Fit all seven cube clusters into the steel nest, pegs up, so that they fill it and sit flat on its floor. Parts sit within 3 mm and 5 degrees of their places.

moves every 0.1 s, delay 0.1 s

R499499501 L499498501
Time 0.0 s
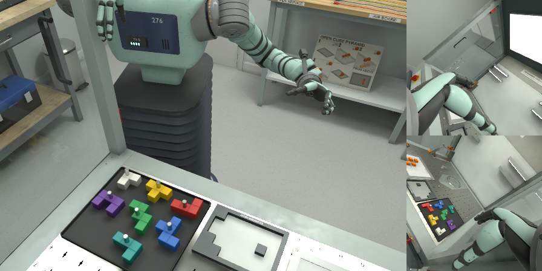C543 R445592445500600500480500402080t513490603i518589604m503590605e377535483 L561628421433484428426503567081t513510603i518411604m503411605e555660535

B497504494
B491513481
B483525464
B477536450
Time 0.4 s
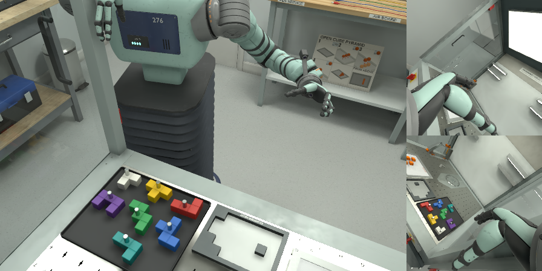C543 R444592447501600500476501403080t513490603i518589604m503590605e379535487 L560627418430484430429504570081t513510603i518411604m503411605e558660534

B473542442
B473542441
B476537447
B481529459
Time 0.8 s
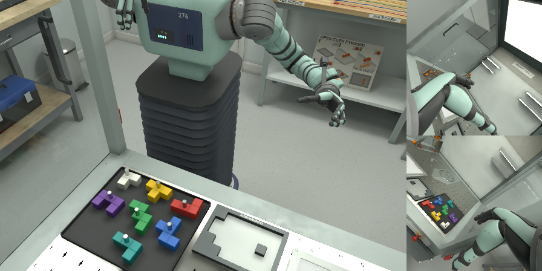C543 R457591459499600500459499409080t513490603i518589604m503590605e395534508 L565628410419483444442503582081t513510603i518411604m503411605e579660524

B489517476
B496506490
B497502490
B493504481
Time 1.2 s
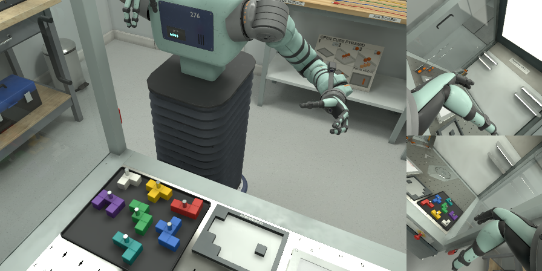C543 R459592462500600500453500412080t513490603i518589604m503590605e403535517 L564628406415484449448503585081t513510603i518411604m503411605e590659517

B489508470
B486512459
B483515449
B481517441
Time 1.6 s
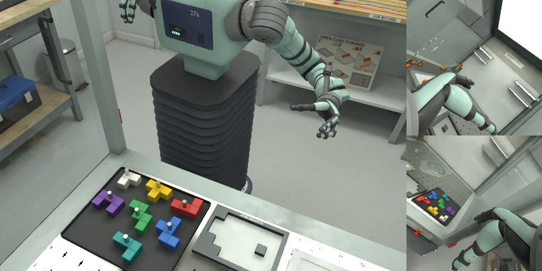C543 R458592469500600500444500417080t513490603i518589604m503590605e409535527 L556627402410484459458503590081t513510603i518411604m503411605e593660511

B479518435
B477520429
B476521426
B476522424
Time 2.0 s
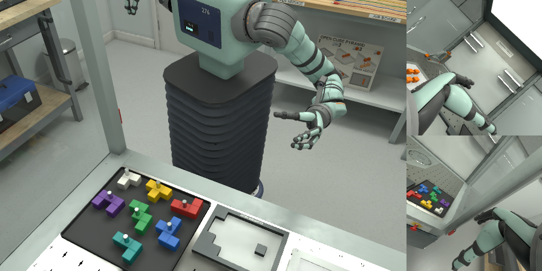C543 R460592481500600500428500430080t513490603i518589604m503590605e423535548 L542628395404484478477503597081t513510603i518411604m503411605e601660495

B476522423
B476522425
B476521429
B478519434
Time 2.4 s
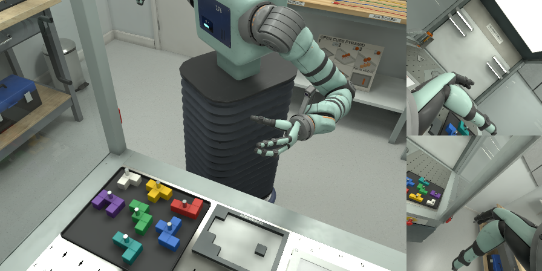C543 R465592494500600500414500449080t513490603i518589604m503590605e445535567 L525628391401484501501503600081t513510603i518411604m503411605e605660475

B481517440
B483515447
R497499501 B486512456
B489509467
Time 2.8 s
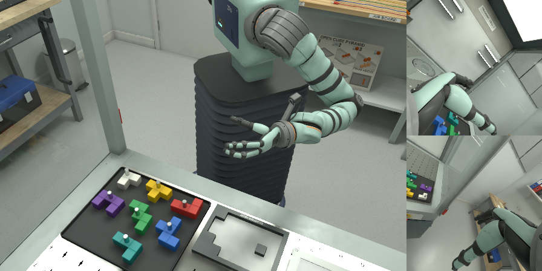C543 R471592503500600500406500465080t513490603i518589604m503590605e465535580 L511628391403484519518503598081t513510603i518411604m503411605e605660458

B492506478
B496503489
hold
hold
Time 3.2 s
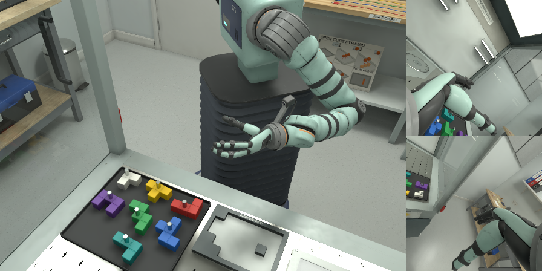C543 R473591505500600500404500471080t513490603i518589604m503590605e473535583 L507628392404484524524503597081t513510603i518411604m503411605e604660452

hold
hold
hold
hold
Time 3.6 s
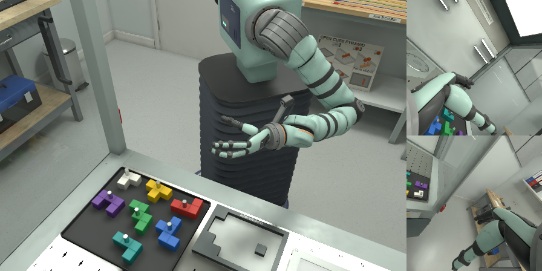C543 R472592505500600500404500471080t513490603i518589604m503590605e473535583 L507628392404484524524503597081t513510603i518411604m503411605e604660452

hold
hold
hold
hold
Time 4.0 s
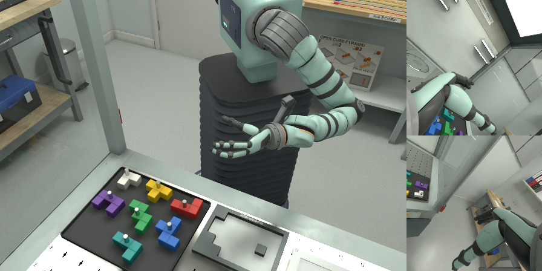C543 R473592505500600500404500471080t513490603i518589604m503590605e473535583 L507628391404484524524503597081t513510603i518411604m503411605e604660452

Li501500500
Lm501500500
Li502500500m502500500
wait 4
L500499501499501499500i500501500
L496505499497504496500t500494501i500509501m500506500
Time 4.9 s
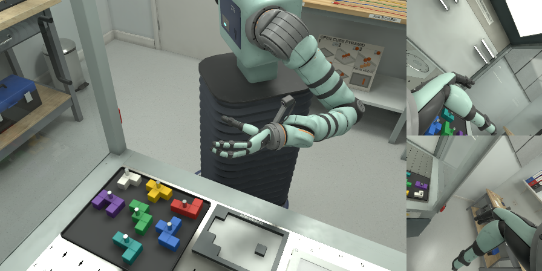C543 R473592505500600500404500471080t513490603i518589604m503590605e473535583 L507628391404484524524503597081t513510603i520411604m505411605e604660452

L492512498494507493500t500489501i500514501m500512500
L488518496491511490500t500488501i500514501m500512500
L486522495489514488500t500488500i500512500m500512500
L484525494487516486500t500489500i500511500m500512500
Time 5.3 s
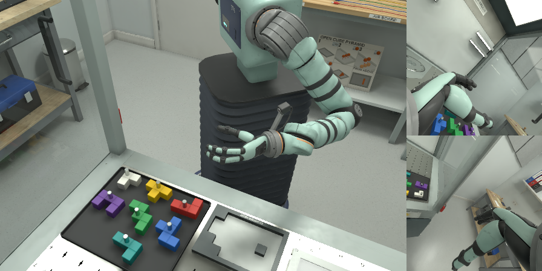C543 R473592505500600500404500471080t513490603i518589604m503590605e473535583 L504634391407496535535509593066t513501605i520424606m505421605e601662447

L483527494486516484500t500488500i500509500m500512500
L482527495487516484500t500495500i500505500m500505500
L482527496487516484500t500496500i500503500m500505500
L481527496486517484500t500497500
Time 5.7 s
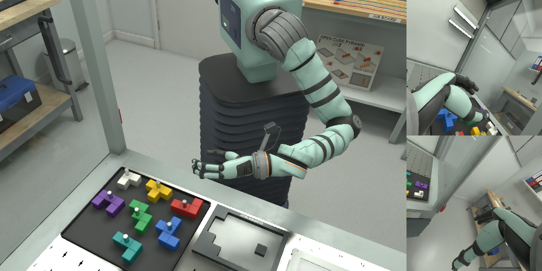C543 R473592505500600500404500471080t513490603i518589604m503590605e473535583 L496647388420524556560515579042t513489605i520435606m505433605e595659432

L481527496486517484500t500496500m500503500
L483528496486516484500t500497500i500502500
L485528496486515484500t500493499i500504499m500504499
L488527498487514485500t500499500i500500499m500501500
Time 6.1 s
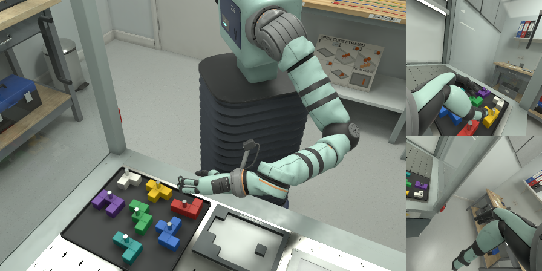C543 R472592505500600500404500471080t513490603i518589604m503590605e473535583 L489662386446553565581512557036t513485605i520437606m505436605e587653417

L491524499488513487500i500499500
L495519500490511490500
L499513501493508492500m500499500
L500506501
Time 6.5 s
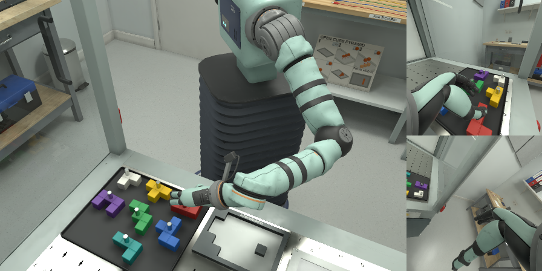C543 R472592505500600500404500471080t513490603i518589604m503590605e473535583 L485674385472572563592503538034t513484605i520437605m505438605e578649408

hold
hold
hold
hold
L501498502
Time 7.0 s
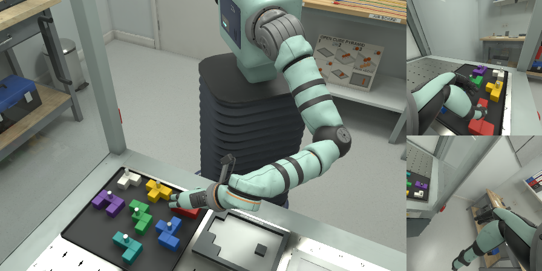C543 R473592505500600500404500471080t513490603i518589604m503590605e473535583 L485676385477575562594500535035t513484605i520437605m505437605e577648407

L501497503
hold
hold
hold
L501501501t500495500i500505500m500505500
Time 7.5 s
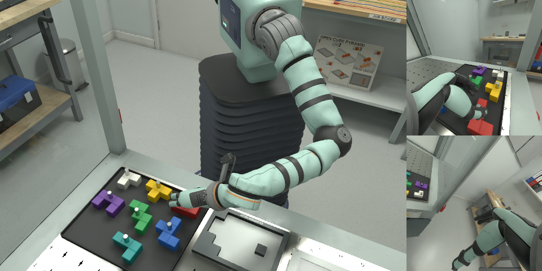C543 R472592505500600500404500471080t513490603i518589604m503590605e473535583 L485676385477575562594500535035t513484605i520437605m505437605e577648407

L500505501
L500509501499500500500t500495500i500505500m500505500
L501512501t500495500i500505500m500505500
L501511502t500496500i500505500m500505500
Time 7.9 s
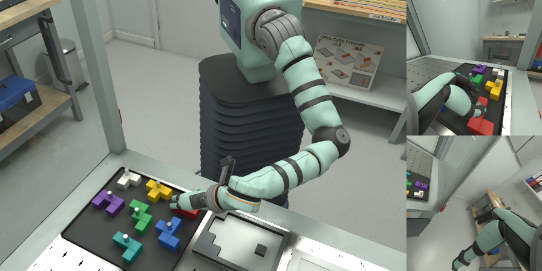C543 R472592505500600500404500471080t513490603i518589604m503590605e473535583 L485679385477575561594500535026t513480605i520442605m505442605e577649407

L500508502t500496500i500505500m500505500
L500504501t500496500i500506500m500505500
L501501501t500495500i500506500m500505500
Lt500495500i500506500m500505500
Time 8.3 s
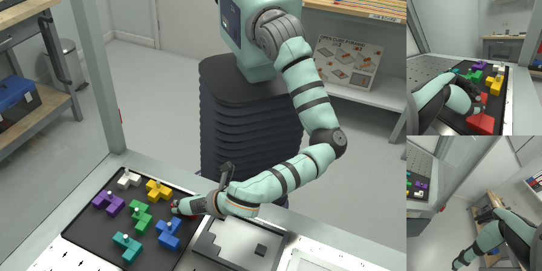C543 R472592505500600500404500471080t513490603i518589604m503590605e473535583 L485683385477575561594500535015t513475605i520448606m505447605e576651409

Lt500495500i500506500m500505500
Li500506500m500503500
Lt500496499i499502499m500501499
Lt500491497i499503498m500503498
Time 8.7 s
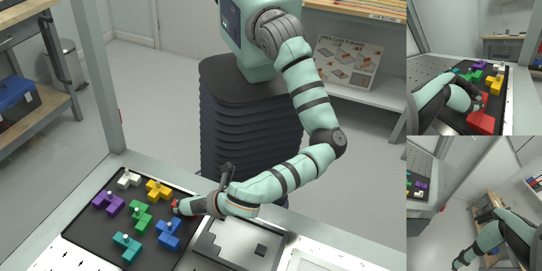C543 R472592505500600500404500471080t513490603i518589604m503590605e473535583 L485683385477576561594500535007t513472605i520453606m505452606e576651409

Lt501488495i498505497m500504497
hold
Lt501488497i499507498m499506498
Lt501489497
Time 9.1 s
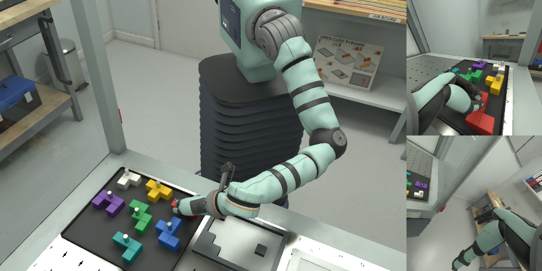C543 R472592505500600500404500471080t513490603i518589604m503590605e473535583 L485684385477576561594500535006t513470604i520453606m506451605e576651409

L501497501
L501495501
L500493501
L500489501
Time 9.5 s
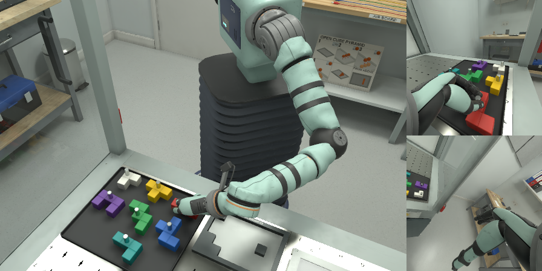C543 R472592505500600500404500471080t513490603i518589604m503590605e473535583 L485683385477576561594500535005t513470605i520454606m505452605e576651409

L501485501
L501483501t501490497i499504498
L501484501t502489496i498505498e500496497
L501488501
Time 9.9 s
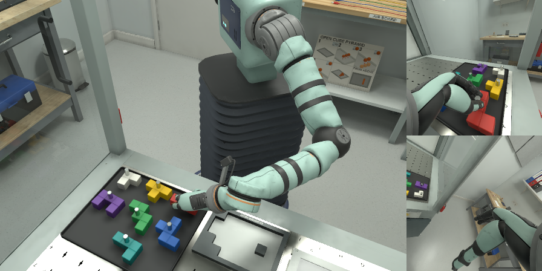C543 R472592505500600500404500471080t513490603i518589604m503590605e473535583 L485678385477576561594500535005t512470605i520454606m505452606e577648407

L500491502m500506497
hold
L501497501
hold
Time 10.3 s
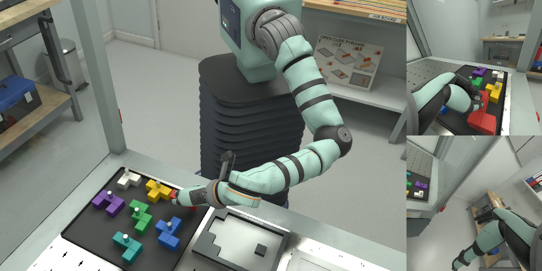C543 R472592505500600500404500471080t513490603i518589604m503590605e473535583 L485674385477576561594500535005t513470604i520454606m505452605e578647407

hold
L503497501500496500500
L506495500500490500500
L510495499499485500500
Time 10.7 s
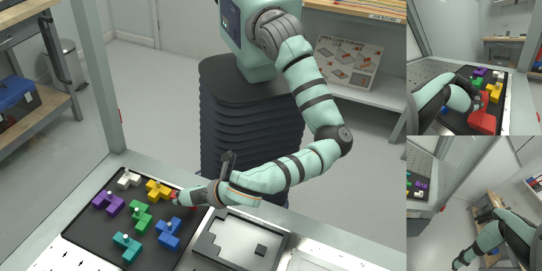C543 R472592505500600500404500471080t513490603i518589604m503590605e473535583 L486674385475576561593500538005t513470604i520454606m505452605e579647407

L513497498499481500500
L514498498499479500500
L515499498499478499500e523502518
L515499498499478499500e521504520
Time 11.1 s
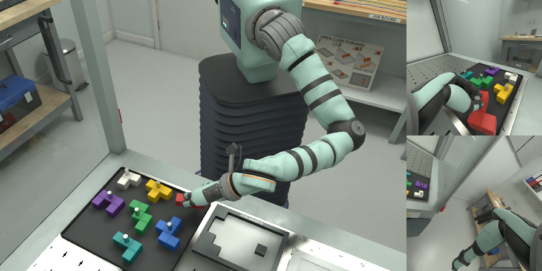C543 R473592505500600500404500471080t513490603i518589604m503590605e473535583 L490674383460576551579500562005t513470604i520454606m505452605e589647413

L515498498499478500500e518505520
L515498498499477500500e515509522
L515498498499477499500e510513523
L515498498499478499500
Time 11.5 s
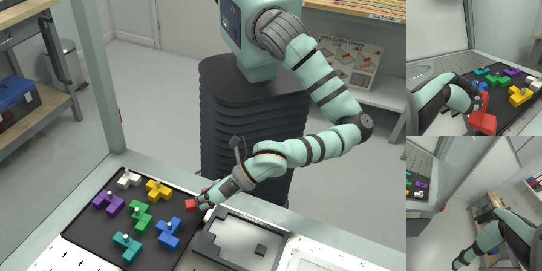C543 R472592505500600500404500471080t513490603i518589604m503590605e473535583 L496674381446577533553501585005t513470604i520454606m505452605e597650422

L514498498499477499500
L514498498499477499500
L514499498499477499500
L513499498499477499500t500489497
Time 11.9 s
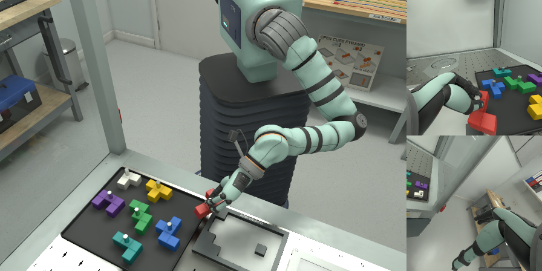C543 R473592505500600500404500471080t513490603i518589604m503590605e473535583 L503673379439578512520501598005t513470604i520454606m505452605e598657433

L513499498500477498500
L513499498500477498500
L512499498500477498500
L512499498500477498500
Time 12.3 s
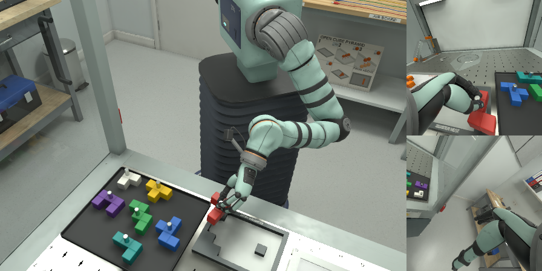C543 R473592505500600500404500471080t513490603i518589604m503590605e473534583 L509673377440579489485502599005t512470605i520454605m505452605e591667442

L512499498500478498500
L512499498500478498500
L512498498500477498500
L512499498501477498500
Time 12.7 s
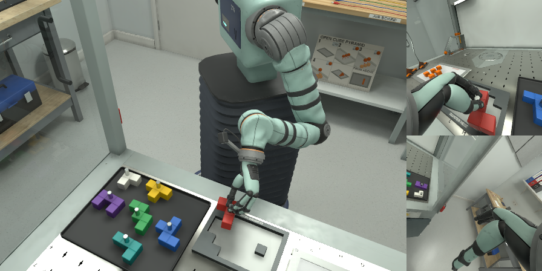C543 R473592505500600500404500471080t513490603i518589604m503590605e473534583 L515673375448580469452502588005t512470605i520454605m505452605e580675448

L511499498501477498500e469511503
L511499498501477498500e473507497
L512498497501477498500e469507500
L511498496501477498500e464507502
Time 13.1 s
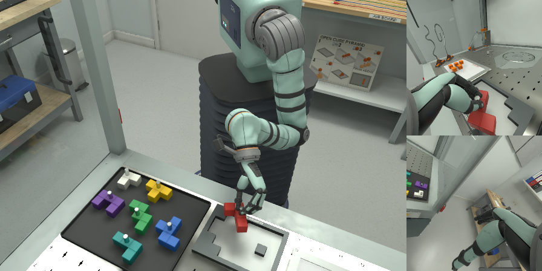C543 R472592505500600500404500471080t513490603i518589604m503590605e473535583 L521673373463581454424502565005t512470605i520454605m505452605e566680450

L511499496501477498500e461505503
L511499497501477499500e459504503
L511498497501477499500
L511499496501478498500
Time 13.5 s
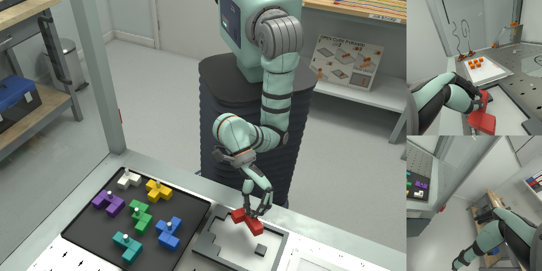C543 R472592505500600500404500471080t513490603i518589604m503590605e473535583 L527673371482582445406503534005t512470605i520454605m505452605e550683451

L510500496502478499500
L510501496502477499500
L510503496501478499500e463492497
L507505497501480499500e465491499
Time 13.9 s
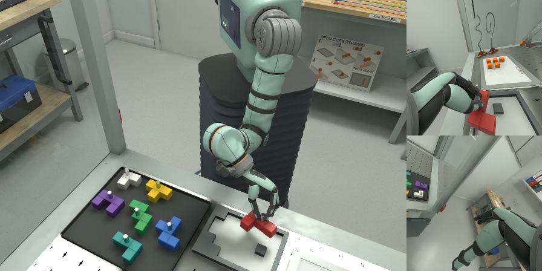C543 R472592505500600500404500471080t513490603i518589604m503590605e473535583 L533674369503583444400504500005t512470605i520454605m505452605e535681449

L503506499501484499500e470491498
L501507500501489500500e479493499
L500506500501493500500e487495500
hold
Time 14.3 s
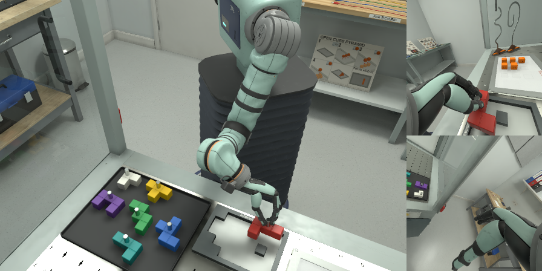C543 R472592505500600500404500471080t513490603i518589604m503590605e473535583 L536677368517583448403504475005t512470605i520454605m505452605e522678448

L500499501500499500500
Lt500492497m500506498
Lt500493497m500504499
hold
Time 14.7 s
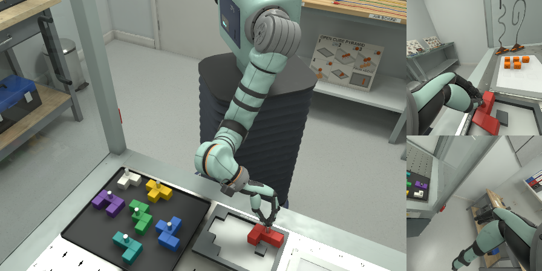C543 R472592506500600500404500471080t513490603i518589604m503590605e474534583 L535678368519583448404505472000t513465603i519457604m505456603e520677448

L501498500t500500499i501497500m501496500
L501495501t499511501i501489501m501487502
L500491502t499519502i501485501m501481502
L498487505t500518502i500483501
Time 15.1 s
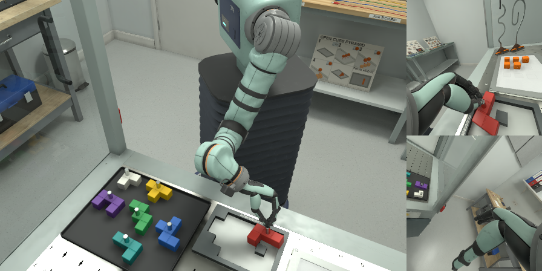C543 R472592505500600500404500471080t513490603i518589604m503590605e474535583 L535678368519584449404505472001t513467603i520454605m505453604e520677448

L494483511m500491500e484495507
L490481517t500505500e481494511
L487484521e486496513
L487488521e492498512
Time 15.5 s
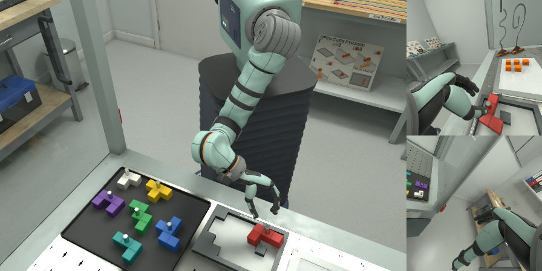C543 R472592505500600500404500471080t513490603i518589604m503590605e474535583 L533671372519584448404504472034t513484605i520438606m506437605e514675450

L492492515e496499508
L496496508e499500504
L498498504e500500501
hold
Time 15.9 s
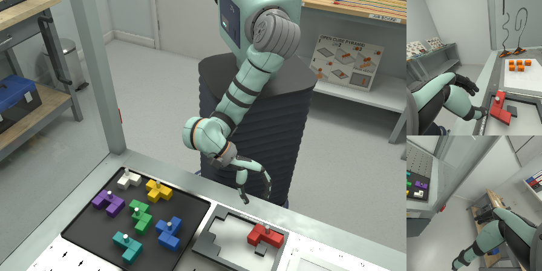C543 R472592505500600500404500471080t513490603i518589604m503590605e474534583 L528668379519583448404505472035t513484605i520437606m506437605e512674454

hold
hold
hold
L506501493497505499500
L512505485493510498500
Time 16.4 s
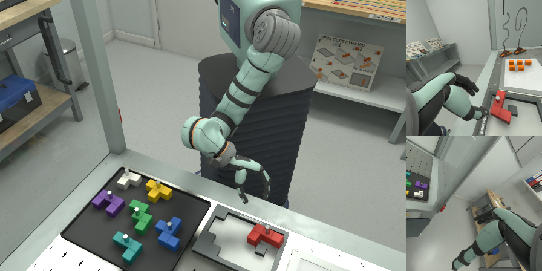C543 R472592505500600500404500471080t513490603i518589604m503590605e474535583 L528668379519584448404505472035t513484605i520437606m506437605e512674454

L515508479490513497500
L517509476489514497500
L514511482490513498500
L508512491492510499500e539508503
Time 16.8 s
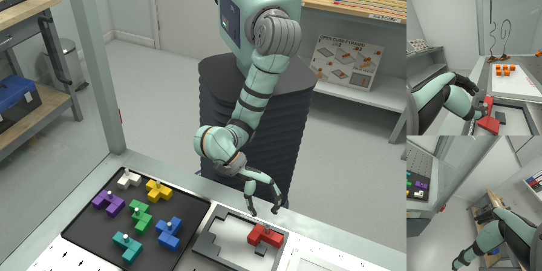C543 R473592505500600500404500471080t513490603i518589604m503590605e474535583 L534672369513575435401507489035t513484605i520437606m506437605e529681453

L503507497
L501501500499502500500
hold
hold
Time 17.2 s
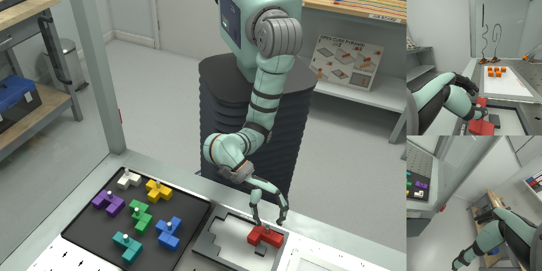C543 R472592505500600500404500471080t513490603i518589604m503590605e473535583 L536675366507570429400508497035t513484605i520437606m506437605e540683454

hold
hold
L502498501
L502498500
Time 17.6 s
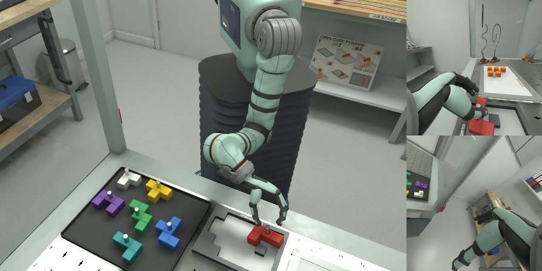C543 R472592505500600500404500471080t513490603i518589604m503590605e473535583 L536675366507570429400508498035t513484605i520437606m506437605e540683454

hold
hold
hold
L500502501t500494500i500506500m500505500
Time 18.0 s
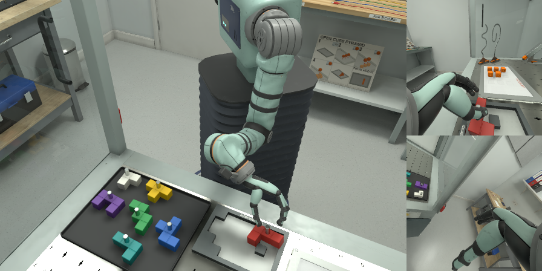C543 R472592505500600500404500471080t513490603i518589604m503590605e473535583 L536675366507570429400508498035t513484605i520437606m506437605e540683454

L500505501
L500508502t500494500i500506500m500505500
L500509502t500495500i500506500m500505500
L500508501t500496500i500506500m500505500
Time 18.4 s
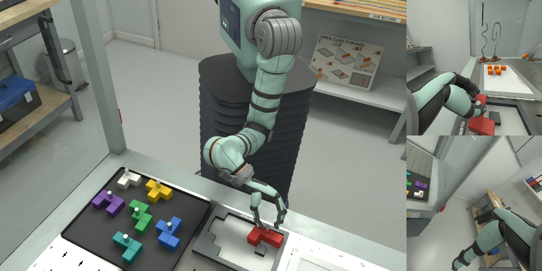C543 R472592505500600500404500471080t513490603i518589604m503590605e473535583 L536679366507570429400508498024t513479605i520443606m506442605e541683455

L500506501t500496500i500506500m500505500
L501503501t500496500i500506500m500505500
L501501501t500495500i500506500m500505500
Lt500495500i500507500m500505500
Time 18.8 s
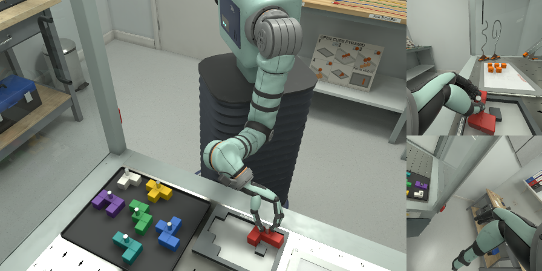C543 R472592505500600500404500471080t513490603i518589604m503590605e473535583 L536681366507570429400508498012t513474605i520450606m506448605e542683456

Lt500495500i500507500m500505500
Lt500499500i500503499m500501500
Lt500494498i499504498m499502499
Lt501490496i498505497m499503498
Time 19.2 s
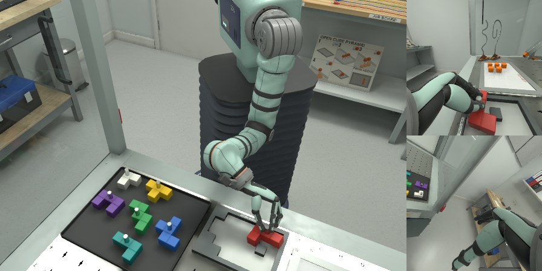C543 R473592505500600500404500471080t513490603i518589604m503590605e473535583 L536681366507570429400508498008t513473605i520454607m506451606e542683456

L500499500t501486495i499505497m499504497
Li499505497m500503498
Lt501488496i499505497
Li499505497
L500498501i499505497
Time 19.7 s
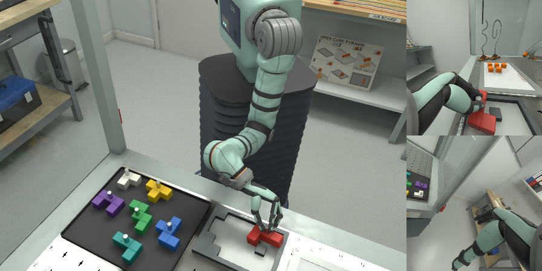C543 R472592505500600500404500471080t513490603i518589604m503590605e473535583 L536682366507570429400508498006t512472605i520455606m505453604e542683456

L501496501t502488496i499505497
L501493500
L501488500
L501485501
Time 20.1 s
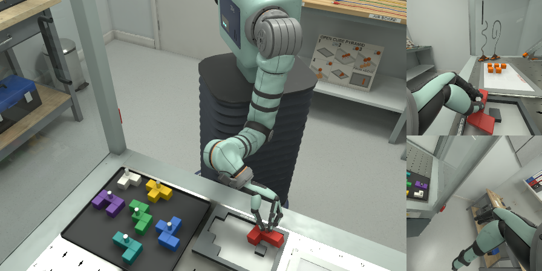C543 R472592505500600500404500471080t513490603i518589604m503590605e473535583 L535680366507571430400508498006t511472605i520456606m505452604e541683456

L501484501500499500500e496498494
L501484502e496498493
L500488502
L500492501
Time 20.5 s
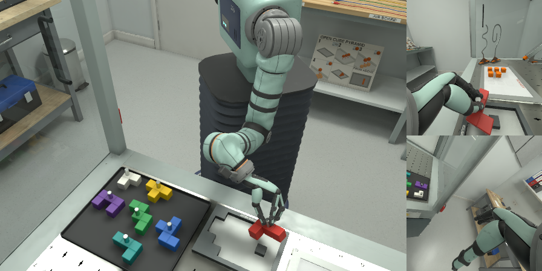C543 R472592505500600500404500471080t513490603i518589604m503590605e473534583 L536674366508571430400508497005t511472604i520457606m505452604e539682453

hold
L501497501t505487497i499503498m500502500
hold
hold
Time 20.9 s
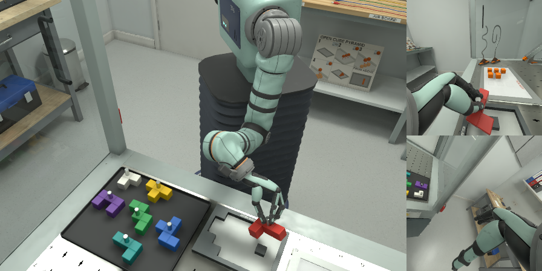C543 R472592505500600500404500471080t513490603i518589604m503590605e473535583 L535673366508571430400508497006t511472605i520457606m505452605e538682453

L501498502502498502500
L501498502503494505500t504487496i498503498
L501500502504491508500i498503498
L502504504506490509500i499504498
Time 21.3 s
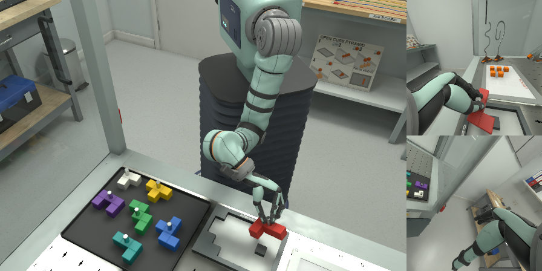C543 R473592505500600500404500471080t513490603i518589604m503590605e473535583 L536673367508573432400502491006t512472605i520456606m505452605e535682452

L501506504506488511500
L501506504506487512500
L502505503505489510500
L502504502503491508500
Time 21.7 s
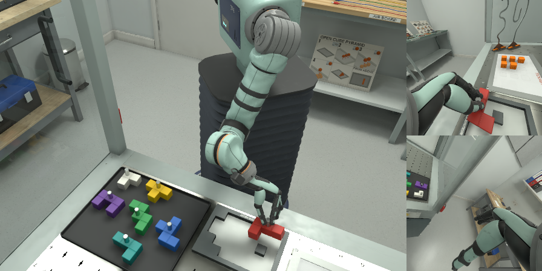C543 R472592505500600500404500471080t513490603i518589604m503590605e473535583 L536677368506580441405487473005t512472605i520457606m505452605e522678451

L501502502502493506500
L500501502501495505500e486493499
Lt505487496i499503498
L501498501i499503498
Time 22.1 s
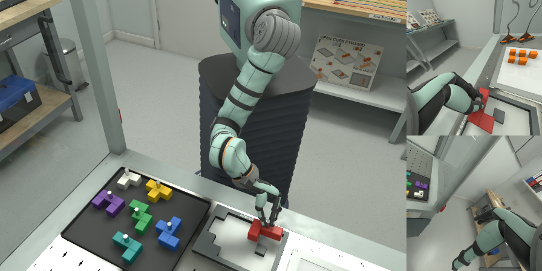C543 R472592505500600500404500471080t513490603i518589604m503590605e474534583 L536678368504582443409480464005t512472605i520457606m505452605e515675449

Li499504498
L501498501
L501498501501500500500
L501498501503502501500
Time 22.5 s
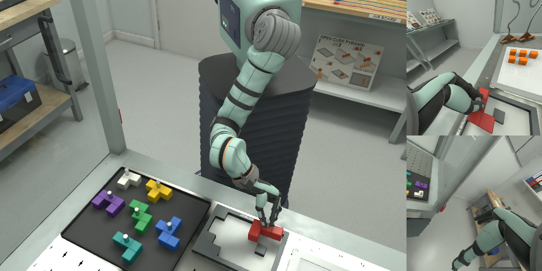C543 R472592505500600500404500471080t513490603i518589604m503590605e474534583 L536678368504582444409480464005t512472605i520457606m505452605e514674449

L501498501505504501500
L501499501504503501500
L500501501
L500502501
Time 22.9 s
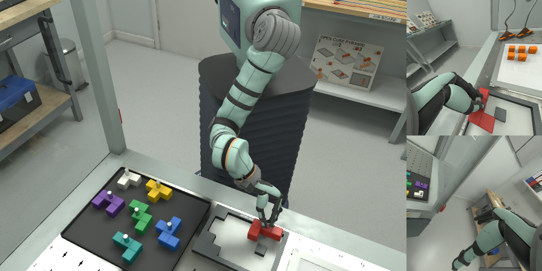C543 R472592505500600500404500471080t513490603i518589604m503590605e474534583 L536679368501586448408481466005t513472605i520457606m505452605e513674448

L501502501
L501502502
L501503502
L503503502t505487495i498504497
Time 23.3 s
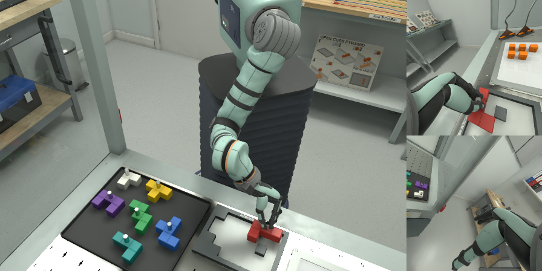C543 R472592505500600500404500471080t513490603i518589604m503590605e474534583 L536681368501586448408481466005t513472605i520457606m505452605e514674448

L505502503
L505501503
hold
L502500501
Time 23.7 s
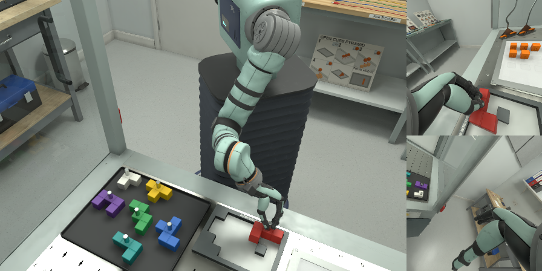C543 R472592505500600500404500471080t513490603i518589604m503590605e474534583 L538682369501586448408480466004t515470604i520455605m505452605e515675450

L502501501
Lt501489497
hold
hold
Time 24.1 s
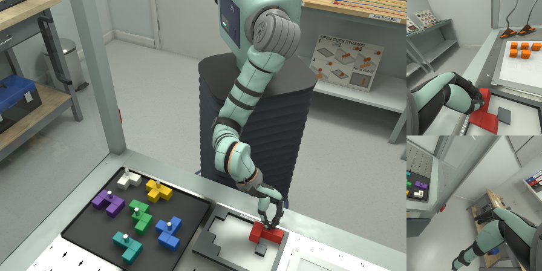C543 R472592505500600500404500471080t513490603i518589604m503590605e473534583 L538683369501585448408481466003t516469604i519456605m505452605e516675450

L500496500502501499500t498490497m500503499
L500493499504501497500
L500492499505501497500
L499493499505501497500i499504499m500505498
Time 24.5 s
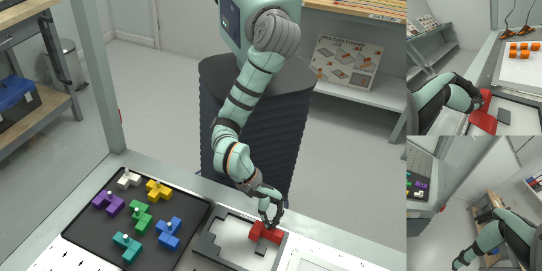C543 R472592505500600500404500471080t513490603i518589604m503590605e473534583 L538682369503588452407485466003t515469604i519456605m505451606e515674448

L498493499505501497500
L497493499505502497500
L497494499505502497500
L497495498505501497500t498491496
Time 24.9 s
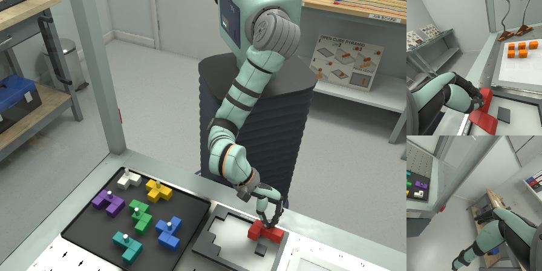C543 R472592505500600500404500471080t513490603i518589604m503590605e474534583 L537680368506591459406492468003t515469604i519456605m506451606e512672445

hold
hold
hold
Lt500492497i500502499m499507496
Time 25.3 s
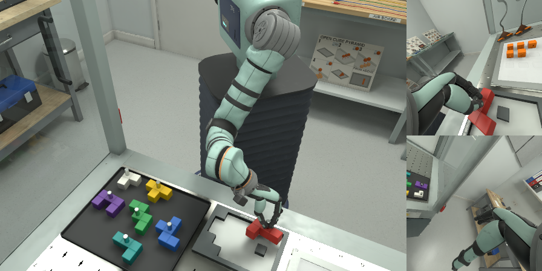C543 R472592505500600500404500471080t513490603i518589604m503590605e474534583 L536679367508592463405495468003t513469603i519457605m506450606e511671443

hold
L500498501
L499499501t499493498i500502499m500506497
hold
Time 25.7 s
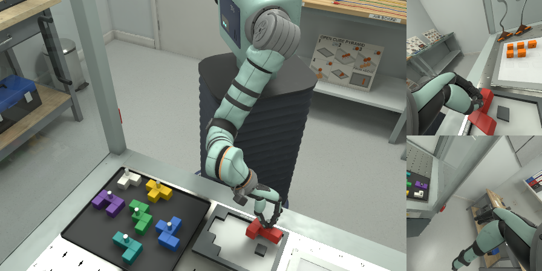C543 R472592505500600500404500471080t513490603i518589604m503590605e474534583 L536679367508592462405495468002t514468603i519458604m505450605e511671443

L501498502
hold
hold
L500498501503496499500e488492495
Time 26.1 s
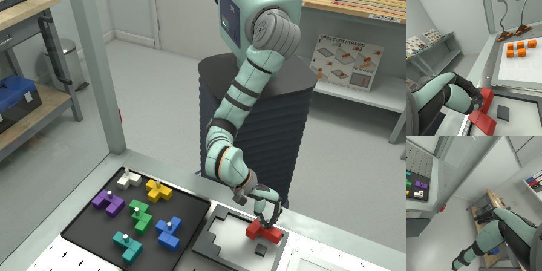C543 R472592505500600500404500471080t513490603i518589604m503590605e474534583 L536679368508592462405495468002t513468604i520459604m505450605e511671443

L500498500506492499500
L499497500507491499500e480482488
L500497500507491498500i499502500m500508497e479480488
L500498500507491498500
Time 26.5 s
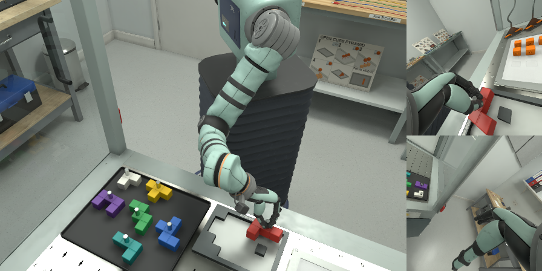C543 R472592505500600500404500471080t513490603i518589604m503590605e474535583 L536679367513595472410499457002t513468604i520459604m505450605e505666439

L500498500507492498500e485482487
L501498501504495499500
hold
L501500501
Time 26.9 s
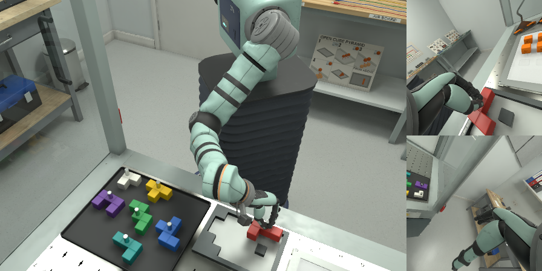C543 R472592505500600500404500471080t513490603i518589604m503590605e474535583 L536680367517597481414505449001t513469604i519460604m506450606e499659435

L501502501
L500503501
L501503501
L503502502
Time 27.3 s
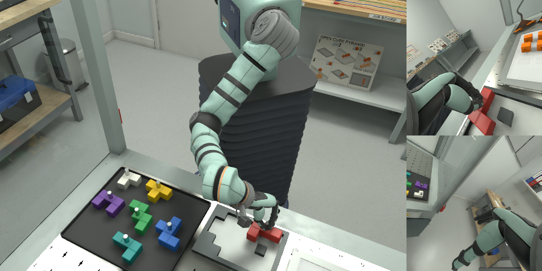C543 R472592505500600500404500471080t513490603i518589604m503590605e474535583 L536681367517597481414505449001t513469604i519460604m506450606e499659435

L505502503
L504501503
L503499503
L502500502
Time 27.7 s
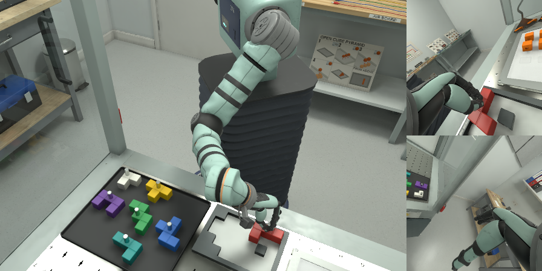C543 R472592505500600500404500471080t513490603i518589604m503590605e474535583 L537683368517597481414505449001t514469604i519460604m506450606e500661436

hold
L501500501
hold
hold
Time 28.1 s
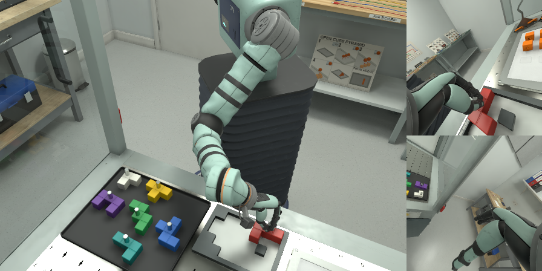C543 R472592505500600500404500471080t513490603i518589604m503590605e474535583 L537683368517597481414505449001t514469604i519460604m506451606e500661436

Lt498494498i500500499m499505497
L501499501t499498499i500500499m500502499
Lt500501500i500499500m500499500
L500498501t500501500i500498501m500499500
Lt500502500i500498501m500498500
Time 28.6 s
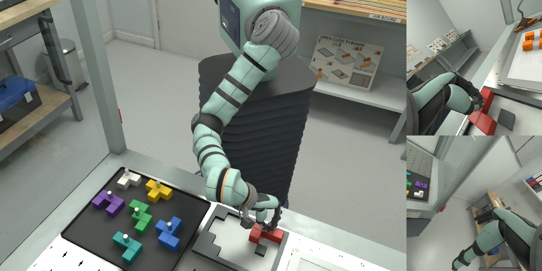C543 R472592505500600500404500471080t513490603i518589604m503590605e474535583 L537683368517597481414505449003t514470604i519459604m506450605e500661436

L501496502t500502500i500497500m500497500
L500487502t500506500i500492500m500494500
L495479504500501500500t499511500i501484501m500490500
L482480512498508499500t499513501i501484501m500490500e486495517
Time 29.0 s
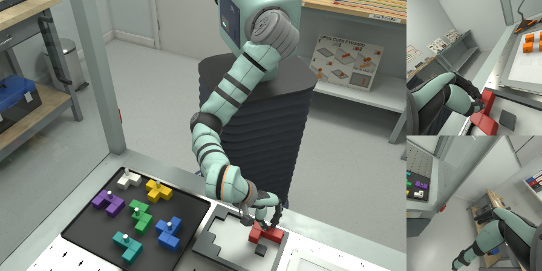C543 R472592505500600500404500471080t513490603i518589604m503590605e474535583 L537680368517597481414505449012t514474604i519454604m506445605e499660435

L469485519496516498500t499508501i501486501m499493500e488504536
L460491524494522498500t499504500e501516545
L457496526493526499500e515524546
L456499527493527500500e524525541
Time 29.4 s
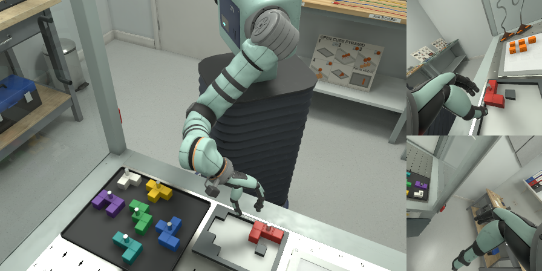C543 R472592505500600500404500471080t513490603i518589604m503590605e474535583 L522674376513594470404504473034t513484605i520438605m505437606e496662449

L456500527494527501500e528523533
L456500526494527501500e530521525
L456500525494527502500e532519516
L456500526494528503500e532516508
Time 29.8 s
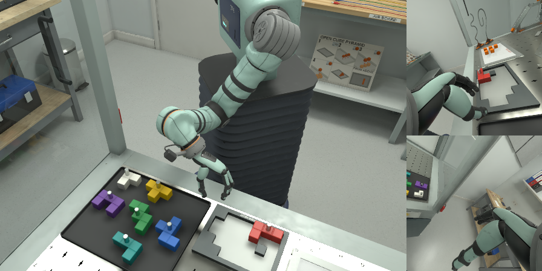C543 R473592505500600500404500471080t513490603i518589604m503590605e474535583 L501674387497591458401504514035t513484604i520437605m505437606e508673464

L456500526494528504500e531514500
L457500525495527504500e529512491
L457500524496528505500e526509482
L457500524496528506500e521506481
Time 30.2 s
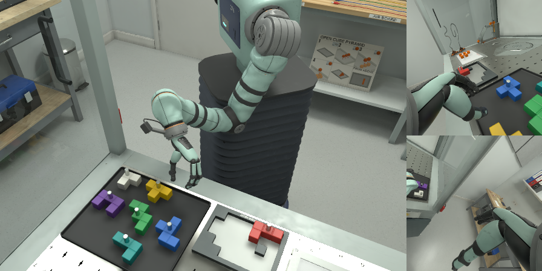C543 R472592506500600500404500471080t513490603i518589604m503590605e474535583 L480674398474586455415503553035t513484604i520437605m505437606e521679465

L457500524496528506500e516504483
L457499524497528506500e512502481
L457499524498527506500e509500476
L461500521498525507500e507498474
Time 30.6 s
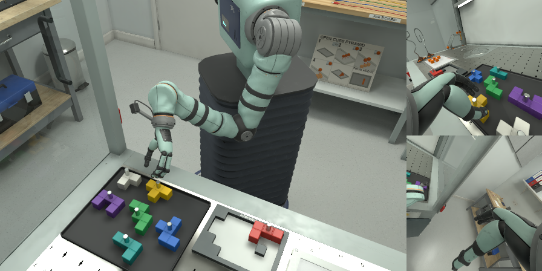C543 R472592505500600500404500471080t513490603i518589604m503590605e474535583 L459674408451580466444501583035t513484604i520437605m505437606e528681457

L466501518499523506500
L476505513500517504500
L487508507500510503500
L495506503500505502500
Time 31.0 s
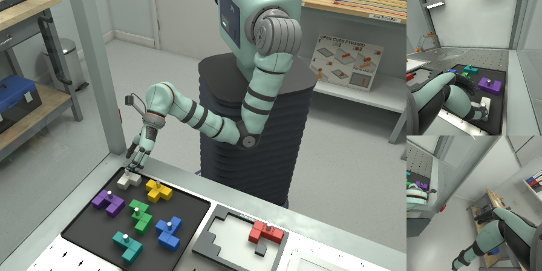C543 R472592505500600500404500471080t513490603i518589604m503590605e474534583 L445676415438576480470500595035t513484604i520437605m505437606e530680448

hold
hold
hold
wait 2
L500498500
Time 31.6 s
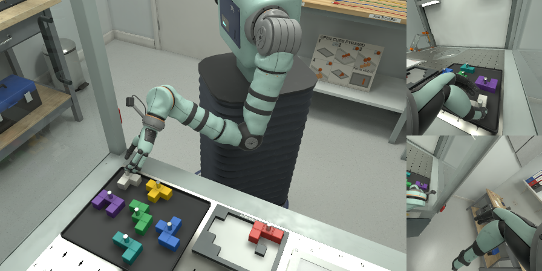C543 R472592505500600500404500471080t513490603i518589604m503590605e474534583 L445677416436575482473500596035t513484604i520437605m505437606e532680446

L500498499
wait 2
L501499501
Lt500497500i500503500m500503500
L500501499t500495500i500505500m500506500
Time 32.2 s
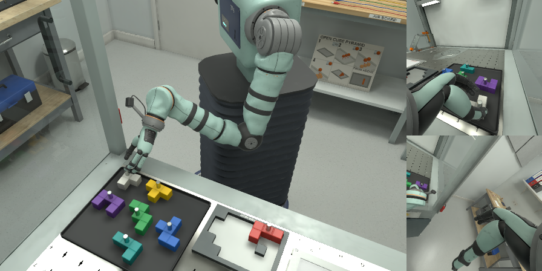C543 R472592505500600500404500471080t513490603i518589604m503590605e474534583 L444677415436575482473500596035t513484604i520437605m505437606e532680446

L499505497500500501500t500495500i500505500
L499508496t500496500i500506500m500506500
L500509498t500496500i500506500m500506500
L500508500t500496500i500506500m500506500e504499494
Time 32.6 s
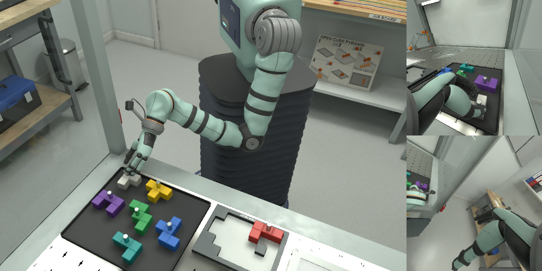C543 R472592505500600500404500471080t513490603i518589604m503590605e474534583 L444680414436574482473500596024t513479604i520442606m505443606e533680445

L500506501t500496500i500506500m500506500
L501503500t500496500i500506500m500506500
L501501500t500496500i500506500m500506500
Lt500496500i500506500m500506500
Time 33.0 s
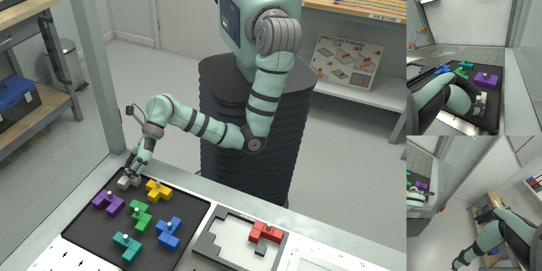C543 R472592505500600500404500471080t513490603i518589604m503590605e474534583 L444683414436574482473500596013t513475604i520450606m505450606e534679443

Lt500496500i500506499m500506499
Lt500498499i499502499m500502499
Lt501493498i499503499m500502498
Lt501491497i499502499m500502498
hold
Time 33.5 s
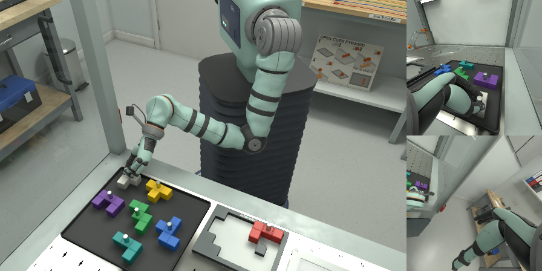C543 R472592505500600500404500471080t513490603i518589604m503590605e473534583 L444683414436574482473500596007t513473604i520454606m505454605e535679443

Li499504498m500504498
Li499505498
L501498501
L501497501
L501494501
L501489501
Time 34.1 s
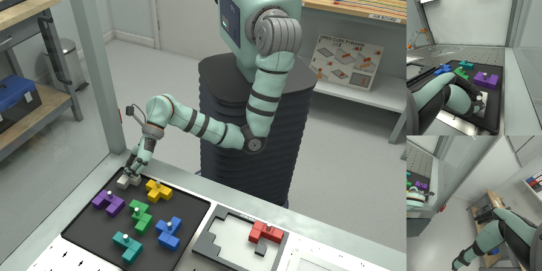C543 R472592505500600500404500471080t513490603i518589604m503590605e474534583 L444683414436574482473500596006t513473604i520454605m506454605e535679443

L501483501
L500478501
L501476501t501491498
L501476500t501490497i499505498m499505498e489498501
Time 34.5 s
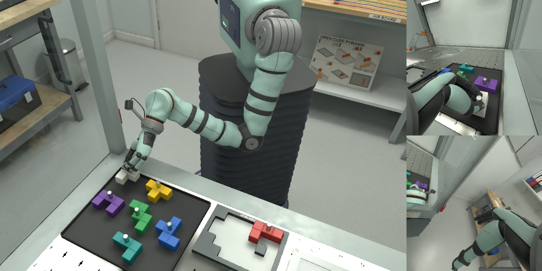C543 R472592505500600500404500471080t513490603i518589604m503590605e474534583 L444677414436574482473500596006t513473604i520454605m506454605e532679445

L501482500t501489497i498506498
L501488500
L500494501
hold
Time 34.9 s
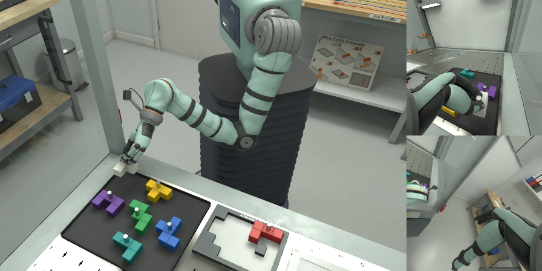C543 R472592505500600500404500471080t513490603i518589604m503590605e474534583 L444670414436574482473500596006t513472604i520454606m505454605e528679446

L501498501
hold
L502498500500501500500
L509497496500505500500
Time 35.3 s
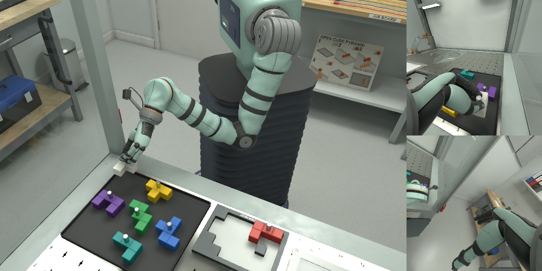C543 R472592505500600500404500471080t513490603i518589604m503590605e474534583 L444669414436574482473500596006t513472604i520454606m505454605e527679446

L517496491499510500500
L526496486499515499500
L534497481499518499500e552493463
L538498479499520500500e564484457
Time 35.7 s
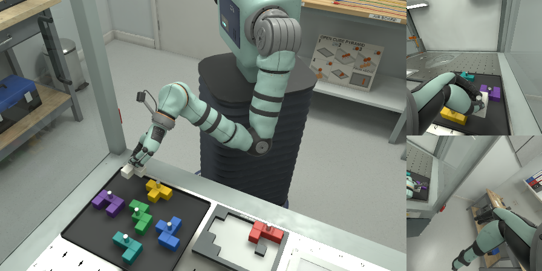C543 R472592505500600500404500471080t513490603i518589604m503590605e474534583 L452669409434575493491501600005t513472604i520454606m505454605e538679439

L540498478500522499500
L541498478500523499500
L540497478499523499500
L540497478499523499500
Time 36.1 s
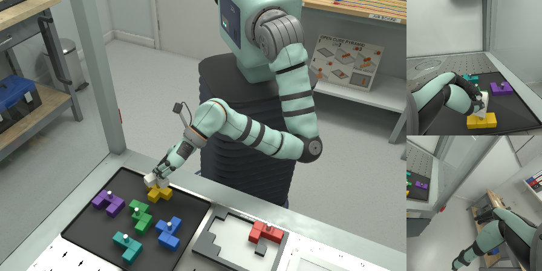C543 R473592505500600500404500471080t513490603i518589604m503590605e473535583 L470669400437576514524502597005t513472604i520454606m505455605e568668423

L540498478499523500500
L540498478499523500500
L540497477499523500500
L540497476499522500500e527451494
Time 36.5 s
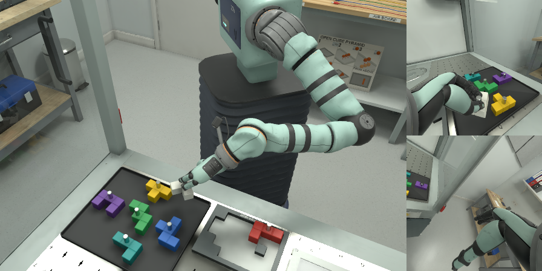C543 R473592505500600500404500471080t513490603i518589604m503590605e473535583 L488669392447577535557502582005t513472604i520454606m505455605e594645416

L539498476499521500500e515478502
L539498476499522501500
L539497477499523501500
L538498479499523501500
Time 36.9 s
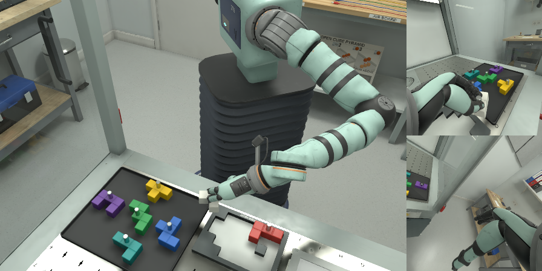C543 R473592505500600500404500471080t513490603i518589604m503590605e473535583 L506668381460578549581504559005t513472604i520454606m505455605e602632415

L537500480499523501500
L532505483499520500500
L525511487499517499500
L514514493499512499500
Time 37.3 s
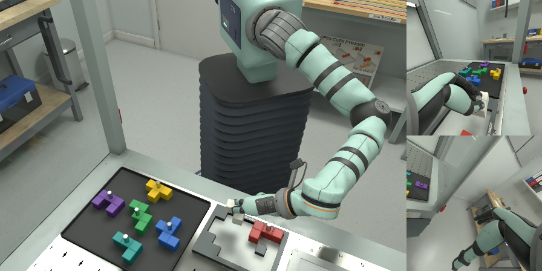C543 R473592505500600500404500471080t513490603i518589604m503590605e473535583 L522670373476578558595506531005t513472604i520454606m505455605e599633412

L506514499499507499500
L502508501t500489497m500504499
hold
L501499501500500500500
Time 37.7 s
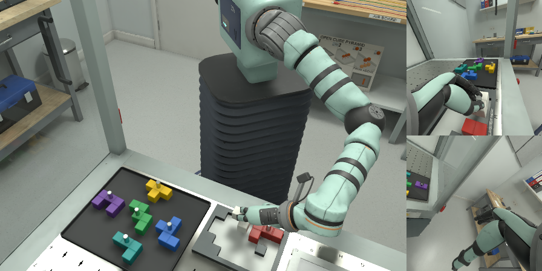C543 R472592505500600500404500471080t513490603i518589604m503590605e473535583 L524675372482579559597506522005t513472604i520454606m505454606e595635410

hold
hold
L501498502498499500500
L501498503496498500500
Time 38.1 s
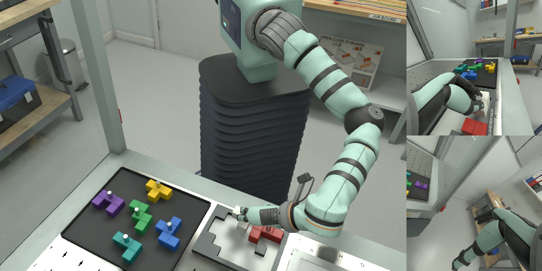C543 R473592505500600500404500471080t513490603i518589604m503590605e473535583 L524675372482579559597506522005t512472604i520453606m505454606e594635410

L501498503496497500500
L501498502496497500500
L501500502
L501502502
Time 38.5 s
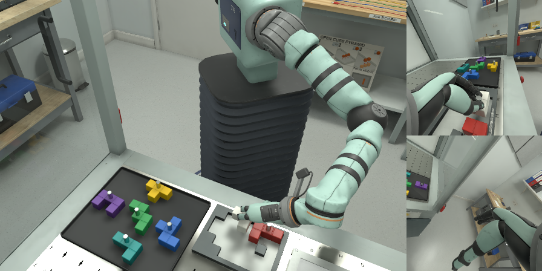C543 R473592505500600500404500471080t513490603i518589604m503590605e473535583 L525675372480582553596508525005t512472604i520453606m505454606e597636412

L500502501
L500502501
L501503501
L501503501
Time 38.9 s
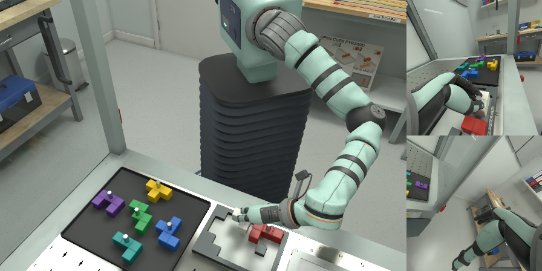C543 R473592505500600500404500471080t513490603i518589604m503590605e473535583 L525677373480582553597507525005t512472604i520454606m505454606e597637413

L500502500
L500502500
L501503500
L501503501
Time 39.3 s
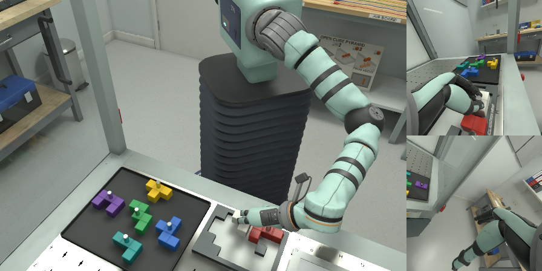C543 R473592505500600500404500471080t513490603i518589604m503590605e473535583 L525679372480582553596508525005t512472604i520454606m505454606e596638413

L500503501
L501503501
L503503502
L505502503
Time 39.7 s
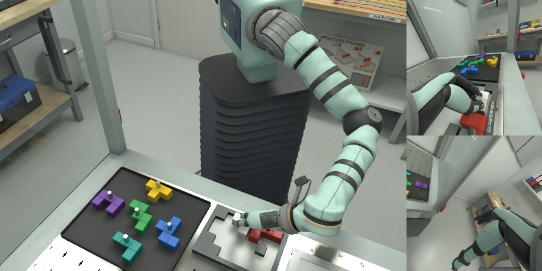C543 R473592505500600500404500471080t513490603i518589604m503590605e473535583 L525682372480582553597508525005t512472604i520454606m505454606e596639413

L505501503
hold
L502499501
L501500501m499505497
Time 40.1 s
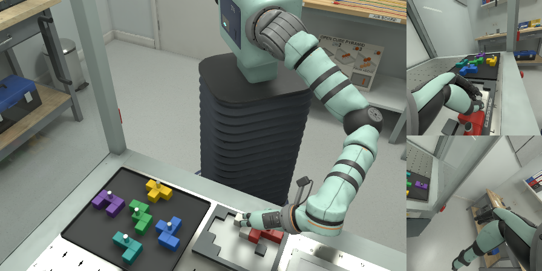C543 R473592505500600500404500471080t513490603i518589604m503590605e473535583 L526683373480582553596508525005t512472604i520453606m505454606e596640414

hold
hold
hold
Lt501495499i500503499m500503499
Lt500501500i500501500m501500500
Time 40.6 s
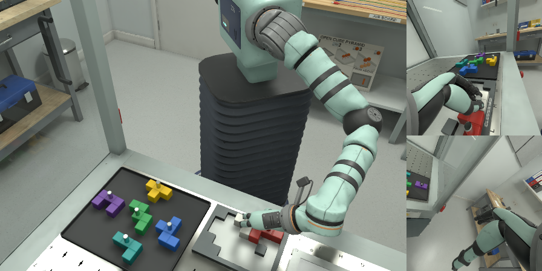C543 R473592505500600500404500471080t513490603i518589604m503590605e473535583 L526683373480582553596508525005t512471604i520453606m505454606e596640414

Li500499500m500499500
Lt500502500i499499500m500498500
L501498502t500502500i499498500m499498500
L500496502t500503500i499497500m500497500
L499488501t500508500i500488500m500489500
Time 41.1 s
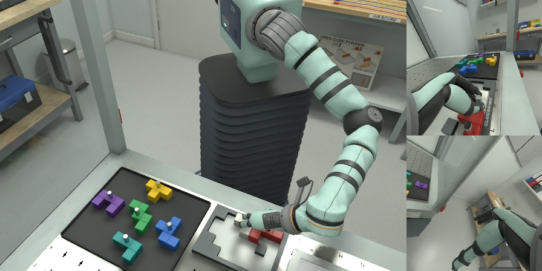C543 R473592505500600500404500471080t513490603i518589604m503590605e473535583 L527683373480582553597507525010t513474605i520451606m505452606e597640414

L495479502t500512500i500486499m500484499
L480480504501501499500t500509500m500488499
L464485504503503499500t500505500
L453491505503504499500i500498500m501498500
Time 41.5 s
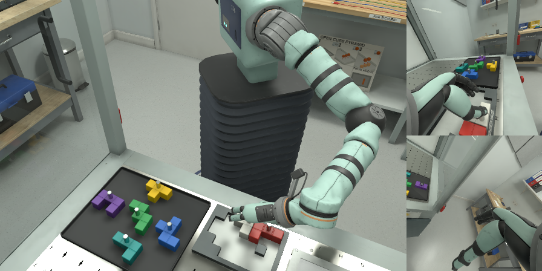C543 R473591505500600500404500471080t513490603i518589604m503590605e473535583 L520676374481582554597506524034t512484605i520437605m505437605e596637412

L447496506503504499500
L445498506504504500500
L445498506504504500500
L445497507503504499500
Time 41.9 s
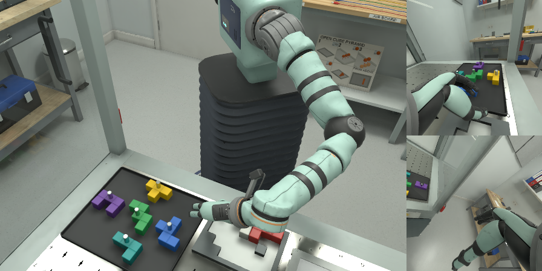C543 R472592505500600500404500471080t513490603i518589604m503590605e473535583 L497675375487578561598504517036t512485605i520436605m506436605e581637402

L445497507503504499500
L445498506503504500500
L446499506502504500500
L451499506502503499500
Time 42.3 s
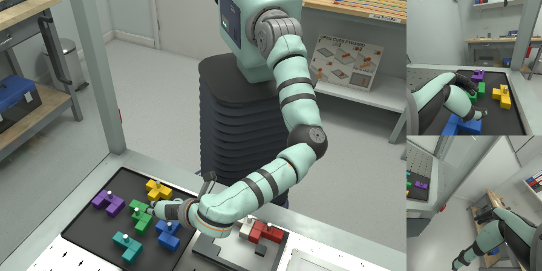C543 R472592505500600500404500471080t513490603i518589604m503590605e473535583 L472675377492575566599501510036t512485605i520436605m506436605e558639396

L458499506502503499500
L471504505
L483508504500501500500
L493505503
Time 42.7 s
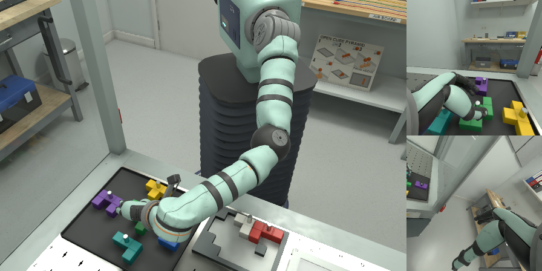C543 R472592505500600500404500471080t513490603i518589604m503590605e474535583 L456677379496573568600499506036t512485605i520436605m506436605e537640396

hold
hold
hold
L500501501t500496500i500503500m500502500
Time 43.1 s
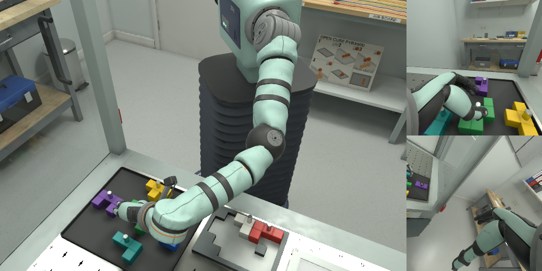C543 R473592505500600500404500471080t513490603i518589604m503590605e474535583 L455678379497573568600500506036t512485605i520436605m506436605e534640397

L500505501t500494500i500505500m500505500
L500507501t500494500i500505500
L500508501t500495500i500505500m500505500
L501507501t500495500i500505500m500505500
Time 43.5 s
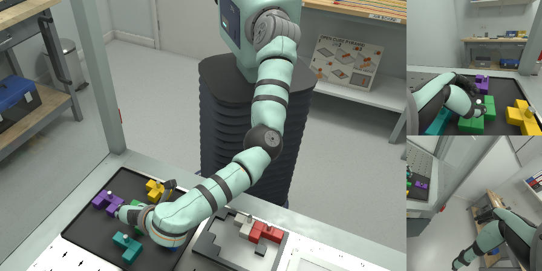C543 R472592505500600500404500471080t513490603i518589604m503590605e474535583 L455681379497573568600499506026t513480605i520441605m506441605e533641398

L501505502t500495500i500505500m500505500
L501503502t500496500i500505500m500505500
L501501501t500495500i500506500m500505500
Lt500495500i500506500m500505500
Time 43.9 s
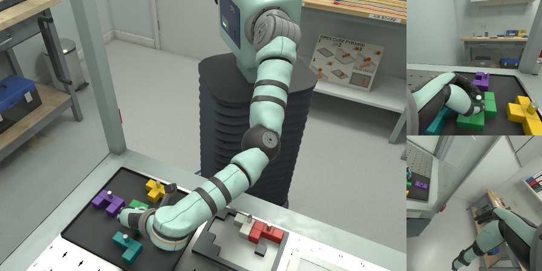C543 R472592505500600500404500471080t513490603i518589604m503590605e474535583 L455684379496573568600500506015t513474605i520447606m506447605e532642398

Lt500495500i500506500m500505500
Lt500498500i500506500m500505500
Lt500500499i500501499m500505500
Lt500495498i500503498m500501499
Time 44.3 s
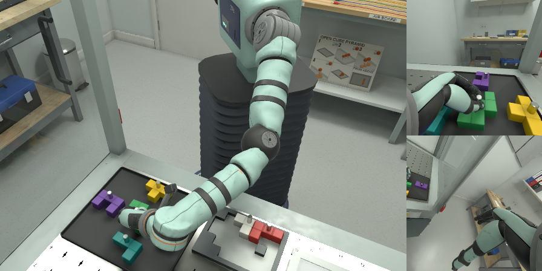C543 R472592505500600500404500471080t513490603i518589604m503590605e474535583 L455684379496573568600500506008t513472605i520452606m506452606e531642398

Lt501490497i499504498m499501498
Lt501485496i499506498m499503498
hold
Lt501488496
L500496502m500505498
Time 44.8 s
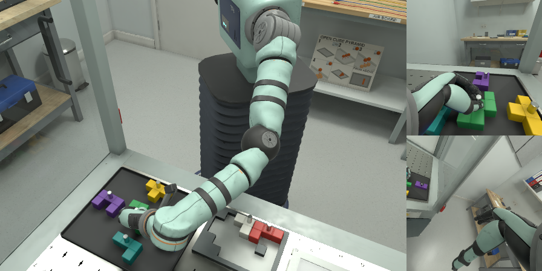C543 R473592505500600500404500471080t513490603i518589604m503590605e474535583 L455684379496573568600500506006t512470605i520452605m505452605e532642398

L500493502i498507498
L501489501
L501483501t502491497i499506498m500504498
L501477502t502492498i499505498
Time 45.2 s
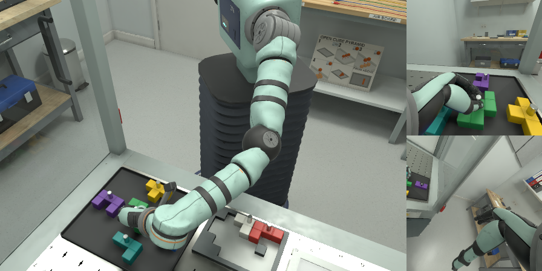C543 R472592505500600500404500471080t513490603i518589604m503590605e474535583 L455682379497573568600499506006t512470604i520452606m505451605e532642398

L501474502
L501476501t502490497
L501482501t502488496i499505498
L501487501i499506498m500504498
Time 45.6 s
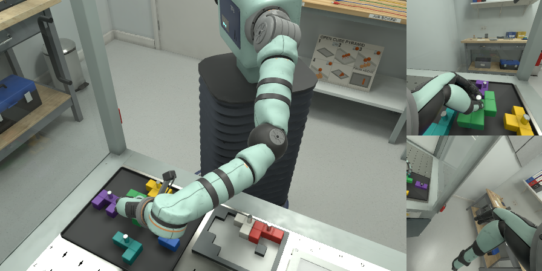C543 R473592505500600500404500471080t513490603i518589604m503590605e474535583 L455672379497573568600499506006t512471605i520453605m505452605e535638396

hold
Lm499505498
hold
L501497502
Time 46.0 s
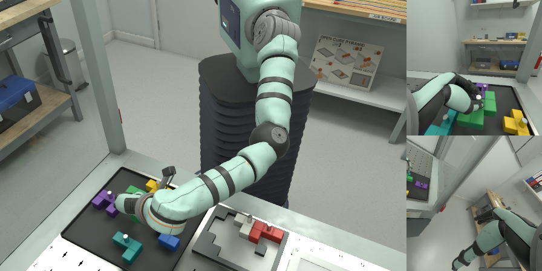C543 R472592505500600500404500471080t513490603i518589604m503590605e474535583 L455670379496573568600499506006t512470604i520453605m506451605e536637395

hold
hold
L504496501500495501500
L507495500500490500500
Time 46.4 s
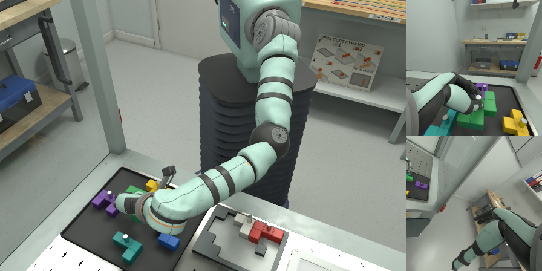C543 R472592505500600500404500471080t513490603i518589604m503590605e474535583 L455669379496573568600500506006t512470604i520453605m505452605e536637395

L512496498500485500500
L516497497500481500500
L519498497500478500500
L519498497500477500500
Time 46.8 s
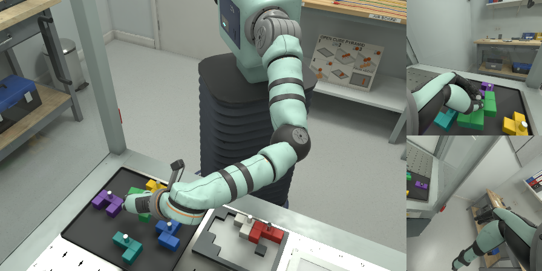C543 R472592505500600500404500471080t513490603i518589604m503590605e474535583 L459669377482573565596500528006t512470604i520453605m505452605e551638395

L519498497500477500500
L518498497500477500500
L518498497500477500500
L519498497500477500500
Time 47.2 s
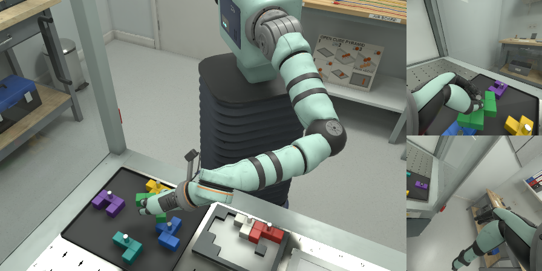C543 R473592505500600500404500471080t513490603i518589604m503590605e473535583 L467669375460574554580499560005t512470604i520453605m505452605e570634396

L518498498500477500500
L517498499501478500500e521486505
L517498500501478500500t503488497e520515513
L518498498500477500500e518533519
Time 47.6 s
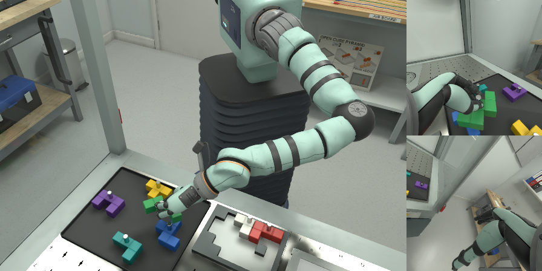C543 R472592505500600500404500471080t513490603i518589604m503590605e473535583 L474669373444574538555499584005t512470604i520453605m505452605e581624398

L518498496499476500500e513535520
L517498496500476500500
L517499497500476500500
L517499497500476499500
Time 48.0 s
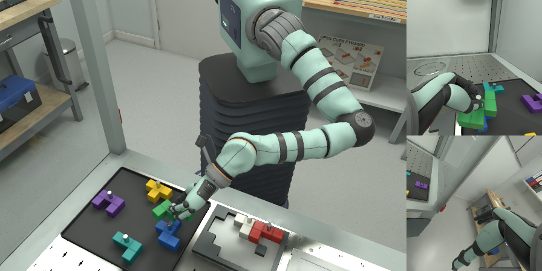C543 R473592505500600500404500471080t513490603i518589604m503590605e473534583 L481668371434573516522499598005t512470605i520453606m505452605e588638406

L516498497500476499500
L516498497500476500500
L516499498500477500500
L516500498500477499500
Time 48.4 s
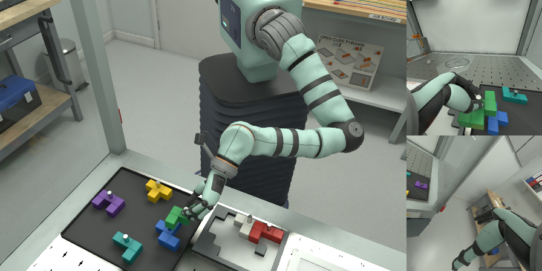C543 R472592505500600500404500471080t513490603i518589604m503590605e473535583 L489668369432573491486499599005t513470605i520453606m505452605e587649413

L516499497500476499500e482524510
L515499497500476499500e475531516
L515499498501476499500t503489496i498507498e465540526
L515499498501476499500e457541532
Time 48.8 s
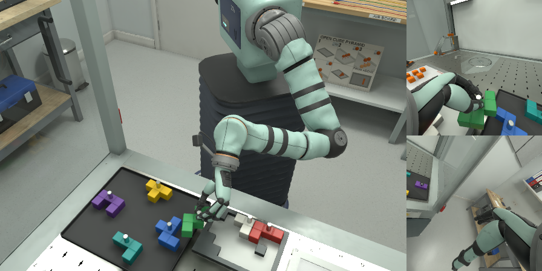C543 R473592505500600500404500471080t513490603i518589604m503590605e473535583 L496668366440573468452499588005t513470605i520452606m505452605e579661419

L514500498501477499500e452536534
L514501498501477499500e451529532
L514503498501476499500e451521529
L513504498500476499500e452514526
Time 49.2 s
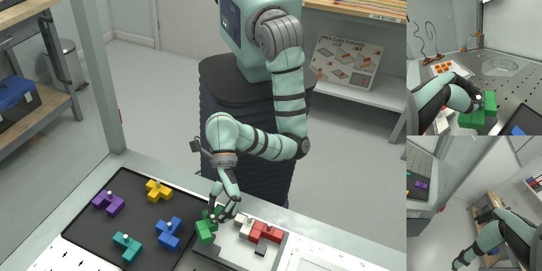C543 R472592505500600500404500471080t513490603i518589604m503590605e473535583 L504668364454573450424498565005t513470605i520453606m505452605e560676433

L512505498501476499500e454508522
L512507498501476499500e460504516
L509509499501477499500e466500510
L506511500501478499500e470498506
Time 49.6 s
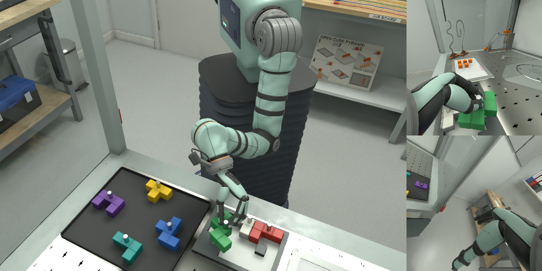C543 R472592505500600500404500471080t513490603i518589604m503590605e473535583 L511670362476573437406497533005t513470605i520453606m505452605e542680442

L503512500501480499500
L500512501501483500500
L499509502501488500500e478496506
L498507502500493500500e484497506
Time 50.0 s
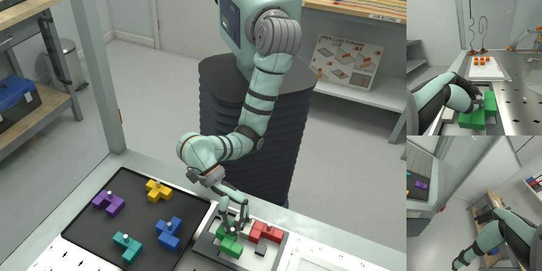C543 R472592505500600500404500471080t513490603i518589604m503590605e474535583 L514676361496574433400498503005t513470605i520453606m505452605e530679444

L499503502500497500500
Lt501488496i498507497m501504498
hold
L500498501500500500500
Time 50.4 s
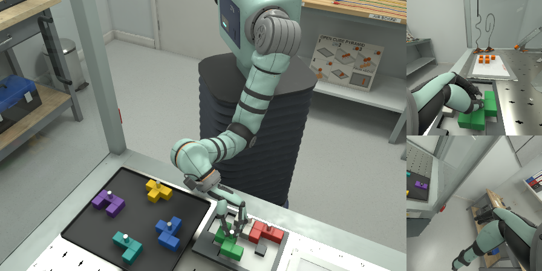C543 R472592505500600500404500471080t513490603i518589604m503590605e474535583 L513678361501574433400498497005t513470605i520453606m505452605e526678446

hold
L500498501503501500500
L501498500505501500500
L501499500503501500500
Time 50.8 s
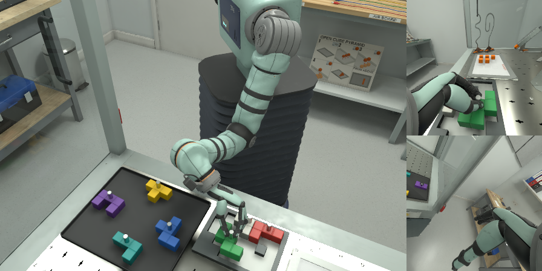C543 R472592505500600500404500471080t513490603i518589604m503590605e474535583 L513679361500576435400498497006t512470605i519453606m506452605e526678445

L501500501
L501501502
L500502502
L500502501
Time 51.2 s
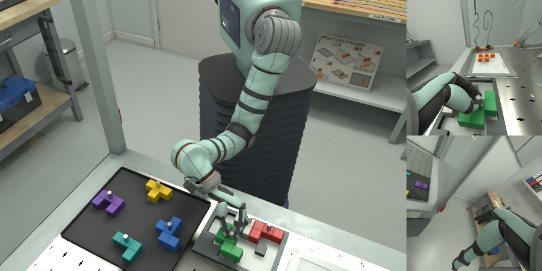C543 R472592505500600500404500471080t513490603i518589604m503590605e474535583 L513680361500578437400498498006t512470605i519453606m506452605e525678445

L500502501500500500500
L498503500
L496503499
L497500500
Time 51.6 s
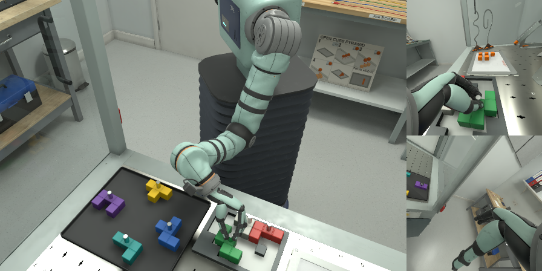C543 R472592505500600500404500471080t513490603i518589604m503590605e474535583 L513682361500578437400498498006t512470605i519453606m506452605e526678445

L499499501
L500499501
L501500501
hold
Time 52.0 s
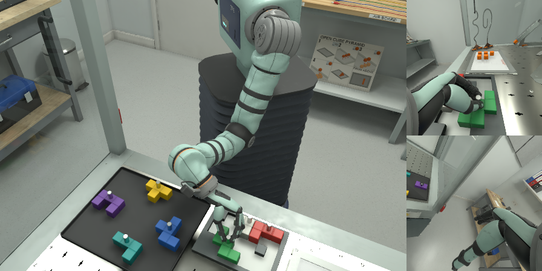C543 R472592505500600500404500471080t513490603i518589604m503590605e474535583 L512683360500578437400498498006t512470605i519453606m506452605e525678445

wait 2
Lt502494498i500503499m500502499
L500498501t500501500i500501500m500501500
Li500499500m500499500
Lt500502500i499498500m500498500
Lt500502500i499498500m500497500
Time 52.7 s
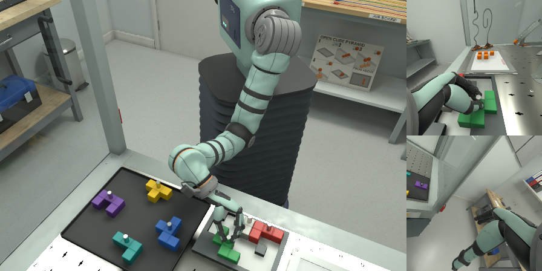C543 R472592505500600500404500471080t513490603i518589604m503590605e473535583 L512683360500578437400498498009t512472605i519451606m506450605e525678445

L500496501t500503500i499497500m500497500
L499487501500502500500t500507500i500491499m500491500
L496479503500504500500t500512500i501487499m500487500
L481479507499509499500m500490500e497499499
L465484512498515499500i501494500m499495500e498500501
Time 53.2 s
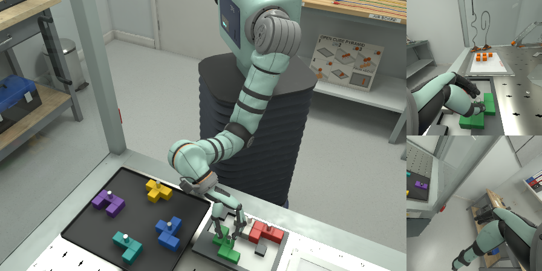C543 R472592505500600500404500471080t513490603i518589604m503590605e474535583 L511678361498578437400498501024t512478605i519443605m506442605e524677445

L455491515498518500500e498500504
L450496516498519500500e497500503
L453498515498518501500t501500500
L459499513498516501500
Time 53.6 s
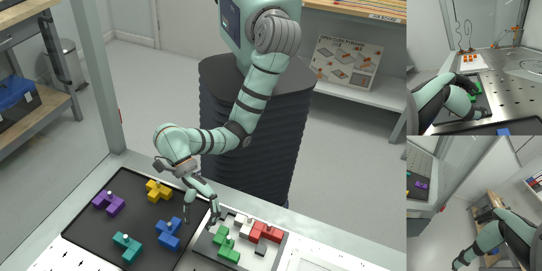C543 R472592505500600500404500471080t513490603i518589604m503590605e474535583 L491674366483576437403500526036t512485605i520437605m505437605e522677445

L471504509499513501500
L484509506499509501500
L493506503
hold
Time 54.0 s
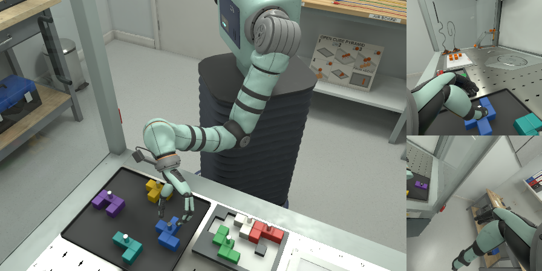C543 R472592505500600500404500471080t513490603i518589604m503590605e474535583 L477677370471574440410500544036t513485605i520437605m505437605e523677446

L501499501500501500500
L501498501
hold
hold
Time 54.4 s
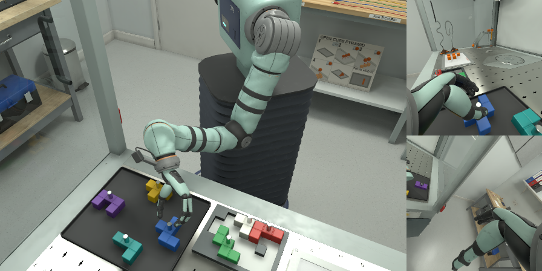C543 R472592505500600500404500471080t513490603i518589604m503590605e474535583 L476677370470574440411500546036t513485605i520437605m505437605e523678446

hold
L501502501t500494500i500505500m500505500
L501505501
L501508501t500494500i500505500
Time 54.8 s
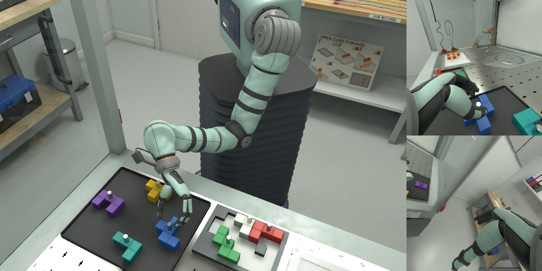C543 R472592505500600500404500471080t513490603i518589604m503590605e474535583 L477678370470574440411500545031t513482605i520439605m505439605e524678446

L501509501t500495500i500505500m500505500
L501508501t500495500i500505500m500505500e505501498
L501506501t500495500i500505500e504500498
L501503501501500501500t500495500i500505500m500505500e502500499
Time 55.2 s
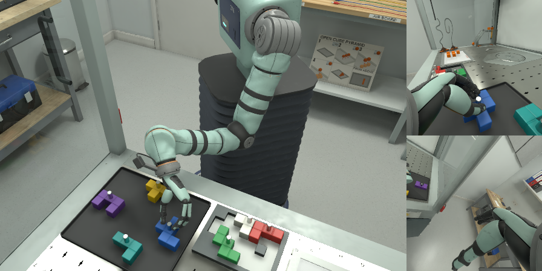C543 R472592505500600500404500471080t513490603i518589604m503590605e474535583 L477683370470574440411500545019t513476605i520445605m505445605e526678446

L501501501t500495500i500505500m500505500
L501499500500500500500t500495500i500505500m500505500
Lt500494500i500505500m500505500
Lt500500499i500505500m500505500
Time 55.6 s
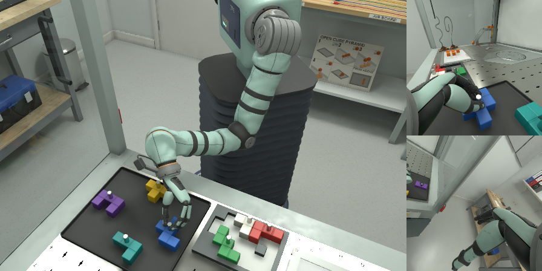C543 R472592505500600500404500471080t513490603i518589604m503590605e474535583 L477684370469574441411500545009t513471605i520450606m505450605e526678446

Lt500496498i500502499m500501499
L500499501t500491497i499503498m500502498
Lt501486496i499503498m500503498
Li499504498m500504498
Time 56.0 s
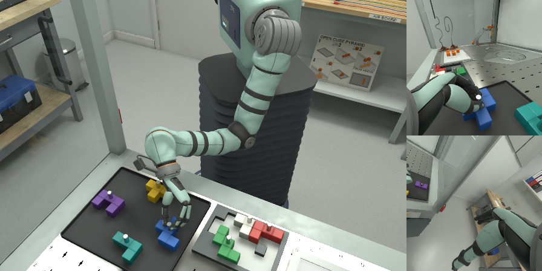C543 R472592505500600500404500471080t513490603i518589604m503590605e474535583 L476684370469574441411500545007t513471605i520452605m505451605e526678446

hold
Li499505498
L501497501
L501493501
L501489501
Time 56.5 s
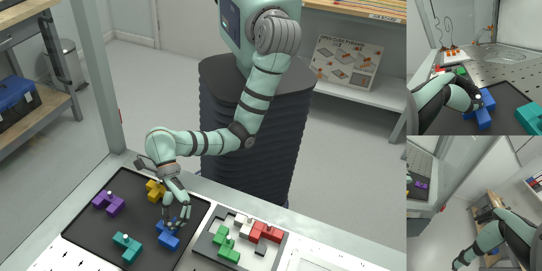C543 R472592505500600500404500471080t513490603i518589604m503590605e474535583 L477683370470574441411500545006t513469604i520451605m505451605e526678446

L501483501
L501477501
L501475501
L501476501
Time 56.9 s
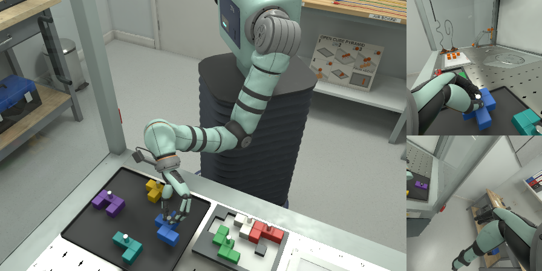C543 R472592505500600500404500471080t513490603i518589604m503590605e474535583 L477676370469574441411499545006t513469604i520451605m505451605e523677446

L500482501
L501488501
hold
hold
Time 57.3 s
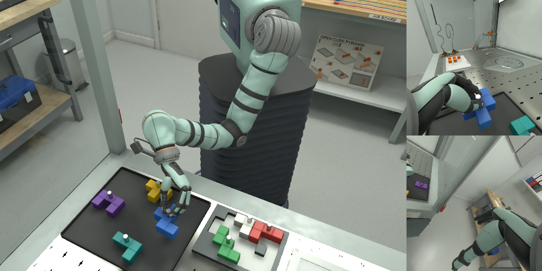C543 R472592505500600500404500471080t513490603i518589604m503590605e474535583 L477669370469575441411500545006t513469604i520451605m505451605e520676445

hold
hold
hold
L500497502
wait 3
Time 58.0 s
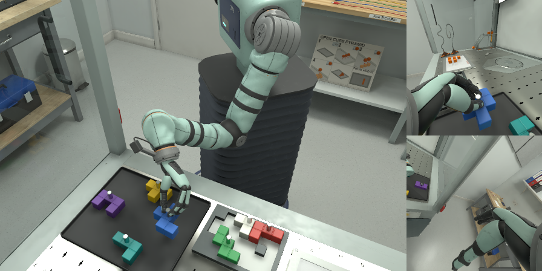C543 R472592505500600500404500471080t513490603i518589604m503590605e474535583 L476669370469574441411500545006t513469604i520451605m505451605e519676445

L505497502500505500500e511503495
L510495502500510500500
L516496501500515500500
L520497501500519500500
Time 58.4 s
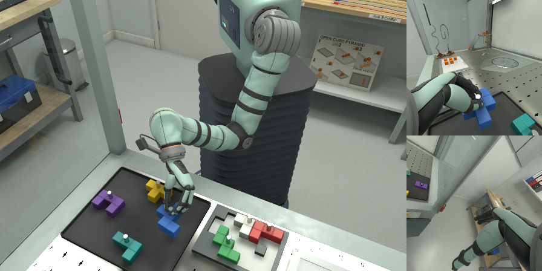C543 R472592505500600500404500471080t513490603i518589604m503590605e474535583 L479669370463575444416500555006t513469604i520451605m505451605e524677444

L522497501500521500500e548506490
L523498501500523499500e553502488
L524498502500523499500e556498489
L523498502500523500500
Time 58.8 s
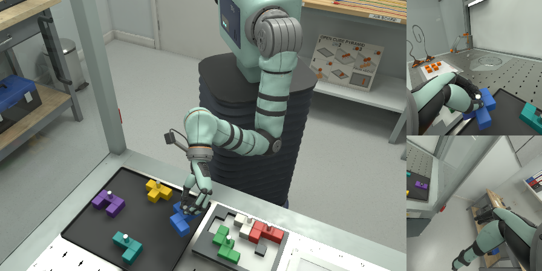C543 R473592505500600500404500471080t513490603i518589604m503590605e474534583 L488669371448575459439500579006t513469604i520451605m505451605e545680441

L523498501500524500500
L523498501500524499500
L523497502500523499500t502490497m499506498
L523497502501523500500
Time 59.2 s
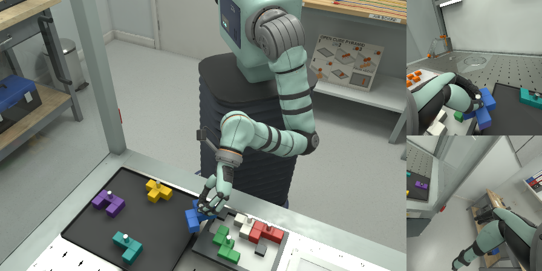C543 R473592505500600500404500471080t513490603i518589604m503590605e473535583 L497669372438576480471501596006t513469604i520451605m505451605e571675437

L523498501501523500500
L523499501500523500500
L522501501500524500500
L520504500500523500500
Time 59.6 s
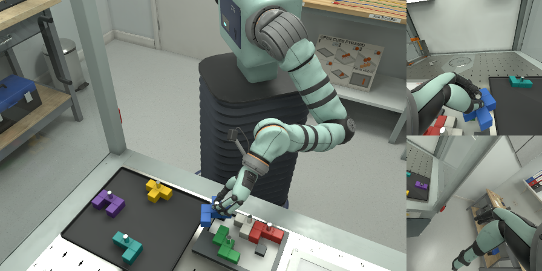C543 R473592505500600500404500471080t513490603i518589604m503590605e473535583 L507669374436577504506501600006t514469605i520451605m505451605e593663435

L515508499500520500500
L510510499500516501500
L505509499500512501500
L502507499499508500500
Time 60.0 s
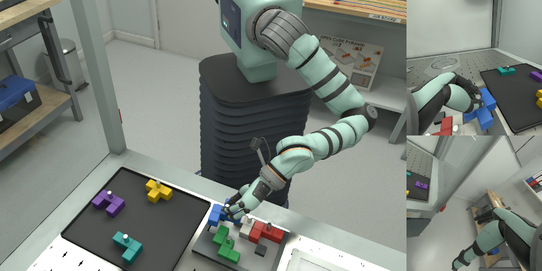C543 R473592505500600500404500471080t513490603i518589604m503590605e473535583 L513674374439577522534501594006t514469605i520451605m505452605e604651433

L500503500
hold
hold
L501498501498503501500
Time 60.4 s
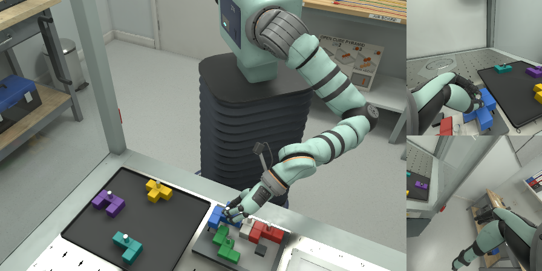C543 R473592505500600500404500471080t513490603i518589604m503590605e473535583 L513675374441577524539501592006t514469605i520451605m505452605e604650433

L501499500497506502500
L501500500498504501500
L500501500
L500502501
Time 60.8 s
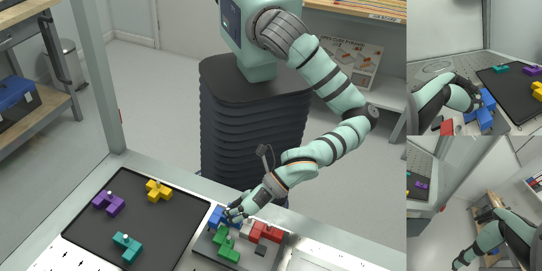C543 R473592505500600500404500471080t513490603i518589604m503590605e473535583 L513676374441577525544505590006t514469605i520451605m505452605e604650433

L500502501t500489496
L500502501
L501503501
L501501501
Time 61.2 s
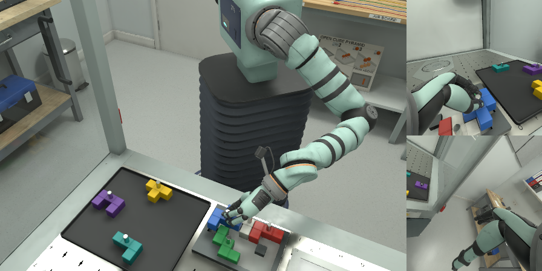C543 R473592505500600500404500471080t513490603i518589604m503590605e473535583 L513678374441577525544504590005t513469604i520451605m505451605e604651433

hold
hold
L501500501499499500500
L501502501498498500500
L500502501499498500500
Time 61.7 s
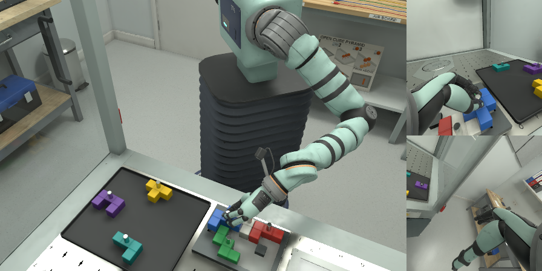C543 R473592505500600500404500471080t513490603i518589604m503590605e473535583 L513679374441577524543505590005t513469604i520451605m505451605e604652434

L500502501
L500502501
hold
L501499501
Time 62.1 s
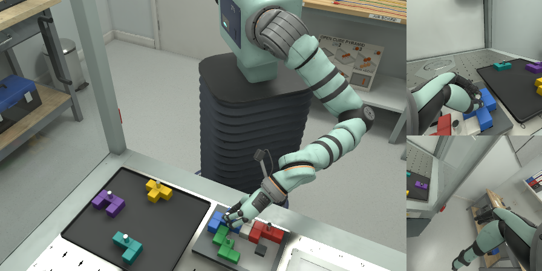C543 R473592505500600500404500471080t513490603i518589604m503590605e473535583 L513681373441577523542506591005t513469604i520451605m505451605e603653435

L501500502
hold
L500500501
hold
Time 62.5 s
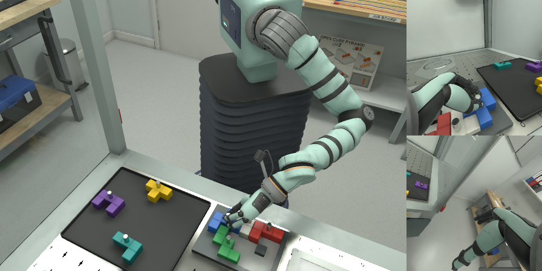C543 R473592505500600500404500471080t513490603i518589604m503590605e473535583 L513681374441577523542506591005t513469604i520452605m505451605e603653435

hold
hold
L500500501
L500501501500500499500
L500500501
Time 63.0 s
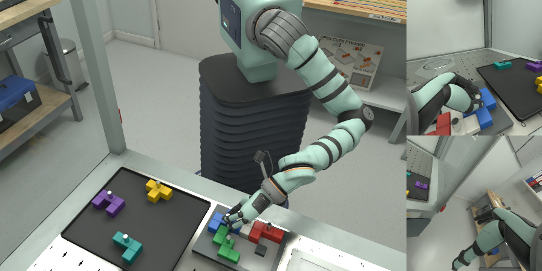C543 R473592505500600500404500471080t513490603i518589604m503590605e473535583 L513682374441577523542506591005t513469604i520452605m505451605e603654435

L500499501
L500500501
L500500501
hold
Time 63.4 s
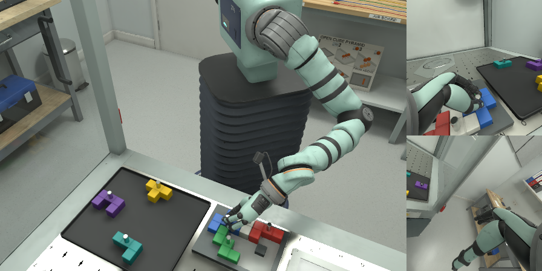C543 R473592505500600500404500471080t513490603i518589604m503590605e473535583 L513683374441578523542505591005t513469604i520452605m505451605e602654435

L501499501
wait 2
L500498501t500495498i499503499m500503498
Lt500501500i500501500m500501500
Li500499500m500499500
Lt500501500i500498500m500498500
Lt500502500i500497500m500497500
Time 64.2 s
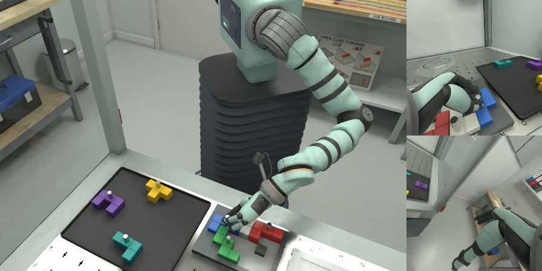C543 R473592505500600500404500471080t513490603i518589604m503590605e473535583 L513683374441578523542505591008t513471605i520450605m505450605e602654435

L500496502t500503500i500497500m500497500
L499486503t500509500i500492500m500492500
L494478505500501500500t500512500i500488500m500489500
L480480514501502500500i500491500
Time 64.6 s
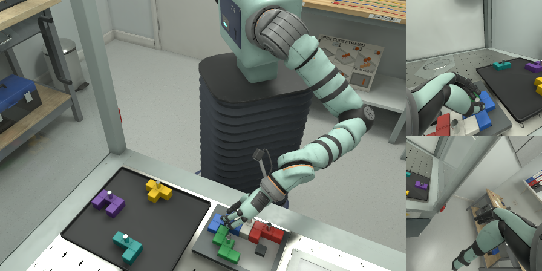C543 R473592505500600500404500471080t513490603i518589604m503590605e473535583 L512680374441578523542505591019t513476605i520445605m505445605e603653435

L464486523502503501500m501494500
L454492529502504501500i500498500
L451496532502505500500
L450497533502505500500
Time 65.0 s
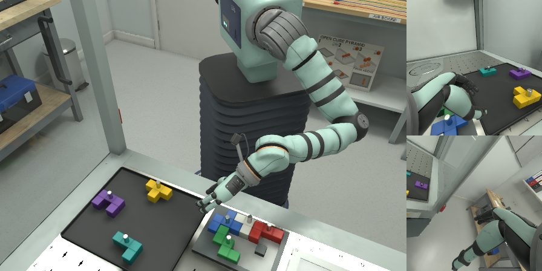C543 R473592505500600500404500471080t513490603i518589604m503590605e473535583 L495675384442577528546503589035t513484605i520437605m505437605e597655429

L450497533502504501500e461521490
L454497530502504501500e461521493
L460498527502504501500
L472503520
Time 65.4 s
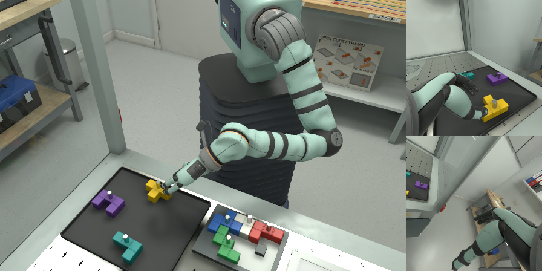C543 R472592505500600500404500471080t513490603i518589604m503590605e473535583 L474675397443575534552501585035t513484605i520437605m506437605e581663424

L484508512501502500500
L493505506
hold
hold
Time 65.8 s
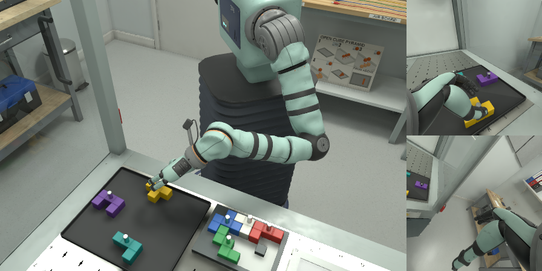C543 R472592505500600500404500471080t513490603i518589604m503590605e473535583 L467677402444575536554500584035t513484605i520437605m506437605e573667423

hold
L501502501t500496500i500503500m500503500
L501505501500500501500t500494500i500505500m500505500
L501507501
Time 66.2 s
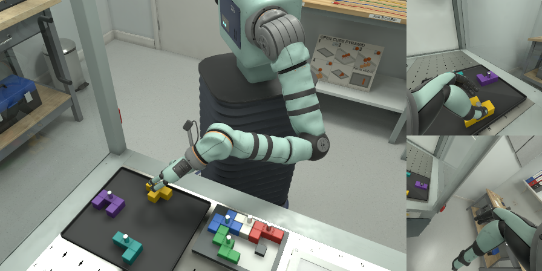C543 R472592505500600500404500471080t513490603i518589604m503590605e473535583 L467678402444575536554500584032t513483605i520438605m506438605e573667424

L501509501t500495500i500505500m500505500
L501509501t500496500i500505500m500505500
L501506501t500496500i500505500m500505500
L501503501t500496500i500505500m500505500
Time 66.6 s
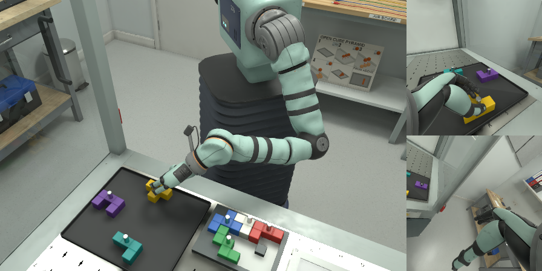C543 R472592505500600500404500471080t513490603i518589604m503590605e473535583 L467683402444574536554500584020t513477605i520444605m506444605e574668426

Lt499496500i500505500m500505500
L500499501t499496500i500505500m500505500
Lt500495500i500505500m500505500
Lt500495500i500505500m500505500
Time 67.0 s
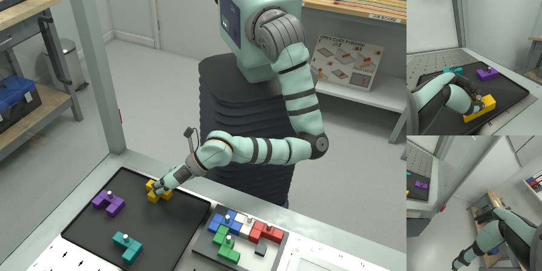C543 R472592505500600500404500471080t513490603i518589604m503590605e473535583 L467684401444574536554500584010t512473605i520450605m506450605e574669426

Lt500500499i500505500m500501500
Lt500496499i499502499m500502499
Lt501492497i499503498m499503498
Lt501487496i498503498m499505498
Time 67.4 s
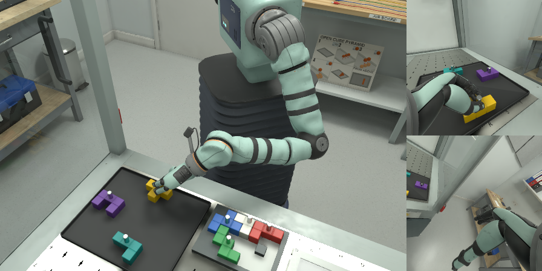C543 R472592505500600500404500471080t513490603i518589604m503590605e473535583 L467684401444574536554500584008t512472605i520453606m506452605e574669426

Lt501487496i499504498
L501497501
L501496501m500505498
L501494501
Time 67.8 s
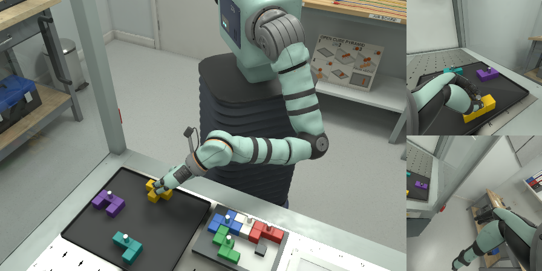C543 R472592505500600500404500471080t513490603i518589604m503590605e473535583 L467683402444574536554500584006t512470604i520452605m505452605e574669426

L501490501t501493498i499504499m500504498
L501483502
L501477502
L501475501
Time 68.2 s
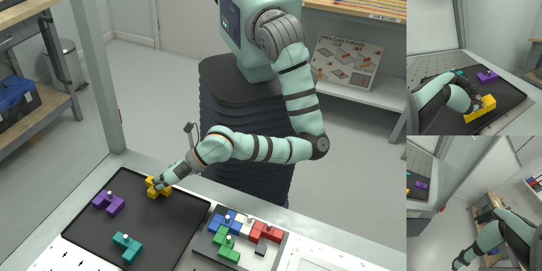C543 R472592505500600500404500471080t513490603i518589604m503590605e473535583 L467679402444574536554500584006t512470604i520452605m505452605e574668425

L500476501t501491497i499505498
L500481501t501490497m500505498
L501488501t501489497i499506498
L501493501i499505498
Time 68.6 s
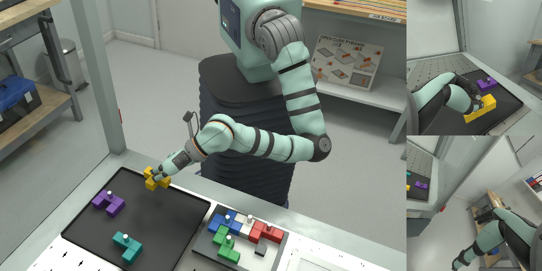C543 R472592505500600500404500471080t513490603i518589604m503590605e473535583 L467670402444574536554500584006t512470604i520452605m506452605e573664420

hold
hold
hold
L508497496
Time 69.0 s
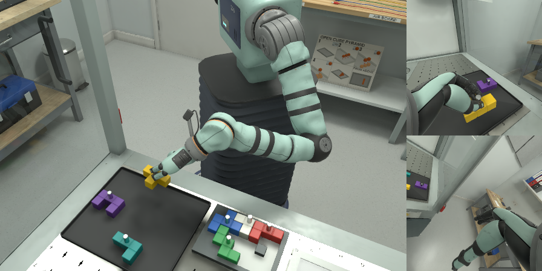C543 R472592505500600500404500471080t513490603i518589604m503590605e473535583 L467669401444574536554500584006t512470605i520452605m506452605e573664419

L517496489499499500500
L526496482499499499500
L533497477499499499500e527488503
L538497474499498499500e529488507
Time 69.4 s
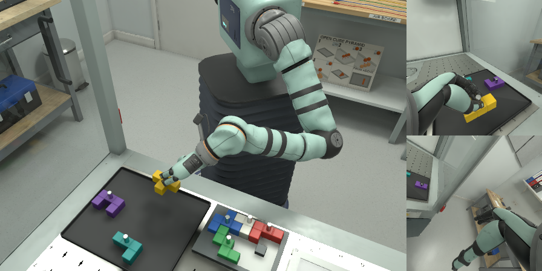C543 R472592505500600500404500471080t513490603i518589604m503590605e473535583 L476669395444575535553500585006t512470605i520452605m506452605e579661419

L540498471498498499500
L540498471498498499500
L540498471499498499500
L540498471499498499500
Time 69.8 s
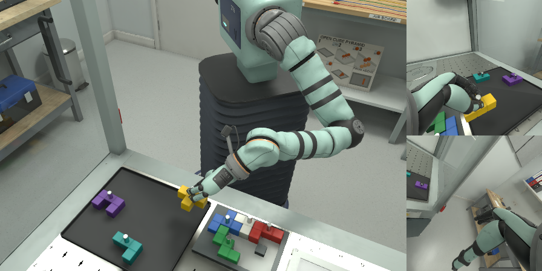C543 R473592505500600500404500471080t513490603i518589604m503590605e473535583 L494668382444577532551501586006t512470605i520452605m506452605e592654422

L540498471499498499500e517489507
L540498472499498499500e514491507
L539500472498498499500e511492505
L533505476e506497504
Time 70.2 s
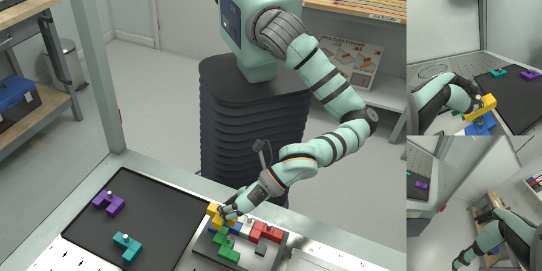C543 R473592505500600500404500471080t513490603i518589604m503590605e473535583 L512669369444578529548502588006t512470605i520452605m506452605e601648426

L525511482499499499500e502502504
L515513490e498506504
L506513497500499499500
L501508501
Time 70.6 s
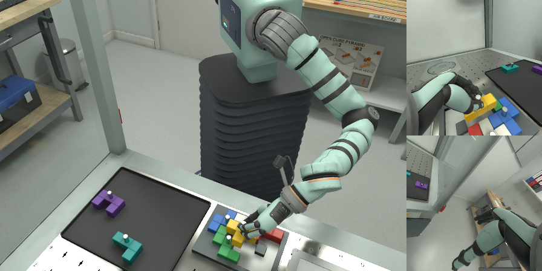C543 R473592505500600500404500471080t513490603i518589604m503590605e473535583 L522674362444578528547502588006t512470605i520452605m506452605e602649428

hold
hold
hold
L500499501499501498500
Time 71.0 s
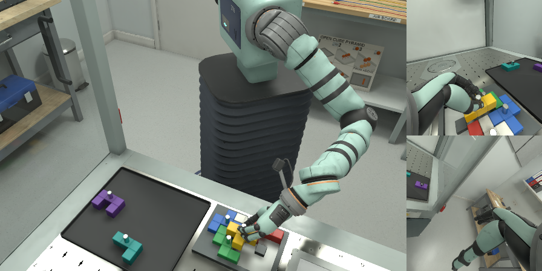C543 R473592505500600500404500471080t513490603i518589604m503590605e473535583 L521676362445579528547502588006t512470605i520452605m506452605e601650428

L501500501
L501501501499501499500
L500502501
L500501500
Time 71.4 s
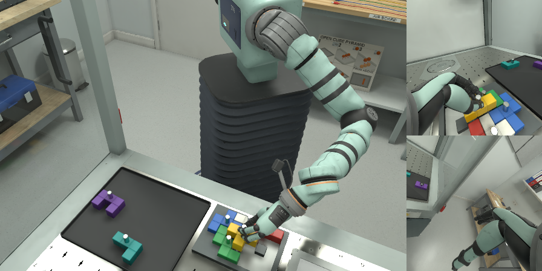C543 R473592505500600500404500471080t513490603i518589604m503590605e473535583 L522677362447580528548502588006t512470605i520452605m506452605e601650428

L500500500
L500499502
L501499503
L501500502
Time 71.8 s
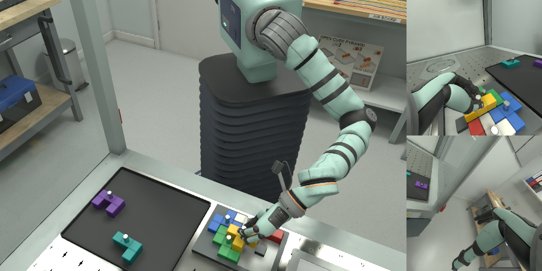C543 R473592505500600500404500471080t513490603i518589604m503590605e473535583 L522678362447580528548502588006t512470605i520452605m506452605e601650428

L500500501t502489496m499506497
hold
hold
L500498501
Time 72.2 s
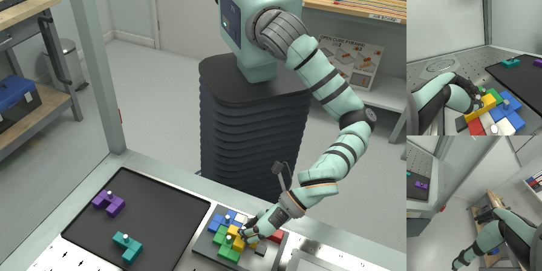C543 R473592505500600500404500471080t513490603i518589604m503590605e473535583 L522678362447580528548502588006t513470604i520452605m505452605e601651428

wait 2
L500498501
L499499501500501501500
L499501501
L500502501
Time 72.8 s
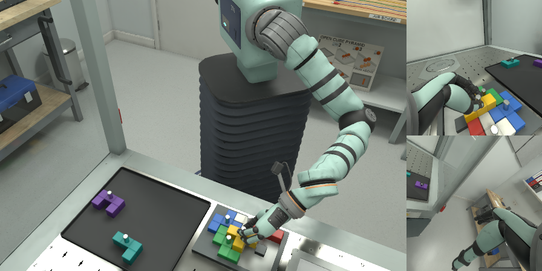C543 R473592505500600500404500471080t513490603i518589604m503590605e473535583 L521679362447580528549502587005t513470604i520452605m505452605e601651428

L500502501
L501502501
L501503501
L500503501
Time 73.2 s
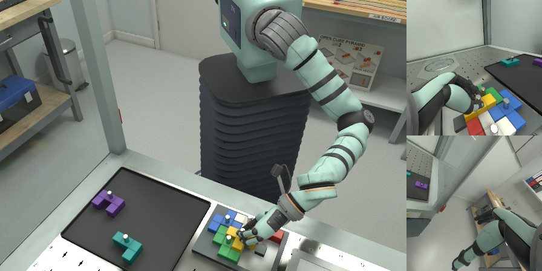C543 R473592505500600500404500471080t513490603i518589604m503590605e473535583 L521680362447580528549502587005t513470604i520452605m505452605e600652429

L500503502
L500502502
L500500502
L500499502
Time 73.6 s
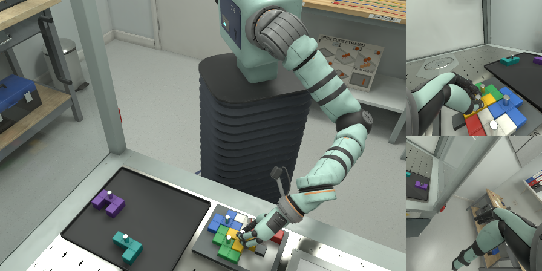C543 R473592505500600500404500471080t513490603i518589604m503590605e473535583 L521683362447580528549502587005t513470604i520452605m505452605e599653429

L500500501
L501500501
hold
L500499501
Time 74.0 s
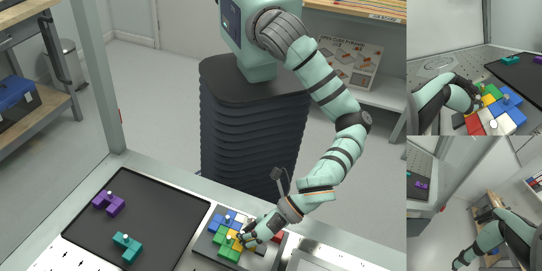C543 R473592505500600500404500471080t513490603i518589604m503590605e473535583 L521683362447580528549502587006t513470604i520452605m505452605e599653429

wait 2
Lt500495499i499503500m500503499
L500498501t500501500i500501500m500501500
Li500499500m500499500
Lt500501500i500498500m500498500
Lt500502500i500497500m500497500
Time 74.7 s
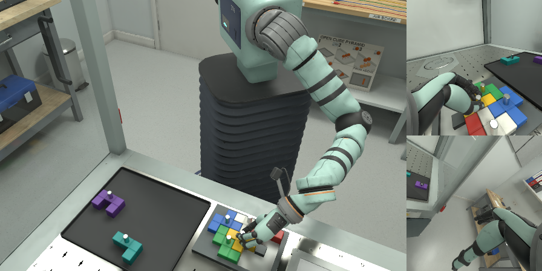C543 R473592505500600500404500471080t513490603i518589604m503590605e473535583 L521683362447580528549502587008t513472605i521451605m505451605e599653429

L500496502t500503500i500497500m500497500
L499488501t500508500i500492500m500491500
L495480501500501500500t500511500i500488500m500488500
L481480500499506499500
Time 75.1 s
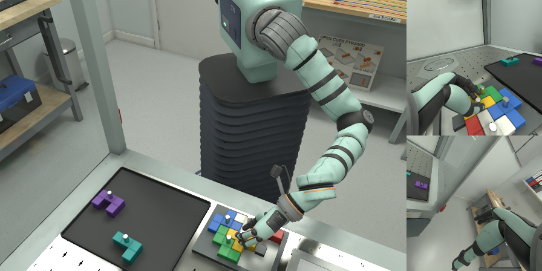C543 R473592505500600500404500471080t513490603i518589604m503590605e473535583 L521680362447580528549502587019t512477605i520445605m505445605e600652429

L466484500499511498500
L454490499499514498500e469497468
L447495499499515498500
L445496499498515498500
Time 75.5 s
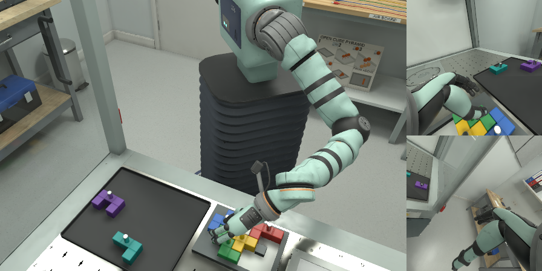C543 R473592505500600500404500471080t513490603i518589604m503590605e473535583 L504675362454581536564501577034t512484605i520437605m505437605e592649418

L445496500498515498500
L445497500498515498500
L446497500497515498500
L446497500497515499500e438497484
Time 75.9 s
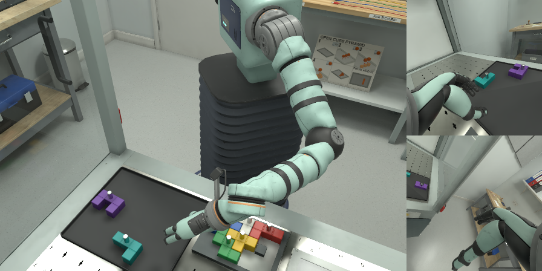C543 R472592505500600500404500471080t513490603i518589604m503590605e473535583 L480675361467584544580500560035t512484605i520437605m505437605e572647404

L447497500498515499500e434496490
L451498500498514499500
L459499501497512499500
L472503502497508499500
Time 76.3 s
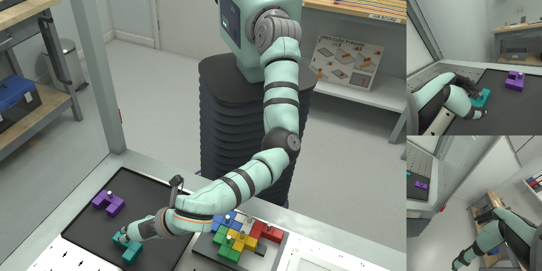C543 R472592505500600500404500471080t513490603i518589604m503590605e473534583 L458675360480585548592500540035t512484605i520437605m505437605e544644398

L484507502498505500500
L493505502
hold
hold
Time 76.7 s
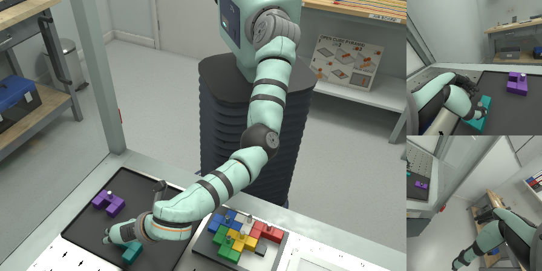C543 R472592505500600500404500471080t513490603i518589604m503590605e474534583 L451677360483586548594500533035t512484605i520437605m505437605e531641398

hold
L500501501t500496500i500503500m500503500
L500504502t500494500i500506500m500505500
L501507502t500494500m500505500
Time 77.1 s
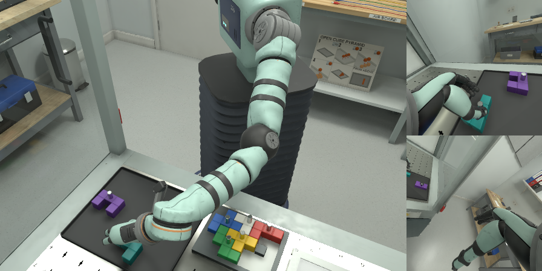C543 R472592505500600500404500471080t513490603i518589604m503590605e474534583 L451678360483586548594500534032t512483605i520438605m505438605e531642398

L501509501t500494500i500506500m500505500
L501507501t500495500i500506500m500505500
L501505502t500495500i500506500m500505500
L501503502t500495500i499506500m500505500
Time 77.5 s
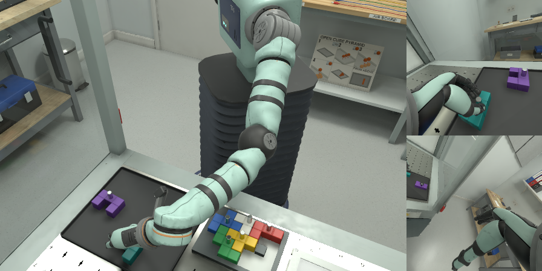C543 R472592505500600500404500471080t513490603i518589604m503590605e474534583 L451683360483586548594500534018t513476605i521446606m505445605e530643399

Lt500495500i499506500m500505500
Lt500495500i500506500m500505500
Lt500495500i500506500m500505500
Lt500499500i500502500m500505500
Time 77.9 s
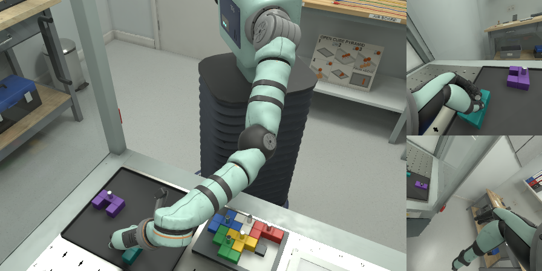C543 R472592505500600500404500471080t513490603i518589604m503590605e474534583 L451683360483586548594500534008t513471605i520452606m505450606e530643400

Lt500496499i499503499m500501499
Lt501491497i499505498m500503498
Lt501487495i499506497m500504497
Lt501487495i499506497
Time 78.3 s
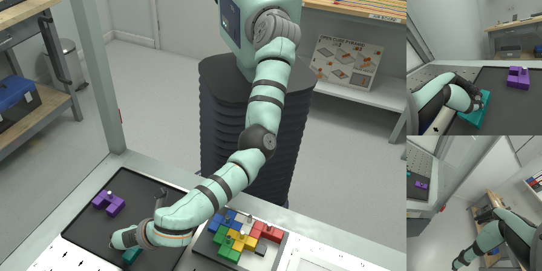C543 R472592505500600500404500471080t513490603i518589604m503590605e474534583 L451683360483586548594500534006t513471605i520453606m505452605e530643400

Lt501488496
Li498506498m499505498
L501496501
L501493501
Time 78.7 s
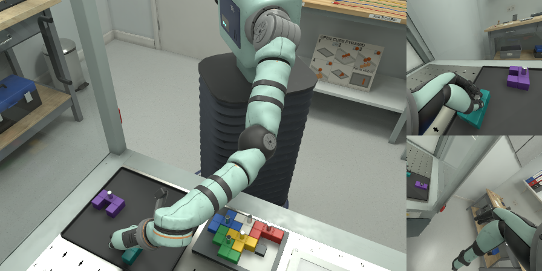C543 R472592505500600500404500471080t513490603i518589604m503590605e474534583 L451683360483586548594500534005t513469604i521454605m505451605e530643400

L500489501
L501483502
L501477502
L501475502
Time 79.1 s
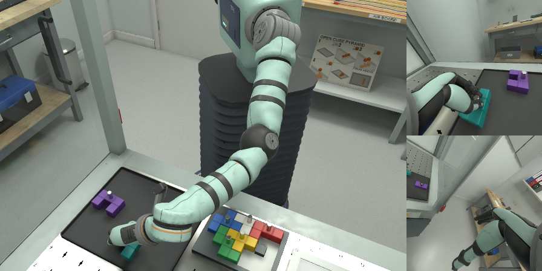C543 R472592505500600500404500471080t513490603i518589604m503590605e474534583 L451678360483586547594500534004t512469604i520454605m505451605e531642399

L501476501
L501481501
L501487502
L501493501
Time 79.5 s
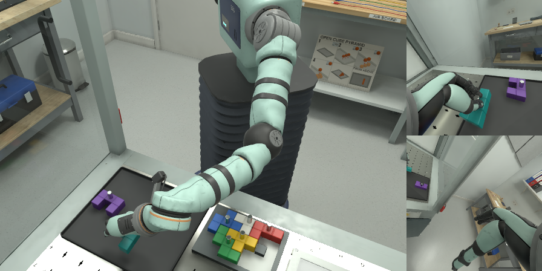C543 R472592505500600500404500471080t513490603i518589604m503590605e474534583 L451670360483586547594500534004t512469604i520454605m505451605e532639397

hold
hold
hold
L503495501500495500500
L507492501499490500500
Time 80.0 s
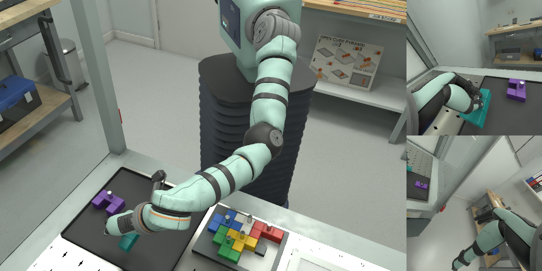C543 R472592505500600500404500471080t513490603i518589604m503590605e474534583 L451669360483586548594500534004t512469604i520454605m505451605e533639397

L514494500499485500500
L519497499500481500500
L521497498499478500500t502490497m500506497
L521498498499477500500
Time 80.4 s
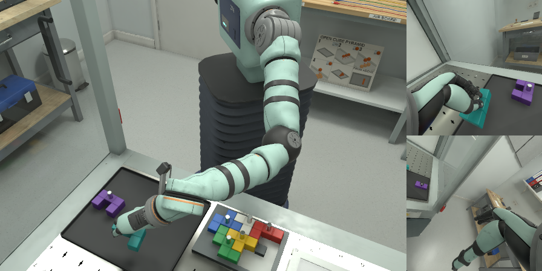C543 R472592505500600500404500471080t513490603i518589604m503590605e474534583 L456668359473587542584500554004t512469604i520454605m505451605e546641396

L521498499499477500500
L521498499500477499500e529501504
L522497498500477499500
L521498498500477499500
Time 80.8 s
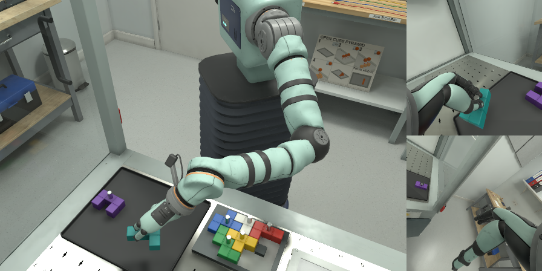C543 R473592505500600500404500471080t513490603i518589604m503590605e473535583 L465668357461588528560500580004t513469604i520454605m505451605e561641398

L521499499499477499500
L521498499499477499500
L521498498500476499500
L521498498500476499500
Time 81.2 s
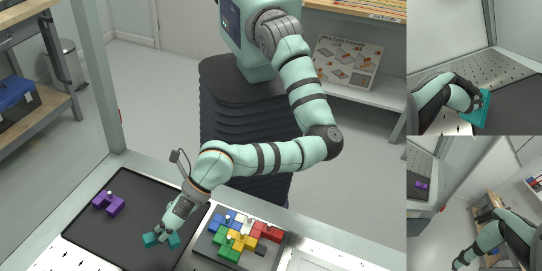C543 R472592505500600500404500471080t513490603i518589604m503590605e473535583 L474668356455588512528501596004t513469604i520454605m505451605e570642400

L520499499500477499500e501511507
L520499499500477499500
L520499498500476498500
L520499498500476498500
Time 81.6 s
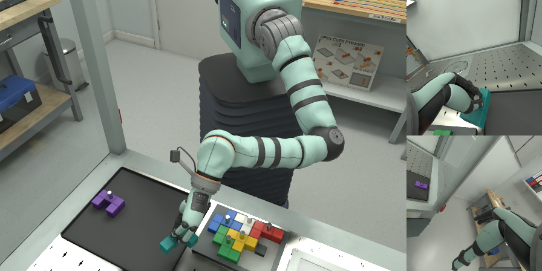C543 R472592505500600500404500471080t513490603i518589604m503590605e473534583 L483668354453588495492501600004t513469604i520454605m505451605e571646403

L520499498500476498500
L520499498501477498500
L519499498501477498500t500490496
L519499498501476498500
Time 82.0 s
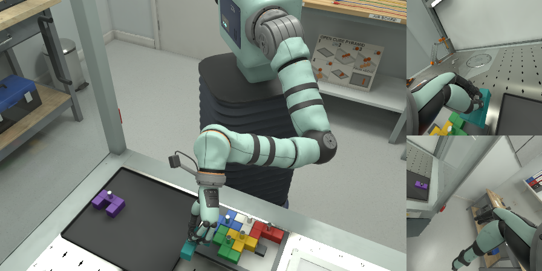C543 R472592505500600500404500471080t513490603i518589604m503590605e473535583 L493668352460589479457501590004t513469604i520454605m505451605e568651405

L519498498501476498500e473525514
L519499498500476498500e464531522
L519499498501476498500e457531525
L518500498501476498500e455524524
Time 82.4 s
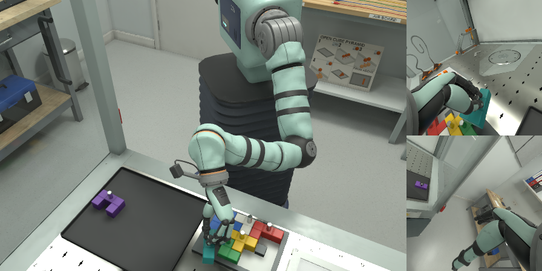C543 R472592505500600500404500471080t513490603i518589604m503590605e473535583 L502667350470590467427501569004t512469604i520455605m505451605e557662412

L518500498501477498500e456516522
L518500499501477499500e458509518
L518500499501476499500e461503513
L518500498502476498500e463498509
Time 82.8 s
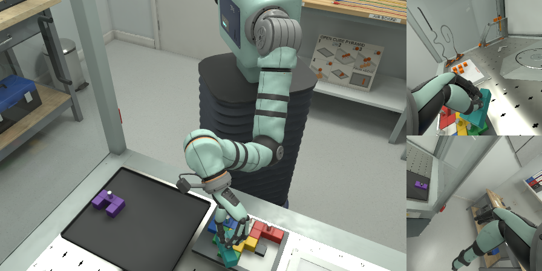C543 R472592505500600500404500471080t513490603i518589604m503590605e474535583 L511667348484590460408501538004t512469604i520455605m505451605e539669421

L518500498502477498500e465494506
L517501498501477499500e468491503
L516503498502477499500e471488500
L515505498502477499500e474486498
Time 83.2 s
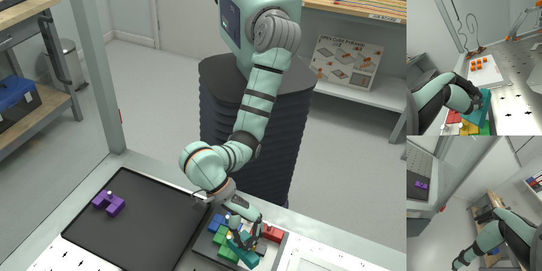C543 R472592505500600500404500471080t513490603i518589604m503590605e474535583 L520668347500591459400501502004t512469604i520455605m505451605e524667423

L511508498501480500500e477487497
L506511499501483500500e481488497
L502511501501489500500e486491499
L499508502501494500500
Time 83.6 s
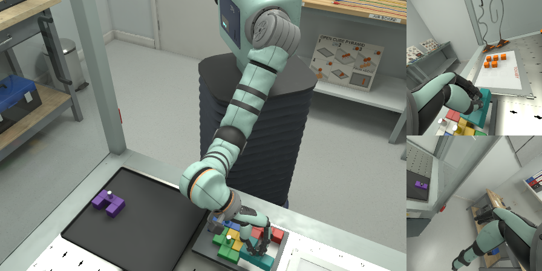C543 R472592505500600500404500471080t513490603i518589604m503590605e474535583 L526672346513592462404502471004t512469604i520455605m505451605e514662422

L499504502501497500500
hold
hold
L500498500503500501500
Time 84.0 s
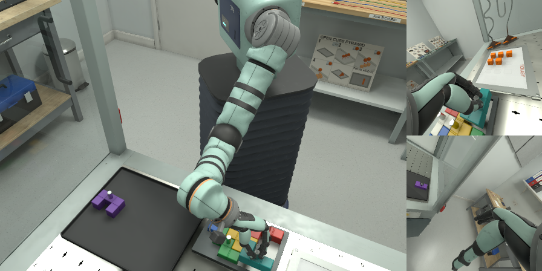C543 R472592505500600500404500471080t513490603i518589604m503590605e474534583 L526675346516592464406503465004t512469604i520455605m505451605e512660422

L500498499506500501500
L500500500505500501500e493492496
L500501501
L500502502
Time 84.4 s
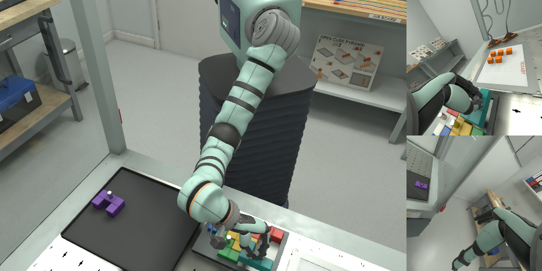C543 R472592505500600500404500471080t513490603i518589604m503590605e474535583 L526676345515594470406504465004t512469604i520455605m505451605e510658420

L501502502e497500502
L501502501e496499502
L501502501e498499501
hold
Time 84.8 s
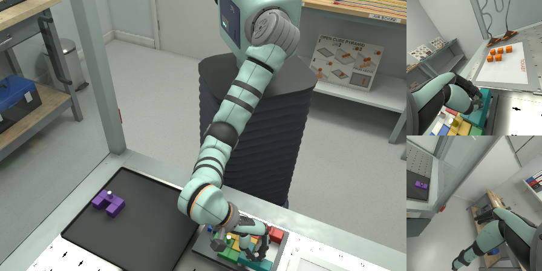C543 R472592505500600500404500471080t513490603i518589604m503590605e474535583 L526678345515594470406503465004t512469604i520455605m505451605e509658421

L500499502
hold
hold
L501498502501500499500
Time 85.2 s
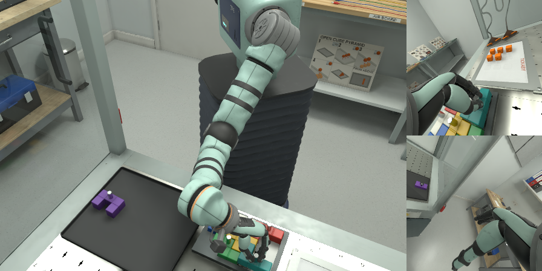C543 R472592505500600500404500471080t513490603i518589604m503590605e474534583 L526678346515594470406503465004t512469604i520455605m505451605e509658421

L501499502
L501500502e495497501
L501501501e494497501
L500501501500499500500
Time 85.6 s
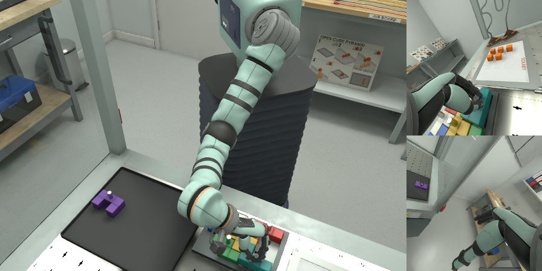C543 R472592505500600500404500471080t513490603i518589604m503590605e474534583 L526679346515594471406505465004t512469604i520455605m505451605e508657422

L500502502
L500501502500500500500
Lt502490497m500507497e496498502
L502499501
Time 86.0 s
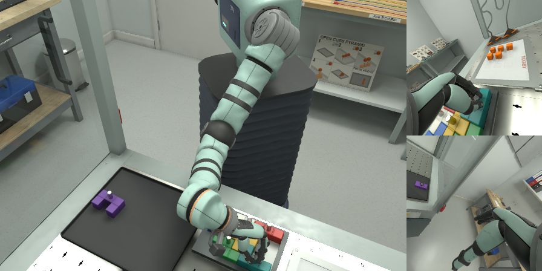C543 R472592505500600500404500471080t513490603i518589604m503590605e474535583 L526681346516595471407505464004t512469604i520455605m505451605e508657422

L502499501
L501499501e496498501
L500500501e494497501
L499501501
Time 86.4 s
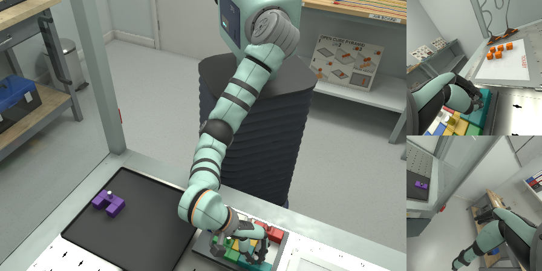C543 R472592505500600500404500471080t513490603i518589604m503590605e474535583 L526681346516595471407505464004t513470604i520455605m505452605e506657422

L500502501
L500501500
hold
L501499501
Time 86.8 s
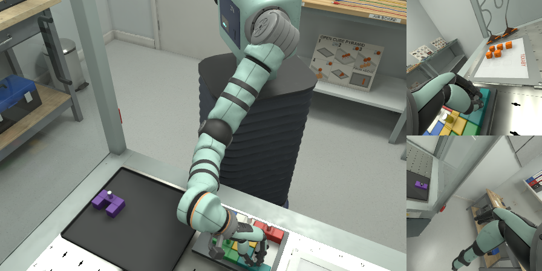C543 R472592505500600500404500471080t513490603i518589604m503590605e474535583 L525683345516595472407505465004t512470604i520455605m505452605e506656422

L501500501
hold
hold
hold
Lt501495498i499502499m500503498
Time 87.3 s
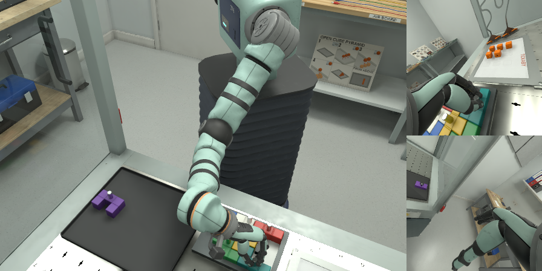C543 R472592505500600500404500471080t513490603i518589604m503590605e474535583 L526683345516595471407505464004t512469604i520455605m505452605e506656422

Lt501500500i500500501m500501500
Lt500501500i500499500m500499500
L501498501t500502500i500499500m500498500
Lt500502500i500498499m500498500
L500496501t500503500i500497500m500497500
L499487502t500508500i500488500m500491500
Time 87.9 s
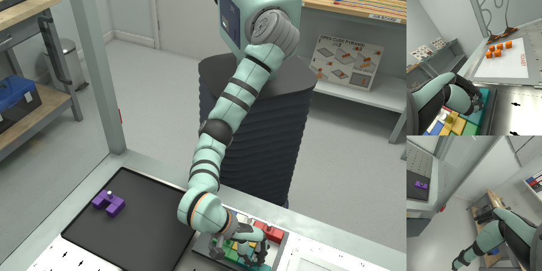C543 R472592505500600500404500471080t513490603i518589604m503590605e474535583 L526683345516595472407505464009t513472604i520453605m505449605e506656422

L495479505499501500500t500513500i500485500m500485499
L481480513498508500500t500510500m500490500
L467485521496516499500
L458491527494521499500
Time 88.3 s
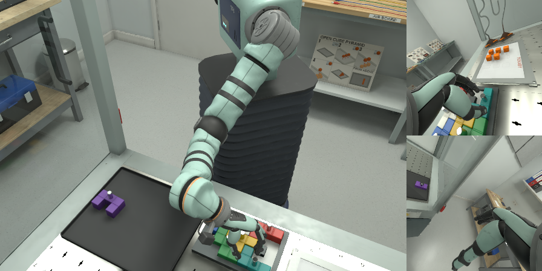C543 R473592505500600500404500471080t513490603i518589604m503590605e474535583 L519676349513594468404504473033t513483604i520438605m505436605e502656425

L453496530493524500500
L451499530493525501500e507521538
L451500530493525501500
L452500530493526502500
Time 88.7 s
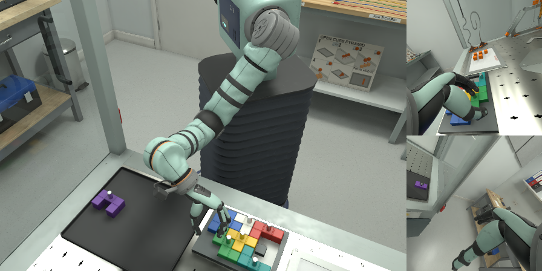C543 R472592505500600500404500471080t513490603i518589604m503590605e474535583 L497674361499590455400503509035t512484604i520437605m505436605e502665443

L452499529494526503500e513515525
L452499529494525504500e518514514
L452500529494526504500e518512510
L452500528495526505500e518510503
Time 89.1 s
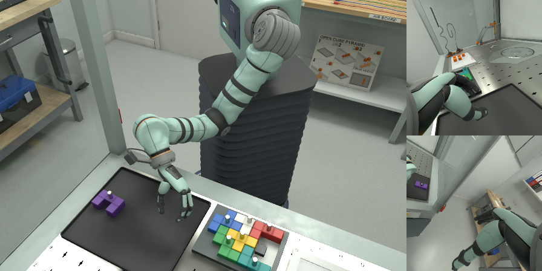C543 R472592505500600500404500471080t513490603i518589604m503590605e474535583 L475674373477584451411503546035t512484604i520437605m505436605e508672454

L452500528495526506500e517509497
L452499528496526506500e514506496
L453499527497526506500e511504493
L457499525497524507500e512502482
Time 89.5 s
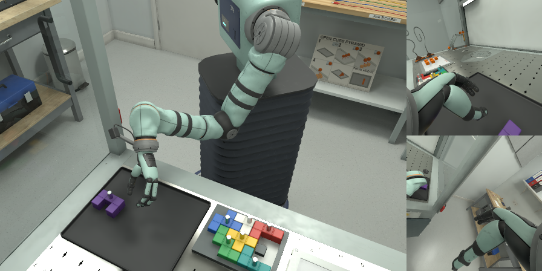C543 R472592505500600500404500471080t513490603i518589604m503590605e474535583 L452674385453578459435501576035t512484604i520437605m505436605e514675454

L463501522498521506500e513501473
L474506515499515504500e510500477
L485510508500510503500e508500487
L494506504e505500494
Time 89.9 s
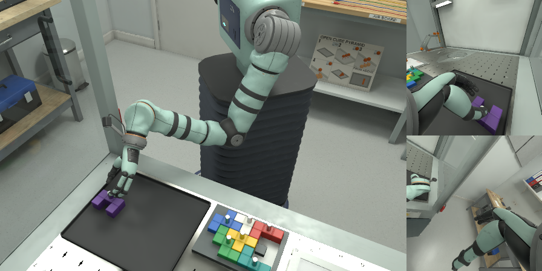C543 R472592505500600500404500471080t513490603i518589604m503590605e474535583 L437676393439573470457501591035t512484604i520437605m505436605e519676446

hold
hold
hold
hold
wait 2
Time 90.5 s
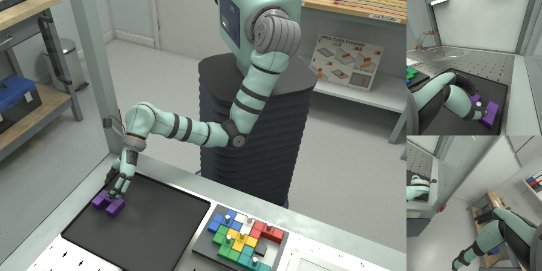C543 R472592505500600500404500471080t513490603i518589604m503590605e474535583 L436678394437573473460500592035t512484604i520437605m505436605e520676445

L501498500
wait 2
L500502500t500497500i500503500m500503500
L500505500t500495500i500505500m500505500
L501507500t500495500i500505500
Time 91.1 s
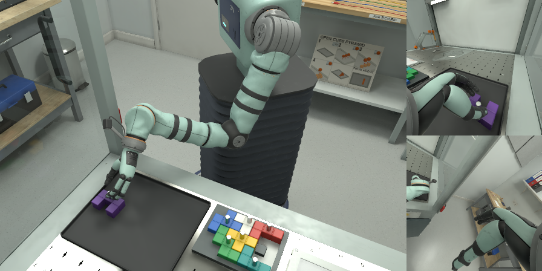C543 R472592505500600500404500471080t513490603i518589604m503590605e474535583 L436679393437573473460500592033t513483604i520438605m505438605e521676444

L501508501t500496500i500505500m500505500
L500508501t500496500i500505500m500505500
L500506501t500496500i500505500m500505500
L501503501t500496500i500505500m500505500
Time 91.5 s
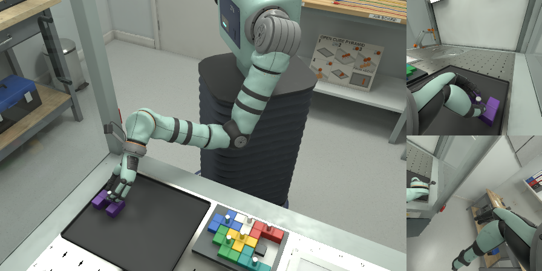C543 R472592505500600500404500471080t513490603i518589604m503590605e474535583 L435683393437573473460500592021t513478604i520445605m505444605e522677445

Lt500496500i500505500m500505500
Lt500496500i500506500m500505500
Lt500496500i500506500m500505500
Lt500496500i500506500m500505500
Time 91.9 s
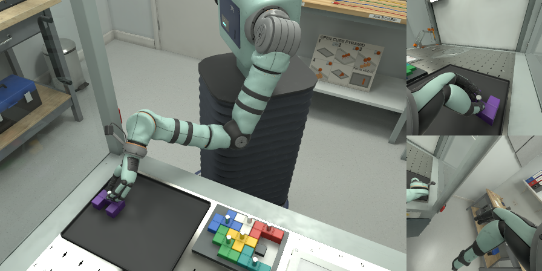C543 R472592505500600500404500471080t513490603i518589604m503590605e474535583 L436684393437573473460500592011t513473604i520451606m505450605e522677445

Lt500496500i500502500m500505500
Lt500498499i499502499m500501499
Lt500494498i499504498m500502498
Lt501490497i499506498m500504498
Lt501492498i499505499m500503499
hold
L501497500
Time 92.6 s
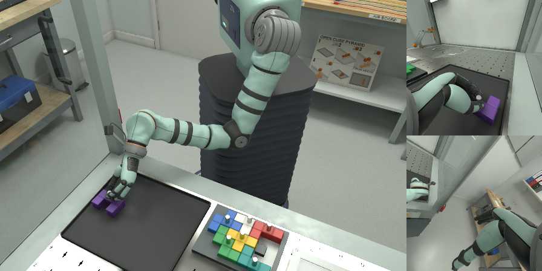C543 R472592505500600500404500471080t513490603i518589604m503590605e474535583 L436684393437573473460500592006t513472604i520454606m506452605e522677445

L500494500i499504498
L500489501
L501483501
L501477501e495496493
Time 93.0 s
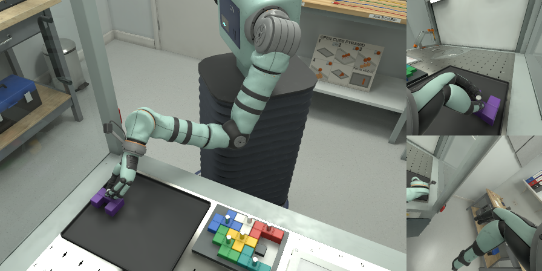C543 R472592505500600500404500471080t513490603i518589604m503590605e474535583 L435681393437573473460500592006t513472604i520454606m506452605e521676445

L501475501t501492497m499503498e495494488
L501477501t501490497i499505498m499504498e494495493
L501482501
L501488501t501490497
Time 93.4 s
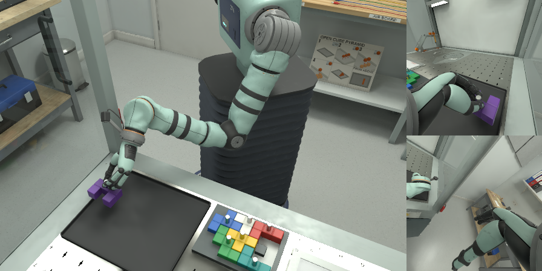C543 R472592505500600500404500471080t513490603i518589604m503590605e474534583 L436671393437573473460500592006t513471604i520454605m505452605e519675442

L501493501
hold
hold
L509496496499505500500
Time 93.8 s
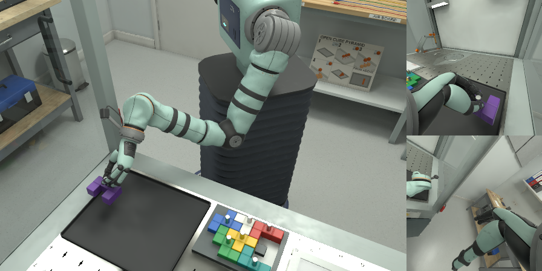C543 R472592505500600500404500471080t513490603i518589604m503590605e474534583 L436670393437573473460500592006t513471604i521454605m505452605e518674442

L520495492499509500500
L530496488500512500500
L538497484500515500500e548504476
L543498482500518500500e558499471
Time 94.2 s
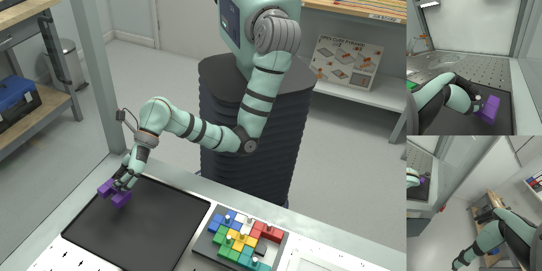C543 R472592505500600500404500471080t513490603i518589604m503590605e474534583 L445669389434573482474500597005t513471604i521454605m505452605e528676438

L546498480500519499500e564492471
L547497480500519499500e567484472
L546498481500519500500
L546498481500520500500
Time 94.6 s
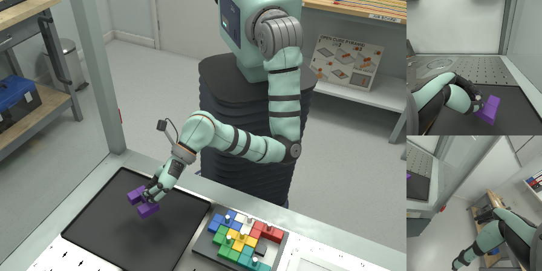C543 R473592505500600500404500471080t513490603i518589604m503590605e474534583 L465669381432573501503501600005t513471604i521454605m505452605e556673426

L546497481500520500500
L546497480500520500500
L546497480499519500500
L546497479499519500500e539464495
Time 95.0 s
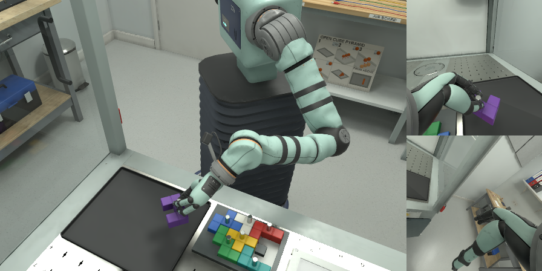C543 R473592505500600500404500471080t513490603i518589604m503590605e473535583 L486669374436574522533501594005t513471604i521454605m505452605e583658419

L546498479500519500500e528471497
L546498479500518500500e517481499
L545497479499518500500e508488498
L545497480499519500500e501491494
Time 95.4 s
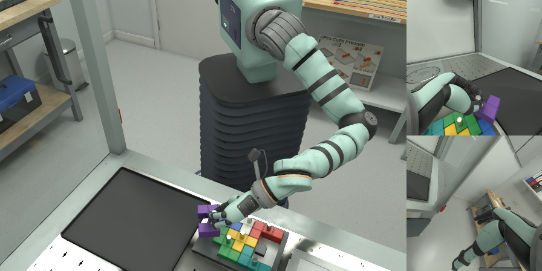C543 R473592505500600500404500471080t513490603i518589604m503590605e473535583 L506669365445574538558502581005t513471604i521454605m505452605e596646418

L545498481500520500500e495491489
L545498481500520500500
L543500482500519499500
L536506485499517499500
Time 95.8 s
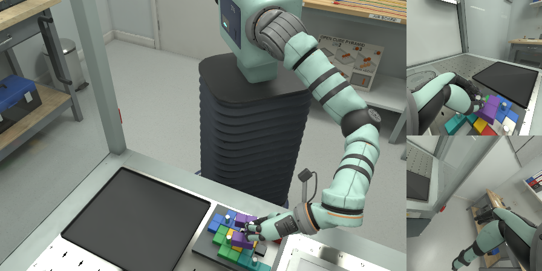C543 R473592505500600500404500471080t513490603i518589604m503590605e473535583 L527668357458574552580503560005t513471604i521454605m505452605e596641414

L528511488499514499500
L517514494500509499500
L507514499500505499500
L502508501
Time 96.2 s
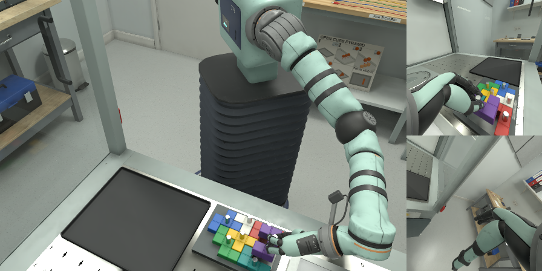C543 R473592505500600500404500471080t513490603i518589604m503590605e473535584 L537674353467575558589504545005t513471604i521454605m505452605e589638407

hold
L500499502
L500499502500500499500
hold
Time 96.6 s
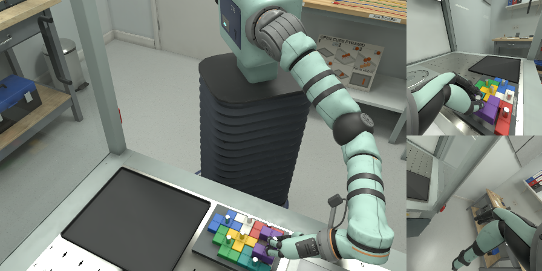C543 R473592505500600500404500471080t513490603i518589604m503590605e473535584 L537675353469575558590503544005t513471604i521454605m505452605e588638407

L501498502
L502498503499501499500
L502498503498501499500
L501498503
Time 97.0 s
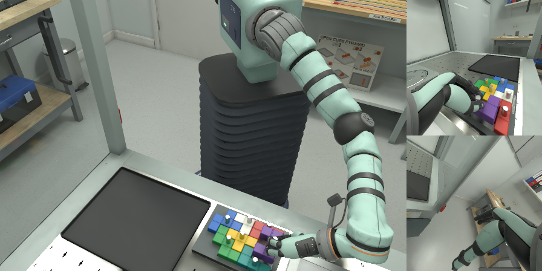C543 R473592505500600500404500471080t513490603i518589604m503590605e473535583 L538675353470576558590502544005t513471604i521454605m505452605e588638407

L501500503499500500500
L501502502
L500503501
L500502501
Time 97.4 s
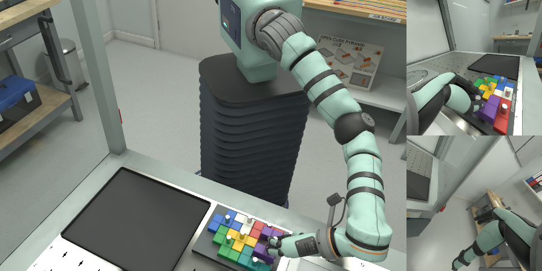C543 R473592505500600500404500471080t513490603i518589604m503590605e473535583 L538677354470577557590502543005t513471604i521454605m505452605e589639408

L500502501
L500503501
hold
hold
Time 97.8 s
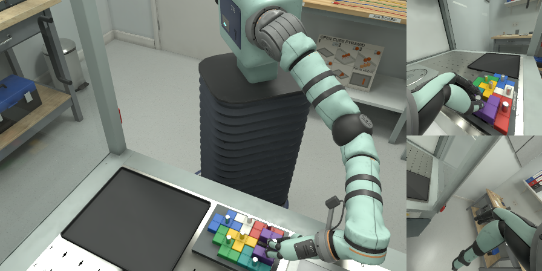C543 R473592505500600500404500471080t513490603i518589604m503590605e473535583 L538679354470577557590502543005t513471604i521454605m505452605e588640408

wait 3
L500497502
L500497503
Li498506498
hold
L501498501
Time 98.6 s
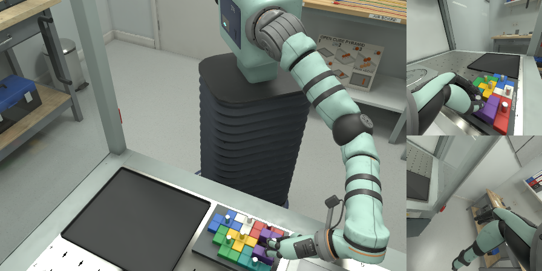C543 R473592505500600500404500471080t513490603i518589604m503590605e473535583 L538679354470577557590502543005t513471604i521454605m505452605e588640408

hold
L500500500502501500500
L500503499503501500500
L500503500502501500500
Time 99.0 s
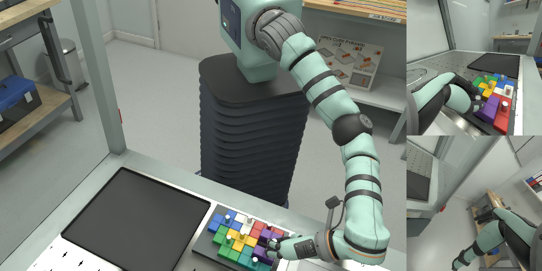C543 R473592505500600500404500471080t513490603i518589604m503590605e473535583 L538679354471576558590502543005t513471604i520454605m505452605e587640407

L500502501
L500500501
L500499501
hold
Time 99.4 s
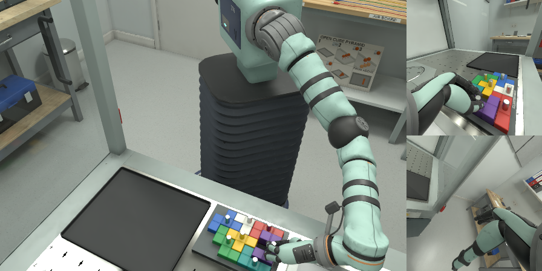C543 R472592505500600500404500471080t513490603i518589604m503590605e473535583 L537681353471574560591501542005t513471604i520454605m505452605e585640406

L502498500
L502498501
L501498503
L500499503
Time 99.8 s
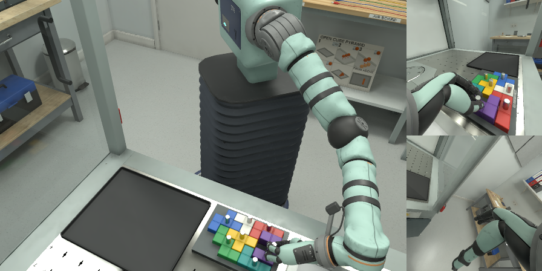C543 R473592505500600500404500471080t513490603i518589604m503590605e473535583 L538681353471575560591501542005t513471604i520454605m505452605e585640406

L500499503
L500499502
L500499500
L501499500
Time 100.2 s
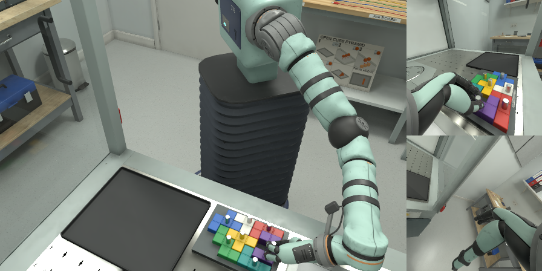C543 R473592505500600500404500471080t513490603i518589604m503590605e473535583 L538682354471575560591501542005t513471604i520454605m505452605e585641406

hold
hold
L500499502498499500500
L500501502497499501500
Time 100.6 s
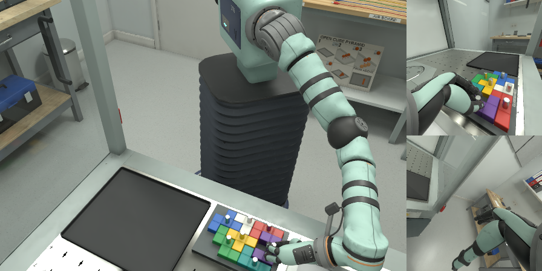C543 R472592505500600500404500471080t513490603i518589604m503590605e473535583 L538682353471575560591501542005t513471604i520454605m505452605e584641406

L501501502498500501500
L500501502
hold
L500499501
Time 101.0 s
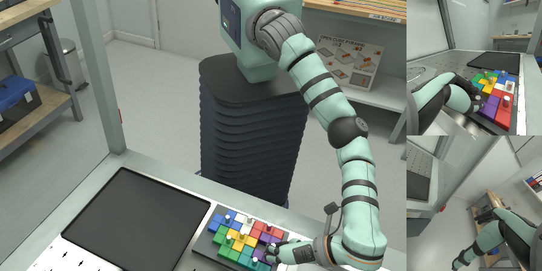C543 R473592505500600500404500471080t513490603i518589604m503590605e473535583 L538683354470576558590503543005t513471604i520454605m505452605e585642407

hold
hold
L501498501t500495498i499503499m500502499
Lt500501500i500501500m500501500
Li500499500m500499500
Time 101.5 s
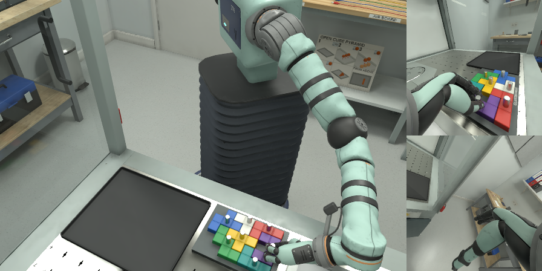C543 R473592505500600500404500471080t513490603i518589604m503590605e473535583 L538683354470576558590503543006t513471604i520454605m505452605e585642407

Lt500501500i500498500m500498500
Lt500502500i500498500m500497500
L500496502t500503500i500497500m500497500
L500489502t500508500i500488499m500492500
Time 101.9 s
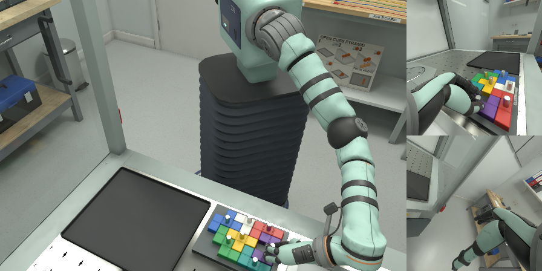C543 R473592505500600500404500471080t513490603i518589604m503590605e473535583 L538683354470576558590503543010t513473604i520452606m505450605e585642407

L501480502t500512500i500485499m500488500
L501471504t500509500i500488500
L501466508
L502464516
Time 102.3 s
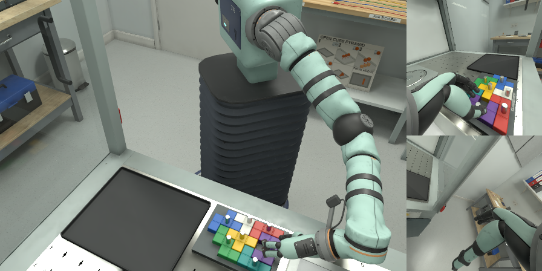C543 R473592505500600500404500471080t513490603i518589604m503590605e473535583 L538676354470576558590503543032t512483604i520438605m505439605e589639408

L503466523m501499500
L505474527
L505483528
L504489525
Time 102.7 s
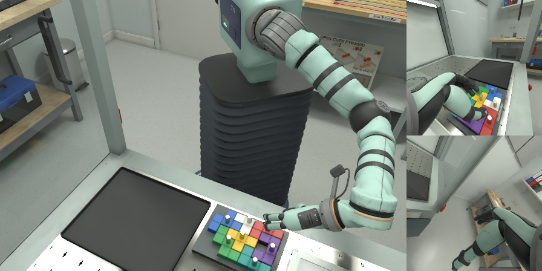C543 R473592505500600500404500471080t513490603i518589604m503590605e473535583 L539662363471577557590503543035t512485604i520437606m505437605e600634414

L503494520
L501497511
L500499504
hold
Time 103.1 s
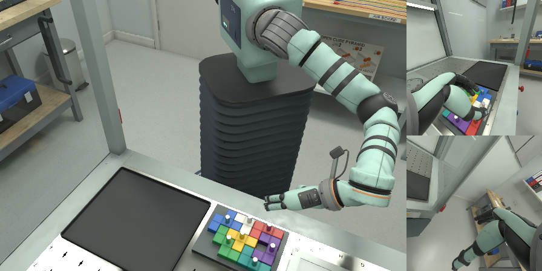C543 R473592505500600500404500471080t513490603i518589604m503590605e473535583 L540659371470576557590503543036t512485604i520437606m506437605e605634420

hold
hold
hold
hold
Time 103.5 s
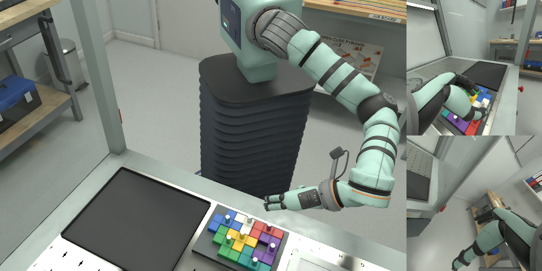C543 R473592505500600500404500471080t513490603i518589604m503590605e473535583 L540660371470576558590503543036t512485604i520437606m506437605e605634420

hold
hold
hold
hold
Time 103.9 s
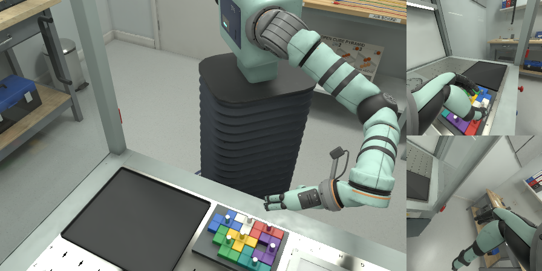C543 R473592505500600500404500471080t513490603i518589604m503590605e473535583 L540660371470576558590503543036t512485604i520437606m506437605e605634420

hold
hold
hold
hold
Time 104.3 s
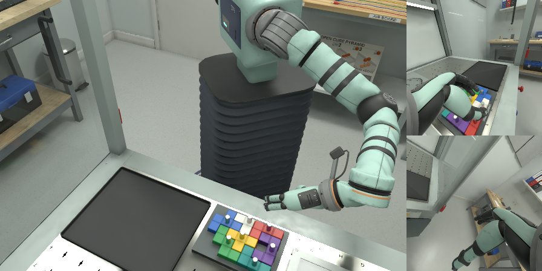C543 R473592505500600500404500471080t513490603i518589604m503590605e473535583 L540660371470576558590503543036t512485604i520437606m506437605e605634420

done
